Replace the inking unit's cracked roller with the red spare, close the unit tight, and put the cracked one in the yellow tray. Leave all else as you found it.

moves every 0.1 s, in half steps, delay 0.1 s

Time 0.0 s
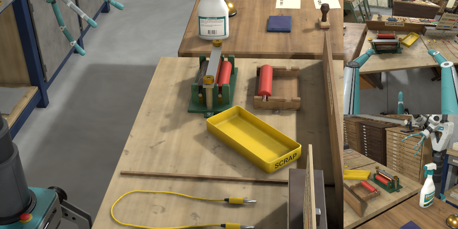C533 R441655608571561466440528425175t500404700i583548700m417548700e403563559

R499498503
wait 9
Rt500506500i495497500m505497500
R497496503t500512500i490494500m510494500
Rt500512500i490494500m510494500
Rt500511500i491495500m509495500
Rt500511500i490495500m510495500
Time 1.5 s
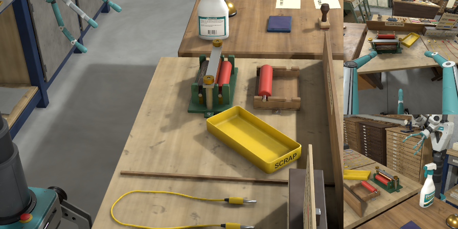C533 R440654608571561466440528425152t500418700i572541700m428541700e403562559

Rt500511500i490495500m510495500
Rt500511500i491495500m509495500
Rt500511500i491494500m509494500
Rt500511500i491494500m509494500
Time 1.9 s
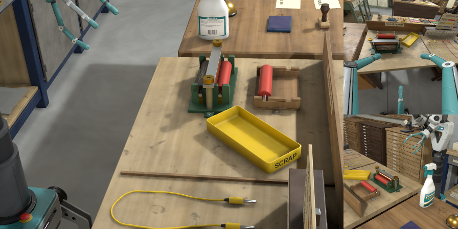C533 R440654608571561466440528425120t500434700i558534700m442533700e403562559

Rt500511500i490494500m510494500
R497496503t500511500i490494500m510495500
R498496505t500511500i490494500m510494500
Rt500511500i490494500m510494500
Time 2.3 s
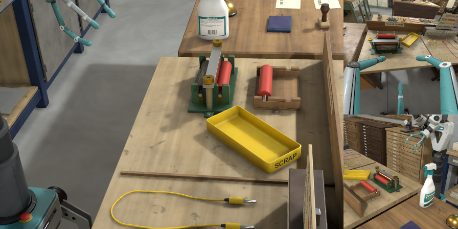C533 R440654608571561466440528425095t500447700i547527700m453527700e402562559

Rt500512497i490494500m510494500
R497498503t500512487i490494491m510494491
Rt500512478i489494481m511494481
Rt500511472i490494470m510494471
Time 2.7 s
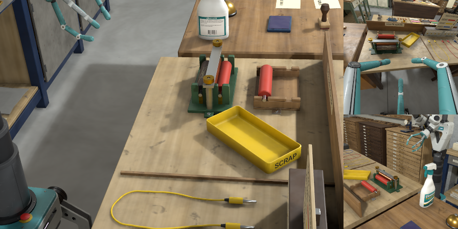C533 R440654608571561466440528425057t500465682i530517686m470518686e402562559

Rt500507493i493496496m507496496
R500498500502502499500t500516494i481489492m519489492
R500500496509508500500t500501495i499500492m501499492
R503500488518514501500t500507493i490494490m510494490
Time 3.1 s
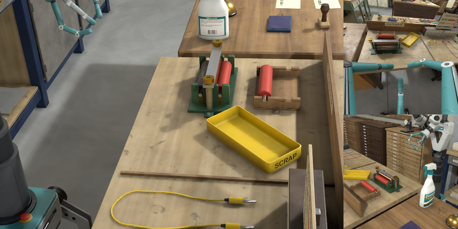C533 R440654608571562466438530427031t500476670i518511671m482510671e402562558

R506502480529524500500t500516483i483490478m517490478
R510504469538532500500t500505499i497499498m503499498
R512506459548542500500t500493501i509505500m491505500
R514508448555552501500t500482507i519512507m481511507
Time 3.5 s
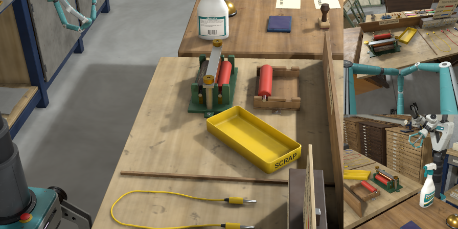C533 R442656602564569468427543447028t500478667i517510666m483510667e402566548

R514510439562560500500i512507502m488507502
R514512430566568501500
R514516424569574502500
R510520416571578501500
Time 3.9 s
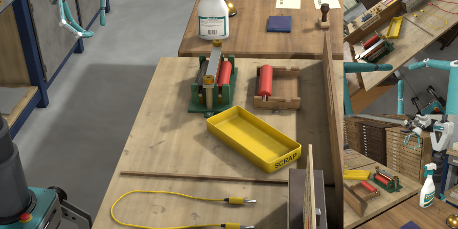C533 R443659591553581474416553496046t500471667i525515667m475515668e397575528

R508524411569582502500
R503526406564584501500e420588374
R499526406560584501500e416588387
R495528408555580501500
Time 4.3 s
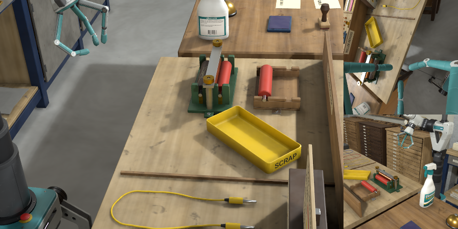C533 R444663578543589482424546545046t500471667i525515667m475515668e385589508

R492528414549576502500
R490526419543570502500
R488522431537560503500
R489518441529550502500
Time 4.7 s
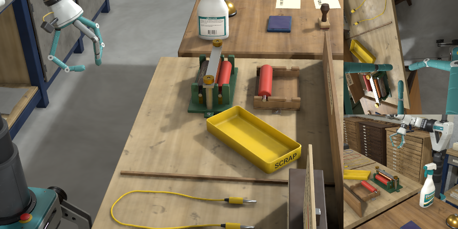C533 R442668565536593490449528581046t500471667i525515667m475515668e372599496

R491514456522538501500
R493508470514526502500
R495504485507514501500
hold
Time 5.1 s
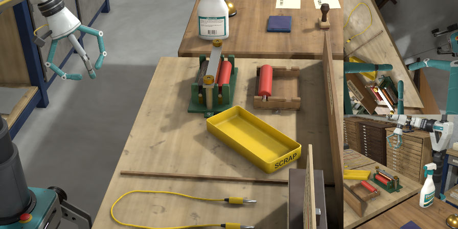C533 R441670559534594494465518592046t500471667i525515667m475515668e365603492

hold
R497498503
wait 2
B502501500
B509503501
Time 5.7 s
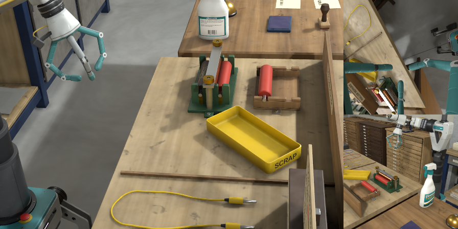C533 R441670559534594494465519592046t500471667i525515667m475515668e365603492

B520508503
B532513505
B543517507
B552520508
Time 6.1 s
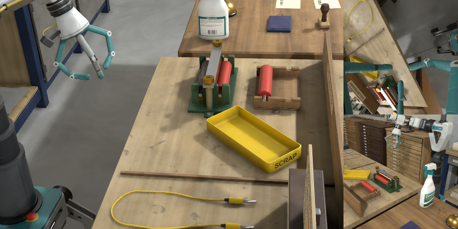C533 R454670561534594494464519591046t500471667i525515667m475515668e380603494

B558523509
B562524510
B563524510
B561523509
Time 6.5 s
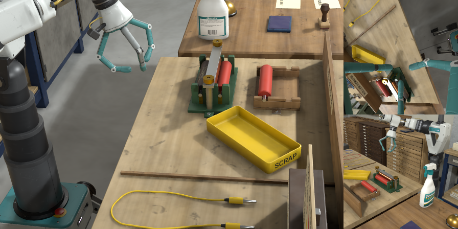C533 R479670568534594495461519590046t500471667i525515667m475515668e410603499

B556521509
B549519508
B540516507
B529511505
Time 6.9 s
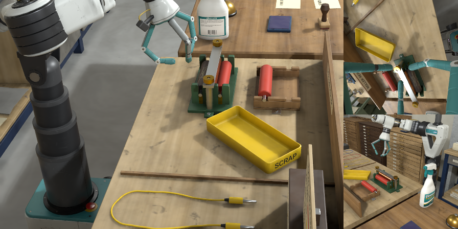C533 R505670575534594496459519589046t500471667i525515667m475515668e435603503

B517506503
hold
hold
hold
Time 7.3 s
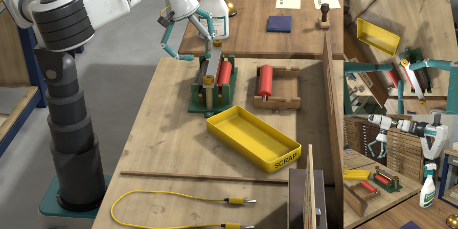C533 R511670576534594496459519589046t500471667i525515667m475515668e439604504

hold
hold
hold
hold
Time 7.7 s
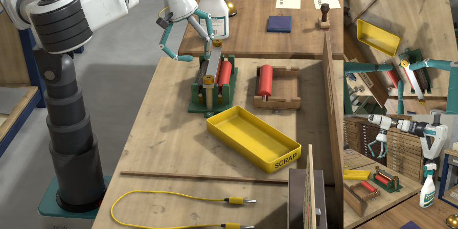C533 R511670576534594496459518589046t500471667i525515667m475515668e440603504

hold
hold
R500504504504512505500
R502512506510528509500
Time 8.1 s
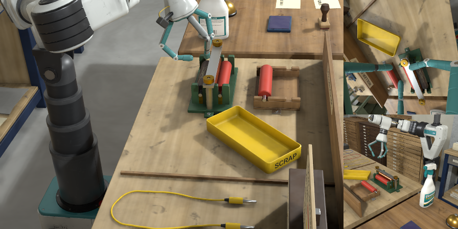C533 R511670576534594496460518590046t500471667i525515667m475515668e440603504

R507524506517550517500
R509534507521570522500
R511542507523586528500
R512546508522596530500e543514522
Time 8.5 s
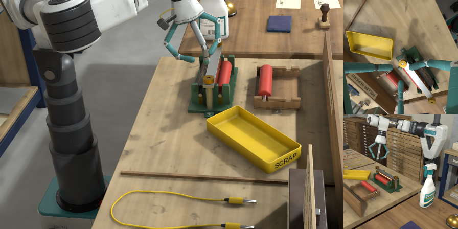C533 R512677577520598497496503600046t500471667i525515667m475515668e446605507

R512548508518596532500
R512546508513592529500
R509544507508574522500
R507542506504552516500
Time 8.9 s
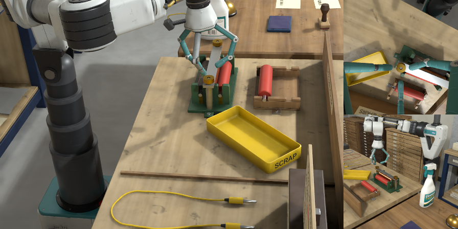C533 R513684578504600499539499592046t500471667i525515667m475515668e453608511

R501540504502530510500
R499538503t500503500i498499500m503499500
R499526503t500508500i493496500m507496500
Rt500512500i490494500m510494500
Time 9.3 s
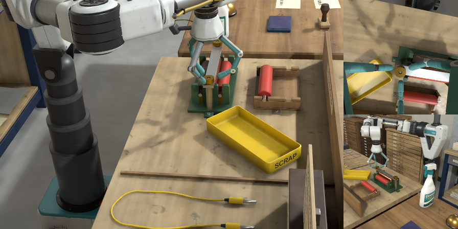C533 R513690578499600500551501586040t500474667i523514667m477513668e455611512

Rt500512500i490494500m510494500
Rt500503498i497498498m504498498
Rt500510493i489493493m512493492
Rt500520485i478487484m523486483
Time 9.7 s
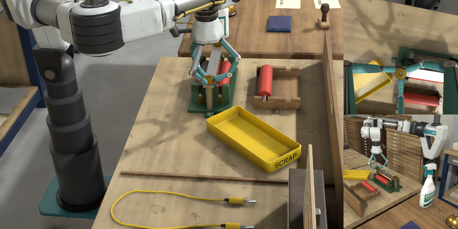C533 R513691578500600500551500586024t500482667i516509666m484510667e455611512

Rt500525482i473484479m528483478
Rt500524484i473484481
Rt500523485
hold
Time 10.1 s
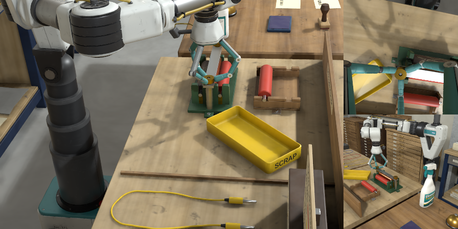C533 R513691578500600500551500586023t500483665i515509666m484510666e455611512

Rt500521487i475485483m527484481
Rt500516490i480488487m522487485
Rt500515492i481489489m521487487
hold
Ri481489488
hold
R499492503
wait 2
R497492503500454500500t500518489i478487486m524486484
R497492503500408500500t500521487i475486483m526484481
R497492503500370500500t500523485i473484480m529484478e497504497
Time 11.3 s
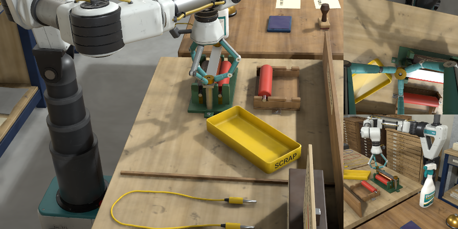C533 R513691578500600500542500591023t500483665i515510666m483509667e455612512

R499492503500358500500i474483480e497504497
R500492504500354500500e500502500
R500492504497352499500e500502500
R500492504497350499500e500502500
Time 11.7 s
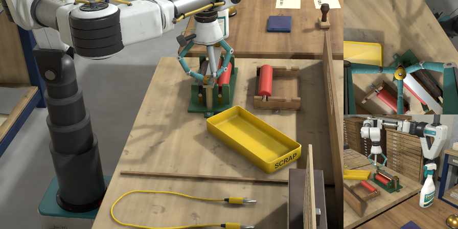C533 R513691578500600501467499594023t500483665i515510666m483508666e455612511

R500492504497350499500e500502500
R500492504498350501500
R500492506500350500500
R498492507500350500500
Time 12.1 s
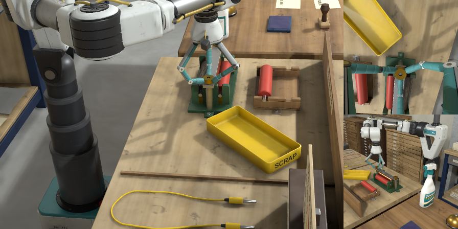C533 R513691578499600500405499531023t500483665i515510666m483509666e455613512

R498492507499348498500
R498492507499348498500e497502497
R498492507499350498500t500522486i475482480m530485477e497502497
R496492508499350498500e497498499
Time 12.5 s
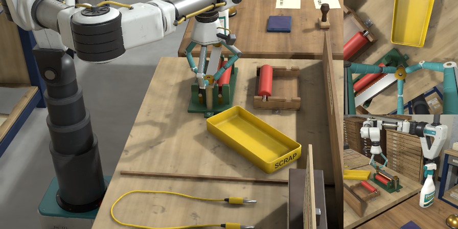C533 R513691578499600500413500451023t500483665i515510666m483509666e455614512

R496492508499350498500
R496492506499350498500
R496492506500350500500
R496492506500350500500
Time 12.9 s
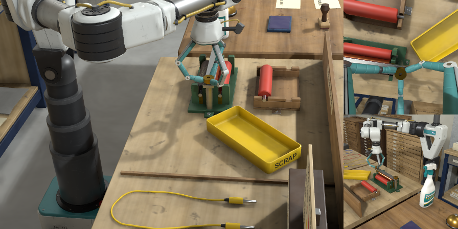C533 R513691578500600500467500406023t500483665i515510666m484509666e455614512

R496492506500350500500e493506494
R496492506500350500500e493504494
R496492506500350500500e494498496
R496492506501350502500
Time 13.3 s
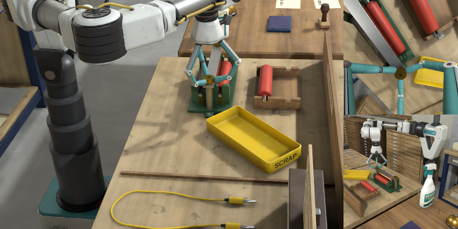C533 R513691578500600499547499412023t500483665i515510666m483509666e455615512

R495492504501350502500
R495492504501350502500t500521487i474482480m531485477
R497492503500350500500
R497492503500350500500e493506494
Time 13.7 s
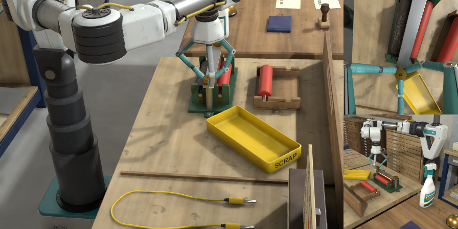C533 R513691578500600500597500474023t500483665i515510666m483509667e455616512

R497492503500356500500t500516491i480485486m524488484e497500499
R497492503501394502500t500506497i492495496m509495495
R497492503501436502500t500499500i500500501m500500501
R497492503500476500500i501501500m499501500
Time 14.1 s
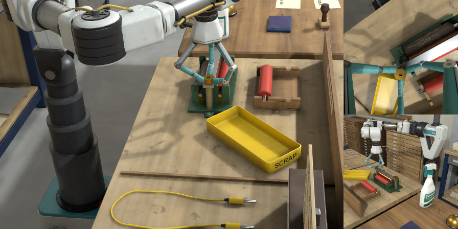C533 R513690579500600500588500547024t500482666i515510667m483509667e455616511

R499494503498504501500t500499500i502501500m499501500
R499496503498550501500t500498499i502501499m498501499
R499498503498596501500t500495500i505502500m496502500
R499500503500630500500t500494501
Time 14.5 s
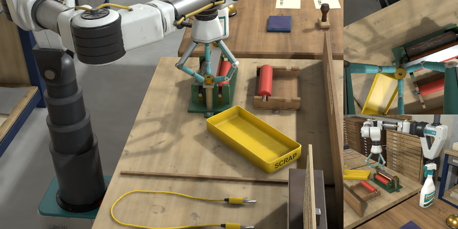C533 R513690579500600500593500538029t500479666i517511666m481511667e455616512

R496500501500644500500i504501501e494496496
R496498501500648500500m499501500
R498498501500650500500
R499496503499650498500i501500500
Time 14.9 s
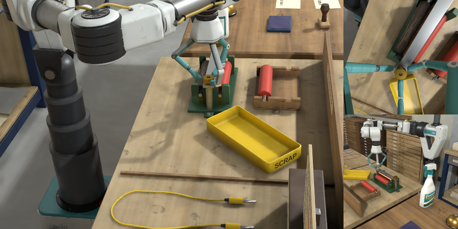C533 R513690579500600500588500453038t500474667i521513667m478513667e455615512

R499496503499652498500
R499496503500652500500e497498499
R499498503500652500500
R499498503500650500500
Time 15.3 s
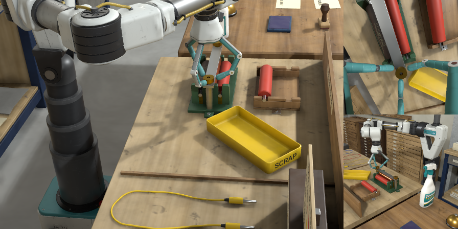C533 R513690578500600500534500406038t500474667i522513667m478513667e455615512

R497498503500650500500e497496499
R497498503500650500500
R499498503500652500500
R499498503500652500500t500500501
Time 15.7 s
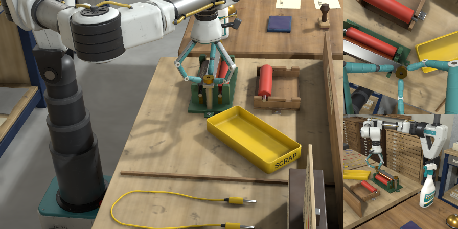C533 R513690579500600500454500411038t500474667i522513667m478513667e455614511

R499496503498652501500t500502501i498499500m502499500e497492499
R499496503498650501500t500508500i496498500m504498500
R499496503498642501500t500505500
R499498503499604498500t500505500i496498500m504498500
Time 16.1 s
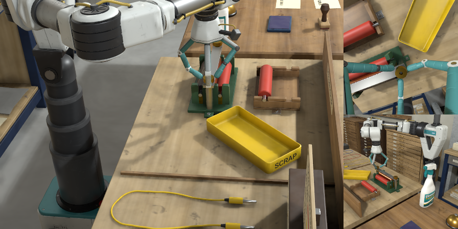C533 R513690579500600500401500484030t500480667i519511667m481511667e455613512

R498498501499560498500t500504500i496498500m504497500
Rt500501500i500500501m504497500
Rt500505497i494497497m505497497
Rt500516490i483490489m516491490
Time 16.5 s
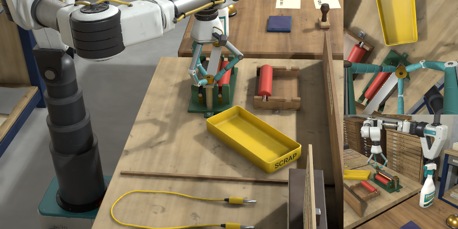C533 R513690578500600500400500509026t500480668i518510668m484509668e455613512

Rt500520487i478488485m520489486
R497498503500500500500t500521486i476487484m522488485
Rt500523485i474485482m525486483
R497496503500476500500t500522486
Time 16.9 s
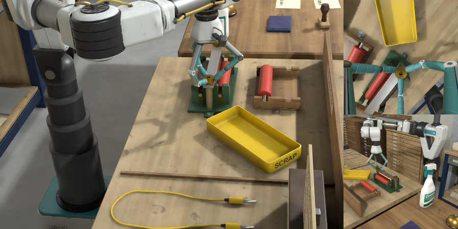C533 R513690578500600500400500510023t500483666i517509666m485509666e455613512

R495496504500430500500t500519488i476487485m522487485
R498496505499388498500t500518489i478488486m521488487e497504497
R498496505499362498500t500517490i479488487m520489488
R497496503499350498500t500516491i480489488m519489489
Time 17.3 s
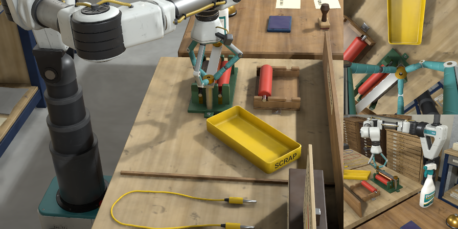C533 R513690578499600500407499464023t500483666i517510666m485509666e455614512

R497496503500348500500i481489488m518490489e493504494
R497496503502348499500t500515491
R497496503502348499500i481490489
R497496503502348499500t500515492e494502496
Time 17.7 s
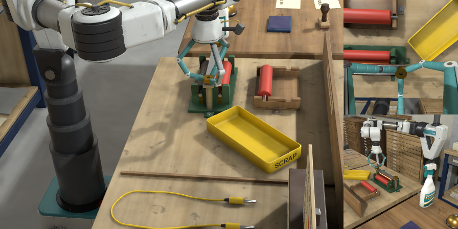C533 R513690578499600500464500407023t500483666i517510666m485509666e455614512

R497496503500348500500
R497496503500348500500
R497496503500348500500
R497496503502348499500
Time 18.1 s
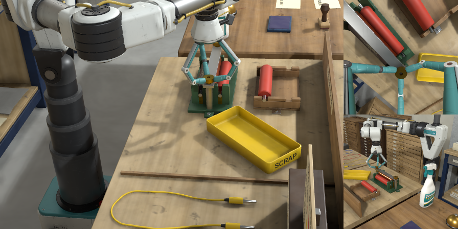C533 R513690578500600499536499407023t500483666i516510666m484509666e455615512

R499496503502348499500e494504496
R499496503500348500500t500513493i482489489m518490490
R499496503500348500500
R500496504500348500500
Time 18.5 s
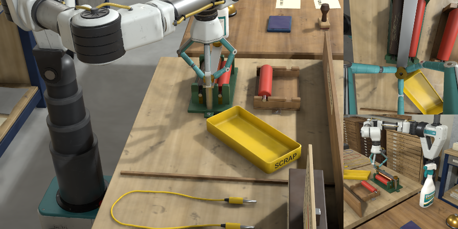C533 R513690578500600500596499473023t500483666i516510666m484509666e455615511

R500496504501348502500
R500496504501372502500t500507496i491494495m510495495e500504500
R501496504498414501500t500501500i499500500m501500500
R501496504498458501500t500499500i501501500m500501500
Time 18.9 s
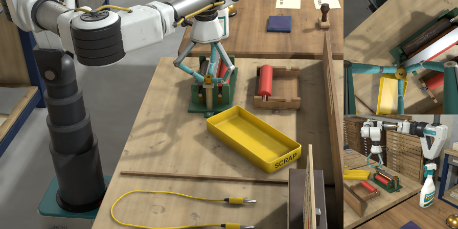C533 R513690578500600500592500540023t500482666i516510667m484509666e455616511

R501496504498490501500t500499499i502501500m499501500
R501498502500528500500t500499499i502501500m499501500
R499498503500574500500t500499499i503501500m498502500
R499498503500614500500t500496500i504502500m495503500
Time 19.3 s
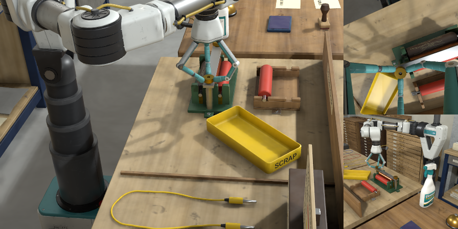C533 R513690578500600500590500543028t500479667i518511667m482510667e455616511

R499498503500638500500t500495500e497496499
R499498503500648500500t500496501
R499498503500650500500i501500501
R497498503500650500500m500500501
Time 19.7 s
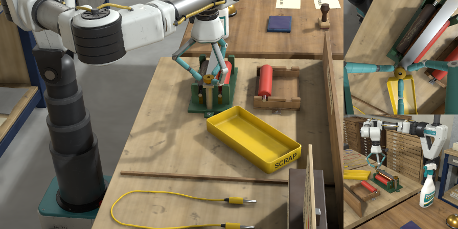C533 R513690578500600500592500462038t500474667i522513667m478513667e455615512

R499498503500650500500e494496496
R499498503500652500500
R499496503500652500500
R497496503500652500500
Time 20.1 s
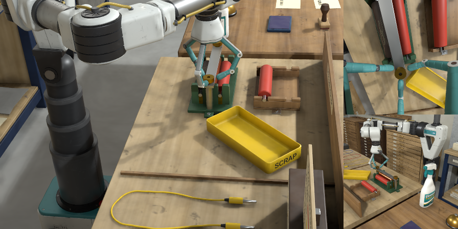C533 R513690578500600500534500406038t500474667i522513668m478513668e455615512

R496498501500650500500e494498496
R498498501500650500500
R499498503498652501500
R499498503498652501500e497492499
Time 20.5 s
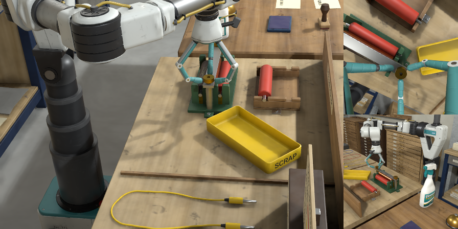C533 R513690578500600500454500411038t500474667i522513668m478513668e455614511

R499498503498652501500
R499496503499650498500
R497498503499650498500
R498498501500652500500
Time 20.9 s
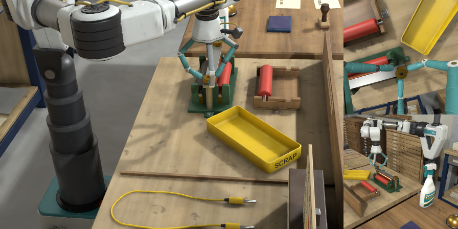C533 R513690578500600500406500465038t500474667i522513668m478513668e455613512

R499498503500652500500e497494499
R499496503500652500500t500505500i495497500m505497500
R499496503500650500500t500510500
R497498503500628500500t500505500
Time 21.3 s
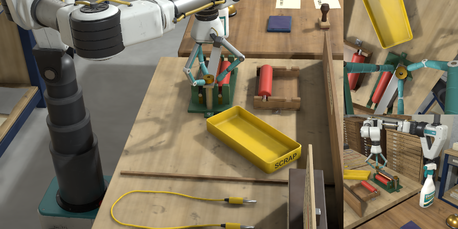C533 R513690578500600500411500545033t500477667i520511668m480511668e455612512

R499498503500586500500t500505500i500500499m505497499
Rt500502498i495498497m504498497
R499498503498510501500t500509495i488494494m511494494
R497498503500472500500t500511493i485492493m512493493
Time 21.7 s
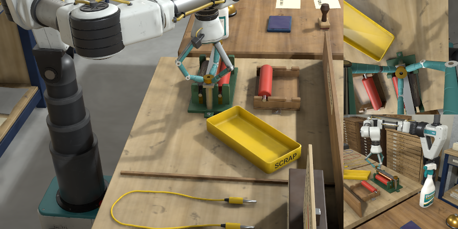C533 R513690578500600500441500581024t500482667i517510667m485509666e455612512

R497496503500426500500i487493493e497502497
R497496503500386500500
R497496503500362500500m512495494
R497496503500352500500i488492494e497506497
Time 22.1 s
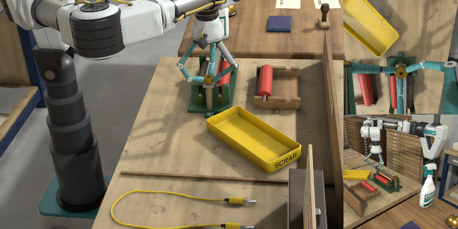C533 R513690579500600500410500543023t500483666i516510667m484508666e455613512

R498496501499350498500i487491492m513494493
R498496501499348498500t500512493i485490491m515493492
R498496501499348498500t500513492i483489490m517492491e497500499
R500496500500348500500t500514491i483488489m518492490
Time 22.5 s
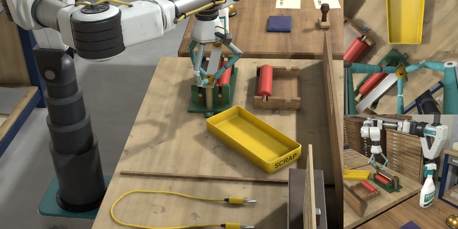C533 R513690579500600500404500473023t500483666i516510667m484508666e455614512

R500496500500348500500t500514492
R500496500500350500500
R501496502502350499500
R501496502502350499500e494504496
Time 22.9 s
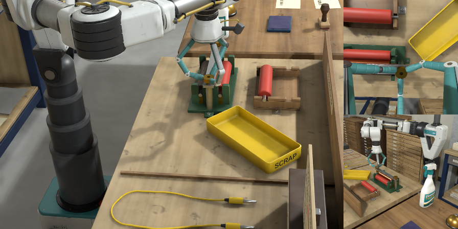C533 R513690578499600499465499406023t500483666i516510667m484508666e455614512

R503496501502348499500
R503496501502348499500
R503496503500348500500
R503496503500348500500
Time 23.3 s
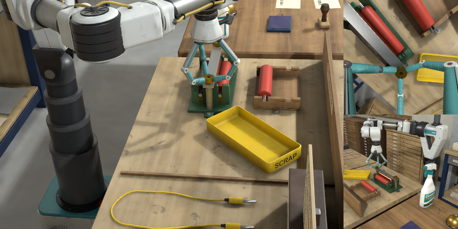C533 R513690578500600500536500407023t500483666i516510666m484508666e455615511

R503496503500348500500e500502500
R501496504501350502500
R502496506501350502500
R502496506501350502500
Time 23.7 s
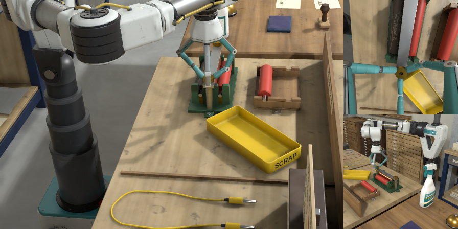C533 R513690578500600499593499464023t500483666i516510666m484508666e455615511

R502496506501348502500e497502497
R500496506500372500500t500507496i491494495m510496495
R500496506500414500500t500501500i499500500m500500501
R500496506500456500500t500499500i500501500m499500500
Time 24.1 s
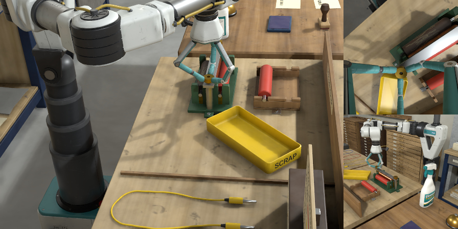C533 R513690578501600500590499544023t500482666i516510667m484508666e455616511

Rt500499500i501501500m499501500
Rt500498499i502501500m499502500
Rt500498499i503501500m498502500
Rt500495500i504502500m495504500
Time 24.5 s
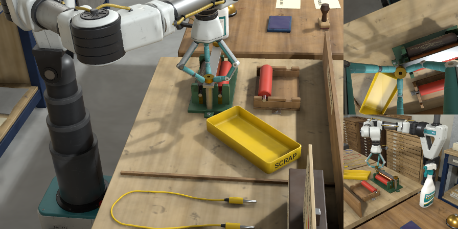C533 R513690578500600500586499550029t500479666i518511667m482509667e455616512

Rt500495501i504501500
Rm497503500
Rt500499501
R496500501
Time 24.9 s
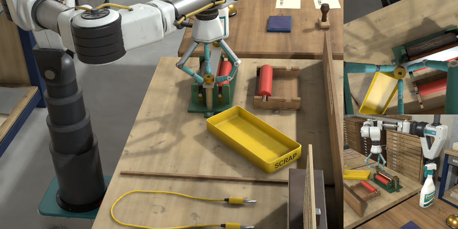C533 R513690578500600500586500550038t500474667i522512667m477513667e455616512

hold
hold
R498498501
R498498501
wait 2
R499498503500546500500
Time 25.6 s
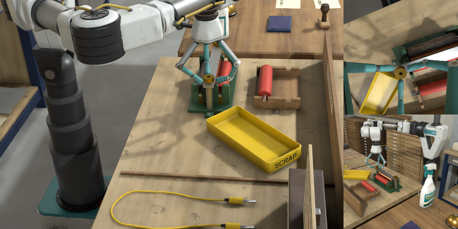C533 R513690578500600500586500550038t500474667i522512667m477513667e455616511

R499498503500592500500
R499498503500630500500
R499498503500642500500e497494499
R499498503500648500500
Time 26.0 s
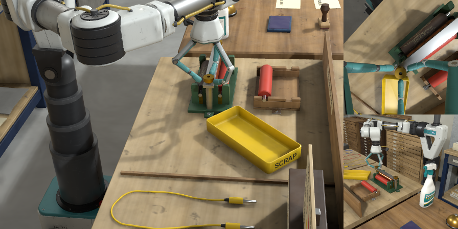C533 R513690578500600500599500486038t500474667i522512667m477513667e455616511

R499498503500650500500
R497498503500650500500
R497498503500650500500
R497498503500650500500e497494499
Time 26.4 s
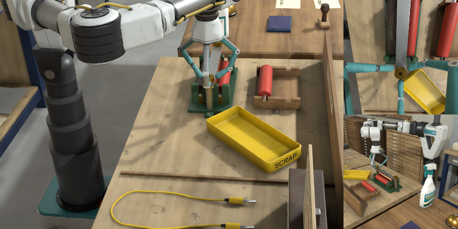C533 R513690578500600500557500418038t500474667i522512667m477513667e455615511

R499498503500650500500
R499498503500650500500
R499498503500650500500
R496498501500650500500
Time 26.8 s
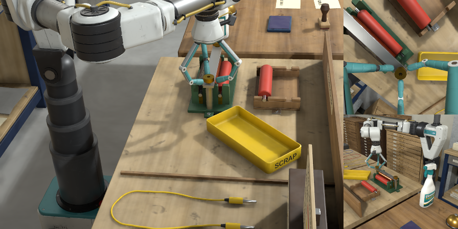C533 R513690578500600500478500402038t500474667i522512667m477513667e455614511

R498498501498650501500
R499498503498650501500e497492499
R499498503498650501500
R499498503499650498500
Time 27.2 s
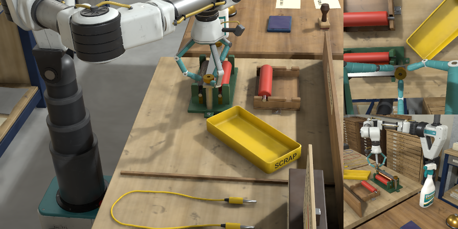C533 R513690578499600500419500441038t500474667i522512667m477513667e455614512

R497498503499650498500
R499498503499650498500
R499498503500650500500e497494499
R499498503500650500500
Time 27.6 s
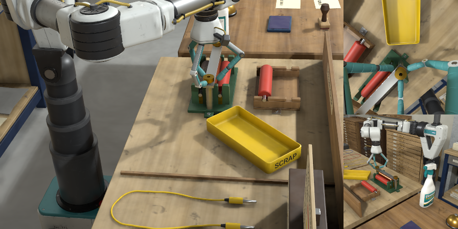C533 R513690578500600500402500520038t500474667i522512667m477513667e455613512

R499498503500650500500
R499498503500650500500
R499498503500650500500
R499498503500650500500e497494499
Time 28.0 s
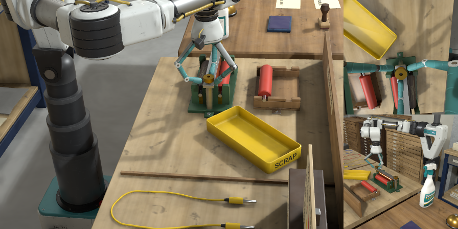C533 R513690578500600500457500590038t500474667i522512667m477513667e455613512

R497498503500650500500t500503500i498499500m502499500
R497496503500650500500t500505500i496498500m507496500
R497498503500644500500t500505500m509495500
R499498503500606500500t500505500i496498500m504498500
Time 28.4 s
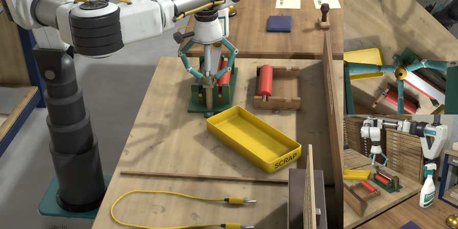C533 R513690578500600500536500593028t500479667i519510667m484510667e455612512

R498498501500562500500t500505500i496498500m499500500
R496498501500524500500t500499500i496498501m498501500
R497496503500496500500t500503498i497499499m504498499
R500498504500450500500t500508495i491495495m511494495e497500497
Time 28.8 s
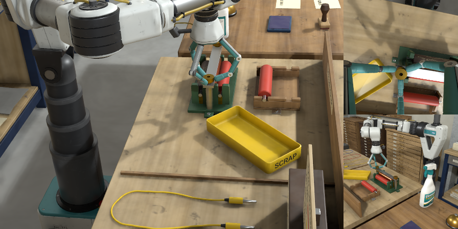C533 R513690578500600500549500587025t500481667i516509668m483509667e455612512

R501498502500406500500i492496495
R499498503500372500500t500509495i491495494m511494494
R499496503500358500500t500510495i489494494m512493494
R499496503498352501500i488493493m513493493e500504500
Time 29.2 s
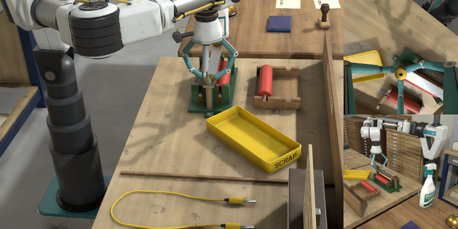C533 R513690578500600500495500600023t500482666i516509666m484509667e455612511

R499496503498352501500t500511494i488492493m514492492
R499496503500350500500t500512493i486491492m516491491
R499496503500350500500t500514492i484490490m518490489
R499496503500350500500i483491490e497504497
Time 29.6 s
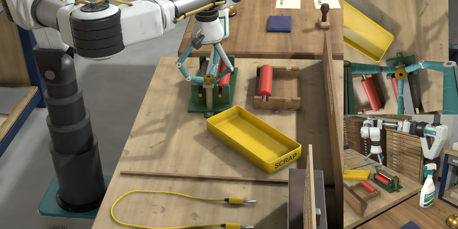C533 R513690578500600500417499556022t500483666i515508666m485509666e455613512

R499496503499352498500m519489489
R497496503499352498500
R497496503500350500500
R497496503500350500500e497506497
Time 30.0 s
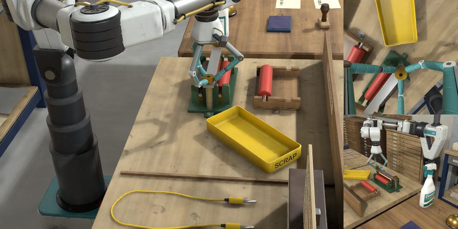C533 R513690578500600500401500489022t500483666i515508666m485509666e455614511

R497496503500350500500
R497496503500350500500
R498496501500350500500e497502499
R498496501500350500500
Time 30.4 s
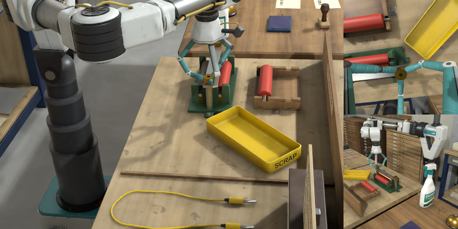C533 R513690578500600500450500414022t500483666i515508666m484509666e455615512

R498496501500352500500
R498496501500352500500
R498496501500352500500
R498496501502350499500e494502496
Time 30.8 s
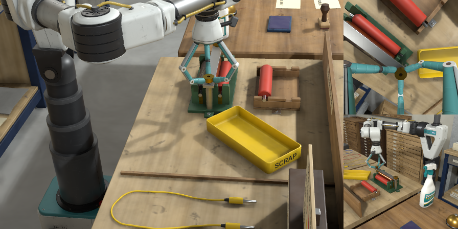C533 R513690578500600499518499402022t500483666i515508666m485509666e455615512

R498496501502350499500
R498496501502350499500
R498496501500350500500
R500496500500350500500
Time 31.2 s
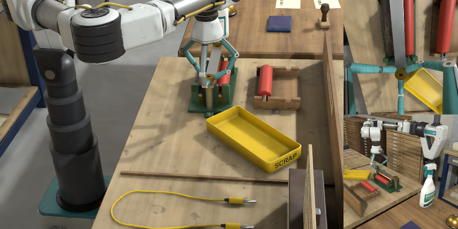C533 R513690578500600500585500447022t500483666i515508666m485509666e455616511

R500496500500352500500e497504497
R500496500500352500500
R499496503500358500500
R499494503500396500500
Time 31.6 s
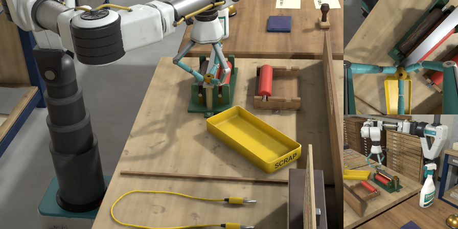C533 R513690578500600500597500525022t500483666i516508666m485509666e455616511

R499490503500440500500
Ri483493491m519489488
hold
R499496503
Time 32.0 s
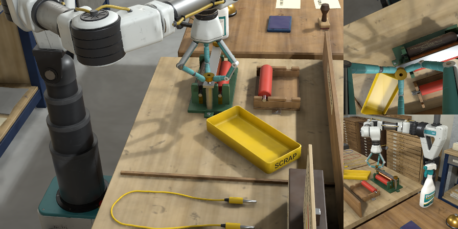C533 R513689578500600500587500549022t500483665i516508666m485510666e455616511

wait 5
R501496504
hold
Rt500513494i482494491
hold
hold
R499488503
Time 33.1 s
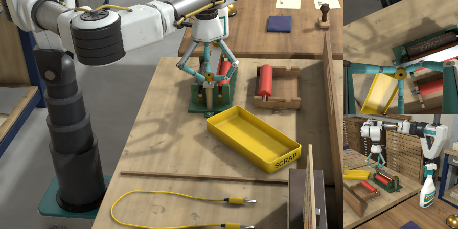C533 R513689578500600500587500549022t500483666i515508666m485509666e455616511

R499480503
R499468503
R499464503500502500500t500513493m519488487
R496466501500514500500e496480500
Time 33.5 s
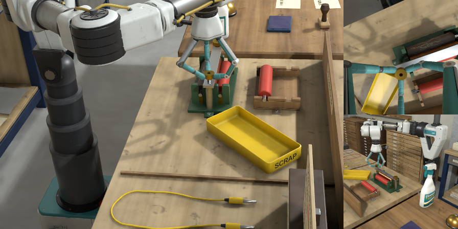C533 R513686578500600500587500549022t500483666i515509666m485509666e455615511

R489472498500532500500
R479482491500566500500
R469490486500596500500
R463494480500624500500
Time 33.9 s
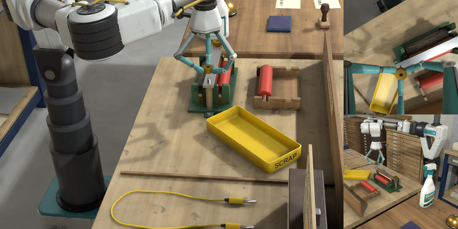C533 R511683577500600500598500522022t500483666i515509666m485509666e453613510

R459496477500638500500e458500473
R457496476500646500500e456498474
R457496476501648502500e451496471
R457498476501648502500e454500474
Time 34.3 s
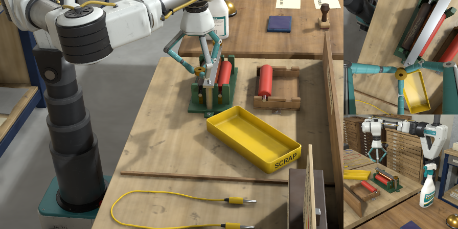C533 R505682573501600500590499457022t500483666i515509666m485509666e446612506

R457498478500648500500e455500476
R457500478498648501500e452502475
R460502479500650500500e453500477
R463514482500650500500
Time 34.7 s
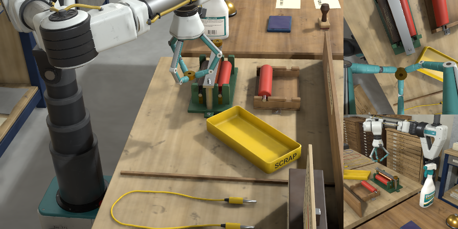C533 R499682569500600500530500405022t500483666i515509666m485509666e439612503

R471532485500650500500
R482554492500648500500
R493570498500648500500m520489486
R496582501498648501500e496524495
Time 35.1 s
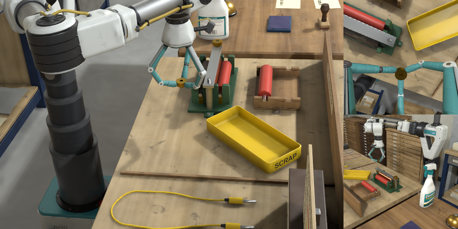C533 R495688566500600500451500413022t500483666i515509666m485509666e436615501

R497586503498648501500
R499582503498642501500
R497578503500630500500
R499564503499604498500
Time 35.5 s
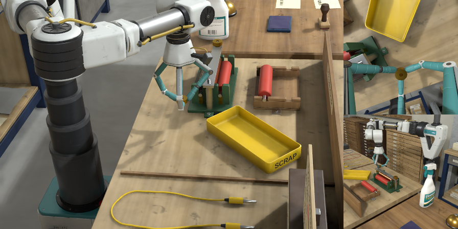C533 R494702566499600500403499474022t500483666i515509666m485509666e437619501

R499552503499576498500
R499542503499546498500
R499534503
R496524501
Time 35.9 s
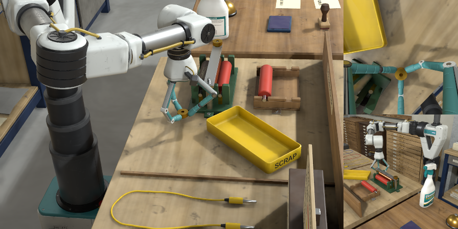C533 R495711567500600500401500516022t500483666i515509666m485509666e437623501

hold
hold
R499498503
hold
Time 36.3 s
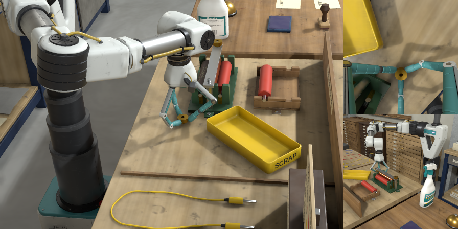C533 R495714566500600500402500518022t500483666i515509666m485509666e437623501

hold
R499498503500498500500t500506497i491496496m511494494
R499498503500494500500t500501500i499500500m501500500
R499498503500492500500t500499500i501500500m500500501
R499498503500490500500t500498500i501501500m499500500
R499496503500492500500i501501500m499500500
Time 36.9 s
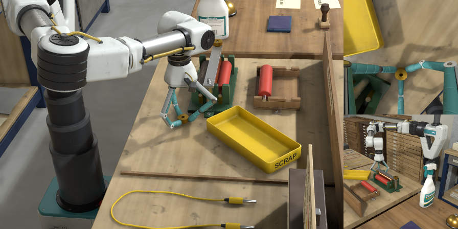C533 R495713566500600500401500515025t500481666i517510667m483510667e437623501

R499492503500492500500t500500499i499500499m501500499
R499474503500500500500t500494500i505503500m495503500e495486498
R499454503500512500500t500489500i508505500m491505500
R497422503500534500500t500490501i509505500
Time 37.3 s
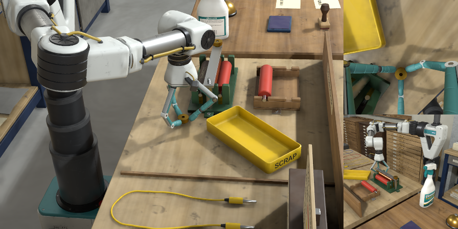C533 R495711566500600500401500513037t500475666i521512667m479513667e437622501

R499396503499554498500t500496501i505502500
R500372504498576484500i501500501m499500501
R503364514500592470500
R514380544505598457500e486454497
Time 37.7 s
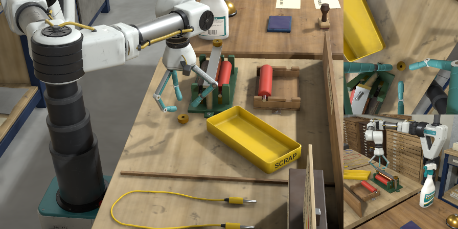C533 R495696567504600499409504541047t500471667i526515667m474515667e434616500

R530406581512594453500e525458516
R547444613518582461500e568464534
R556472633524572472500
R560490642528564483500
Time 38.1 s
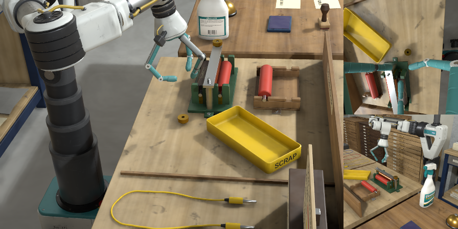C533 R502681578527596497443518580046t500471667i525514668m474515668e443609504

R558496645531560491500
R559498645531556497500e612502582
R558498643530556501500e605500587
R558498643528556507500
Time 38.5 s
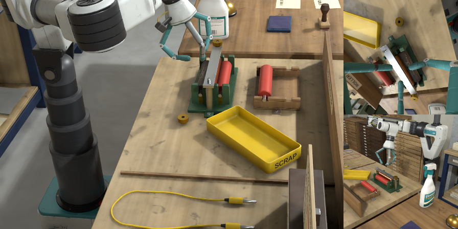C533 R512681601531595503473506596046t500471667i525514668m474515668e462609518

R558498643525558514500
R556498637517556528500
R551500624508552540500
R534504592500548545500
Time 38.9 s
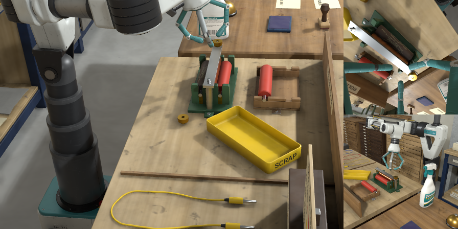C533 R521681623523597506505493600046t500471667i525514668m474515668e479610538

R519508557493542543500
R506506528493530533500
R502504510
R499500503498508507500
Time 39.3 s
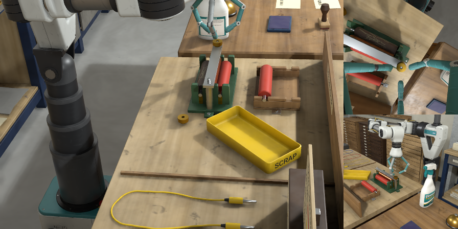C533 R523682632500600500528500596046t500471667i525514668m474515668e487611551

hold
hold
hold
R499510503499492498500
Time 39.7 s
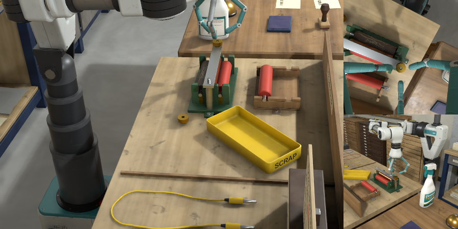C533 R523683632499600500529500596046t500471667i525514668m474515668e487611552

R498520501499488498500
R498532501500486500500
R498534501500490500500
R498534501
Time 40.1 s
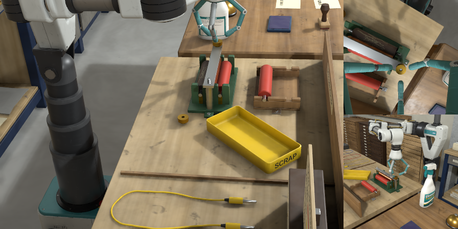C533 R523687632500600500523500597046t500471667i525514668m474515668e487614551

R499532503500496500500
R499522503
hold
hold
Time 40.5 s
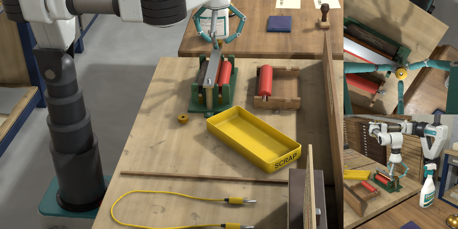C533 R523691632500600500521500598046t500471667i525514668m474515668e487616551

Rt500502501i497499500m503499500
Rt500508501i492496500m508496500
Rt500512500i489494500m511494500
Rt500512500i490494500m510494500
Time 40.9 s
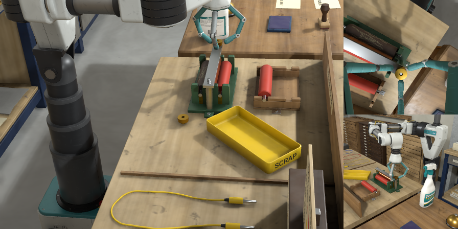C533 R523691632500600500521500598031t500478668i518511668m481511668e487616551

Rt500507496i492495496m508495496
Rt500513490i484490488m515491489
Rt500518487i479487484m520488485
Rt500517489i479488486m519489487
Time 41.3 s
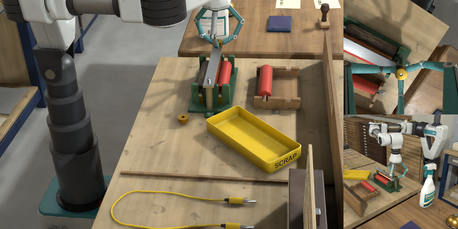C533 R523692632500600500521500598022t500483665i516509666m485509666e487616551

Ri479488486m520489487
Ri479488487m519489488
Rt500515491i480489488
Rm518490489
hold
R499494503500476500500
R499494503500432500500t500518489i477487485m521488486
R499494503500390500500t500520487i475485482m524487483
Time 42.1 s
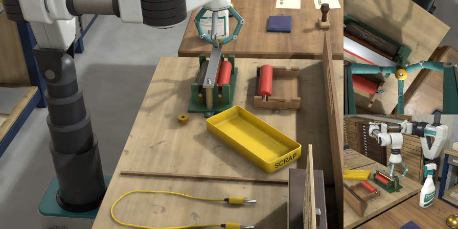C533 R523692632500600500510500599022t500483665i515510666m485507666e487616551

R497494503500364500500t500516490i479487486m520491487e499498498
R497494503500356500500t500514492i481486487m519493489
R497494503499352498500m520493489
R496494501499350498500t500516490i479484484m523492486
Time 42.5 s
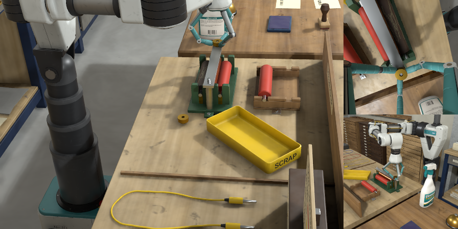C533 R523692632500600500439500579021t500483665i515511666m485507666e487616551

R496494501499350498500t500519488i476482482m526490484
R496494501500350500500t500521486i473481479m528489481
R496494501500350500500i474481479
R496494501500350500500
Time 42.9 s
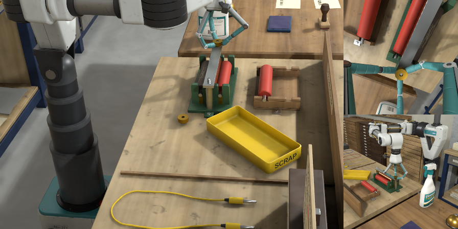C533 R523692632500600500400500509021t500484664i515511666m485507665e487617551

R497494499500350500500
R497494499499350498500
R497494499500350500500
R497492499500350500500t500520487i474480479m529490481
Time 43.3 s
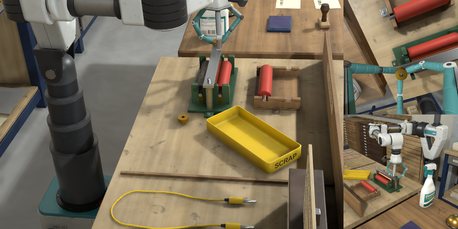C533 R523692633500600500426499433021t500484664i515510666m485507665e487618551

R499494498500350500500
R499494498502350499500e499500496
R499494498502350499500
R499494498502350499500
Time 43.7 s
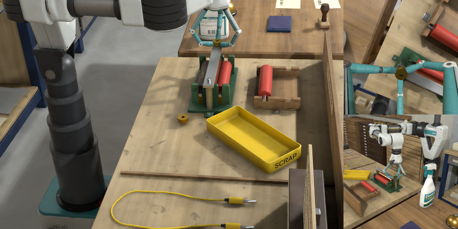C533 R523692632500600500509500400021t500484664i515510666m486507665e487619551

R502494499500350500500m528491481
R502494499500352500500
R502494499500352500500
R503494501501350502500
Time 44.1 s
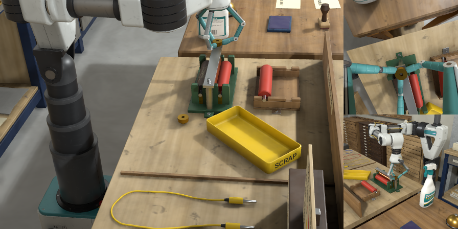C533 R523691632500600500579500438021t500484664i516509666m486507665e487619551

R501494502501350502500
R501494502500350500500
R501494502500350500500
R501492504500350500500e501496502
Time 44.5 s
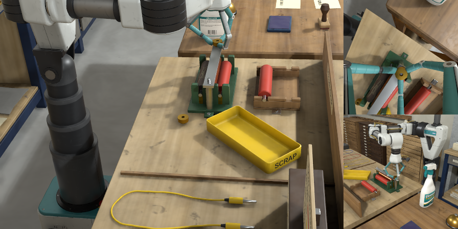C533 R523691632500600500600500506021t500484664i516509666m486508665e487620551

R500494504498350501500e501494504
R500494504498374501500t500511494i484489491m515495492
R500494504500416500500t500501500i499500501m501500501
Rt500499500i500500501m500500501
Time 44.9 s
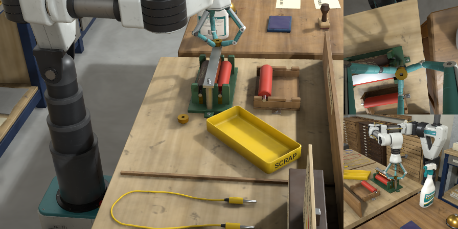C533 R523691632500600500569500572023t500482666i517510667m485508667e487619551

R497496503500490500500t500499500i501500500m499501500
R497498503498526501500t500499499i501500499
R497498503498574501500t500498499i501500499m499502499
R497498503498614501500t500494500i504502499m494504499
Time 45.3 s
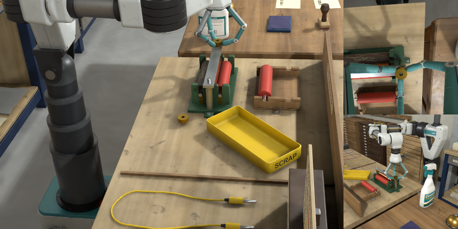C533 R523691632500600500576500565027t500480665i518510667m483509667e487619551

R499498503500638500500t500493501i504502500m493504500
R498498501500646500500t500495502i503502501m495503501
R498498501500650500500t500499502
R498498501500650500500m500500501
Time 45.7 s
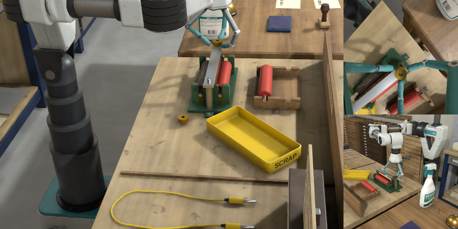C533 R523691632500600500598500483039t500474667i522513667m477513667e487619551

R499498503499652498500
R499498503499652498500
R499498503500652500500e500494500
R499498503500650500500
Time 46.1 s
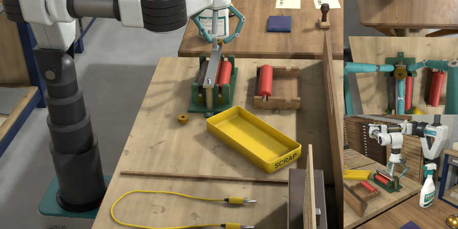C533 R523691632500600500562500421039t500474667i522513667m477513667e487619551

R499498503500650500500
R498498501500650500500
R496498501500652500500
R496498501500652500500
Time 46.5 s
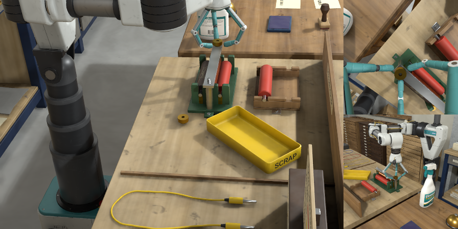C533 R523691632500600500484500401039t500474667i522513667m477513667e487618551

R499498503500652500500
R499498503498650501500t500505500i496497500m505497500
R499498503498650501500m509495500
R499498503498626501500t500505500i496497500m504498500
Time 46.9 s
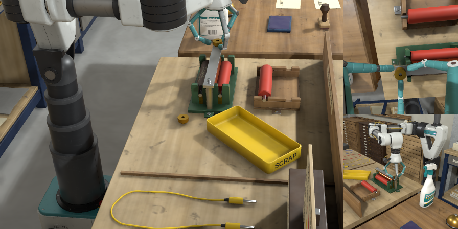C533 R523691632500600500416500445030t500478667i519511667m482511668e487618551

R499496503499582498500t500505500i496498500m504498500
R499496503499540498500t500501500i499500500m500499500
R499498503t500508495i490495494m512492493
Rt500515490i482490488m520487487
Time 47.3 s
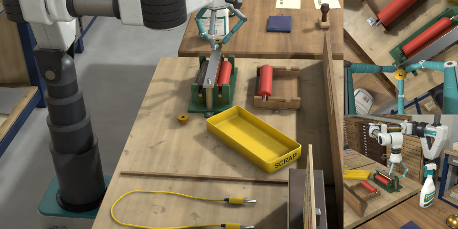C533 R523691632500600500402500478025t500481667i516509667m484511668e487618551

Rt500518488i479488486m523485484
Rt500519487i478487485m524484483
Rt500521486i476485483m525482481
R499494503500492500500i476485483m526482481
R498494501500454500500t500519488i478486485m523483483
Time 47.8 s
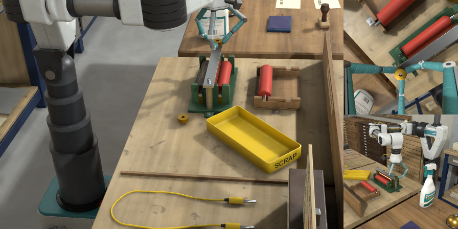C533 R523691632500600500403500478021t500483665i514509665m486511666e487618551

R499494503500410500500t500517490i480487488m521484486e500498500
R499494503500374500500t500515492i483489490m518486488
R499494503500356500500t500514492i484489490
R499496503500350500500t500510495i489492494m513489492
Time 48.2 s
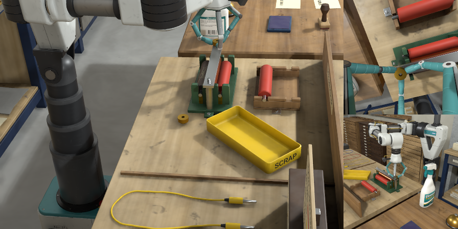C533 R523691632500600500437500422021t500482665i514509666m486510667e487618551

R499496503500348500500t500511494i488491493m514489491
R499496503500348500500t500513493i487490492m516488490
R499496503500348500500t500514492i485490490m518488488
R499496503500348500500
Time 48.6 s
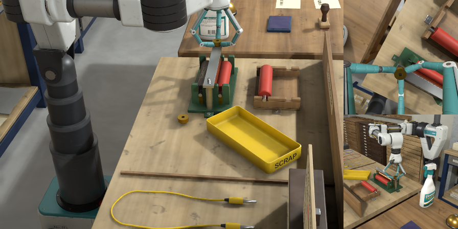C533 R523691632500600500505500400022t500482666i514509666m485509667e487619551

R499496503500348500500i485490491m517488488
R497496503498348501500e501496502
R497496503498348501500
R496496501500348500500
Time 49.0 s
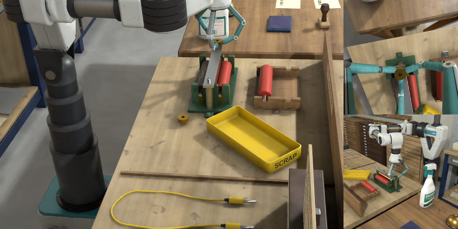C533 R523691632500600500584500445022t500482666i514509666m486509667e487619551

R496496501500348500500
R496496501500348500500
R496496501500348500500
R498496501500348500500
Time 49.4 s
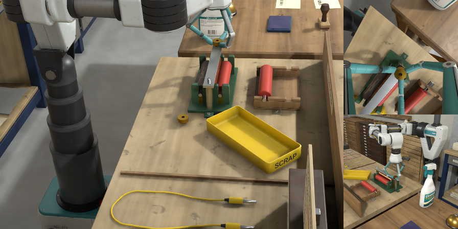C533 R523691632500600500599500515022t500482666i514509666m486510667e487619551

R498496501500356500500t500510495i489492494m513490492
R498496501500392500500t500504498i496497498m505496498
R501496502500436500500t500499500i500500501m500500501
R501496502500476500500t500499500i501501500m499501500
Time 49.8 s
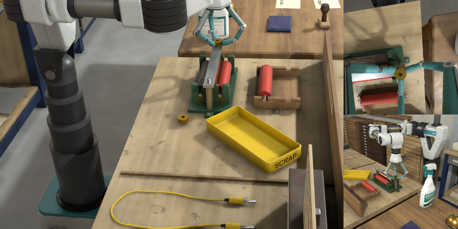C533 R523691632500600500568500573025t500480666i516509667m485510668e487620551

R501498502500506500500t500498499m499501499
R499498503500550500500t500498499i501501499m498501499
R499498503500596500500t500495500i505503500m494503500
R499498503500628500500t500495501i506503500e501494502
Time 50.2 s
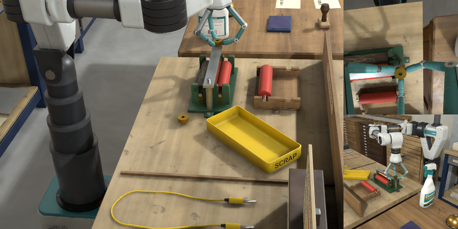C533 R523691632500600500586500551033t500476666i519512667m481512667e487620551

R498498501500644500500
R498498501500648500500t500499501m498500500
R497498503500650500500i500500501
R497498503500652500500
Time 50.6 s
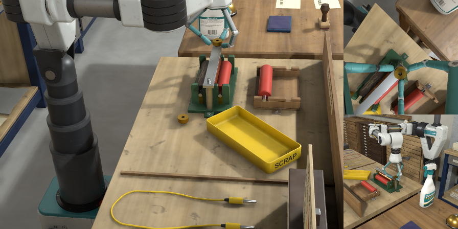C533 R523691632500600500598500482039t500474667i523513667m478513667e487619551

R499498503500652500500
R499498503500652500500
R499498503500652500500
R499498503500652500500
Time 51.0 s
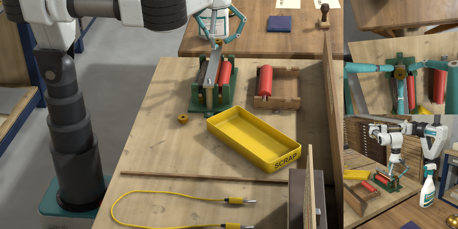C533 R523691632500600500544500410038t500474667i522513668m478513667e487619551

R499498503498650501500
R497498503498650501500
R497498503498650501500e501494502
R497498503499652498500
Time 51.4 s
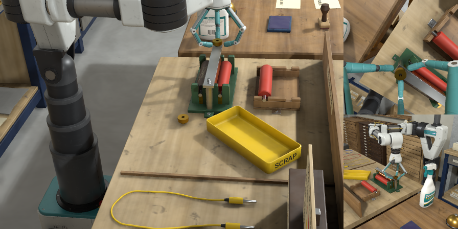C533 R523691632499600500473500404038t500474667i522513668m478513667e487618552

R498498501499652498500
R498498501499652498500
R498498501500652500500
R499498503500650500500
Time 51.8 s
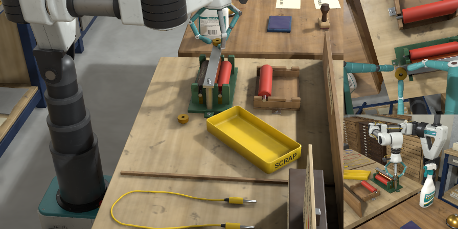C533 R523691632500600500411500455038t500474667i522513668m478513667e487617551

R499498503500650500500t500502501i497498500m502499500
R499498503500650500500t500508501i496497500m504498500
R499498503500644500500t500506500i496497500e497490499
R499498503500608500500t500505500i495497500m504498500
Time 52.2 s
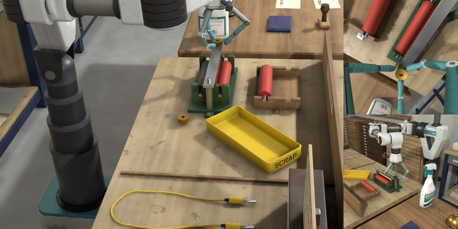C533 R523691632500600500406500535029t500480668i519510668m481511667e487617551

R499498503500564500500t500504500i495498500m504497500
R497500503500524500500i499501499m504497500
R499500503500494500500t500503498i495499497m503498498
R499500503498450501500t500508494i488495493m510494494
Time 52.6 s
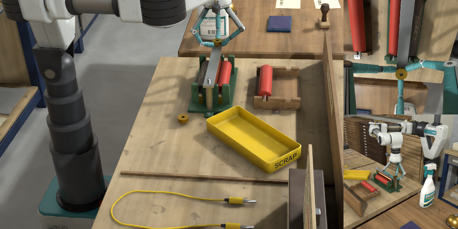C533 R523691632500600500418500558025t500483668i518509668m483510668e487616551

R497498503498406501500t500514490i481490489m516491489
R498498505500372500500t500510494i485492493m513493493
R498496505500356500500i487493493
R498496505500350500500t500510494i486492492m515493492
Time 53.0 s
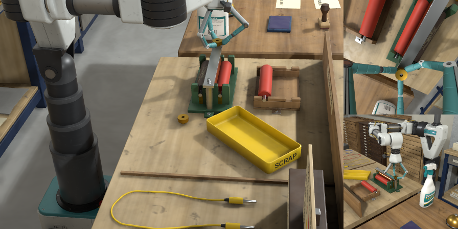C533 R523691632500600500400500503022t500484666i516508667m483509666e487617551

R497496503499348498500t500512493i484491491m517492491
R497496503499348498500t500513492i482490490m519491490
R496496501500348500500
R498496501500348500500
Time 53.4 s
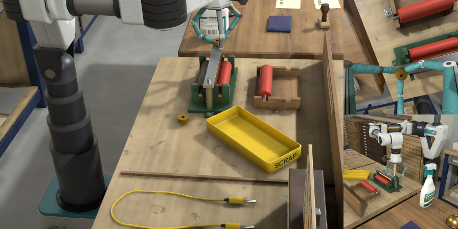C533 R523691633500600500431500428022t500484666i516508666m484509666e487618552

R498496501500348500500
R498496501500350500500
R498496501500350500500
R500496500500350500500
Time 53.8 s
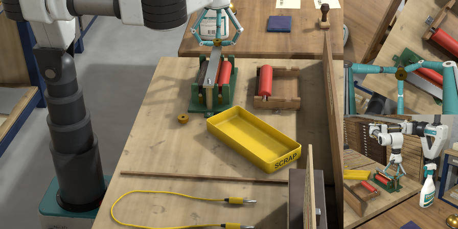C533 R523691633500600499516499401021t500484666i515508666m483509666e487618552

R500496500502348499500
R500496500502348499500
R502496499500348500500
R502496499500350500500
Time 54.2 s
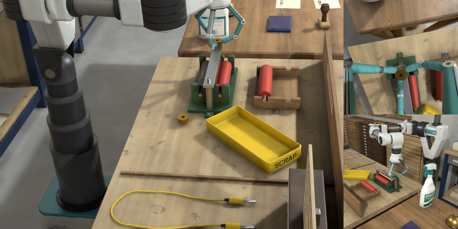C533 R523691633500600500578500438021t500484666i515507666m484509666e487619551

R502496499500350500500
R503496501501350502500
R503496501501348502500
R503496501500348500500
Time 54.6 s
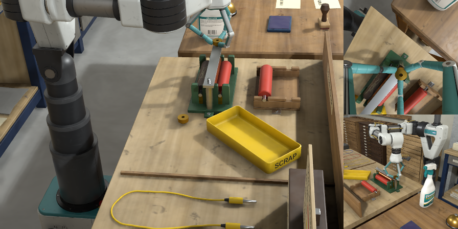C533 R523691632500600500599500515022t500484666i516507666m484508666e487620551

R503496501500356500500t500511494i487494493m515494492
R503496503500392500500t500504498i495498498m505498498
R503496503500436500500t500499500i500500501m500500501
Rt500499500i500501500m499500500
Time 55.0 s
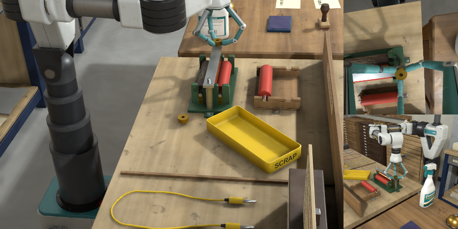C533 R523690632500600500568500574025t500481667i517507668m483508667e487620551

Rt500499500i501501500m499501500
Rt500499499i501501499m498502499
Rt500495500i505504500m495504500
Rt500494500i505505500
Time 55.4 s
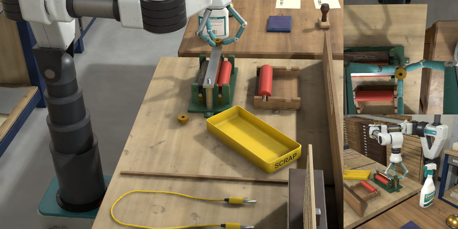C533 R523690632500600500566499575033t500477666i520510667m479511667e487620551

Rt500494501m497502501
R499498503498524501500t500498501i501502500
R498498501498568501500e499494498
R499498503500610500500
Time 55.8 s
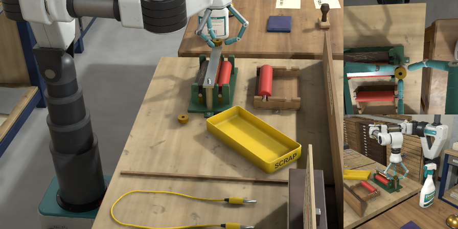C533 R523690632500600500574500567039t500474667i523513667m478512667e487620552

R497498503500636500500
R497498503500646500500
R497498503500650500500
R499498503500650500500
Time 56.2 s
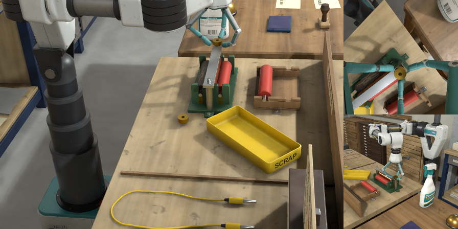C533 R523690632500600500600500497039t500474667i523513667m478512667e487619552

R498498501500650500500
R498498501500650500500e499494496
R498498501499650498500
R499498503499650498500
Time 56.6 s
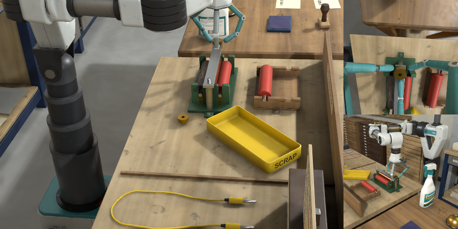C533 R523690632500600500565500424039t500474667i523513667m478512667e487618551

R497498503500650500500
R499498503500650500500
R499498503500650500500
R499498503500650500500
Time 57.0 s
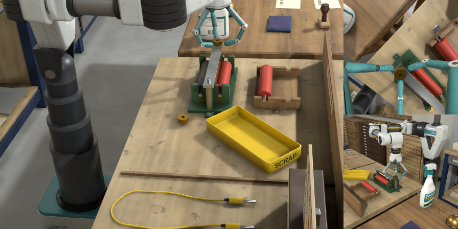C533 R523690632500600500489500401039t500474667i523513667m478512667e487618551

R497498503500650500500
R497498503500650500500
R499498503500650500500
R499498503498650501500e500492500
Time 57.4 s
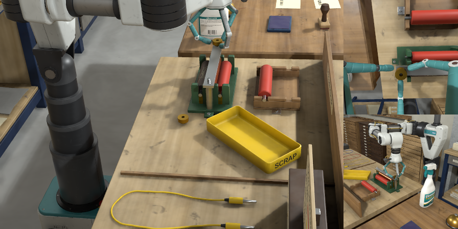C533 R523690632500600500414500449039t500474667i523513667m478512667e487618551

R498498501498650501500
R498498501498650501500
R499498503499650498500
R499498503499650498500
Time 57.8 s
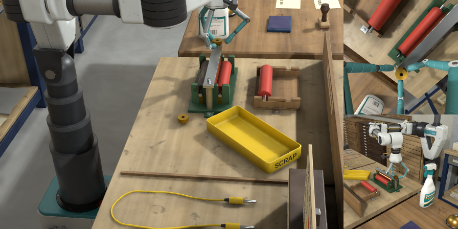C533 R523690632500600500402500519039t500474667i523513667m478512667e487617551

R499498503500650500500
R499498503500650500500
R499498503500650500500
R499498503500650500500t500506500i495497500m504498500
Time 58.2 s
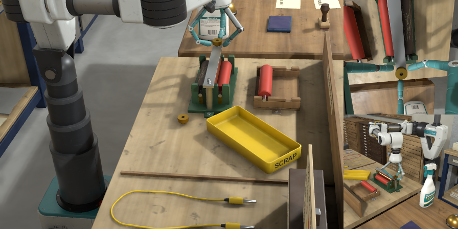C533 R523690632500600500447500585039t500474667i523513667m478512667e487616551

R497498503500650500500t500510500i491495500
R497498503500628500500t500505500i496497500m504498500e500494500
R499498503500586500500i499500500m504498500
R499498503500542500500i500501499m504498500
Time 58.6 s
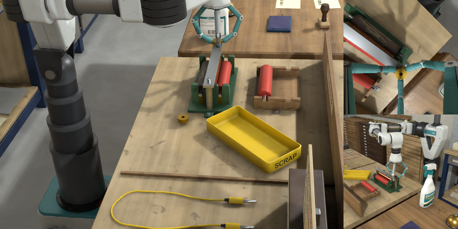C533 R523690632500600500516500599028t500480668i518510668m482510667e487615551

R499498503500510500500t500501499i499500499m501500500
R498498501500472500500t500506497i493496497m504498497
R499498503500426500500t500509495i490494495m507496495
R499498503500388500500t500510495i489493494m509494494
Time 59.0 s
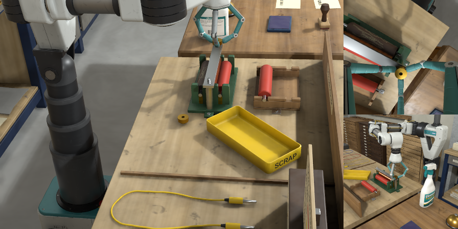C533 R523691632500600500509500600024t500482667i516510667m484509666e487615551

R499496503500364500500t500510495i489492494m510494495
R499496503500356500500t500511494i488491493m511493494
R499496503500352500500
R499496503500350500500t500512494i486490492m513492493
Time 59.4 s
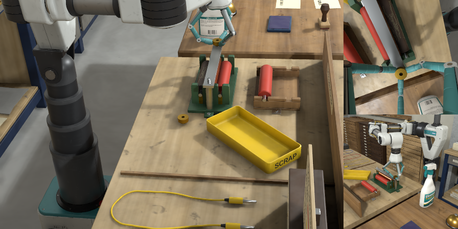C533 R523691632500600500430500572023t500483666i515511666m485509666e487617551

R499496503500350500500t500513493i485489491m514492492e501502502
R499496503500350500500t500514492i484488490m516490491
R501496502500350500500i484487489m516490490
R501496502500350500500
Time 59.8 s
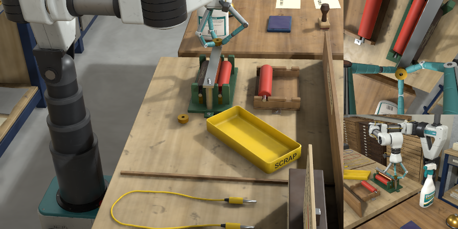C533 R523691633500600500400500508022t500483666i515511666m485509666e487617552

R500496500500352500500
R501496502500352500500
R501496502500352500500
R501496502500350500500
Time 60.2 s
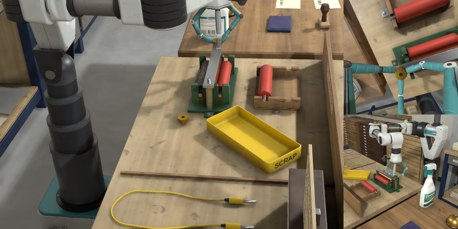C533 R523691632500600500426500433022t500483666i515511666m485509666e487618552

R501496502500350500500
R501496502500350500500e499500498
R501496502500350500500
R501496502500350500500
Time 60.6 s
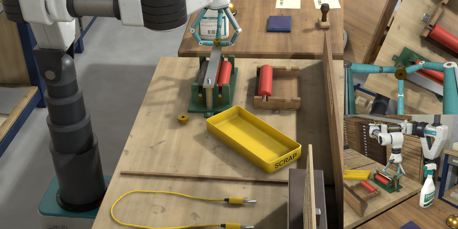C533 R523691632500600499509499400022t500483666i514511666m485509666e487618551

R501496502501350502500i486486490
R501496504501352502500
R501496504501352502500
R501496504500352500500
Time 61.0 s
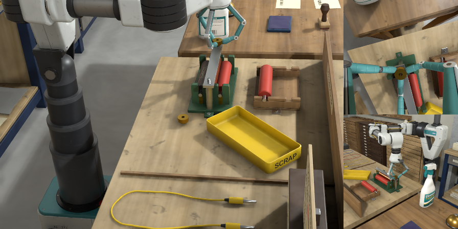C533 R523691632500600500579500439022t500482666i514510666m485508666e487619551

R501496504500350500500
R500496504500350500500
R500496504500350500500e501496502
R500496504500350500500
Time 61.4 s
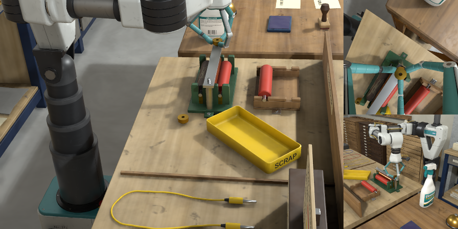C533 R523690632500600500600500506022t500482666i515509666m485508666e487619551

R500496504500350500500
R499494503498374501500
R499492503498418501500m514491492
R499490503
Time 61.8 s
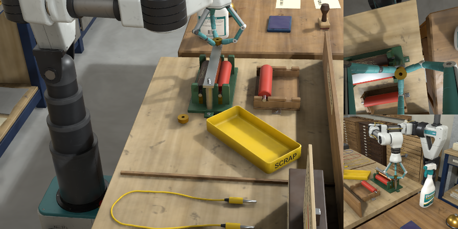C533 R523690632500600500570500572022t500482666i515509666m486509665e487619551

hold
hold
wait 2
R497490503
R497480503
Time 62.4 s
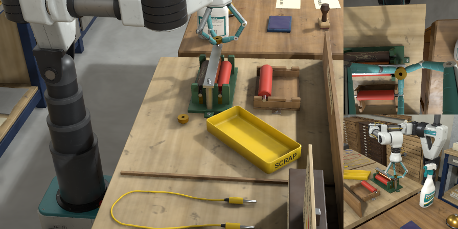C533 R523689632500600500567500574022t500482666i515509666m486509665e487618552

R497470503
R497464503500502500500
R488466509500512500500
R477474517500524500500
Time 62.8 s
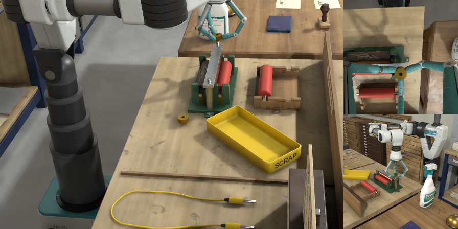C533 R523685633500600500568500573022t500482666i515509666m486509665e487616552

R452482533500548500500
R430492548500574500500
R408500562500602500500i484487489m513490492
R397516568500620500500
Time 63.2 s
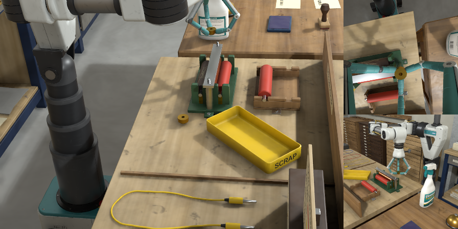C533 R514683639500600500589500545022t500482666i515509666m486508665e488615554

R411552559500626500500
R436592541500622500500
R465618522501608502500
R485624510501590502500
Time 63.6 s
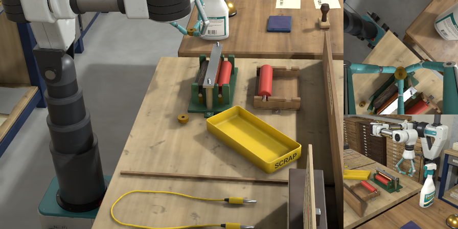C533 R502694646500600499598500481022t500482666i515509666m486508665e490620559

R493606505500568500500e499556503
R497584503500548500500e498542501
R497562503
R498546501500514500500
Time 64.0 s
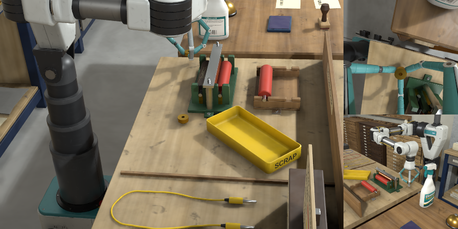C533 R502710647499600500587500451022t500482666i515509666m486508665e490628560

R498528501
hold
hold
hold
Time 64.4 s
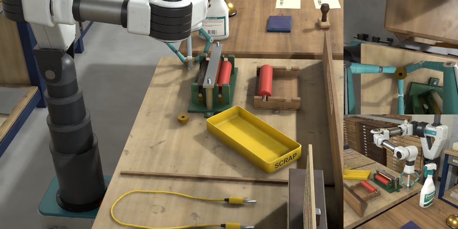C533 R502714646499600500586500449022t500482666i515509666m486508665e490630560

hold
R499498503499496498500t500508497i492493495m507495497
R499498503499494498500t500499500i499500500m501500500
R499498503500492500500i501500500m499500500
R499498503500490500500t500499499i501500500m499501499
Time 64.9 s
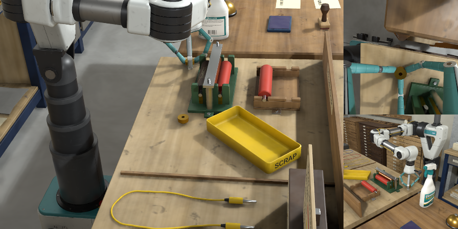C533 R502714646500600500587500450024t500481667i516510667m485509666e490630560

R499498503500490500500t500499500i501500500m499501500
R499492503500492500500t500500499i499500500m500500499
R499478503500500500500t500494500i505503500m494503500
R497458503500506500500t500489500i510505500m492505501
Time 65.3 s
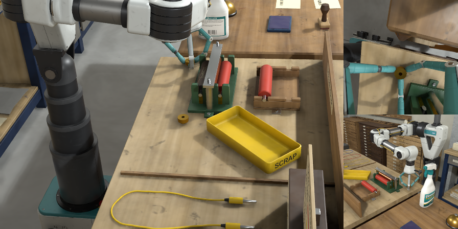C533 R502713647500600500589500455028t500478666i518511667m483510665e490629560

R499428503t500491501i509505500m492505501
R498402501501502497500t500497501i504502501m496503502
R501378497508494486500m498501501
R503370490513486472500
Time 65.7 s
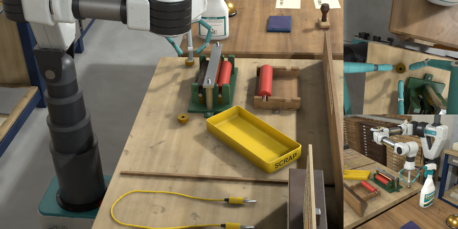C533 R502702647501600500588500453046t500470667i526515667m475515667e490622558

R514382463515480460500
R528406432513478455500
R542442401506478459500
R550470383499480468500
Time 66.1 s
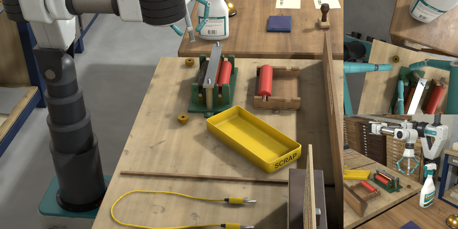C533 R506684641521597509591484461046t500471667i526515668m475515667e483613543

R554488375490482485500
R554494375485484501500
R551498380482484520500
R548500390481486535500
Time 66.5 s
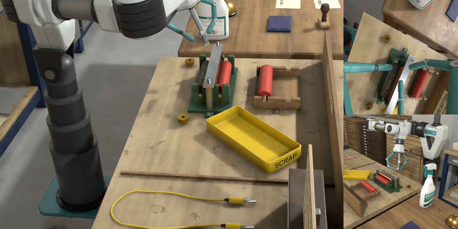C533 R515682620528596508593475472046t500471667i526515668m475515667e473613528

R537504416484486542500
R525506446487488545500
R511506472493492533500
R504504488496494518500
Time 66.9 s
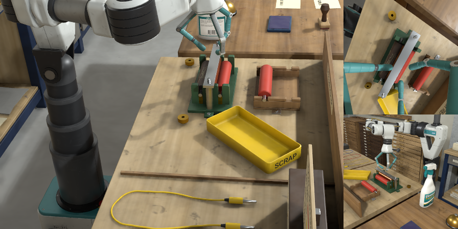C533 R520683606503600501598497480046t500471667i525515668m475515667e473614529

hold
R497500499
hold
hold
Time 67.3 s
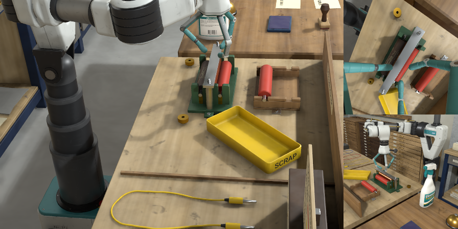C533 R520684605500600500598500482046t500471667i525515668m475515667e474614529

hold
R499514503e500504500
R496532501e499512498
R496544501e499516498
R496546501
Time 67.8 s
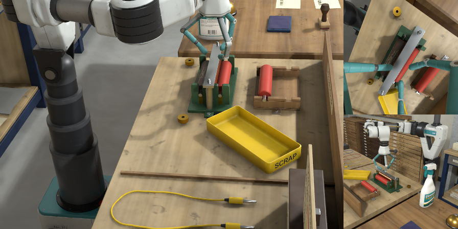C533 R520687605500600500598500482046t500471667i525515668m475515667e474615529

R496542501
R496536501
R499524503
hold
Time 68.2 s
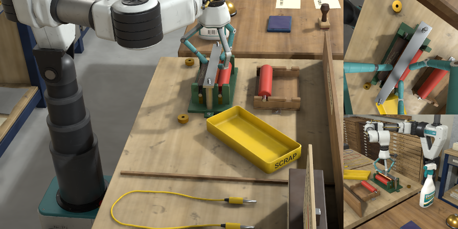C533 R520694605500600500598500482046t500471667i525515668m475515667e474618529

R499502503
Rt500503500i497499500m502499500
Rt500505500i495497500m504497500
Rt500505500
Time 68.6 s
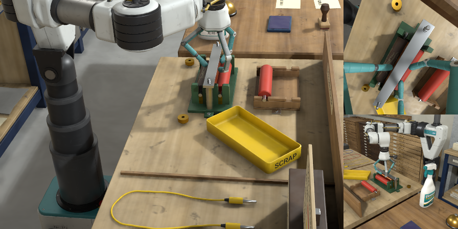C533 R520695605500600500598500482043t500472667i524514668m476514667e474619529

Rt500501500i496497500m504497500
Rt500501500i499499500m501500500
Rt500504498i496497498m504498498
Rt500508496i493496496m507496496
Rt500510495i491494495m508494495
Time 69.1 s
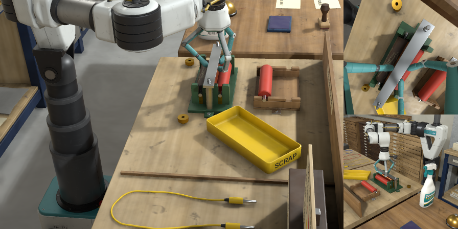C533 R520695605500600500598500482035t500475667i520512667m480512667e474619529

Ri493494496m506495497
Rt500510496m504494498
Ri497494498
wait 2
R499488503i497493498m502493498
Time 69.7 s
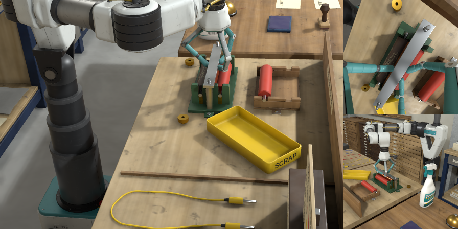C533 R520695605500600500598500482029t500476667i515511666m484511665e474619529

R499478503
R499468503
R497460503
R497458503i499493498
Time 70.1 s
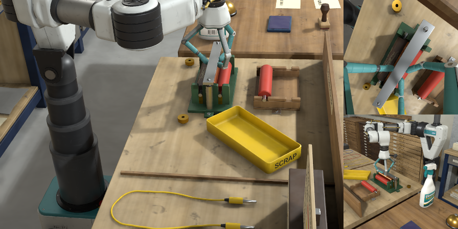C533 R520690605500600500598500482029t500475667i515511666m484511665e474617529

R497458503
R499466503498502501500
R499476503i495495497m505495498
hold
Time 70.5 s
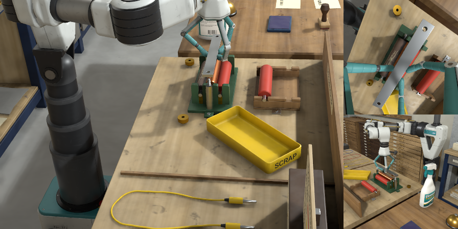C533 R520686605500600500598500481029t500475667i515511666m484511665e474614529

hold
hold
R481496501
R459496498502498499500
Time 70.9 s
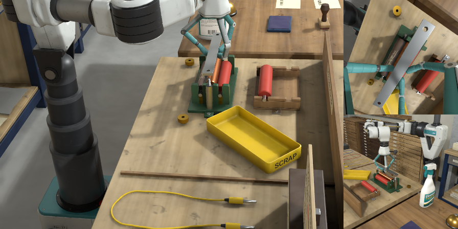C533 R519685605500600500598500481028t500476667i514511666m485511666e474614529

R426496496
R397498494504498499500
R378504493
R372518490504498500500e445514444
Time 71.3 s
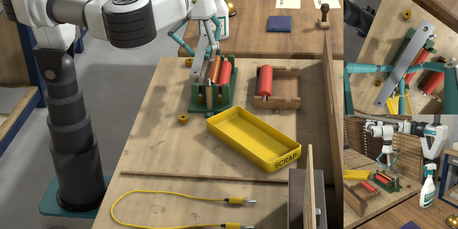C533 R503686604501600501598499482028t500476667i514511666m485511666e468615523

R390550492e451526450
R419584494503500501500e463540463
R452604499503500501500e477552479
R477606502e488554490
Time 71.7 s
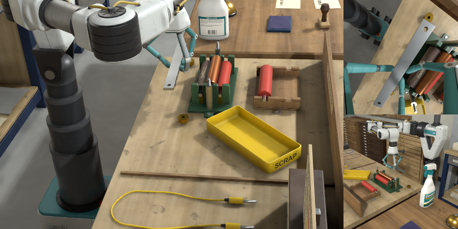C533 R491699602501600503598500482028t500476667i514511665m485511666e462620517

R491588504e494546496
R497566503
R499546503
R499534503
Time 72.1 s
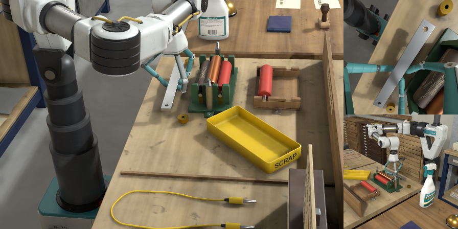C533 R490710602501600503598500482028t500476667i514511665m485511666e462626517

R497520503
hold
hold
hold
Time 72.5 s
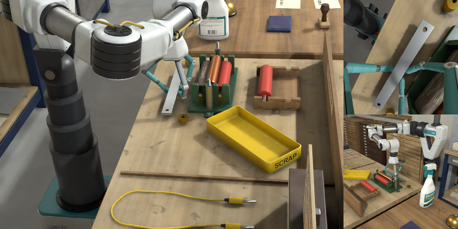C533 R490712603501600503598500482028t500476667i514511666m486511665e462628517

hold
Rt500505498i498497499m502497499
R499496503t500499500i499500500m500500501
Ri501500500m499500500
R499494503t500499500i502501500m498501500
R498492501t500499499i503501499m498501499
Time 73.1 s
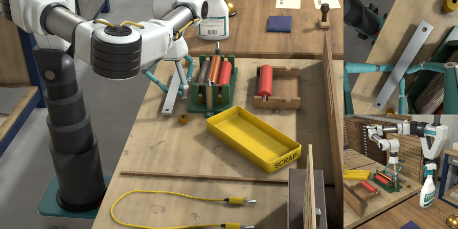C533 R490712603501600503598500483030t500474668i514512666m485512666e462628517

R498488501t500501500i501500500m500500499
R498476501t500495504i506502500m494502500
R499460503i508503501m492502501
R501432502t500496502i508502501m492502502
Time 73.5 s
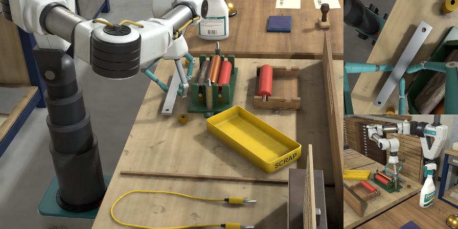C533 R490710602501600504598500483037t500471670i519514666m481514665e462627517

R505408502t500501497
R526396505498500501500i502500501m498500501
R551398506
R583424511496500501500e530458529
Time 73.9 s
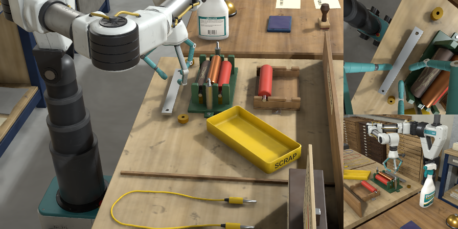C533 R492696603501600503598500482045t500470668i525515667m475515667e463620518

R607454513
R616480514496500500500
R612494514496500500500
R589500509
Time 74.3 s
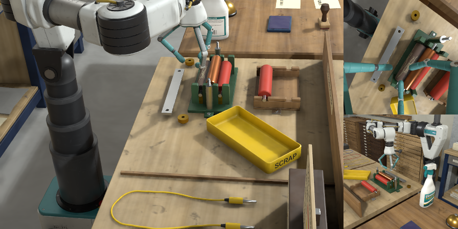C533 R511689604500600501598500483045t500470668i525515667m475515667e470616525

R562500507
R536500506
R518498504
hold
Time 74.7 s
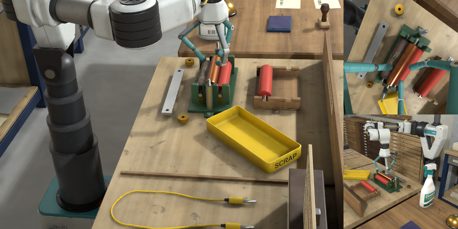C533 R519689605500600500598500482045t500470668i525515667m475515667e473617529

hold
hold
hold
R499516503498502501500i501500500m499501500
R499532503
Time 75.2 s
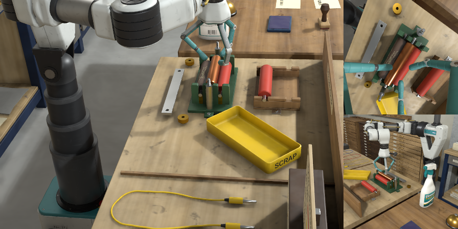C533 R520689605500600500598500482045t500470668i525515667m475515667e474617529

R499546503
R499548503
R499544503
R497540503
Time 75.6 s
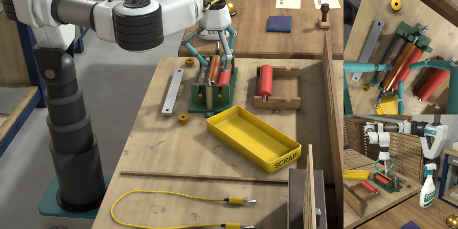C533 R520697605500600500598500482047t500470668i526515667m474515667e474620530

R499528503
hold
Rt500498501m499500501
Rt500502501i498499501m502499501
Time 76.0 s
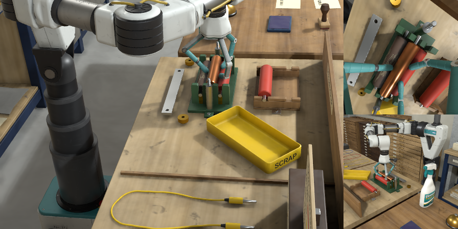C533 R520700605500600500598500482045t500472667i526514666m474515666e474622530

Rt500507501i493497501m507496501
Rt500499501i490495501m510495501
Ri490495501m510495501
Ri490494501m510494501
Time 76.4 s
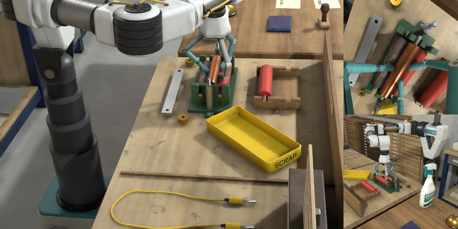C533 R520700605500600500598500482035t500472668i519511667m481511667e474622530

R496506501t500512495i492496495m508496495
Rt500522489i484491489m516491489
Rt500529483i478486482m522486482
Rt500526485i481485485m518485485
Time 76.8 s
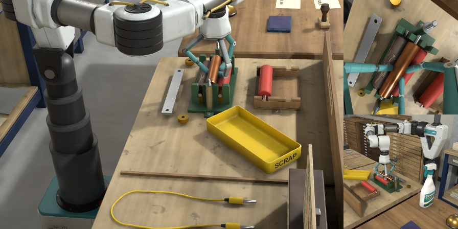C533 R520701605500600500598500482025t500475665i511512664m489512664e474622530

Rt500526486i485484488m515484488
hold
hold
R499484503
R499470503
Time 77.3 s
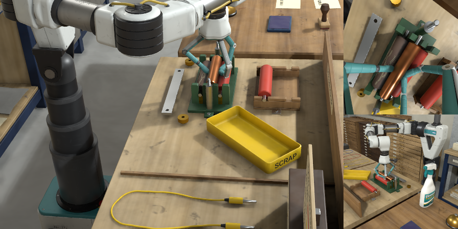C533 R520701605500600500598500482022t500476665i506513662m494513662e474622530

R499452503
R501440502499500496500
R511444500496500484500
R526452496493500471500e489462487
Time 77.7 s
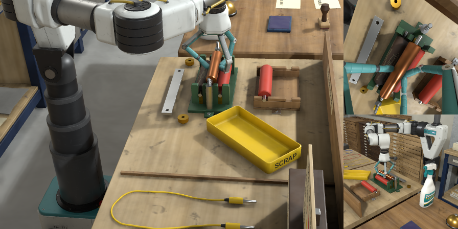C533 R521693605502600499598498482022t500476665i506513663m494513663e474619529

R559468491493500458500e489468489
R590478483491500454500
R616488480492500456500
R631492479493500464500
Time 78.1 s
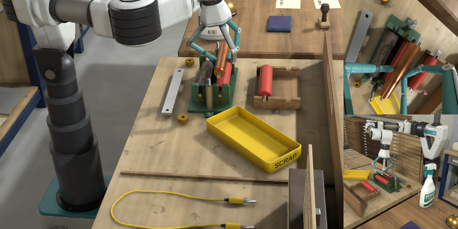C533 R532690602522597496596477482022t500476665i506513663m494513663e473614529

R638494476496500484500
R640496473500500506500
R638496474505500524500
R629500475507500536500
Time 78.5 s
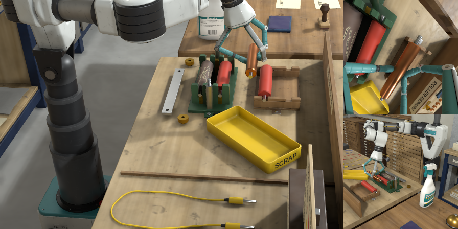C533 R557690598527596494595473482022t500476665i506513663m494513663e478616536

R608516481508500540500
R584544485507500542500
R552562491506500534500
R526560495
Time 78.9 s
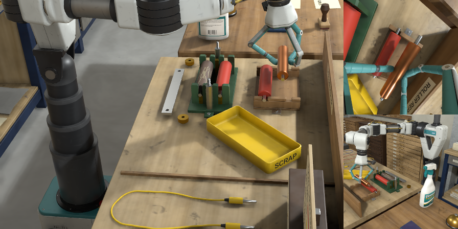C533 R570694595506600498598493482022t500476665i506513663m494513663e489621555

R507542497501502508500
R499522498
hold
R498502501
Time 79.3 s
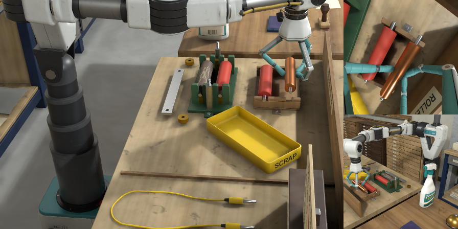C533 R572702594500600499598500481022t500476665i506513663m494513663e490624559

hold
hold
hold
hold
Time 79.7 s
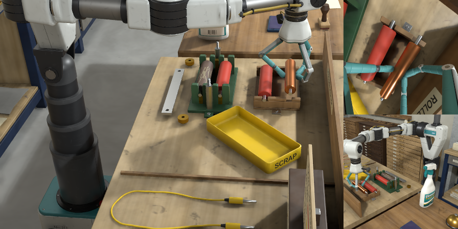C533 R572702594500600499598500481022t500476665i506513663m494513663e490625559

R497494503
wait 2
R495506504
R496518506
R496530506
R498530505
R497522503
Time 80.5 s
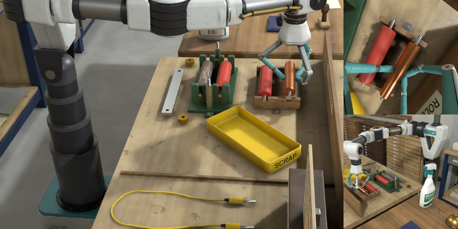C533 R572706595500600499598500481022t500476665i506513663m494513663e490627559

hold
hold
hold
hold
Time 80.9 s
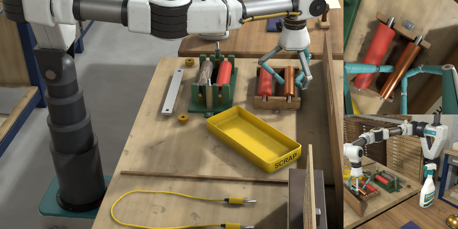C533 R572708595500600499598500481022t500476665i506513663m494513663e490628559

R497496503t500513494i493491495m507491495
R497494503t500500501i499500500m501500500
Rt500499500i501500500m499500500
R497494503t500498500i502501500m498501500
R499494503t500498500
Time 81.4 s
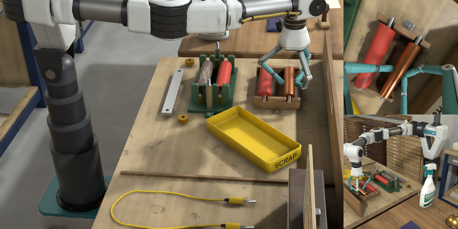C533 R572708595500600499598500481024t500474666i506514663m494514663e490628559

R498490501t500498503i503501500m497501500
R496474501t500495511i511502502m489502502
R494454502t500496507i513501503m486501503
R489424504501498497500t500498500i512500503m488500503
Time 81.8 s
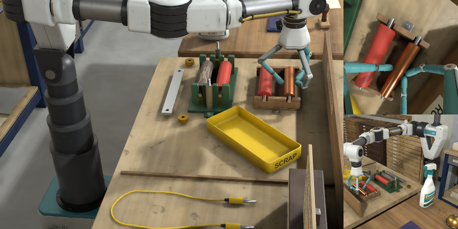C533 R572705595500600499598500481038t500469674i516515665m484515665e490626559

R479402506500498494500t500502493i507499502m493499502
R454390509500500487500t500503494
R426390515497500480500m498499501
R398400519496500472500
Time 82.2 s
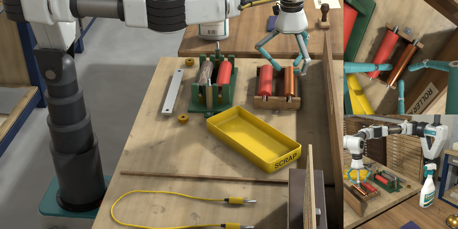C533 R568691596504600499598495481042t500471667i523514667m477514667e486618550

R384412522494500468500t500501500
R383424525495500470500i501500500
R393436523496498474500
R418450520497498480500
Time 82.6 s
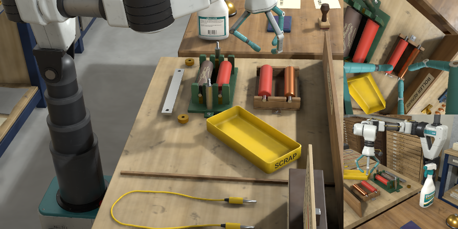C533 R553677598522597496596478482042t500472667i524514667m476514667e476610534

R442464515497498486500
R466478511499500492500
R479488508499500496500
hold
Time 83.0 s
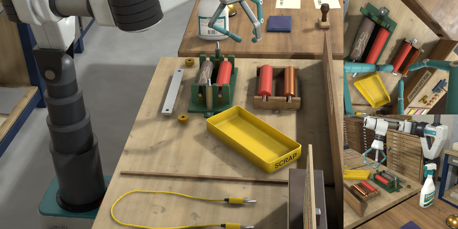C533 R544672600530595495594469483042t500472667i524514667m476514667e473607530

hold
hold
hold
Rt500497504i502501504m497502504
Rt500482518i514508518m485508518
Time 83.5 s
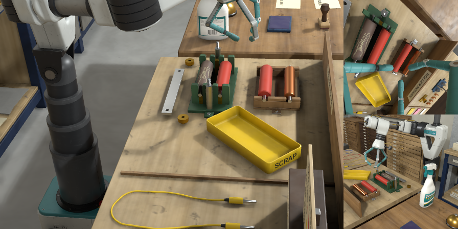C533 R543672600531595495594469483044t500472668i525514668m476514668e473607530

Rt500457530i536520530m464521530
Rt500444526i544525527m456525526
R499496503t500455513i537521514m464521514
Ri525514503m476514503
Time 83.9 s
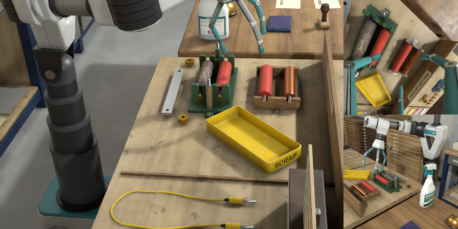C533 R543672600530595495594469483155t500413700i571541700m429541700e473607530

Rt500491500m488507500
hold
hold
R485502506t500506500i495497500m504498500
R471506507t500512500i490495500m509495500e491496488
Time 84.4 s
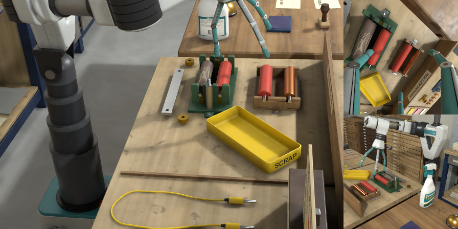C533 R543671600530595495594469483175t500404700i584548700m417548700e473607530

R457510510499500498500i490495500m509495500
R451510512t500511499i491495499m509495499
R449510513t500511499i491495499m509495499
R447510513t500511500i491495500m509495500
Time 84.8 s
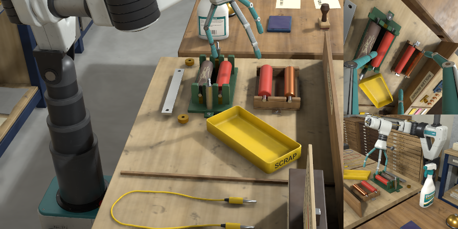C533 R536673602531595495593468483146t500422699i569540700m431540700e471606528

R447512511499500498500t500512500i490494500m510494500
R447512511t500513500i489494500m511494500
R447512511t500512500i490494500m510494500
R449512513t500513500i490494500m510494500
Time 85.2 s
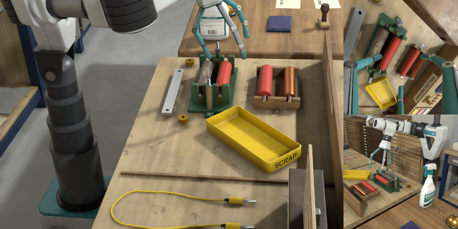C533 R529675603532594494593467483119t500436699i558533699m442533699e470607526

R449512513t500513500i489494500m510494500
R449512513499500498500t500512500i490494500m510494500
R449512513t500512500i490494500m510494500
R449514513t500512500i490494500m510494500
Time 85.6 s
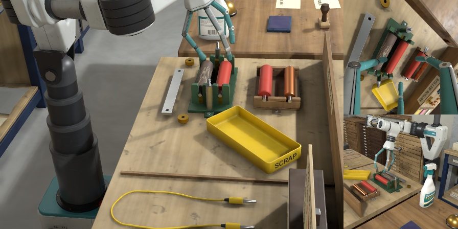C533 R520678605533594494593466483086t500453699i544525699m456525700e469607525

R455522511t500511500i490494500m510494500
R461530510t500505500i491495500m510494500
R471538507500502500500t500503500i496498500m504498500
R481544505t500501500i499500500
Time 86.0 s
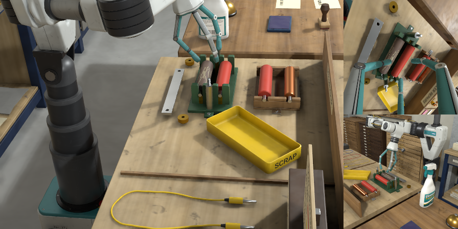C533 R514681606533594494593466483063t500463699i533519700m467519700e469609525

R487548505t500509498i491495498m508495498
R493550503t500501500i498499500m502499500
R497548503t500507499i490494498m511494498
R499546503t500495501i503502501m497502501
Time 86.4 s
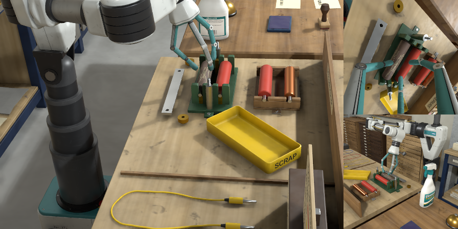C533 R513689606533594494592466482053t500468699i528517699m471517699e470613525

R501542502
R503538501t500495501
R503526501
Ri501500500
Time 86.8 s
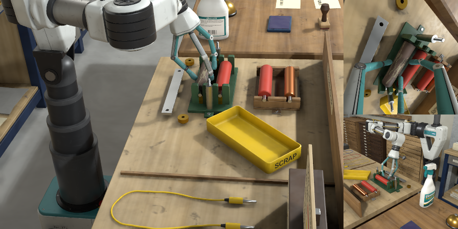C533 R513696606533594494592466482058t500464699i530518699m469518699e470617525

R499504503
Rt500503500i498498500m502499500
Rt500508500i493496500m507496500
Rt500502500i499499500m501499500
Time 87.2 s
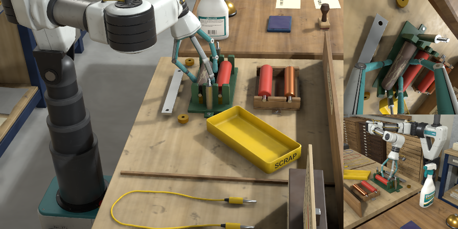C533 R513697606533594494592466482053t500467700i529516699m471517699e470617525

Rt500507498i491495498m510494498
Rt500516495i481489494m519489494
Rt500526492i469482488m532482488
Rt500526492i472482488m528482488
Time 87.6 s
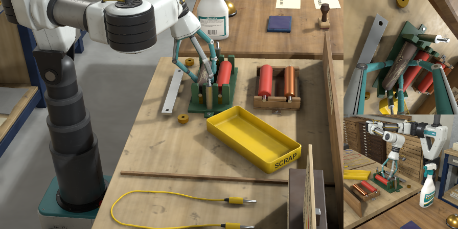C533 R513698606533594494592466482032t500470698i514513696m486513696e470617525

Rt500530491i476481489m523481489
Rt500532491i486482494m513482494
Rt500531491i490482494m510482494
Rt500530491i491481494m510481494
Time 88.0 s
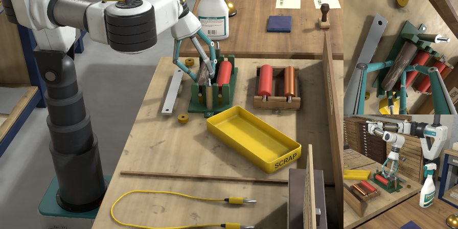C533 R513698606533594494592466482025t500471699i505513694m494513694e470617525

Ri490479493m510479493
hold
R496486501i491478493
R496468501m509478493
R497442503
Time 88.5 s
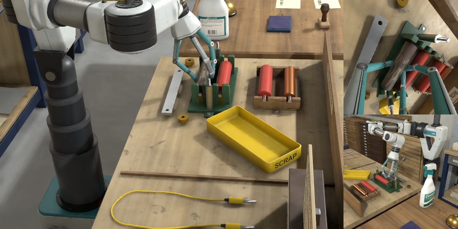C533 R513697606533594494592466482024t500470699i506512695m494512695e470617525

R497418503i492478493m508478493
R496404501500502500500
R499398496502506499500t500531490i493478494m507478494
R506412476509522501500
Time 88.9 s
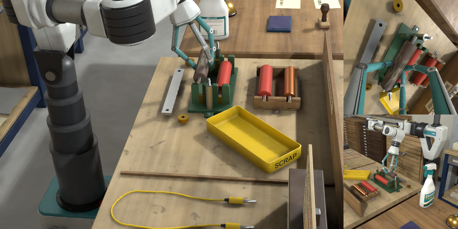C533 R513683606534594494592466481024t500469699i506511695m494511695e469610524

R517438449520548501500t500532490i494478494m506479494
R527464417531576503500
R534482391540600504500i495478494m505479494e419526428
R541492376543614505500e412528424
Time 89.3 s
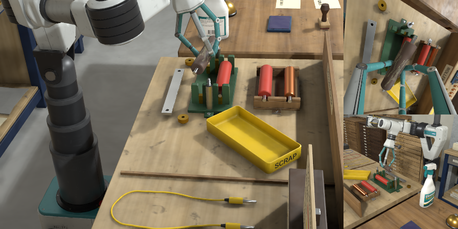C533 R517676595530595496580472447024t500469699i506510695m494510695e460610516

R541494371543620507500e416526435
R543496371541622508500i497478495m504479495e421524444
R543496371541622508500
R543502371538624509500
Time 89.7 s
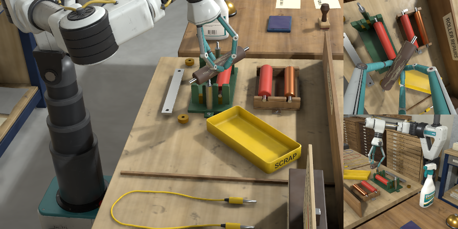C533 R524676574525597501529494405024t500469699i506510695m494510695e448614507

R541510369537624512500i498478495m503478495
R541524371535622515500
R540536374533620515500
R537544382529612515500i499477495m502478495
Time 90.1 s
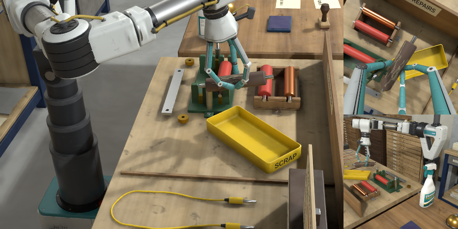C533 R530679554520598506462513408024t500469699i506510695m494510695e441618503

R533542396525600514500e489518493
R527536417519582510500t500533489m501477495
R519524442514560508500
R510514464508538504500
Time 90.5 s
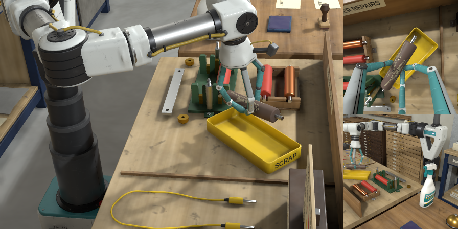C533 R535687538516598510421519442024t500468699i506510695m493510695e440621502

R506506481503520503500
R502500493501510502500
R500498500500504500500
hold
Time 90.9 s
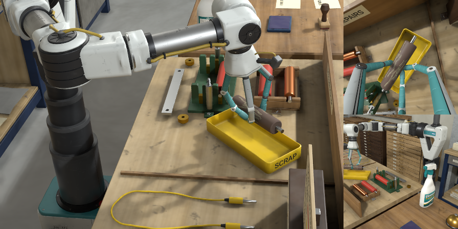C533 R536688536516598510417518448024t500468699i506509695m493510695e440622502

hold
hold
R493512503499498503500
R488528502498498505500
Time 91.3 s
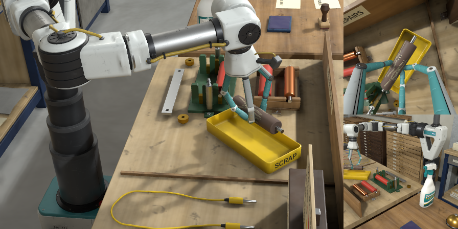C533 R536688536516598510417518447024t500468699i506509695m493509695e440622502

R486546503495498508500
R488552502495498508500
R491552504495498508500t500534489i500478495
R493550505494498507500
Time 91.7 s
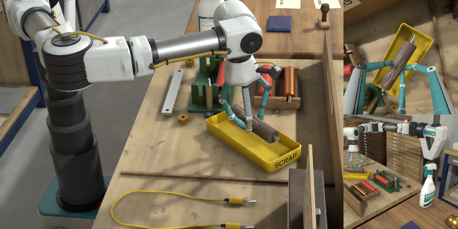C533 R534696536511599507417513446024t500468699i506509695m493509695e441624503

R495546504494500507500
R499538503496500506500
R499526503
hold
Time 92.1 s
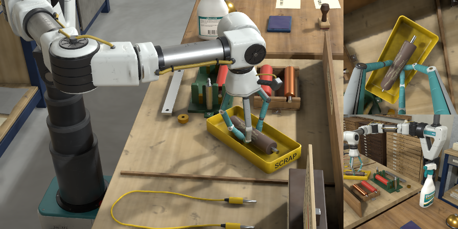C533 R534704536507600505417509446024t500468699i507509695m493509695e444626504

hold
hold
hold
R499500503t500518496i498493499m502493499
R500500504t500499500i500500501m500500501
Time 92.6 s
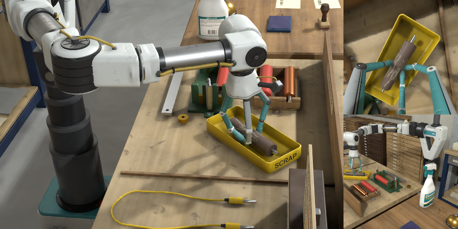C533 R534704536507600505417509446024t500468699i506509695m494509695e444626504

R502500506i501500500m499500500
R502496506t500498500i502499500m498499500
R501478504501500497500t500499500i503500500m497500500
R497454503502498493500t500498500i503501500m497501500
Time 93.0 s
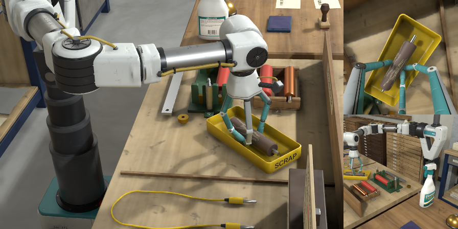C533 R534703536508600505417509446029t500464699i508511695m492511695e444626504

R498422511502486489500t500492500i517506502m483506502
R500402530501468485500t500492500i522507503m478507503e484468491
R515402563492434484500t500496500i518506503m482506503
R526412593481402484500t500502500i509503502m491503502
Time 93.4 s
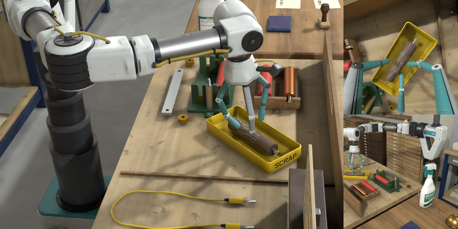C533 R536689541514599507431515429061t500457699i529518698m471518698e442622503

R535424617473380485500t500504500
R541430626467370487500t500504501
R540442628465368487500t500504500
R540454628463368488500t500503500m499500500e577468559
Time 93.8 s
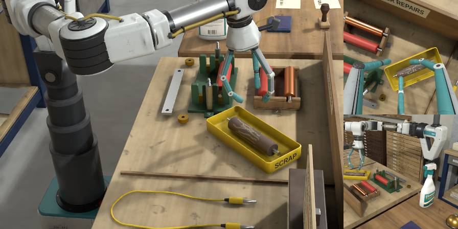C533 R542679560519598501495502400060t500463699i531518699m469519699e453617510

R539478626463368488500e574476560
R539496626462370489500i501500500e570482561
R538516625460370489500e566492561
R537526623460374489500
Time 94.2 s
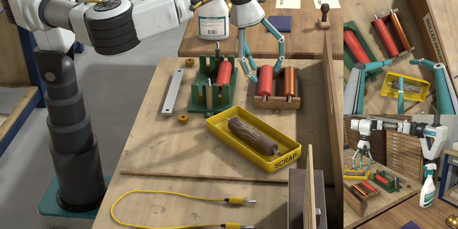C533 R548678577525597497554483418060t500464699i531518699m469518699e465613520

R535528615460382491500
R529526600463396493500
R522520577472420493500
R515514556479444495500
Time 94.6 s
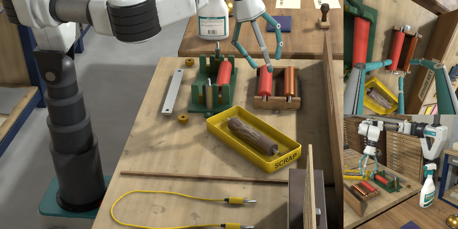C533 R555683595532594494590467471060t500464699i531518699m469518699e474613530

R508508533489466498500
R503504518493482498500
hold
hold
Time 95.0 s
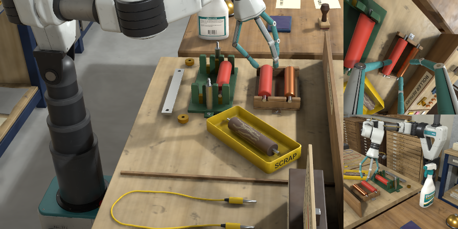C533 R556684598534594494592466483060t500464699i531518699m469518699e476613533

hold
R497514503500498500500m500499500
R496532506t500505499i494496499m506496499
R494550507500496500500t500501500i500500501m500500501
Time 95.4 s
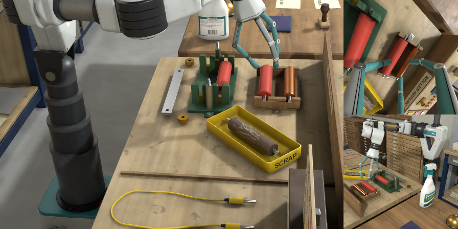C533 R556687598534594494592466484054t500466699i529517699m471516699e476614533

R496558506
R498554505t500497501m497502501
R499550503500498500500
R501542504
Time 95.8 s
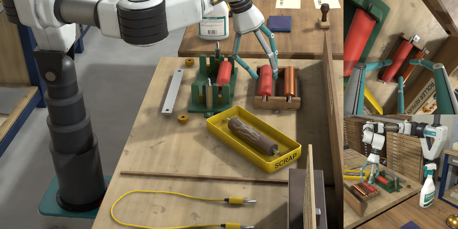C533 R555695598534594495593466485059t500464700i531518700m469518700e477618532

R501536502
R501524502
hold
hold
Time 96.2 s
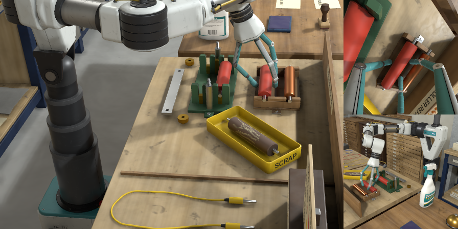C533 R556700598534594495593466485059t500464700i531518700m469518700e477621533

Rt500503500i497498500m503498500
Rt500509500i492495500m508496500
Rt500502499i498499499m502499499
Rt500509498i489493497m511494497
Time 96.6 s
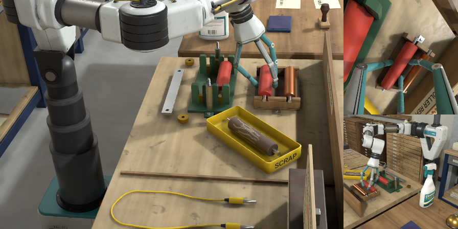C533 R556700598534594495593466485049t500468699i527516700m474515699e477621533

Rt500518495i478487493m521487493
Rt500528492i466480487m533481488
Rt500529491i472481488m526482489
Rt500533490i481480491m520481491
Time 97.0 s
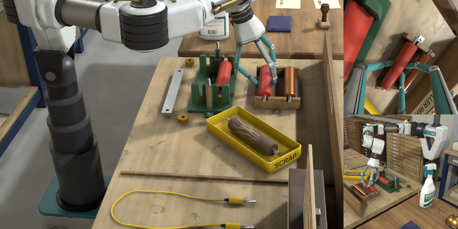C533 R556700598534594495593466485027t500470699i508512695m491512695e477621533

Rt500532490i491480494m512480493
Rt500531490i491478494m511478493
Ri492477494m510477493
hold
Ri493477494m509477493
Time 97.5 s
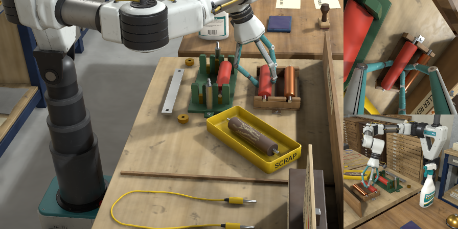C533 R556700598534594495593466485027t500470699i509512696m490511696e477621533

R497488503i494476494m508477493
R497470503
R497446503i496476494m507476493
R497424503t500533490i497476495m506476494
R482420504i497476495m504476495
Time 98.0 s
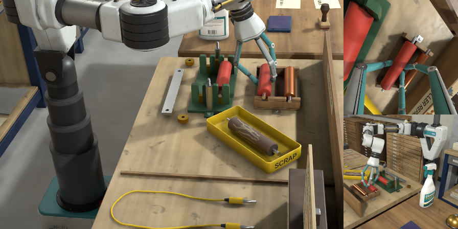C533 R556694599534594495593465485027t500468699i510510696m490510696e477618533

R459428509i498477495m503476495
R426446515500502500500t500533490i479484489m520485489
R393468521
R369484526e472482470
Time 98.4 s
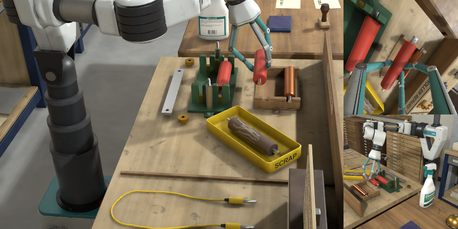C533 R549685600534594495593465485026t500468699i508511696m492511696e474613529

R357494530499502503500t500532491i484481490m515482491e474486469
R357496528499504503500i486480491m513481492e476486475
R361496529e482492479
R385498524i487479491m513480492e487492488
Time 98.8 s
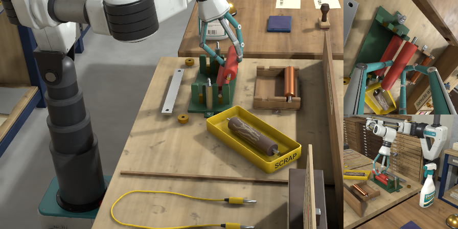C533 R525684604534594494592465483024t500470699i506512695m494511694e470611526

R415508519
R449512511
Ri487479491m512480492
R485504506
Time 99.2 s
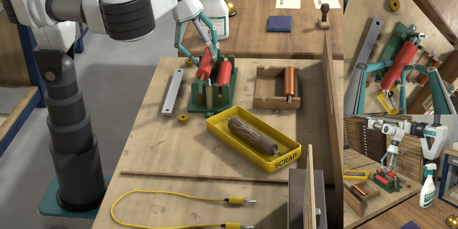C533 R514686606534594494592466483024t500469699i506511695m495511695e470611525

Ri488479491m511480492
R497498503
hold
Rt500533490i489479492m510480493
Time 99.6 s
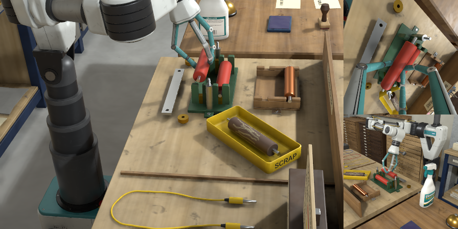C533 R513686606533594494593466483024t500469699i506511695m494511695e470611525

hold
hold
hold
R499506503500498500500i490478492m509479493
R501518504
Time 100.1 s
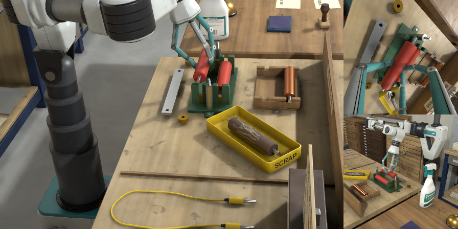C533 R513686606533594494593466483024t500469699i506511695m494510695e470611525

R501528504500496500500
R501532504
R499532503i491478493m508479494
R499532503
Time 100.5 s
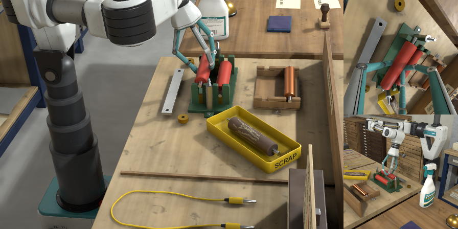C533 R514692607533594495593466485024t500469699i506511695m494510695e470614525

R499532503
R499528503
R499518503i492477493
hold
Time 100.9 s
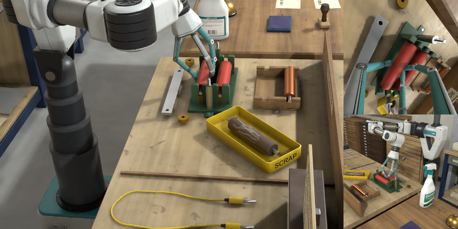C533 R514697607533594495593466485024t500468699i506510695m494510695e470617525

hold
Ri493477493m507479494
hold
hold
Rm506479494
hold
R499498503
Rt500534489i494477493m505478494
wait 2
R499500503t500518496i495491498m504492498
Rt500501500i499500500m501500500
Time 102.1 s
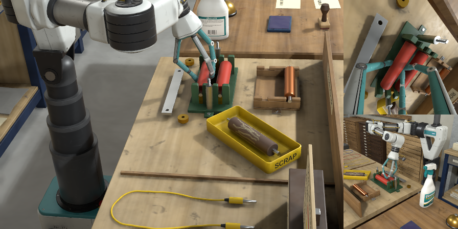C533 R514697607533594495593466485024t500468699i507510695m494510695e470617525

Rt500499500i501500500m499500500
Rt500498500i502500500m498500500
Rt500499500i503500500m497500500
R496500501t500498500i503500500
Rt500494500i515504502m485505502
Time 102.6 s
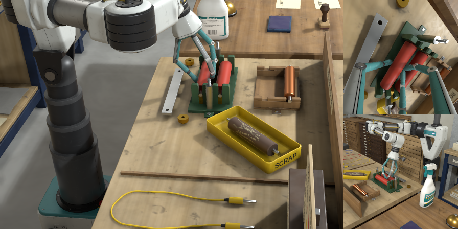C533 R514697607533594495593466485030t500465699i508512696m492512695e470617525

Rt500494500i522506503m478507503
Rt500497500i520505503m480505503
R499498503t500501500i509502502m491502502
Rt500504500i501500501
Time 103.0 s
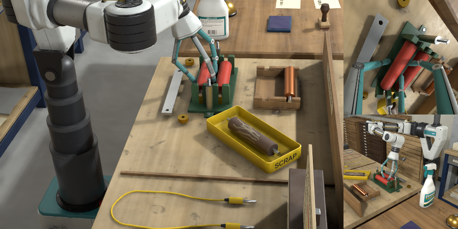C533 R514698607533594495593466485060t500460699i530517699m471518699e470617525

Rt500505500
R497496503t500505500
R497494503m500499500
R495482504
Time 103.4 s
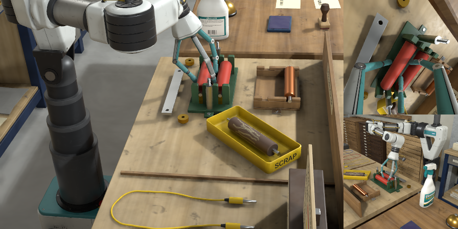C533 R514698607533594495593466485055t500465699i529517699m471518699e470617525

R493462503
R499434503
R508402499
R538392494500502500500
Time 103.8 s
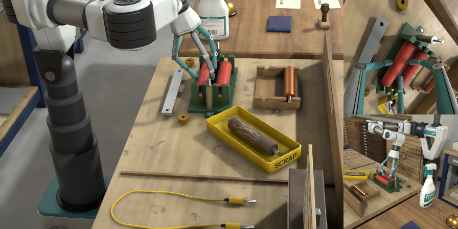C533 R514689607534594495593466485055t500466699i529517699m470517699e470613525

R576402486501502502500
R607424479501504504500e503470507
R626442476
R616458478501504504500
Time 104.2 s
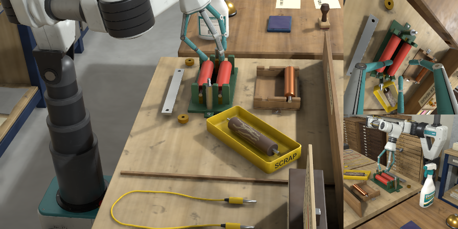C533 R525677604532595495593468483055t500466699i529517699m470517699e470607526

R592468485
R560478490
R535488496
hold
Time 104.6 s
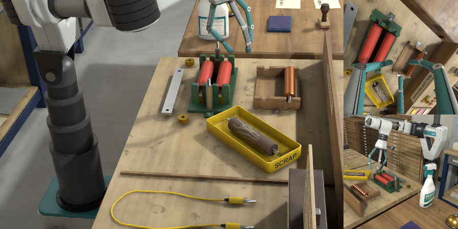C533 R540672601530595495593469482055t500466699i529517699m470517699e472606529

hold
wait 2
Rt500499500i501500500
Rt500491502i508504502m492505502
Rt500471505i526514505m475515505
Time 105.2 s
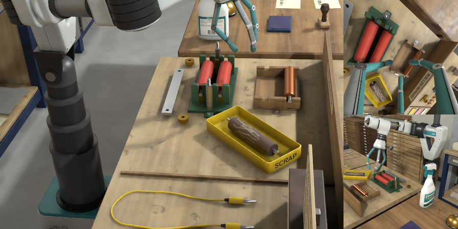C533 R541672601531595495593469482055t500466699i529517699m470517699e472606529

Rt500452502i542524502m458525502
Rt500451498i544526498m456525498
Rt500467495i529517495m471517495
hold
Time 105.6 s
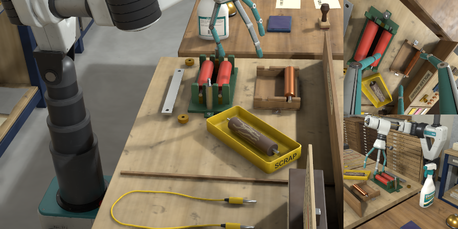C533 R541672601531595495593469482171t500408700i580546701m420546701e472606529

Rt500496499
hold
R501498502t500504500i497499500m503498500
R513504500500500504500t500510500i492496500m508495500
R526512496501500508500t500512500i489494500m511494500
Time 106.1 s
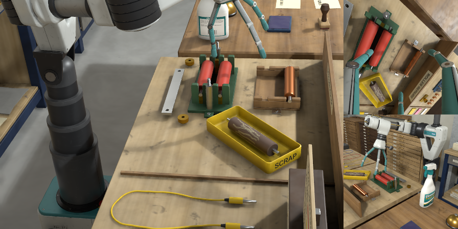C533 R541672601531595495593469482174t500406699i581547700m419547699e473607530

R540520493500500513500t500512500i490494500m510494500
R548524493503500514500t500512500i490494500m510494500
R550524492503500514500t500512500i490494500m510494500
R552526491503500514500t500512500i490494500m510494500
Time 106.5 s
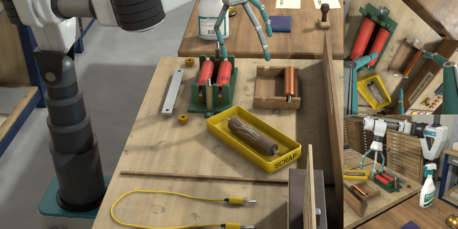C533 R548676599523597496595476481138t500425699i565538700m435538700e476609533

R552526491501498515500t500512500i490494500m510494500
R552526491500498513500t500512500i490494500m510494500
R553526493500500513500t500512500i490494500m511494500
R552526491502500512500t500512500i490494500m511494500
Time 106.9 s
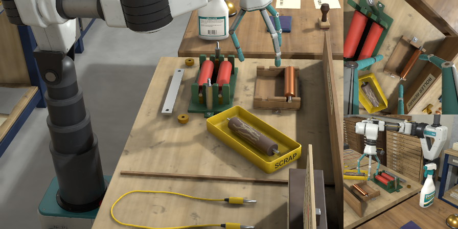C533 R557681598515599497597485482108t500441699i553531700m447530699e480613539

R552526491503500514500t500512500i490494500m511494500
R552528491503500514500t500512500i490494500m510494500
R552526491503500514500t500512492i490494498m510494495
R553528493502500512500t500512482i490494488m510494486
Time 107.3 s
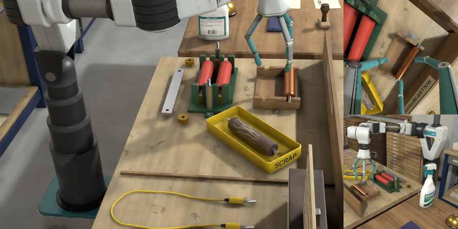C533 R564685596508600499598492482081t500454699i542524699m459524699e485616547

R547532493500500513500t500512472i490494479m510494477
R538540494500500511500t500505487i490494472m507496478
R526546496500500506500t500504487i497498487m503498487
R515552499t500501498i499500496m500500498
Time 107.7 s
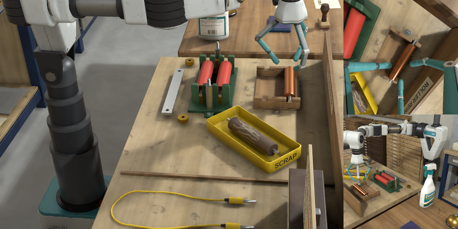C533 R571690595500600500598500482051t500467675i527515674m472516674e490620558

R506556500t500506495i497499504m504498501
R502556499t500501497i498499494m501499495
R498554501t500504498i495497497m506497497
R498550501t500507497i490494495m510494495
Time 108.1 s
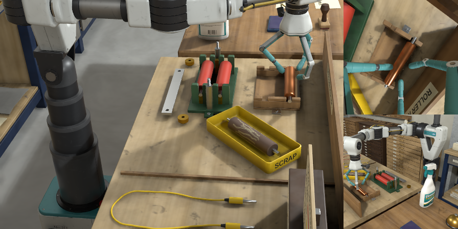C533 R572700594500600500598500482044t500471669i525515671m475514671e490624559

R496544501t500498499i502501497m499501497
R496540501
R499526503m493504499
hold
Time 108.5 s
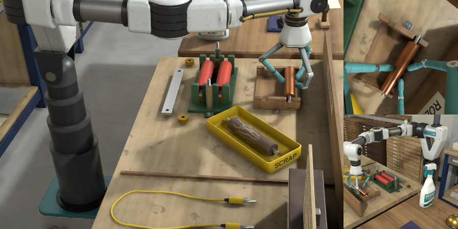C533 R572708594500600500598500482046t500470668i526515667m475515667e490628559

R497504503
Rt500503500i498498500m502499500
Rt500509500i493496500m504497500
Rt500510500i491495500
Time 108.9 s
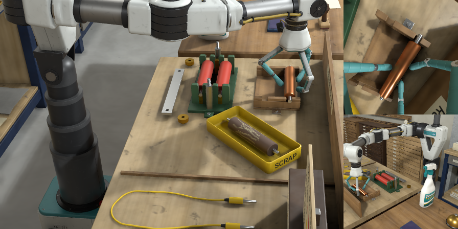C533 R572708594500600500598500482042t500472668i524514667m476514667e490628559

Rt500499500i496498500m504498500
Rt500498499i496497500m504497500
Rm504497500
Rt500504499i498498499m502499499
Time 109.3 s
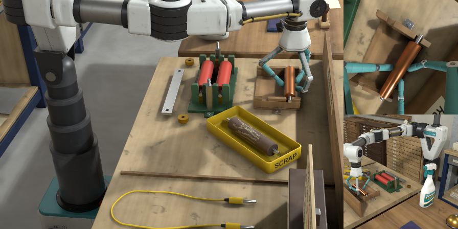C533 R572709594500600500598500482037t500472668i519512668m480512668e490628559

Rt500510496i493495496m507496496
Rt500515493i488492492m512493492
Rt500515492i486491491m513491492
Rt500517492i489490493
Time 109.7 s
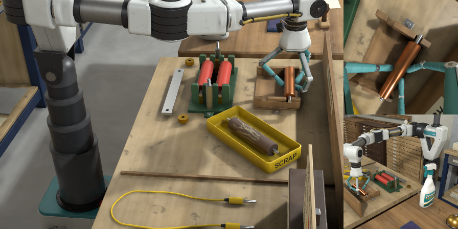C533 R572709594500600500598500482026t500474667i511511664m488511664e490629559

Ri492491495m508491496
Rt500516493
Rm506491496
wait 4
R496490501
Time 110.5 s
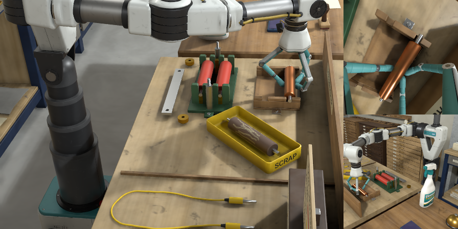C533 R572709594500600500598500482023t500474667i509511664m490511664e490629559

hold
hold
hold
hold
R497476503
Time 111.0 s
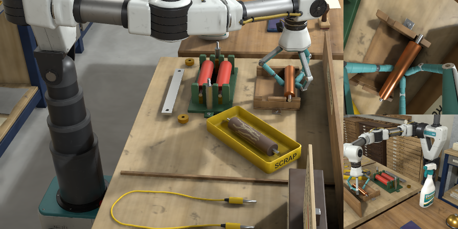C533 R572708594500600500598500482023t500475667i509511664m490511664e490628558

R497456503
R497432503
R493418503
R475422507
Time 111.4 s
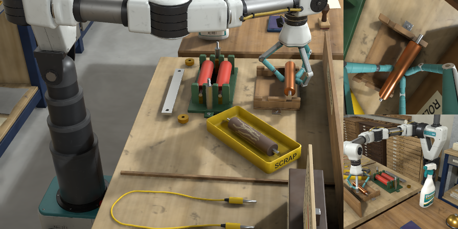C533 R572702594500600500598500482023t500475667i509511664m490511664e490624558

R449434511
R413456520
R385474524
R366488529501500502500
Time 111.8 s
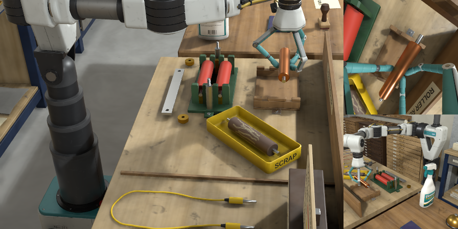C533 R562693597501600499598499482023t500475667i509511664m490511664e486620548

R357492530e455496419
R354494531e456496429
R354496531e460496438
R357496530e463496448
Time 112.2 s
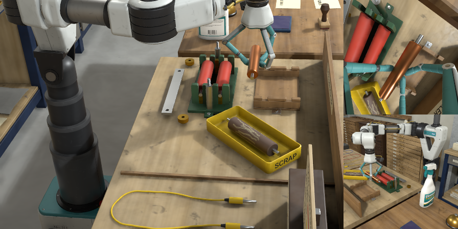C533 R542692600501600500598499482023t500475667i509511664m490511664e479619535

R369498528
R401502522
R434508516
R463510510
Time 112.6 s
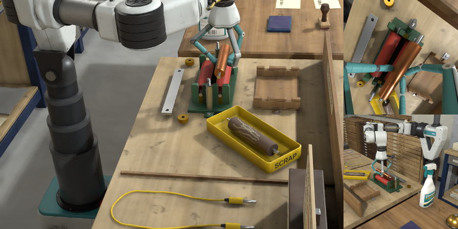C533 R523692604501600500598499482023t500475667i509511664m490511664e474619530

R481508507
R491502504
hold
hold
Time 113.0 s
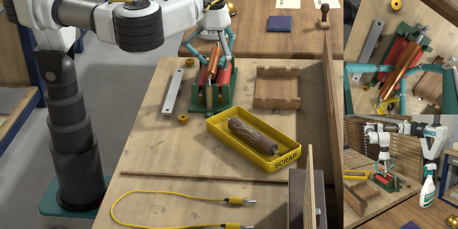C533 R520694605500600500598500482023t500475667i509511664m490511664e474620529

hold
hold
hold
R499498503
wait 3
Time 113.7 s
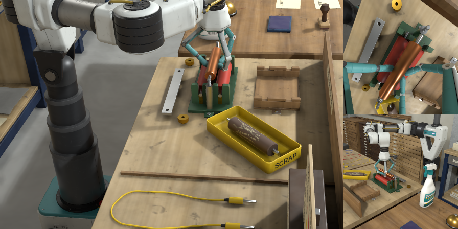C533 R520695605500600500598500482023t500475667i509511664m490511664e474620529

hold
R499508503500498500500
R501520502
R501530502
R501530502
R499522503
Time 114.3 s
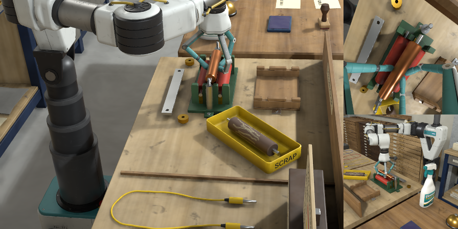C533 R520698605500600500598500482023t500475667i509511664m490511664e474622529

R497510503
hold
hold
Rt500508497i498495498m503496498
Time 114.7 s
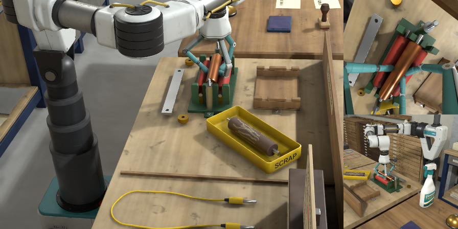C533 R520700605500600500598500483023t500475667i508511664m490511664e474623529

Rt500500501i499500500m501500500
R499498503t500499500i501500500m499500500
Rt500498500i502500500m498500500
R499496503t500498500i502500500m497500500
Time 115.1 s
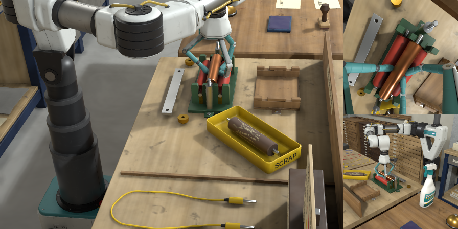C533 R520700605499600500598501483026t500473667i510512664m489512664e474623529

R499492503t500501500i500499500m500499500
R496474501t500494508i507503500m493503500
R490456502t500492512i513504502m489503502
R459444498t500493511i514503503m487503503
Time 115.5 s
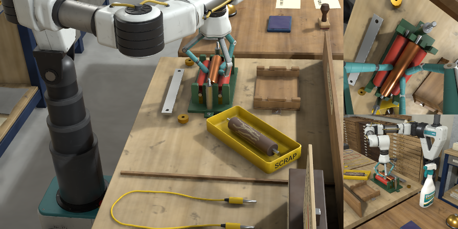C533 R520697605500600500598500483038t500467674i516514665m483514665e474621529

R422446497t500499500
R386460493t500504492i504499501m496500501
R366480490t500505489
R368512490t500504493e451504450
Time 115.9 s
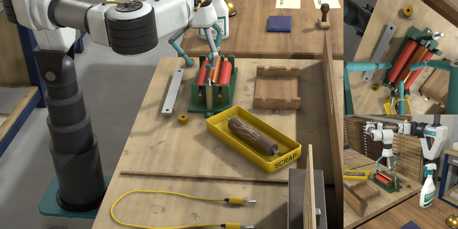C533 R503691603501600500598500483046t500469669i525515667m475515667e469619523

R384538492
R422552497
R458552501
R484538502
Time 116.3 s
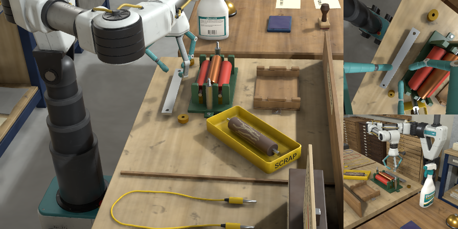C533 R490698602500600500598500483046t500470668i525515667m475515667e464621518

R494524502500502500500
hold
hold
hold
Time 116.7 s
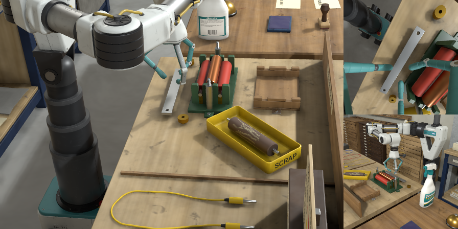C533 R490701602500600500598500482046t500470668i525515667m475515667e464623518

hold
R499516503
R499534503
R499548503498498501500
R499552503
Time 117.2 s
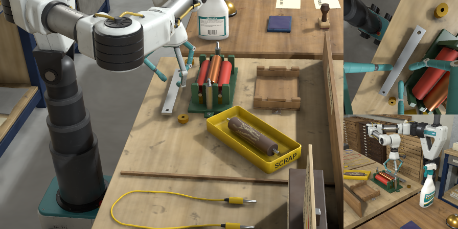C533 R490705602500600500598500482046t500470668i525515667m475515667e464625518

R498546501
R499538503500500500500
R497524503
R499512503
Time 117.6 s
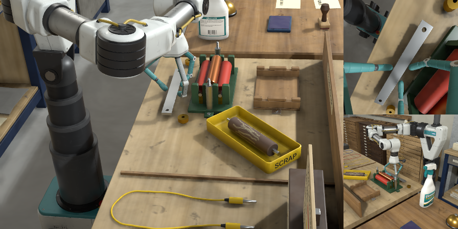C533 R490712602500600500598500482046t500470668i525515667m475515667e464629519

hold
Rt500503500i498499500m502499500
Rt500505500i496498500m504498500
Rt500505500
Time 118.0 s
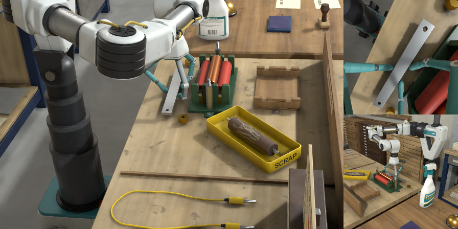C533 R490712602500600500598500482041t500473668i524514667m476514667e464629519

Rt500501500i496498501m504497501
Ri500500501m504497500
Rt500501500i500499500m500499500
Rt500506498i496497498m503498498
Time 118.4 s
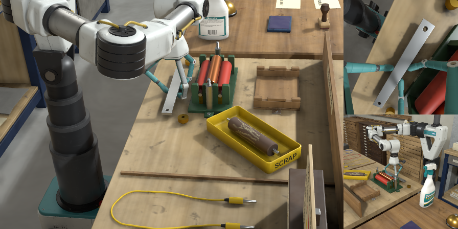C533 R490712602500600500598500482036t500475668i521513668m480513667e464629519

Rt500509496i492495496m506496496
Rt500510495i491494495m509494495
Rm507494496
Rt500510495i495494497m505494497
Ri496494498m503494498
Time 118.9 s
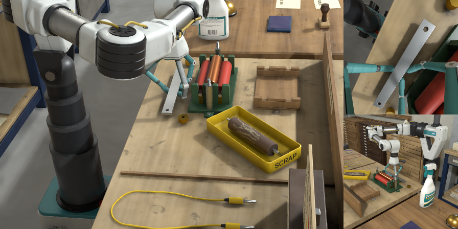C533 R490712602500600500598500482029t500476667i516512665m485512665e464629519

Rt500510496
hold
hold
R497476503i497493498m503493498
R499454503
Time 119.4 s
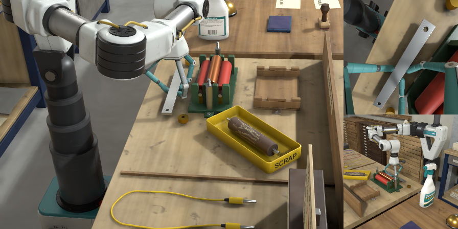C533 R490712602500600500598500482029t500476667i515512666m484512665e464629519

R499416503e496454495
R503388503i495495496m505495497
R521370505
R543370507
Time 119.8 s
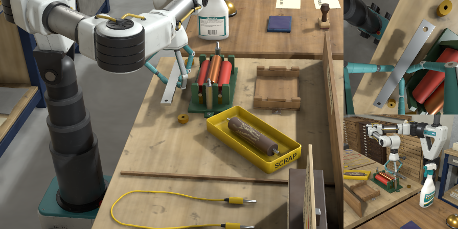C533 R491700602500600500598500482028t500476667i515512665m485512665e464621519

R581398510i497494498
R610434514
R630466515
R629488514e541492547
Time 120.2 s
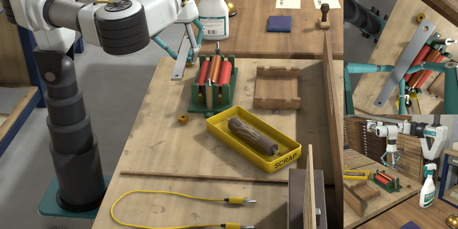C533 R503685604499600500598501482027t500476667i514512665m486512665e469616524

R598504510m503493498
R560518507
R527520505
R511514502
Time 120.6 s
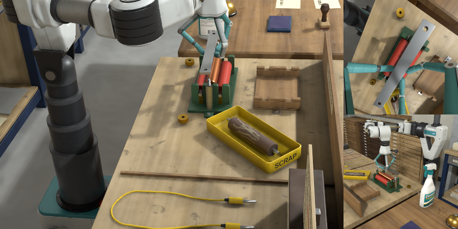C533 R519686605499600500598501482027t500476667i514512665m486512665e474616529

hold
hold
R499498503
hold
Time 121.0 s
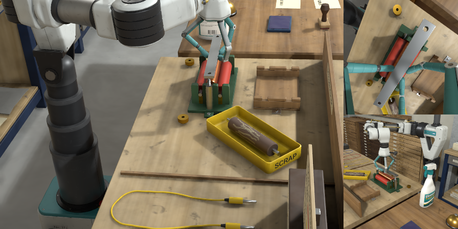C533 R520688605500600500598500482027t500476667i514512665m486512665e474616530

hold
R497498503
R496502501502502499500
R496506500t500510495i498493499m502493498
R496510500
R496510500
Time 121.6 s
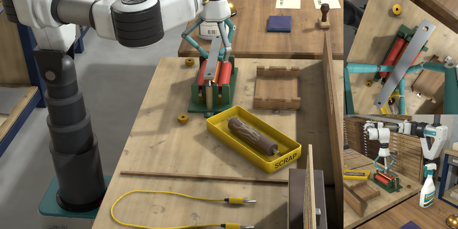C533 R520689605500600501598500481028t500476667i515511666m486512665e474617529

R497510503
R499512503
R499512503
R499512503
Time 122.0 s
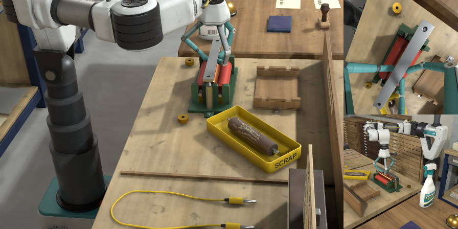C533 R520691605500600501598500481028t500476667i515511666m486512665e473618529

R499512503
R497512503
R499512503
R499510503
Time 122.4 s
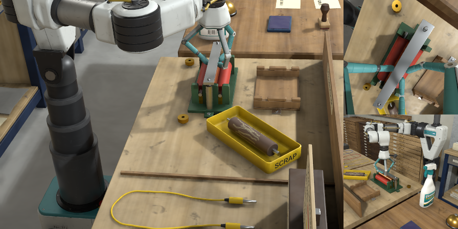C533 R520693605500600501598500481028t500476667i515511666m486512665e474620529

R499506503
hold
hold
hold
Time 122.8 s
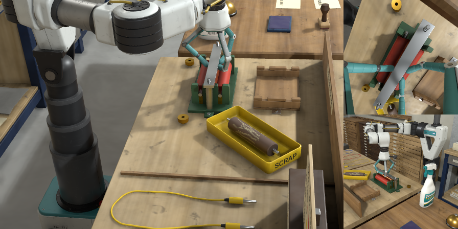C533 R520695605500600501598500481028t500476667i515511666m486512665e474620529

Rt500507497i499495499m501495499
Rt500502499i500499500m500499500
R498496501t500499500i501500500m499500500
R498494501t500499500i501501500m499501500
R498492501t500498500i502501500m498501500
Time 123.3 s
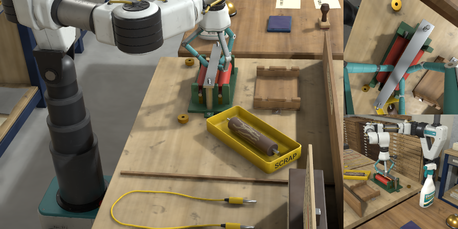C533 R520695605500600501598500481030t500474668i515512666m485512666e474620529

R497488503499500498500t500501500i500500499m500500499
R497476503502500493500t500496500i504502500m496501500
R496460506503500484500t500495503i508503501m492502501
R490438519504502471500t500495502i509502501
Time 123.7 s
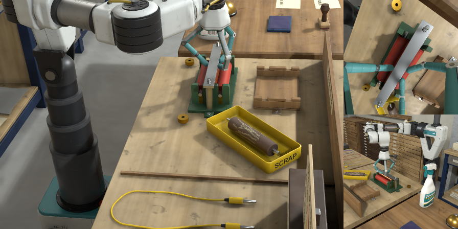C533 R520693605502600501598499481035t500472668i518514666m483513666e473619528

R482428539507506461500t500500499m494501501
R469442571512512457500m497500501
R457466602517516460500t500502498
R449486621518518474500
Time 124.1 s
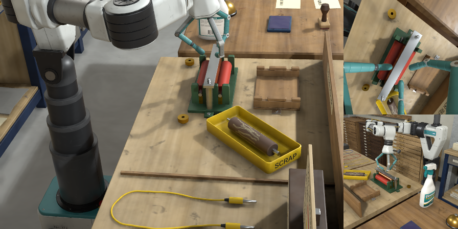C533 R518682614525597506594477476046t500470668i525515667m475515667e471614526

R446494629519518489500e547494562
R447498631514520503500
R445506627510520515500
R449532615502522529500i500500501
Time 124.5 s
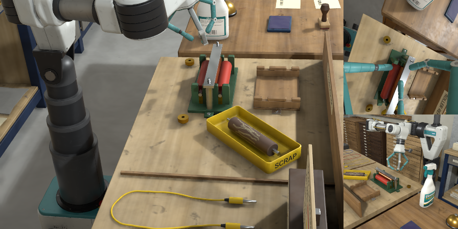C533 R511682632529595511591476465046t500471668i525515667m475515667e480613539

R458560599495524538500
R470586567486524544500
R482598539484520542500
R491586516486514531500
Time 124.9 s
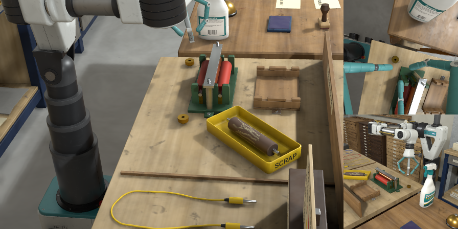C533 R503692646511599505588493454046t500471668i525515668m475515667e489620556

R496566506494510517500
R496538501
R496520501
hold
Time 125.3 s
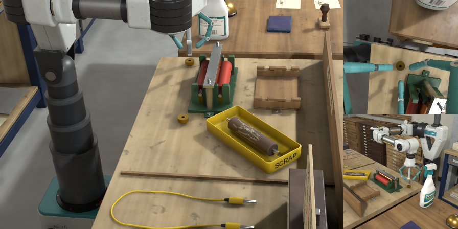C533 R502703647500600500586500449046t500471668i525515668m475515667e490625559

R499502503
hold
hold
R499514503498500501500
R497528503
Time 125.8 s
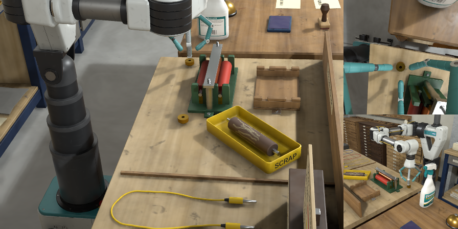C533 R502703647500600500586500449046t500471668i525515668m475515667e490626559

R497540503
R497542503
R497542503
R496538501
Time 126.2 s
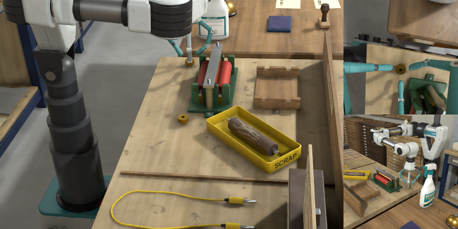C533 R502709647500600500586500449046t500471668i525515668m475515667e490629560

R499526503
hold
hold
Rt500503500i498498500m502499500
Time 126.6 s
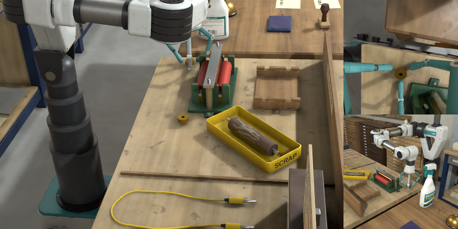C533 R502713647500600500586500449046t500471668i525515668m475515667e490631560

Rt500508500i493495500m507496500
Rt500512500i489494500m510494500
Rt500501500i499499500m501499500
Rt500504498i495498497m504498498
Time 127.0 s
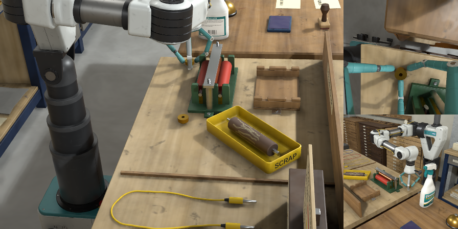C533 R502714647500600500586500449027t500480668i517510668m482510667e490631560

Rt500506496i492496495m508496496
Rt500512495i487492494m513492494
Rm511494495
hold
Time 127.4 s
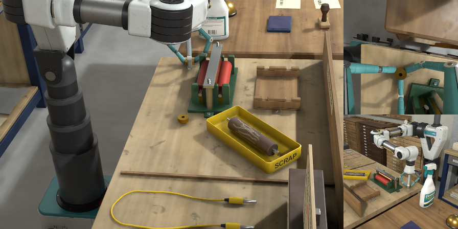C533 R502714647500600500586500449023t500482666i515509666m484509666e490631560

Rm509494496
hold
hold
R499480503
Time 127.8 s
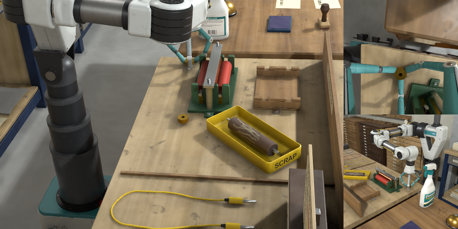C533 R502714647500600500586500449023t500482666i515509666m484509666e490631560

R499460503499496498500
R499432503499480498500
R499412503500460500500
R501390502500436500500
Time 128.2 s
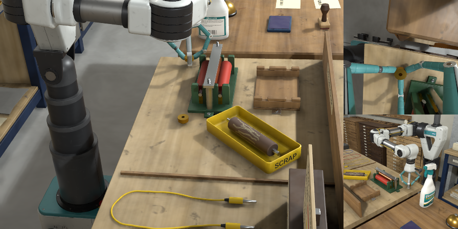C533 R502707647500600500589499454023t500482666i515509666m484509666e490626560

R504380499498418501500
R522382485498400501500
R546398470498390501500
R575432450501388502500
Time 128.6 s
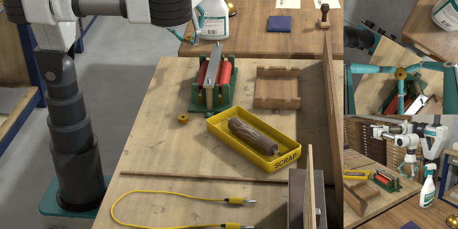C533 R505687645501600499600500505023t500482666i515509666m484509666e490617558

R592462438501394502500
R592486438501406502500
R580500445498420501500
R554512463499438498500
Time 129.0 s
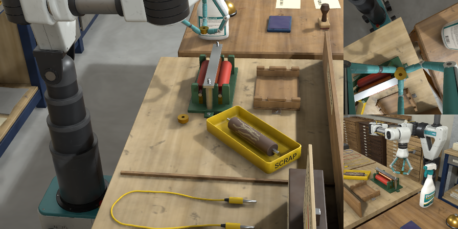C533 R519683635499600500583501556023t500482666i515509666m484509666e488617553

R531518480499458498500
R512518493499474498500
R504512500
hold
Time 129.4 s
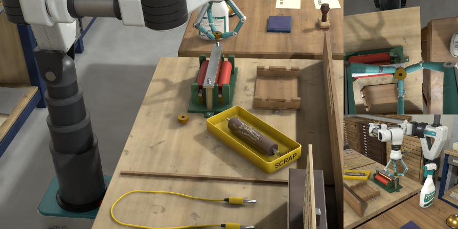C533 R523686632500600500571500570023t500482666i515509666m484509666e487618551

hold
hold
hold
R497504503
R497510503
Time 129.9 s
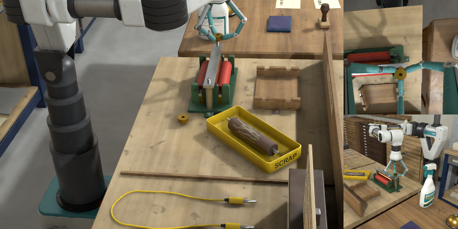C533 R523687632500600500570500571023t500482666i515509666m484509666e487618552

R497514503
R497514503
R499510503
hold
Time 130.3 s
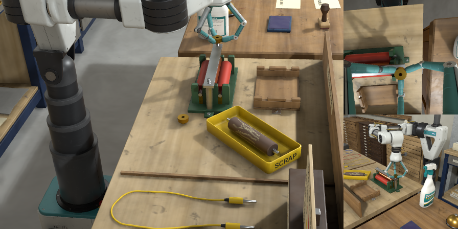C533 R523689633500600500570500571023t500482666i515509666m484509666e487620552

hold
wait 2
R496502501t500512494i487491493m513491492
R496508501t500513493i486490492m514490491
hold
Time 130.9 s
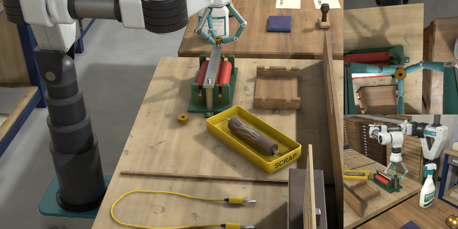C533 R523690632500600500570500571022t500482666i515509666m485509666e487620552

R498506501500506500500
R498502501500544500500
R496500501500590500500e499496496
R496500501500626500500
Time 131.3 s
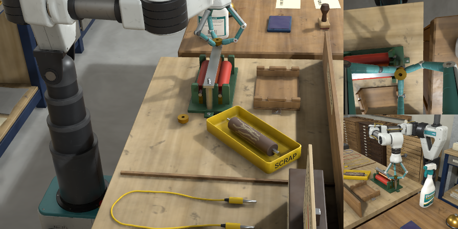C533 R523691632500600500582500557022t500482666i515509666m485509665e487621551

R496500501500642500500
R497500503500646500500
R497500503500648500500
R497500503500648500500
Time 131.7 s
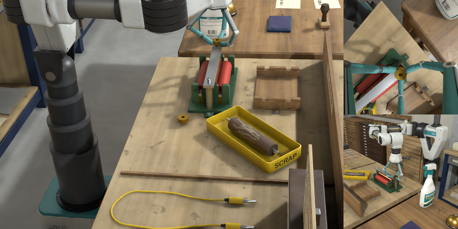C533 R523691632500600500600500492022t500482665i515509666m485509665e487620551

R497500503499650498500
R497500503499650498500
R497500503499650498500
R497500503500648500500
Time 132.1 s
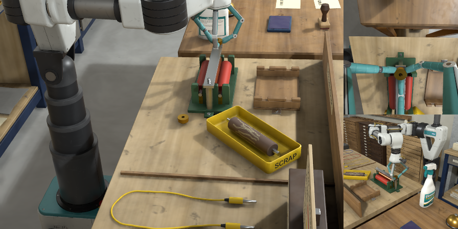C533 R523691632500600500562500422022t500482665i515509666m485509665e487620551

R497500503500648500500e500498500
R497500503500648500500
R497500503500650500500
R497500503500650500500
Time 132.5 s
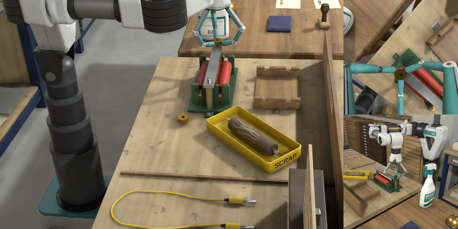C533 R523691632500600500486500401022t500482665i515509666m485509665e487619551

R500500504500650500500
R500500504500650500500
R500500504498650501500e501494502
R499500503498648501500
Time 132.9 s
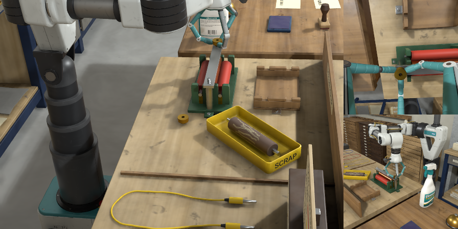C533 R523691632500600500418500443022t500482665i515509666m485509665e487619551

R499500503498648501500
R499500503500648500500
R499500503500650500500
R499500503500650500500
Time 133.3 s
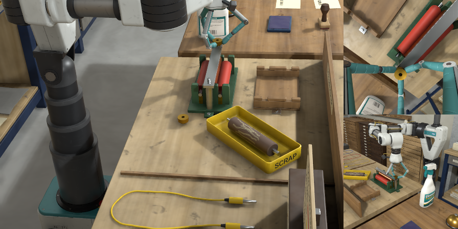C533 R523691632500600500402500521022t500482665i515509666m485509665e487618551

R499500503500650500500
R499500503500650500500
R499500503500650500500
R499500503500650500500e500494500
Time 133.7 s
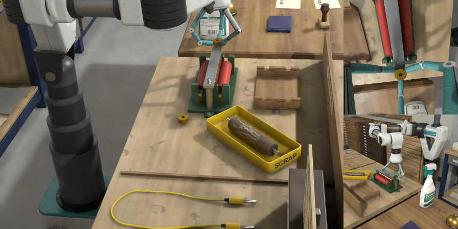C533 R523691632500600500449500586022t500482665i515509666m485509665e487618551

R499500503498642501500t500509496i490492494m510492495
R498500501500606500500t500503499i496497499m504497499
R498500501500562500500t500499500i500500501m500500501
R498500501500522500500t500499500i501501500m499501500
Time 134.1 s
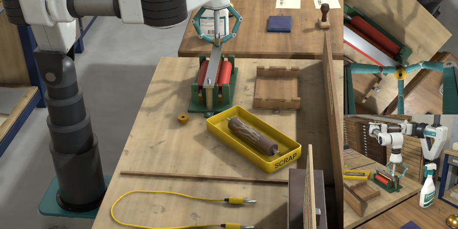C533 R523691633500600500518500598023t500481666i515509666m485509666e487616551

R498502501500494500500t500498500i501501500m499501500
R499500503500450500500t500498499i501501499m498500499
R499500503500406500500t500495500i505503500m496502500
R497498503500372500500t500496501i506503501m495502501
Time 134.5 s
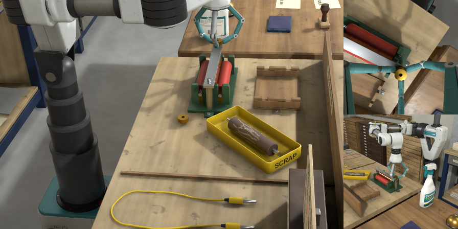C533 R523691632500600500511500599028t500479666i517511666m483511666e487617551

R497498503500358500500
R497496503500354500500t500499501
R498496501500352500500t500499501e500502500
R498496501500350500500
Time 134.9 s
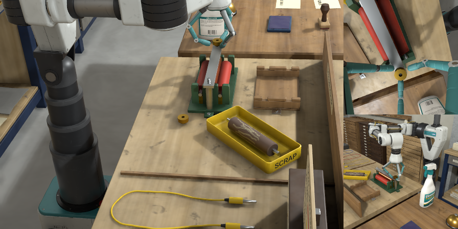C533 R523691632500600500439500579038t500475667i523513667m478513667e487618551

R499498503500350500500
R499498503500350500500
R499498503500352500500
R499498503500352500500
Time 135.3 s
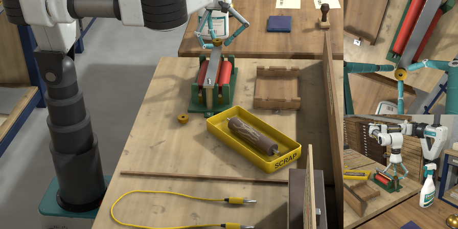C533 R523691632500600500400500499038t500474668i523513667m478513667e487618551

R499498503500352500500
R499498503500350500500
R499498503500350500500e496498495
R497498503502350499500
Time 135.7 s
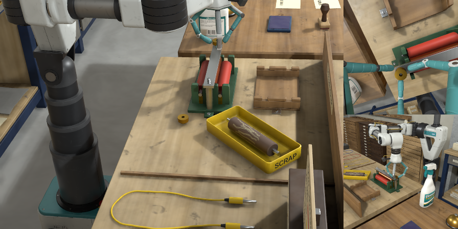C533 R523691632499600500433499426038t500474668i523513667m478513667e487619551

R497498503502350499500
R496498501500352500500
R498498501500352500500
R499496503500352500500
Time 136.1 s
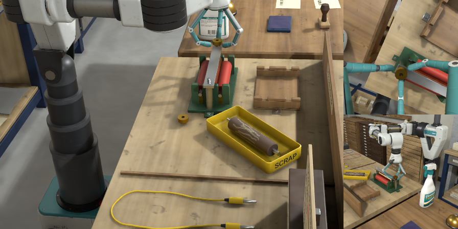C533 R523691632500600500498500400038t500474668i523513667m478513667e487619551

R499496503500350500500
R499496503500350500500
R499498503500350500500
R499498503500350500500
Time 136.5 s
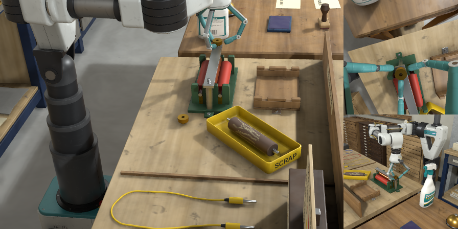C533 R523691632500600500578500438038t500474668i523513667m478513667e487620551

R499498503500350500500
R499498503500352500500
R499498503500352500500t500503500i498499500m502499500
R498498501500352500500t500505500i493496500m504498500
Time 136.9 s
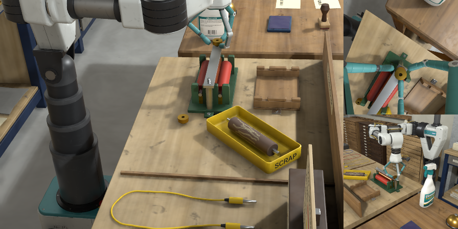C533 R523691632500600500600500505038t500474668i523513667m478513667e487620551

R498498501500358500500t500505500i491495500
R496498501500396500500t500505500i496497500m504498500
R497498503500440500500t500505500i500499500m504498500
Rt500501500i501499500m504498501
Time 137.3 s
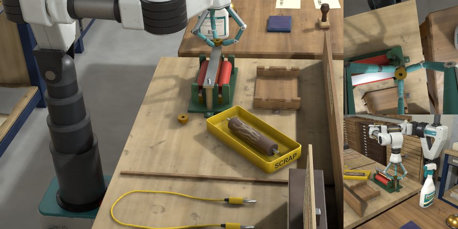C533 R523691632500600500573500569026t500481668i516511668m483510667e487621551

Rt500503498i495497498m503498499
Rt500507495i489495494m508495495
Rt500511493i486493492m511493492
R499498503500524500500t500510494m511494493
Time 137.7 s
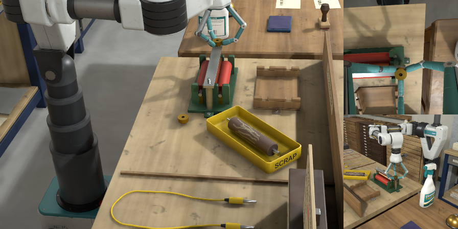C533 R523691632500600500569500573023t500482667i516509667m484509667e487621551

R501496502500568500500t500509495i488494494
R501496502500610500500t500508496
R499496503500636500500e499492496
R499496503500646500500t500510495i485494493m512493493
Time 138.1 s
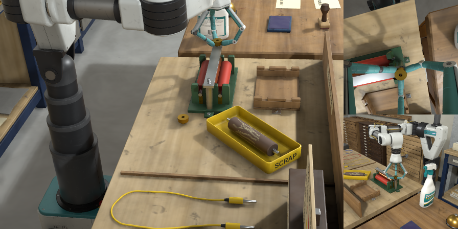C533 R523691632500600500590500543023t500483666i516508667m484510666e487621551

R498496501500650500500t500511494i484494492m514492492
R498496501500650500500t500513493i482493491m515491491
R498496501500650500500
R498496501500650500500
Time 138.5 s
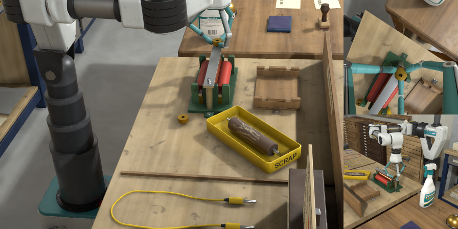C533 R523691633500600500593500464022t500483666i515509667m484510666e487620551

R498496501500650500500
R498496501500650500500
R498496501500650500500
R496496501500650500500
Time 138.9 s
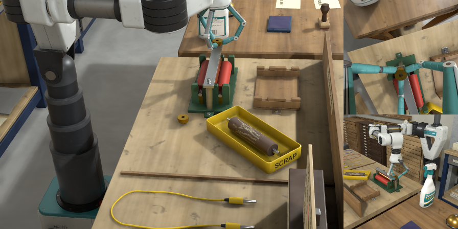C533 R523691633500600500527500404022t500483666i515509666m484510666e487620551

R496496501500650500500t500512494i482493491m516490490e499494498
R496496501500650500500
R496496501500650500500
R496496501500650500500
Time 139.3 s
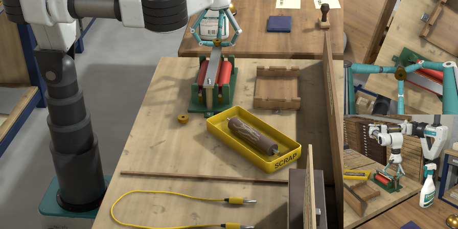C533 R523691632500600500457500410022t500483666i515509667m484509666e487619551

R495496504500650500500
R495496504500650500500
R495496504499650498500
R497496503499650498500
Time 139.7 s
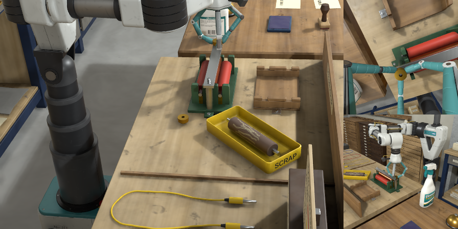C533 R523691632500600500402500480022t500483666i515509667m484509666e487619551

R498496505500648500500i482494491m517491490e500492500
R498496505500648500500
R498496505500650500500
R498496505498650501500
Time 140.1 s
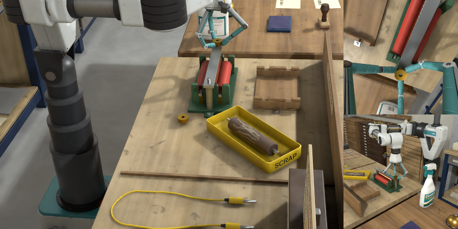C533 R523691632500600500413500549022t500483666i515509667m484510666e487617551

R498496505500650500500
R498496505500650500500
R500496504500650500500
R500496504500626500500t500506497i490497496m509495495
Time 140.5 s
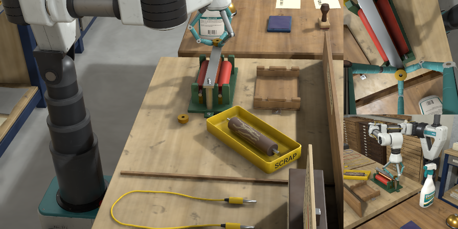C533 R523691632500600500477500597022t500483666i515509667m484510666e487617551

R500496504498584501500t500499500i499500500m501500500
Ri501500500m499500500
R501498504498512501500t500499500i501501500m499501500
R499498503500474500500t500499499i501501499m499501499
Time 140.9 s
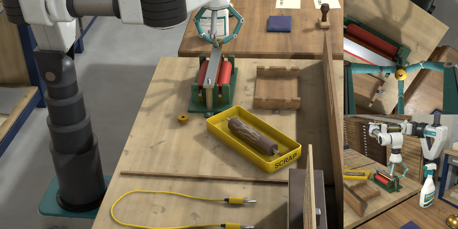C533 R523691632500600500523500597026t500481667i517510668m483510667e487616551

R499498503500428500500t500498499i501502499m498501499
R499498503500386500500t500494500i505503500m495502501
R499498503500364500500t500493501m496502501
R499498503500354500500t500495501
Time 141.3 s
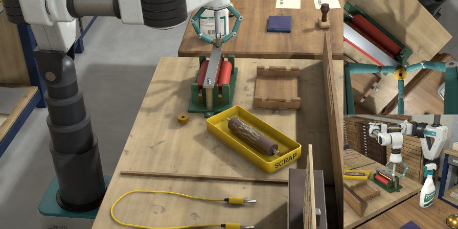C533 R523691632500600500475500597036t500475667i521513667m479512667e487617551

R498498501500352500500t500499501i501500500e499502496
R498498501500350500500
R498498501500352500500
R497498503500352500500
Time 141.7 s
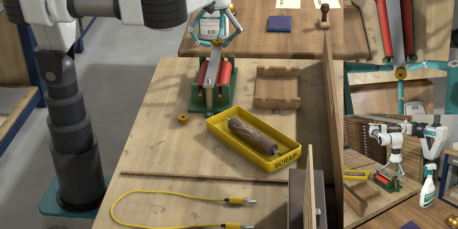C533 R523691632500600500412500548038t500474668i522513667m478513667e487618551

R499498503499352498500
R499498503499350498500
R499498503500350500500
R499498503500350500500
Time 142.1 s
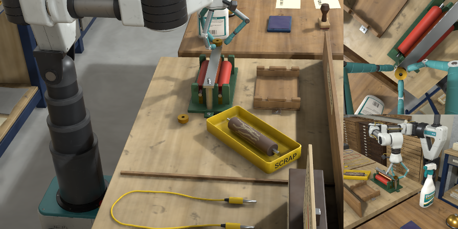C533 R523691632500600500405500469038t500474668i522513667m478513667e487618551

R499498503500350500500
R497498503500350500500
R496498501500350500500
R497498503500352500500e499500498
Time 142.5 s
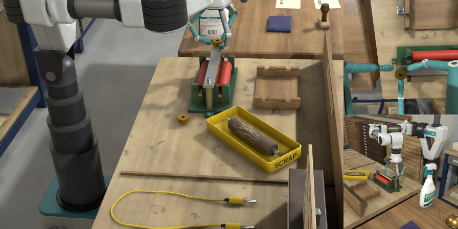C533 R523691632500600500449500414038t500474668i522513667m478513667e487619551

R499498503500352500500
R499498503500352500500
R499498503500350500500
R499498503500350500500
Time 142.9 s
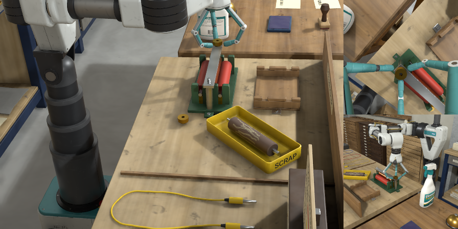C533 R523691632500600500538500407038t500474668i522513667m478513667e487619551

R499498503500350500500
R498498501500352500500
R498498501500352500500
R498498501500352500500
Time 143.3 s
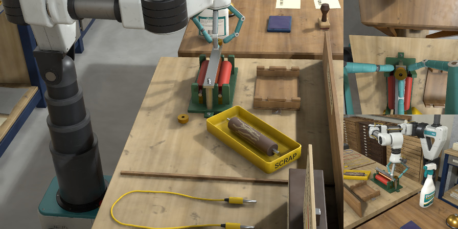C533 R523691632500600500593500464038t500474668i522513667m478513667e487620551

R499498503500350500500
R497498503500350500500t500505500i496497500m504497500
R499498503500350500500e501498502
R499498503500376500500t500505500i496498500
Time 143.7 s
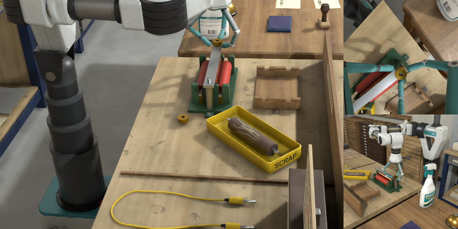C533 R523691632500600500594500535033t500477668i520512667m480512667e487621551

R499498503500418500500t500505500i496498500m504498500
Rt500505500i496498500m504498500
Rt500502499i498499499m502499499
Rt500506495i493496495m507496495
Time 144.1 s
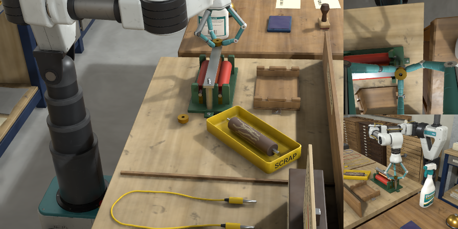C533 R523691632500600500569500573025t500481668i516510668m483510668e487620551

Rt500512492i487492492m513492492
R499498503500508500500t500517489i482489488m519489488
R499496503500546500500t500524484i474485482m527485482
R499496503498590501500t500524483i473485481m528484480
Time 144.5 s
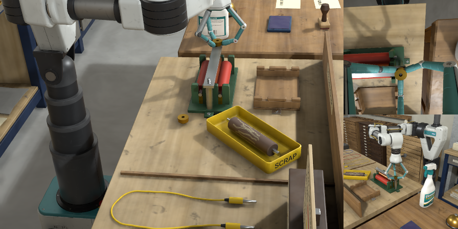C533 R523691632500600500572500569021t500483665i515507665m485509666e487621551

R499496503498626501500t500523484
R499496503498642501500t500522486i472488482m525482481
R499496503500648500500i472490482m525481481
R499496503500650500500
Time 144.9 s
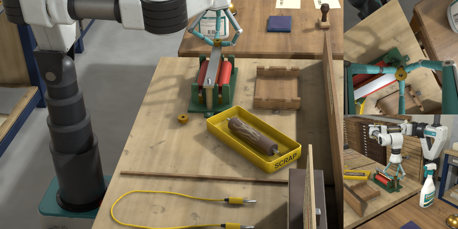C533 R523691632500600500599500515021t500484664i516505665m486511665e487620551

R499496503500650500500
R499496503500650500500t500521487i472491482m524480481
R498496501500650500500
R498496501500650500500e500494500
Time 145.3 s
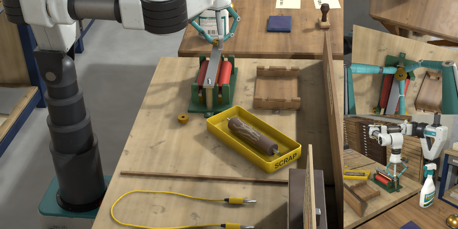C533 R523691633500600500571500430021t500484664i515506665m486510665e487620551

R498496501500650500500
R498496501500650500500
R496496501500650500500i471491482m525480480
R496496501500650500500
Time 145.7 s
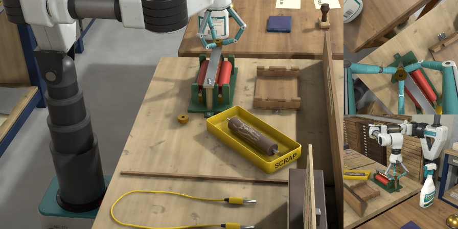C533 R523691632500600500497500400021t500484664i515506665m485510665e487620551

R496496501500650500500
R496496501500650500500
R494496502500650500500
R495496504499650498500
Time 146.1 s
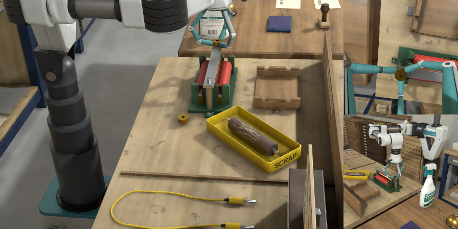C533 R523691632499600500424500435021t500484664i514507665m484509665e487620551

R495496504499650498500e500492500
R495496504499650498500
R496496506500648500500
R498496505500648500500
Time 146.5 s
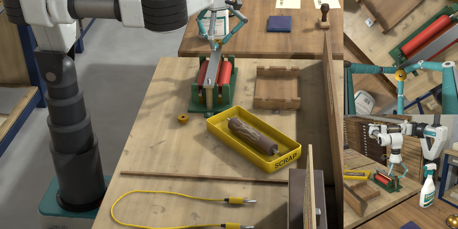C533 R523692632500600500400500501021t500484664i514508665m484509665e487618551

R498496505500650500500
R498496505500650500500
R498496505500650500500
R500496506498650501500
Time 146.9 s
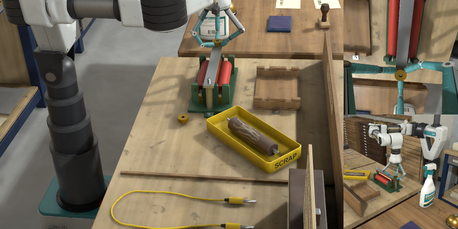C533 R523692632500600501440499580021t500484664i514508665m484509665e487618551

R500496506498650501500t500520488i472491482m527481479e498486501
R500494504498642501500t500516491i479492487m521485485
R501494504500606500500t500506498i492497497m508494497
R501496504500562500500t500499500i500500501m501500501
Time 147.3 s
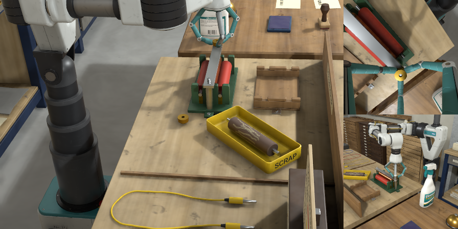C533 R523691632500600500513500599021t500483665i514508665m484509666e487616551

R501496504500524500500m500500501
R501498502498496501500t500499498i500501499m499500499
R499498503498450501500t500499499i500502499m498500499
R499498503500406500500t500495499i504504499m495502499
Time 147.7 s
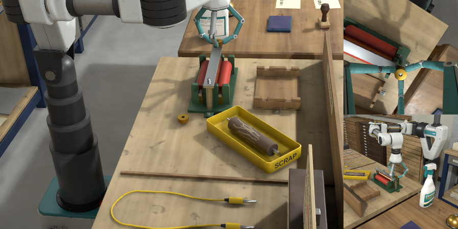C533 R523691632500600500521500598026t500481665i517508667m483510667e487616551

R499498503500372500500t500493502i506505500m495503501
R499498503500358500500t500493502i505504501
R499498503500354500500t500498502i502502501m499501501
R499498503500352500500t500501501
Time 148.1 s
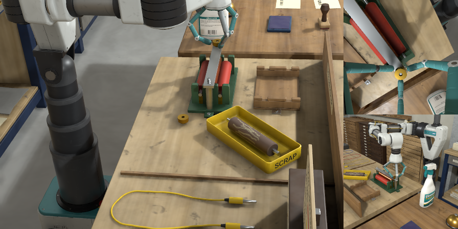C533 R523691632500600500456500590039t500473666i522513667m478513667e487617551

R499498503500352500500
R496498501500350500500
R497498503499350498500
R497498503499350498500
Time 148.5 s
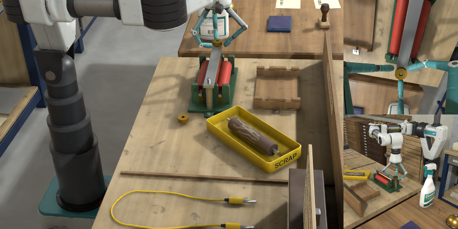C533 R523691632500600500404500530038t500475667i522513667m478513667e487618551

R499498503500352500500
R499498503500352500500
R499498503500352500500
R499498503500350500500
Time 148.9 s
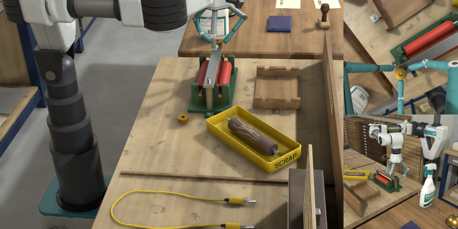C533 R523691632500600500413500450038t500475667i522513667m478513667e487619551

R498498501500350500500
R498498501500350500500t500502500i498498500m502499500
R499498503500352500500t500508500i493496500m507496500
R499498503500360500500t500501500i500499500m501500500
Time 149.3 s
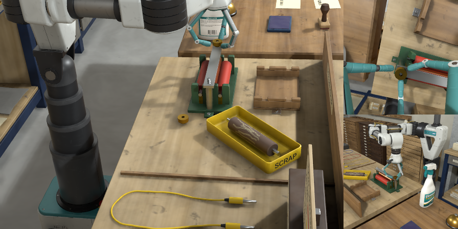C533 R523691632500600500477500403036t500476667i521512667m479512667e487620551

R497498503500396500500t500507496i492495496m508495496
Rt500515490i482490489m518490489
Rt500525484i472484481m529483480
Rt500522487m527485482
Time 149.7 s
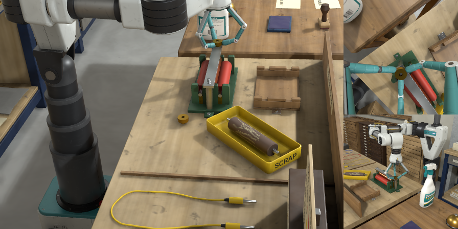C533 R523691632500600500531500405024t500483664i516510665m484509665e487620551

Rt500519489i476486485m525486484
hold
R499496503500524500500t500519489i475485484m524485484e499494496
R499496503500568500500t500519488i474484483m525485483
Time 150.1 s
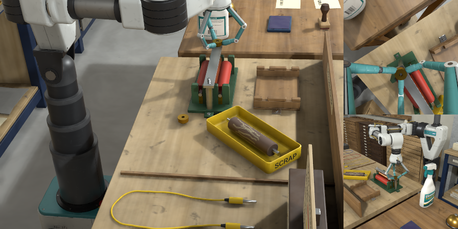C533 R523691632500600500532500405022t500484664i516510665m485509665e487620551

R499496503500610500500t500520488
R499496503500634500500i473485482m525484482
R499496503500644500500t500521487i472485481
R499496503500648500500m526483481
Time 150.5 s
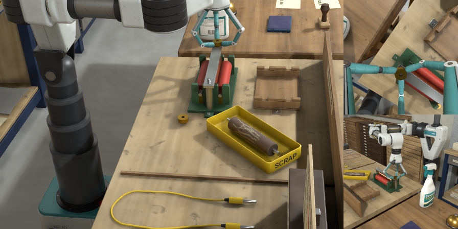C533 R523691632500600500467500406022t500484664i517509665m486510665e487619551

R499496503500650500500
R499496503500650500500
R499496503502640499500
R499496503502620499500e499496496
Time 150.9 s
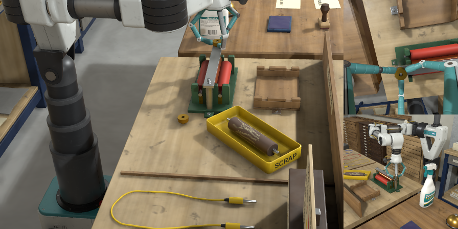C533 R523691632500600499409500459022t500484664i517509665m486510665e487619552

R498496501502604499500
R497496503500592500500
R497496503500588500500
R497496503500588500500
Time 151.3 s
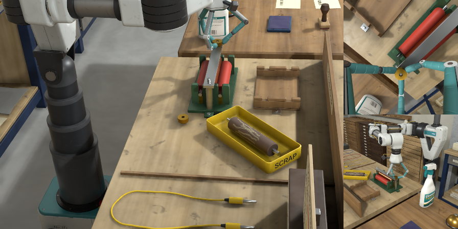C533 R523692632500600499400500507022t500483664i517509665m486510665e487618552

R498496501502588499500
R498496501502588499500i469487480m523481481
R497496499502578499500
R496496500500562500500
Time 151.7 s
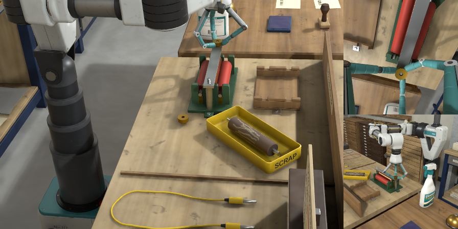C533 R523692633500600500417500556022t500483664i519506665m489512665e487618552

R498498501500500500500i468489480m521479481
hold
hold
hold
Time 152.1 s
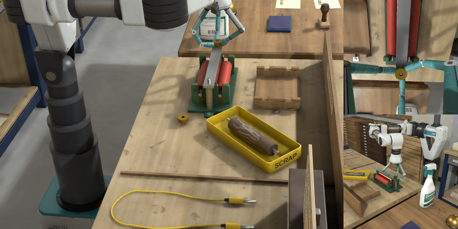C533 R523692632499600499418500558022t500483664i518508665m487511665e487618552

R499498503
hold
R499498503499516498500i468488480m522479481
R499498503499538498500
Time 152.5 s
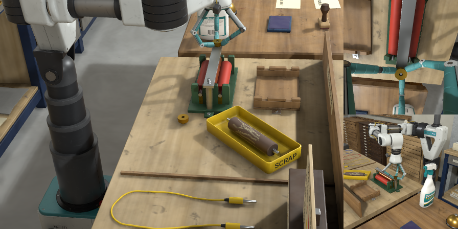C533 R523692632499600499418500557022t500483664i518508665m487511665e487618552

R499498503499560498500
R499498503502572499500
R496498501502566499500i467491480m520477482
R499498503500480500500
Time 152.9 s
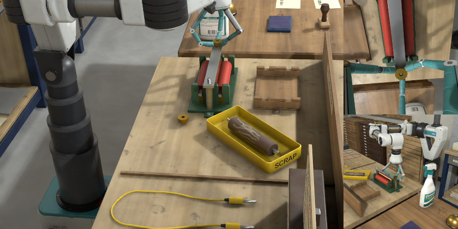C533 R523692632499600499441500581022t500483664i518507665m488512665e487618552

hold
hold
R499498503
hold
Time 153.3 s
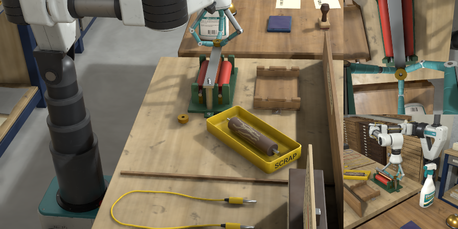C533 R523692632499600499427500569022t500483664i516510665m485509665e488619552

R500498504499512498500
R500498504499536498500
R500498504499560498500
R500498504499576498500
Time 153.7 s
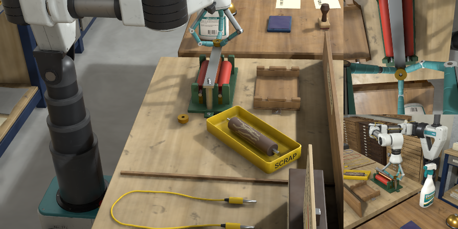C533 R523692632499600499434501575022t500483664i517508665m486510665e488618552

R499498503499572498500
R497498503500494500500t500521488i466492480m520476482
R497498503
Ri467490479m525486482
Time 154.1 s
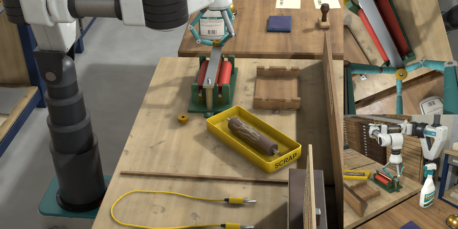C533 R523692632499600499453501588021t500484664i517510665m484502665e488619552

R500498506499488498500i469487479m527490482
hold
R498498507t500518489i470484479m528492482
hold
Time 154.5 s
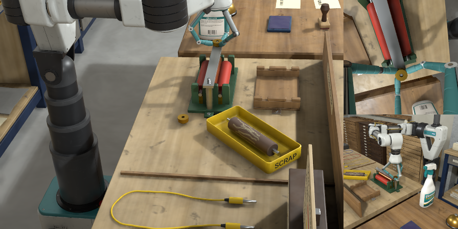C533 R523692632498600499444500583021t500485663i515512664m483501665e488619552

R499498503500500500500m529493482
hold
Ri471483479m529494482
hold
R499498503500500500500t500517490i472482480m530495483
hold
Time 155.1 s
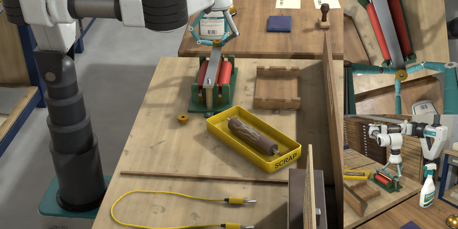C533 R523692632498600499445499583021t500485663i516512665m483501665e488619552

Rm530496482
hold
Rt500513493i478485486m521493488
R498498505499496496500t500504498i491494496m509498497
R498498507498494494500t500499500i499500501m500500501
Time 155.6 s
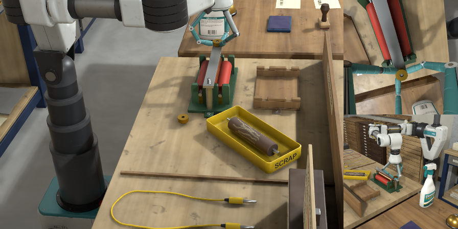C533 R523692632497600499444499583022t500485664i516512665m483502665e488619552

R498498507499490496500i500501500m500501500
R498498507499490496500t500499499i501501500m499501500
R498498505499490498500t500499500i502501500m499501500
R498492505500490496500t500498499i502501500m498502500
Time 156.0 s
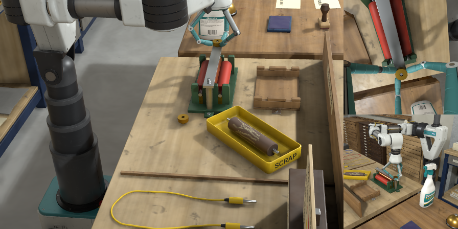C533 R523692632499600499441501581026t500482664i517513666m481502665e488619552

R497474503505492485500t500491501i508503501m492508501
R494454496508494471500t500488502i507502501m493510501
R481444467511490460500t500490503m495509501
R465448430508484454500t500497502i502500501m499505501
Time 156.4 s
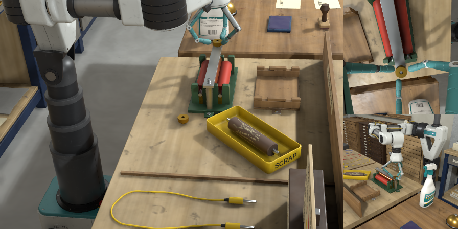C533 R524688632508600501438504578043t500472666i524515667m475511666e485615546

R450464395504478458500
R441480372496474467500m500501501
R436490364489472481500
R435496362484472491500e384494385
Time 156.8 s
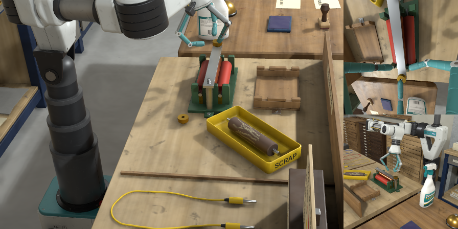C533 R517682613531595506430519569046t500471667i525515667m474514668e469613524

R435498362480472497500
R435498362478472500500
R435500362479472506500
R435502362479470512500
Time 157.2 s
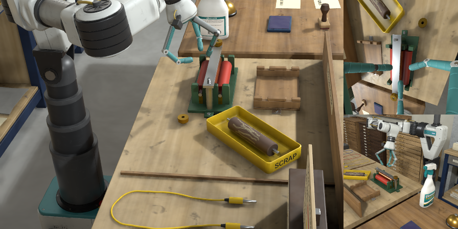C533 R508682593532595501422526556046t500471667i525515667m474514668e450613508

R440520369482466526500
R445544382486460537500
R460578415493458545500
R477600449499458548500
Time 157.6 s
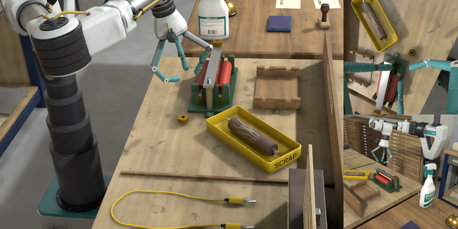C533 R497688570516599498408516535046t500471667i525515667m474514668e434617500

R490598478502466533500e510534503
R496576495501474519500
R496546501
R496522501499492503500
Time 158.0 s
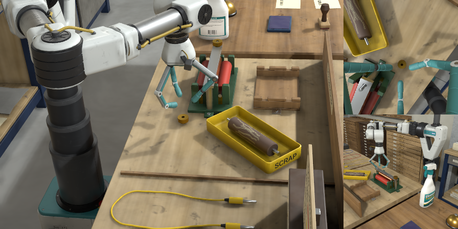C533 R495701567501600500402501520046t500471667i525515667m474514668e436622501

R499508503500496500500
hold
R499498503
hold
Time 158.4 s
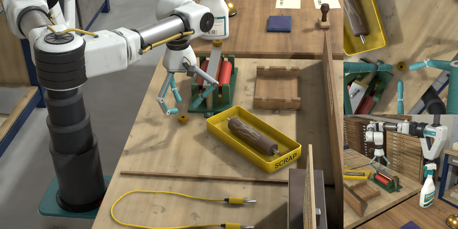C533 R495703567501600500402501518046t500471667i525515667m474514668e437622501

hold
R499498503
R499506503
R498522501
R496534500499500503500
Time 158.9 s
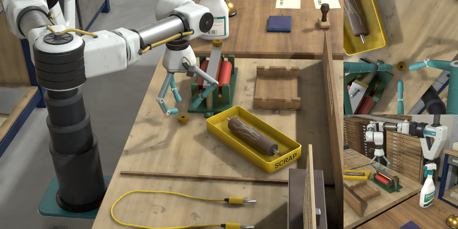C533 R495703567501600500402501518046t500471667i525515667m474514668e436623501

R496542500
R496542501
R499540503
R497530503
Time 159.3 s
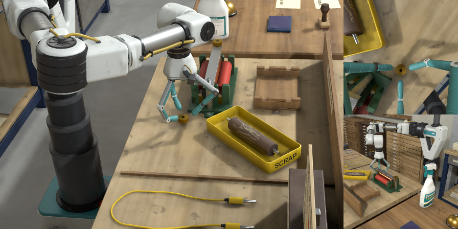C533 R494710567500600500402500518046t500471667i525515667m474514668e437625501

R498518501
hold
hold
Rt500505501i496497500m505498500
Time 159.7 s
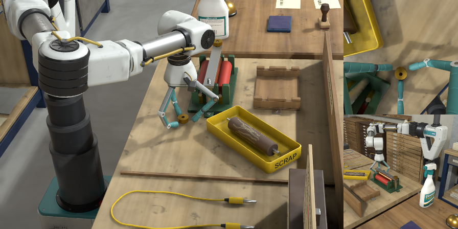C533 R494713567500600500402500518046t500471667i525515667m474514668e437626501

Rt500511501i491494500m510495500
Rt500512500i490494500m511494500
Rt500502499i498499499m502499499
Rt500504497i495497497m505497497
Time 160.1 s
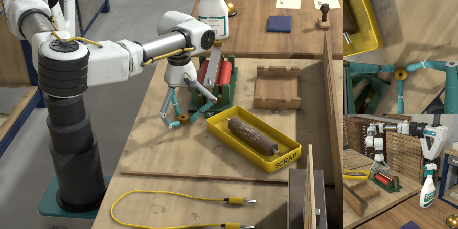C533 R494714567500600500402500518026t500481668i517510668m483510668e437626501

Rt500507495i491495495m509495494
Rt500510495i489493494m512493494
Ri490494495
Rm510494495
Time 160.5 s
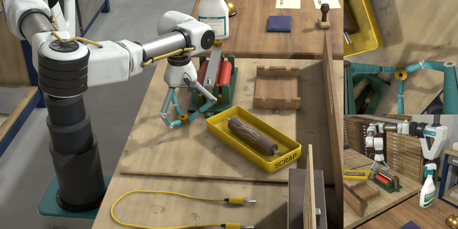C533 R494714567500600500402500518023t500482665i516509666m484509666e437626501

Ri490495496
hold
hold
R499476503500496500500
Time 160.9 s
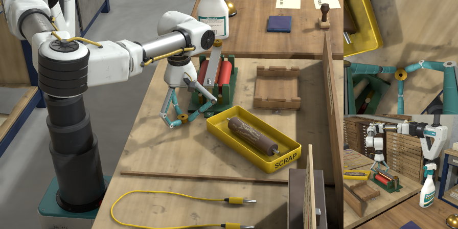C533 R494714567500600500402500518023t500482665i516509666m484509666e437626501

R499456503500488500500
R499438503500454500500
R497430503500418500500e490472495
R499426503500384500500e490470495
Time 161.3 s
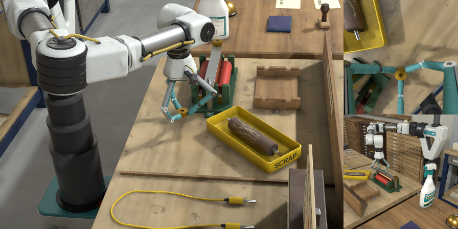C533 R494706567500600500400500498023t500482665i516509666m484509666e437624501

R499422503500364500500e493472498
R499420503500354500500e493476498
R499420503500350500500e493478498
R500424504500348500500e496478500
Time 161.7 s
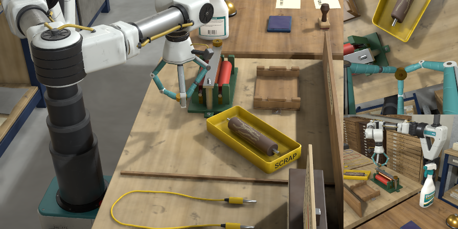C533 R494692567500600500437500423023t500482665i516509666m484509666e436619500

R505428507500348500500e501480502
R513442512498348501500e514480508
R524458519498348501500t500507497i490496495
R535476525499348503500
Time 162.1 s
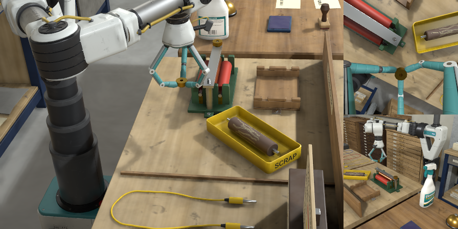C533 R497684568500600499515499401023t500482666i515509666m484509666e438616502

R544488531501348502500
R549494533501348502500e547504523
R551496534500348500500e545502524
R549498535500348500500e547498527
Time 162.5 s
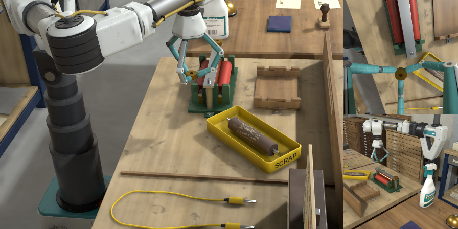C533 R504683572499600500577500436023t500483666i515509666m484509666e447616506

R549496535500348500500
R544502533500354500500
R538508526500366500500
R526514518499394498500
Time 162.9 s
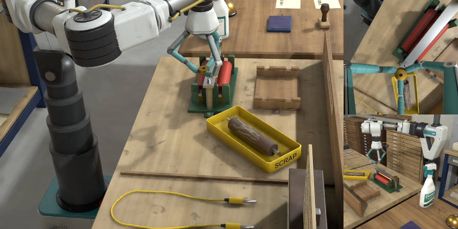C533 R511684577499600499599501512023t500483666i515509666m484509666e454616511

R512518510501424497500
R502514506501456497500
R499508503500476500500
R499502503
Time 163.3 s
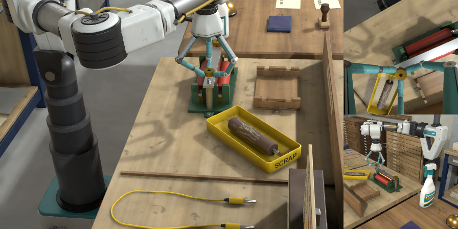C533 R513686578500600500590500544023t500483666i515509666m484509666e455618511

hold
hold
hold
R497502503
R495508504
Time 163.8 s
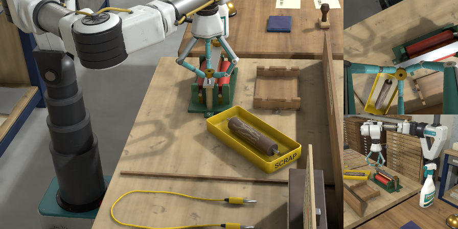C533 R513687578500600500589500546023t500483666i515509666m484509666e456618512

R495512504
R497514503
hold
R499504503
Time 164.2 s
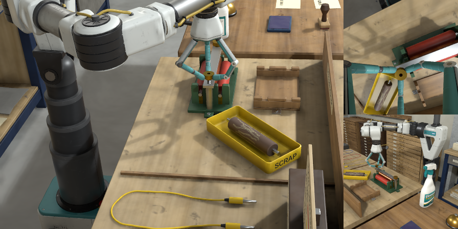C533 R513689578500600499589500546023t500483666i515509666m484509666e455619511

hold
hold
R499502503t500508497i488494493m513493493
R499508503t500510495i485493491m516492491
Rt500511495m516491491
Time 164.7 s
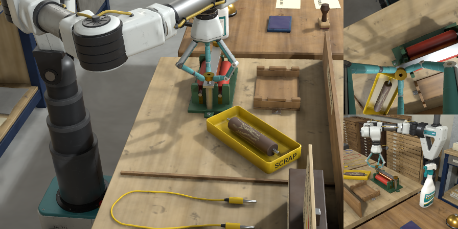C533 R513690578500600500589500546023t500483666i515509666m484509666e455619511

R499506503500508500500
R501502502500544500500e493498494
R501498502500588500500
R501498502500624500500
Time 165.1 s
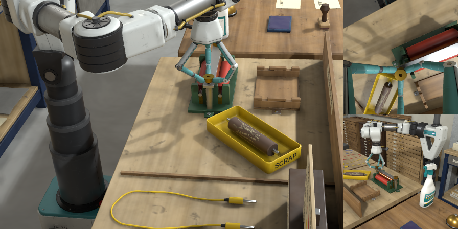C533 R513691578500600500593500535022t500483666i515508665m484509666e455619511

R501500502500642500500e494494496
R499500503500648500500
R499498503500650500500
R499500503500648500500
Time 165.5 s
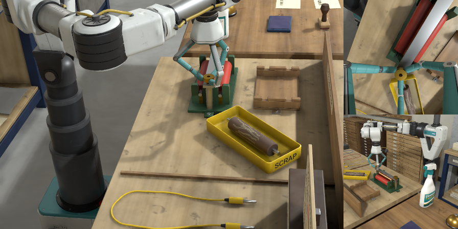C533 R513691578500600500588500452022t500483666i515508665m484509666e455618511

R498500501500648500500
R498498501500648500500
R498498501500648500500e494498496
R498498501499648498500
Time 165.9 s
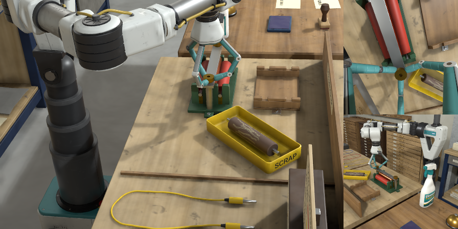C533 R513691578500600500536500407022t500483666i515508665m484509666e455619511

R499498503499648498500
R497500503499650498500
R497500503500650500500e497496499
R497498503500650500500
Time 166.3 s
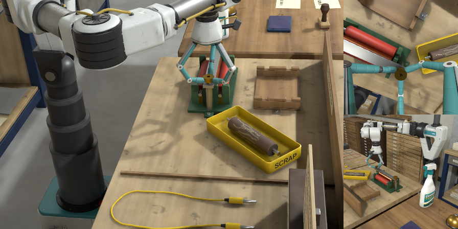C533 R513691578500600500456500410022t500483666i515509665m484509666e455618511

R497498503500648500500
R497498503500648500500
R497498503500648500500
R497500503498648501500e497498497
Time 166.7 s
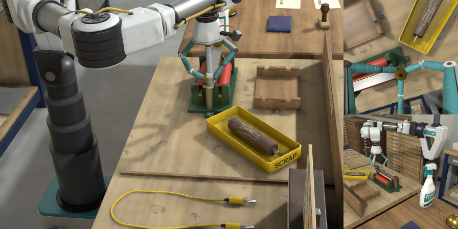C533 R513691578500600501404500470022t500483666i515508665m485509666e455618511

R497500503498648501500
R498498505498648501500
R498498505500648500500
R500498504500648500500e497494499
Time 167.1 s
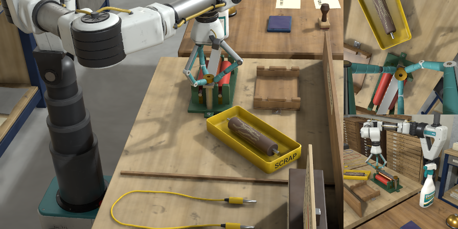C533 R513691578500600500413500549022t500483666i515508665m485509666e455617511

R500498504500650500500t500511494i484495493m515491491
R500498504498650501500
R500498504498650501500
R500500504500648500500
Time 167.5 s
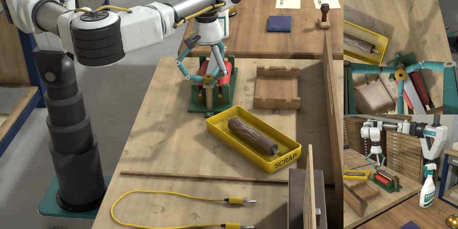C533 R513691578500600500486500599022t500483666i515509665m484509666e455616511

R500500504500640500500t500508496i488495495m512493494e497496499
R500500504500604500500t500503499i496498499m504497499
R501498504500562500500t500499500i500500501m500500501
R501500504500524500500t500499500i501501500m499501500
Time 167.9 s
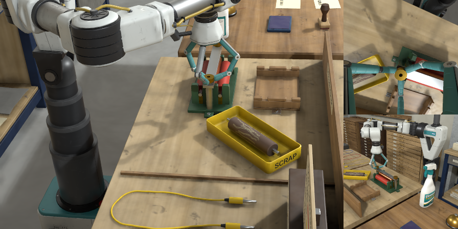C533 R513691578500600500545500589023t500482666i516509666m484509666e455616511

R501500502500496500500t500499500m499501500
R499500503498450501500t500498499i501502499m498501499
R499498503498406501500t500495500i504503500m496502500
R499498503500372500500t500494501i505504501m496502501
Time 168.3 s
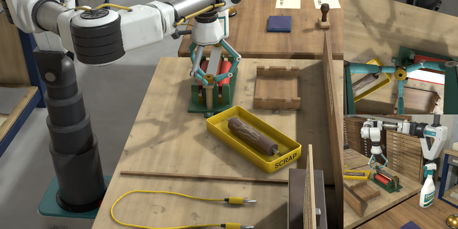C533 R513691578500600500531500595030t500478666i518511666m481511666e455616511

R499496503500358500500i504502501
R499496503500354500500t500498501i502501501m498501501e493504494
R499496503500352500500
R499498503500350500500i500500501
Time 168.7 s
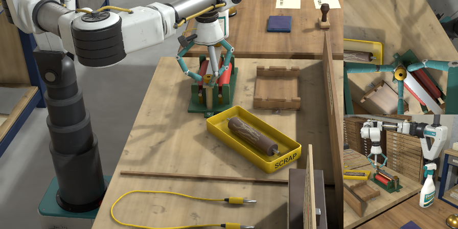C533 R513691578500600500464500593038t500474667i522513667m478512667e455617511

R499498503500350500500
R496498501500350500500e494500496
R496496501499352498500
R497496503499352498500
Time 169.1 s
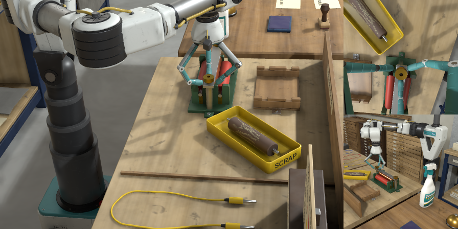C533 R513691578500600500404500527038t500474667i522513668m478513667e455617511

R499496503500352500500
R499498503500350500500
R499498503500350500500
R499498503500350500500e497504497
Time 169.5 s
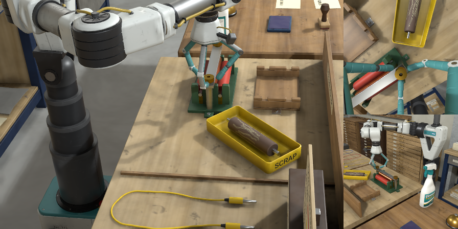C533 R513691578500600500409500458038t500474667i522513668m478513667e455618511

R499498503500350500500
R499496503500352500500
R499496503500352500500e493504494
R499496503500352500500
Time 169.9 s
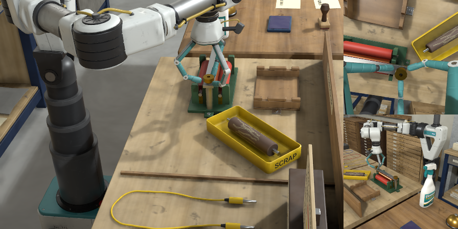C533 R513691578500600500469500405038t500474667i522513668m478513667e455618511

R498498501500350500500
R499498503500350500500e493504494
R499498503500350500500
R497496503500350500500
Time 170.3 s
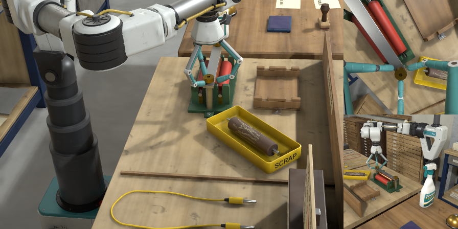C533 R513691578500600500549500413038t500474667i522513668m478513667e455619511

R497496503500352500500e494498496
R499498503500352500500
R499496503500352500500t500502500i498498500m502499500
R499498503500350500500t500508500i496497500m504498500
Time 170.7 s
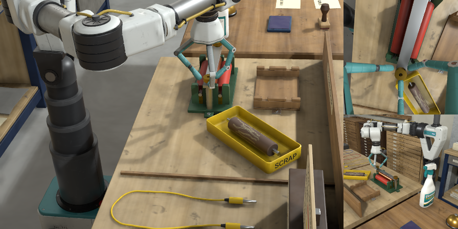C533 R513691578500600500599500486038t500474667i522513668m478512667e455619511

R499498503500358500500t500510500i496497500
R499498503500396500500t500505500i495498500m504498500
R499498503500440500500t500499500i495498500m504498500
Rm504498500
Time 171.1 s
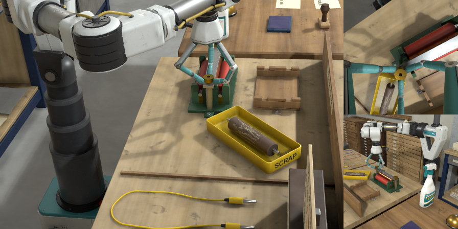C533 R513690578500600500588500547026t500480668i516509668m483510668e455620511

Rt500507497i495497497m505497497
Rt500514493i489494493m510494493
Rt500518490i484491489m515491490
R499496503500526500500t500516491
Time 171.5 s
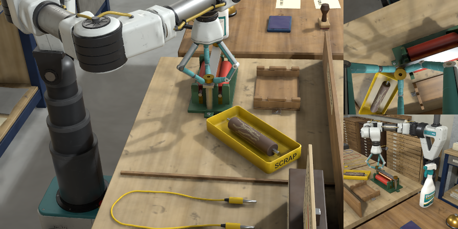C533 R513691578500600500586500550023t500482667i515509667m484509666e455620511

R501496502500568500500i486491491e497494499
R501496502500610500500
R501496502500636500500i485492492
R499496503500648500500
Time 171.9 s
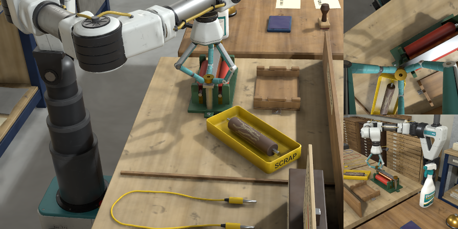C533 R513691578500600500599500516022t500483666i515508666m485510666e455619511

R499494503500650500500e497496499
R499496503500650500500
R499496503500650500500
R499496503500650500500
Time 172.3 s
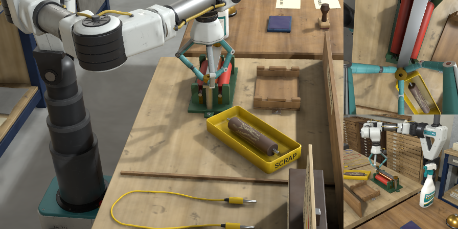C533 R513691578500600500579500439022t500483666i515508666m485510666e455619511

R499496503500650500500e497494499
R499496503500650500500
R498496501500650500500
R498496501500650500500t500513493m513489492
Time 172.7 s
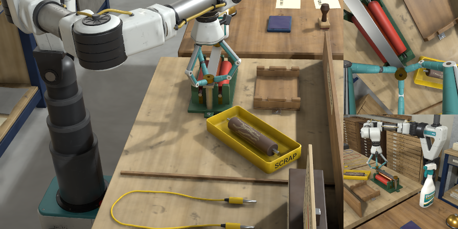C533 R513691578500600500509500400022t500483666i515508666m485510666e455618511

R498496501500650500500
R497496503500650500500e497498499
R497496503500650500500
R497496503498650501500
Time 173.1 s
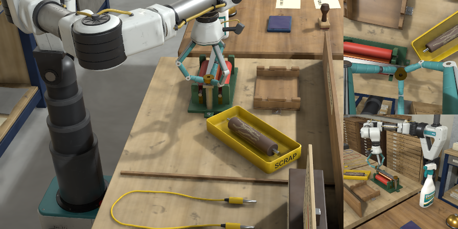C533 R513691578500600500433500426022t500483666i515508666m485510666e455618511

R497496503498650501500
R497496503498650501500e497496497
R497496503499650498500
R497496503499650498500
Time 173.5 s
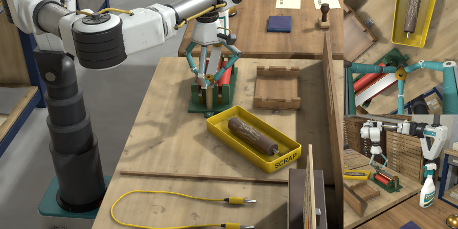C533 R513691578500600500400500499022t500483666i515508666m485510666e455618511

R498496505500650500500e497496499
R500496504500650500500
R500496504500650500500
R500496504500650500500
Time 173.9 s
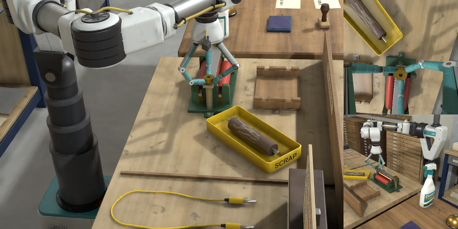C533 R513691578500600500431500572022t500483666i515508666m485510666e455617511

R500496504500650500500i484493492m513488492e497494499
R500496504500650500500
R500496504498650501500
R500496504500626500500t500507497i492496496m507494496
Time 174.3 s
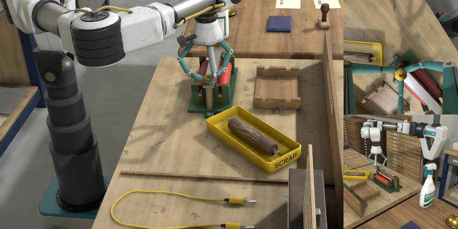C533 R513691578500600500516500599022t500483666i515508666m484509666e455616511

R501496504500584500500t500501500i500499500m501500500
Rt500499500i501500500m500501500
R501496502500512500500t500499499i501501500m499501500
R499496503500474500500t500499499i501501500m498501500
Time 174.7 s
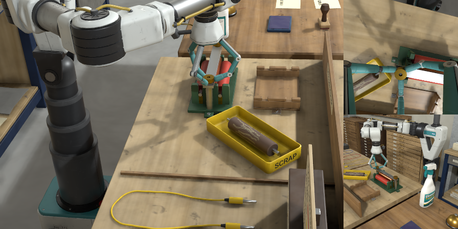C533 R513691578500600500550500586026t500480667i517509667m484511667e455616511

R499498503498428501500t500498499i501502499m498501499e497502497
R499498503498386501500t500495500i505504500m495502500
R499498503498364501500t500494500
R499498503500354500500t500496501i503502501m497501501e497500499
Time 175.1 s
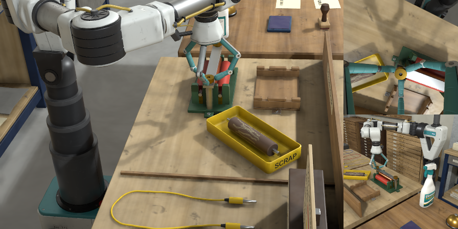C533 R513691578500600500504500600036t500475667i521512667m479512667e455616511

R497498503500352500500t500499501
R497496503500350500500
R497498503500350500500
R499498503500350500500
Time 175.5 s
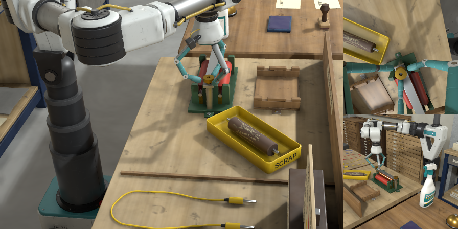C533 R513691578500600500430500571038t500474668i522513667m478513667e455617511

R498498501500352500500
R498498501500352500500e497502499
R498498501500352500500
R499498503500350500500
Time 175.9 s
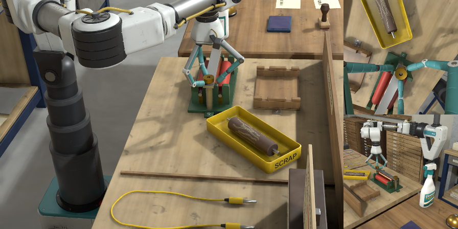C533 R513691578500600500400500508038t500474668i522513667m478513667e455617511

R499498503500350500500
R499498503499350498500
R499496503499352498500e493504494
R497496503500352500500
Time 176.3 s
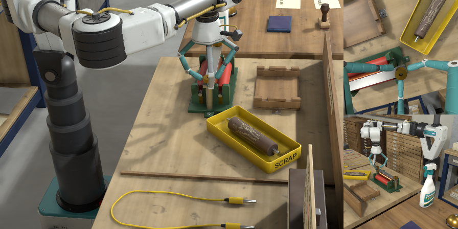C533 R513691578500600500427500432038t500474668i522513667m478513667e455618511

R497496503500352500500
R499498503500350500500e497500499
R499498503500350500500
R498498501500350500500
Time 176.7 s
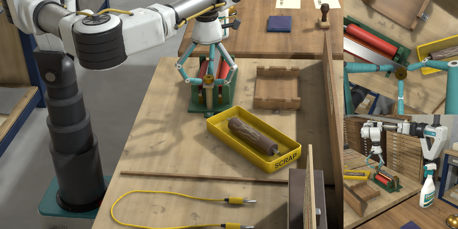C533 R513691578500600500499500400038t500474668i522513667m478513667e455618511

R499498503500350500500
R499498503500352500500
R499498503500352500500e497504497
R499498503500352500500
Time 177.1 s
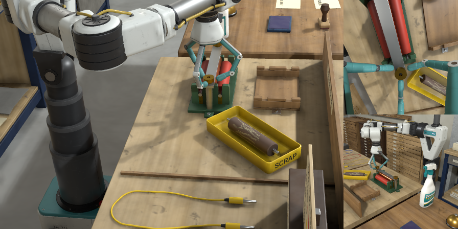C533 R513691578500600500573500431038t500474668i522513667m478513667e455619511

R499498503500350500500
R499496503500350500500t500505500i496498500m504498500
R499496503500350500500e497500499
R497498503500376500500t500505500i496498500m504498500
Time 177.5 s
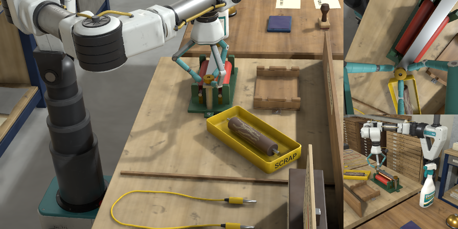C533 R513691578500600500599500517031t500478668i519511667m481511667e455620511

R497498503500418500500t500505500i496498500m504497500
Rt500501500i496498500m504497500
Rt500502499i498499499m502499499
R499498503t500507495i493496495m508496495
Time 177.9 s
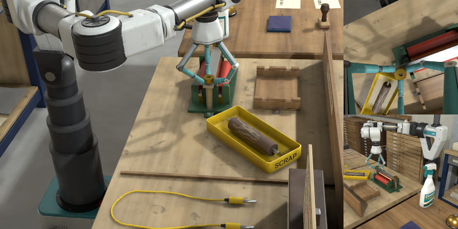C533 R513691578500600500587500550026t500480668i516510668m483509668e455619511

Rt500511493i489494493m512494493
R499498503500508500500t500512493i487492492m514493492
R499496503500546500500t500516490i482489488m519490488
R499496503498590501500t500517490i481488488m520490488
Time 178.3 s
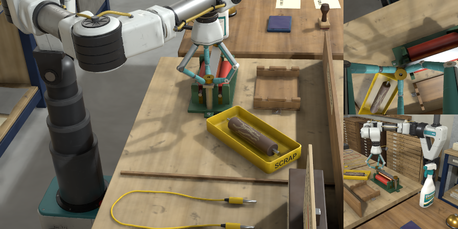C533 R513691578500600500587500549023t500482666i515509666m485509666e455619511

R500496504498626501500t500518489i479488487m521489487
R500494504498642501500t500517490m520489488e497494497
R500494504500648500500
R500494504500650500500t500520488i476487485m523488485
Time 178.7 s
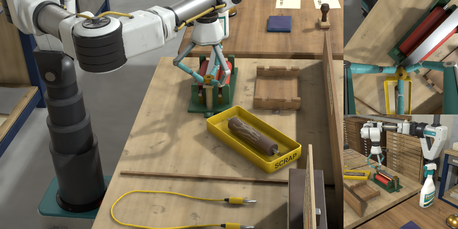C533 R513691578500600500597500475022t500483665i515509666m485508665e455619511

R500494504500650500500t500522486i473485482m526486482
R500494504500650500500t500523485i472484481m527486481
R500494504498650501500e497498497
R501494502498650501500i473484481
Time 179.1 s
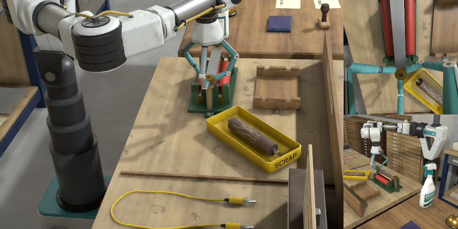C533 R513691578500600501557500418021t500483665i515509665m485508665e455619511

R501494502498650501500
R501494502500650500500e494494496
R501494502500650500500
R501494502500650500500
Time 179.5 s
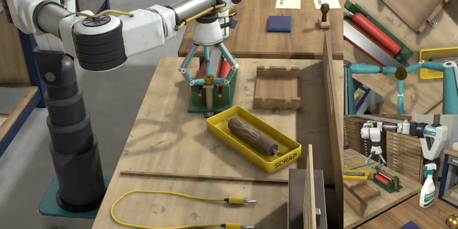C533 R513691578500600500478500402021t500483665i515509665m485508665e455618511

R501494502500650500500
R499494503500650500500e494496496
R498494501500650500500
R498494501500650500500t500521486m528487481
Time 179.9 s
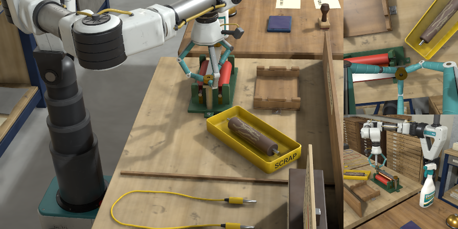C533 R513691579500600500414500450021t500484665i515509665m485508665e455618511

R498494501500650500500
R498494501500650500500e497496499
R498494501500650500500
R496494501500650500500
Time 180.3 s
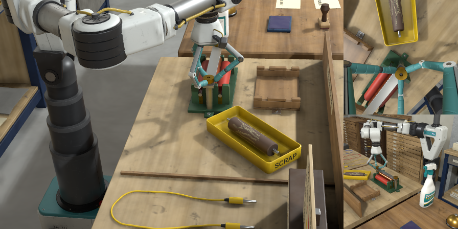C533 R513691578500600500404500529021t500484665i515509665m486509665e455617511

R497494503500650500500
R497494503500650500500e497496499
R497494503500650500500
R497494503500650500500
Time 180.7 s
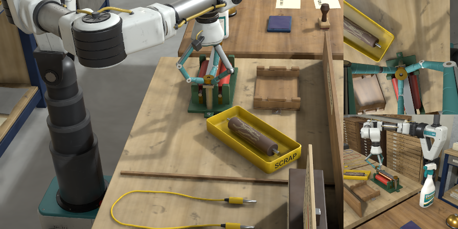C533 R513692578500600500456500590021t500483665i516509665m486509665e455617511

R497494503500650500500e494494496
R497494503500642500500t500516491i478488487m521490487
R497494503500606500500t500506497i492495496m508496496
R498494505500562500500t500499500i499500501m500500501
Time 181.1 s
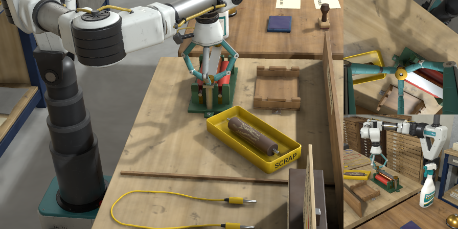C533 R513691578500600501541500591022t500483665i516509666m486509666e455616511

R498496505498524501500i500501500
R497496503497496499500t500499499i501501500m499500500
R497498503497454499500t500499499i501501499m499501499
R497498503500412500500t500496499i504503499m495503499
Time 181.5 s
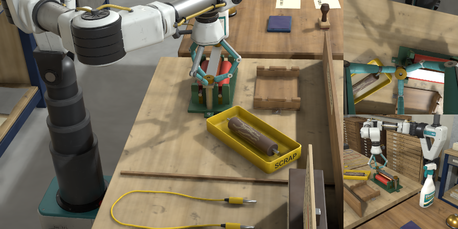C533 R513691578500600500545500589027t500480665i518510667m483509667e455616511

R499498503500380500500t500494501i504503500m494504500
R499498503500366500500t500495502i504502501m495504501e497500499
R499498503500360500500t500498502m498501501
R499496503500360500500
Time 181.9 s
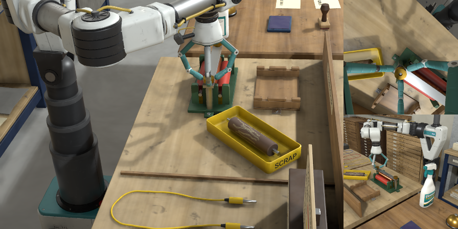C533 R513691578500600500478500598039t500474667i522512667m477514667e455616511

R499498503500360500500
R499498503499360498500
R499498503499358498500
R496496501499358498500e494502496
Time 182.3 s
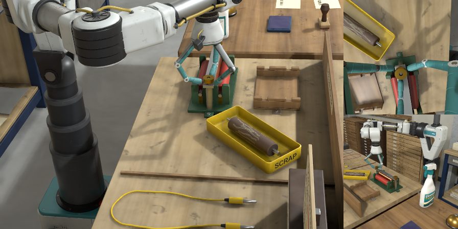C533 R513691578500600500422500563038t500474667i522512667m478513667e455617511

R498498501500360500500
R498498501500360500500
R499498503500360500500
R499498503500360500500
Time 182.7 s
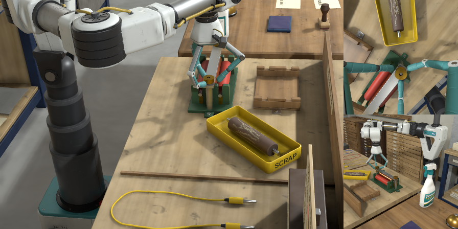C533 R513691578500600500400500490038t500474667i522512667m478513667e455618511

R499498503500360500500e497504497
R499498503500360500500
R499496503500358500500
R497496503500358500500t500502500i498499500m502499500e497498499
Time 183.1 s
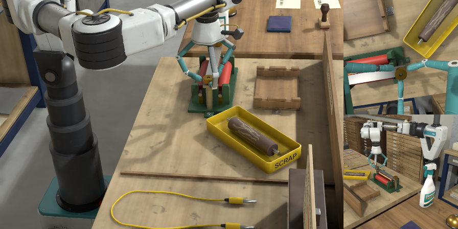C533 R513691578500600500436500424038t500474667i522512667m478513667e455618511

R497498503500358500500t500508500i493496500m507496500
R499498503499366498500t500501500i499500500m501500500
R499498503500402500500t500507496i492496496m508495496
Rt500515490i482490489m518490489
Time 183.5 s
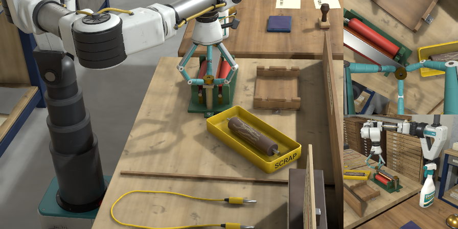C533 R513691578500600500506500400030t500479667i519511667m481511667e455618511

R499498503500478500500t500525484i472484481m528484481
Rt500521488i476486485m525486485
Rm525486484
R496496501t500519489
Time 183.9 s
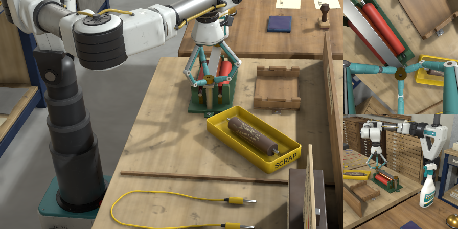C533 R513691578500600500522500402023t500483664i516509665m484510665e456619511

R496496501500520500500t500515492i480489489m521487488
R496496501502558499500
R496496501502592499500
R497498503502614499500i479490488e494498496
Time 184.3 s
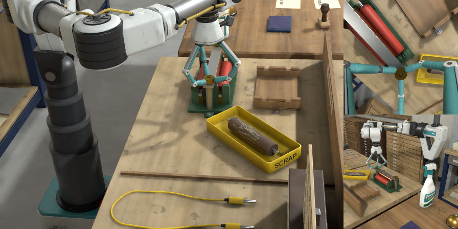C533 R513691578500600500499500400023t500483665i516508665m485510665e455619511

R497498503500620500500t500517491i477490487m521486487
R499498503500624500500t500519489i474488484m524485484
R497498503500624500500t500521487i472487482m526483482
R497498503502624499500t500522486i470486481m528482480
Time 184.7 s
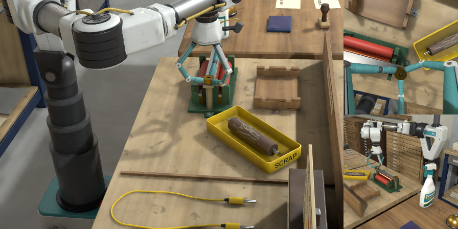C533 R513691578500600500437499422023t500483664i516508665m484510665e455618511

R497496503502624499500t500518489i474489484m524485484e495496498
R497496503500624500500t500517490i475490486m522485485
R497496503499618498500t500520488i473488483m525484482
R498498505499608498500t500519489i473489484m525484483
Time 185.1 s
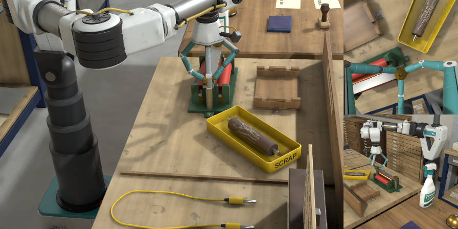C533 R513691578499600500404499471023t500483664i516508665m484510665e455617511

R498496505499598498500t500520488i473488483m525484482
R498496505499592498500t500522486i470487480m528482479
R498496505499588498500
R498496505499586498500
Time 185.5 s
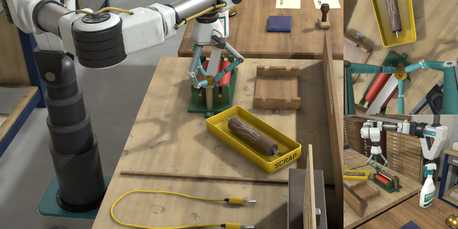C533 R513691578500600500405500531023t500483664i516508665m484510665e455618511

R500496504499586498500m528482480e497496499
R500496504499586498500
R500496504499588498500
R500496504499588498500
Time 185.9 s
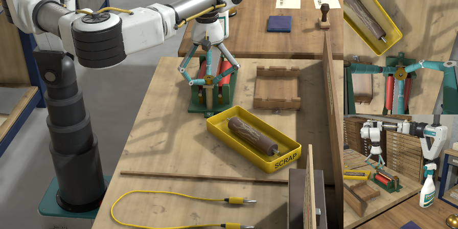C533 R513691578500600500426500567023t500483664i516508665m484510665e455617511

R500496504500588500500i469488480
R500496504500586500500
R500496504498586501500e497496497
R500496504497588499500
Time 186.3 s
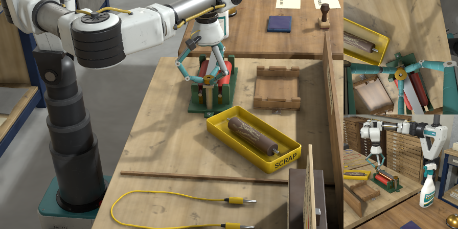C533 R513691578499600501470499595023t500484664i516508665m484511665e455617511

R500496504497578499500
R500496504497562499500
R499498503500500500500t500521487i468491480m527480479
hold
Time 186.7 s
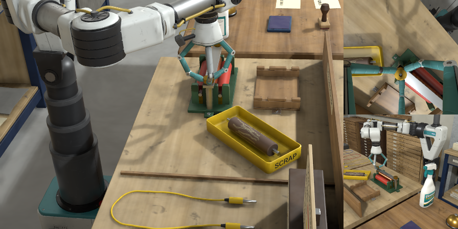C533 R513691578500600500504500600023t500484664i518506665m486513665e455617511

Rt500520488i466493480m526478479
hold
hold
Ri469491480m526481480
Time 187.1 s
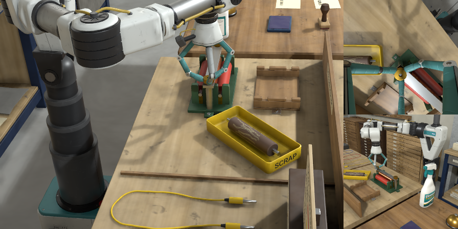C533 R512691578500600501493499600023t500484664i516507665m484511665e455617511

R499498503498498501500t500510495i484495492m514490492
R499498503498496501500t500499500i500500501m501500501
R501498502498492501500m500500501
R499498503498492501500t500498500i502501500m499501500
R499496503499490498500t500499500m498501500
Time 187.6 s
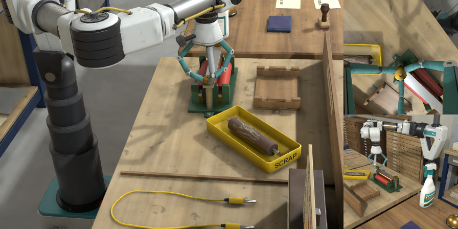C533 R513691578499600501489499599026t500481665i517507666m483512666e455617511

R499492503499492498500m500500499
R499476503500496500500t500494500i506504500m495502500
R497458503500502500500t500495501i503503501m497501501
R485432506499500496500t500490504i507506502m492503502
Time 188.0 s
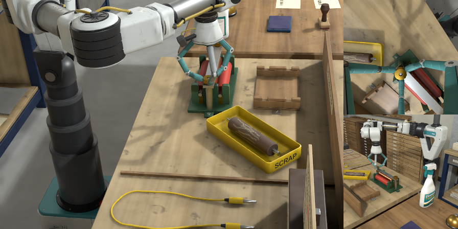C533 R513690578500600501486499599033t500477665i521510666m481513666e455616511

R468412506496492491500t500487520i510507517m489505517
R439404508495468481500t500484533i514509531m486507531
R412404511491442471500t500485527i509506526m490505526e425460460
R396410513485424467500t500489513i512508516m488507516
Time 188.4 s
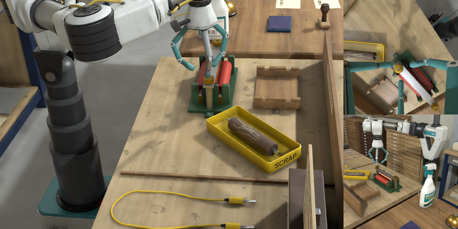C533 R506675579509600499474503596071t500457697i537521695m464521695e449611508

R390414514483420466500t500491503i508505505m492504505
R398424513480426469500
R412436511480436475500m498501500
R433452508482452481500
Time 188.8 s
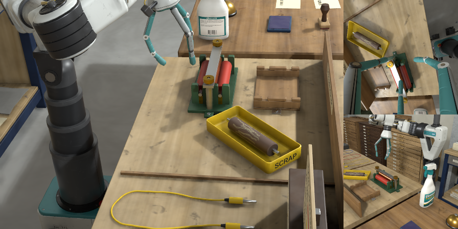C533 R493663580526596497442518579089t500449700i544525700m456525700e437605503

R453464507487466488500
R472480506493480492500
hold
hold
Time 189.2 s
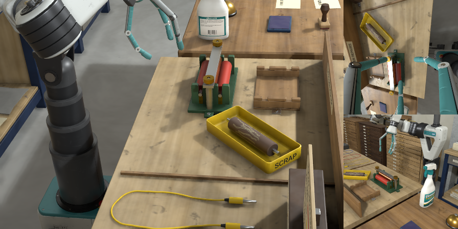C533 R486658581534594496430528565089t500449700i544526700m456526700e433604501

hold
hold
hold
hold
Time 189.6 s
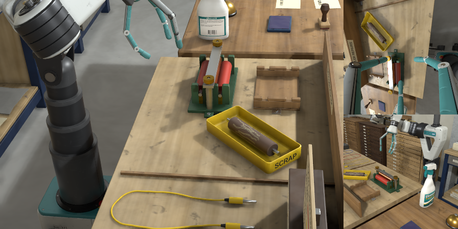C533 R486658581534594496429528565089t500449700i544526700m456526700e433604501

hold
hold
hold
hold
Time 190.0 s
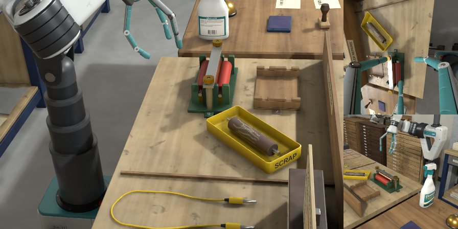C533 R486658581534594496429528565089t500449700i544526700m456526700e433604501

done
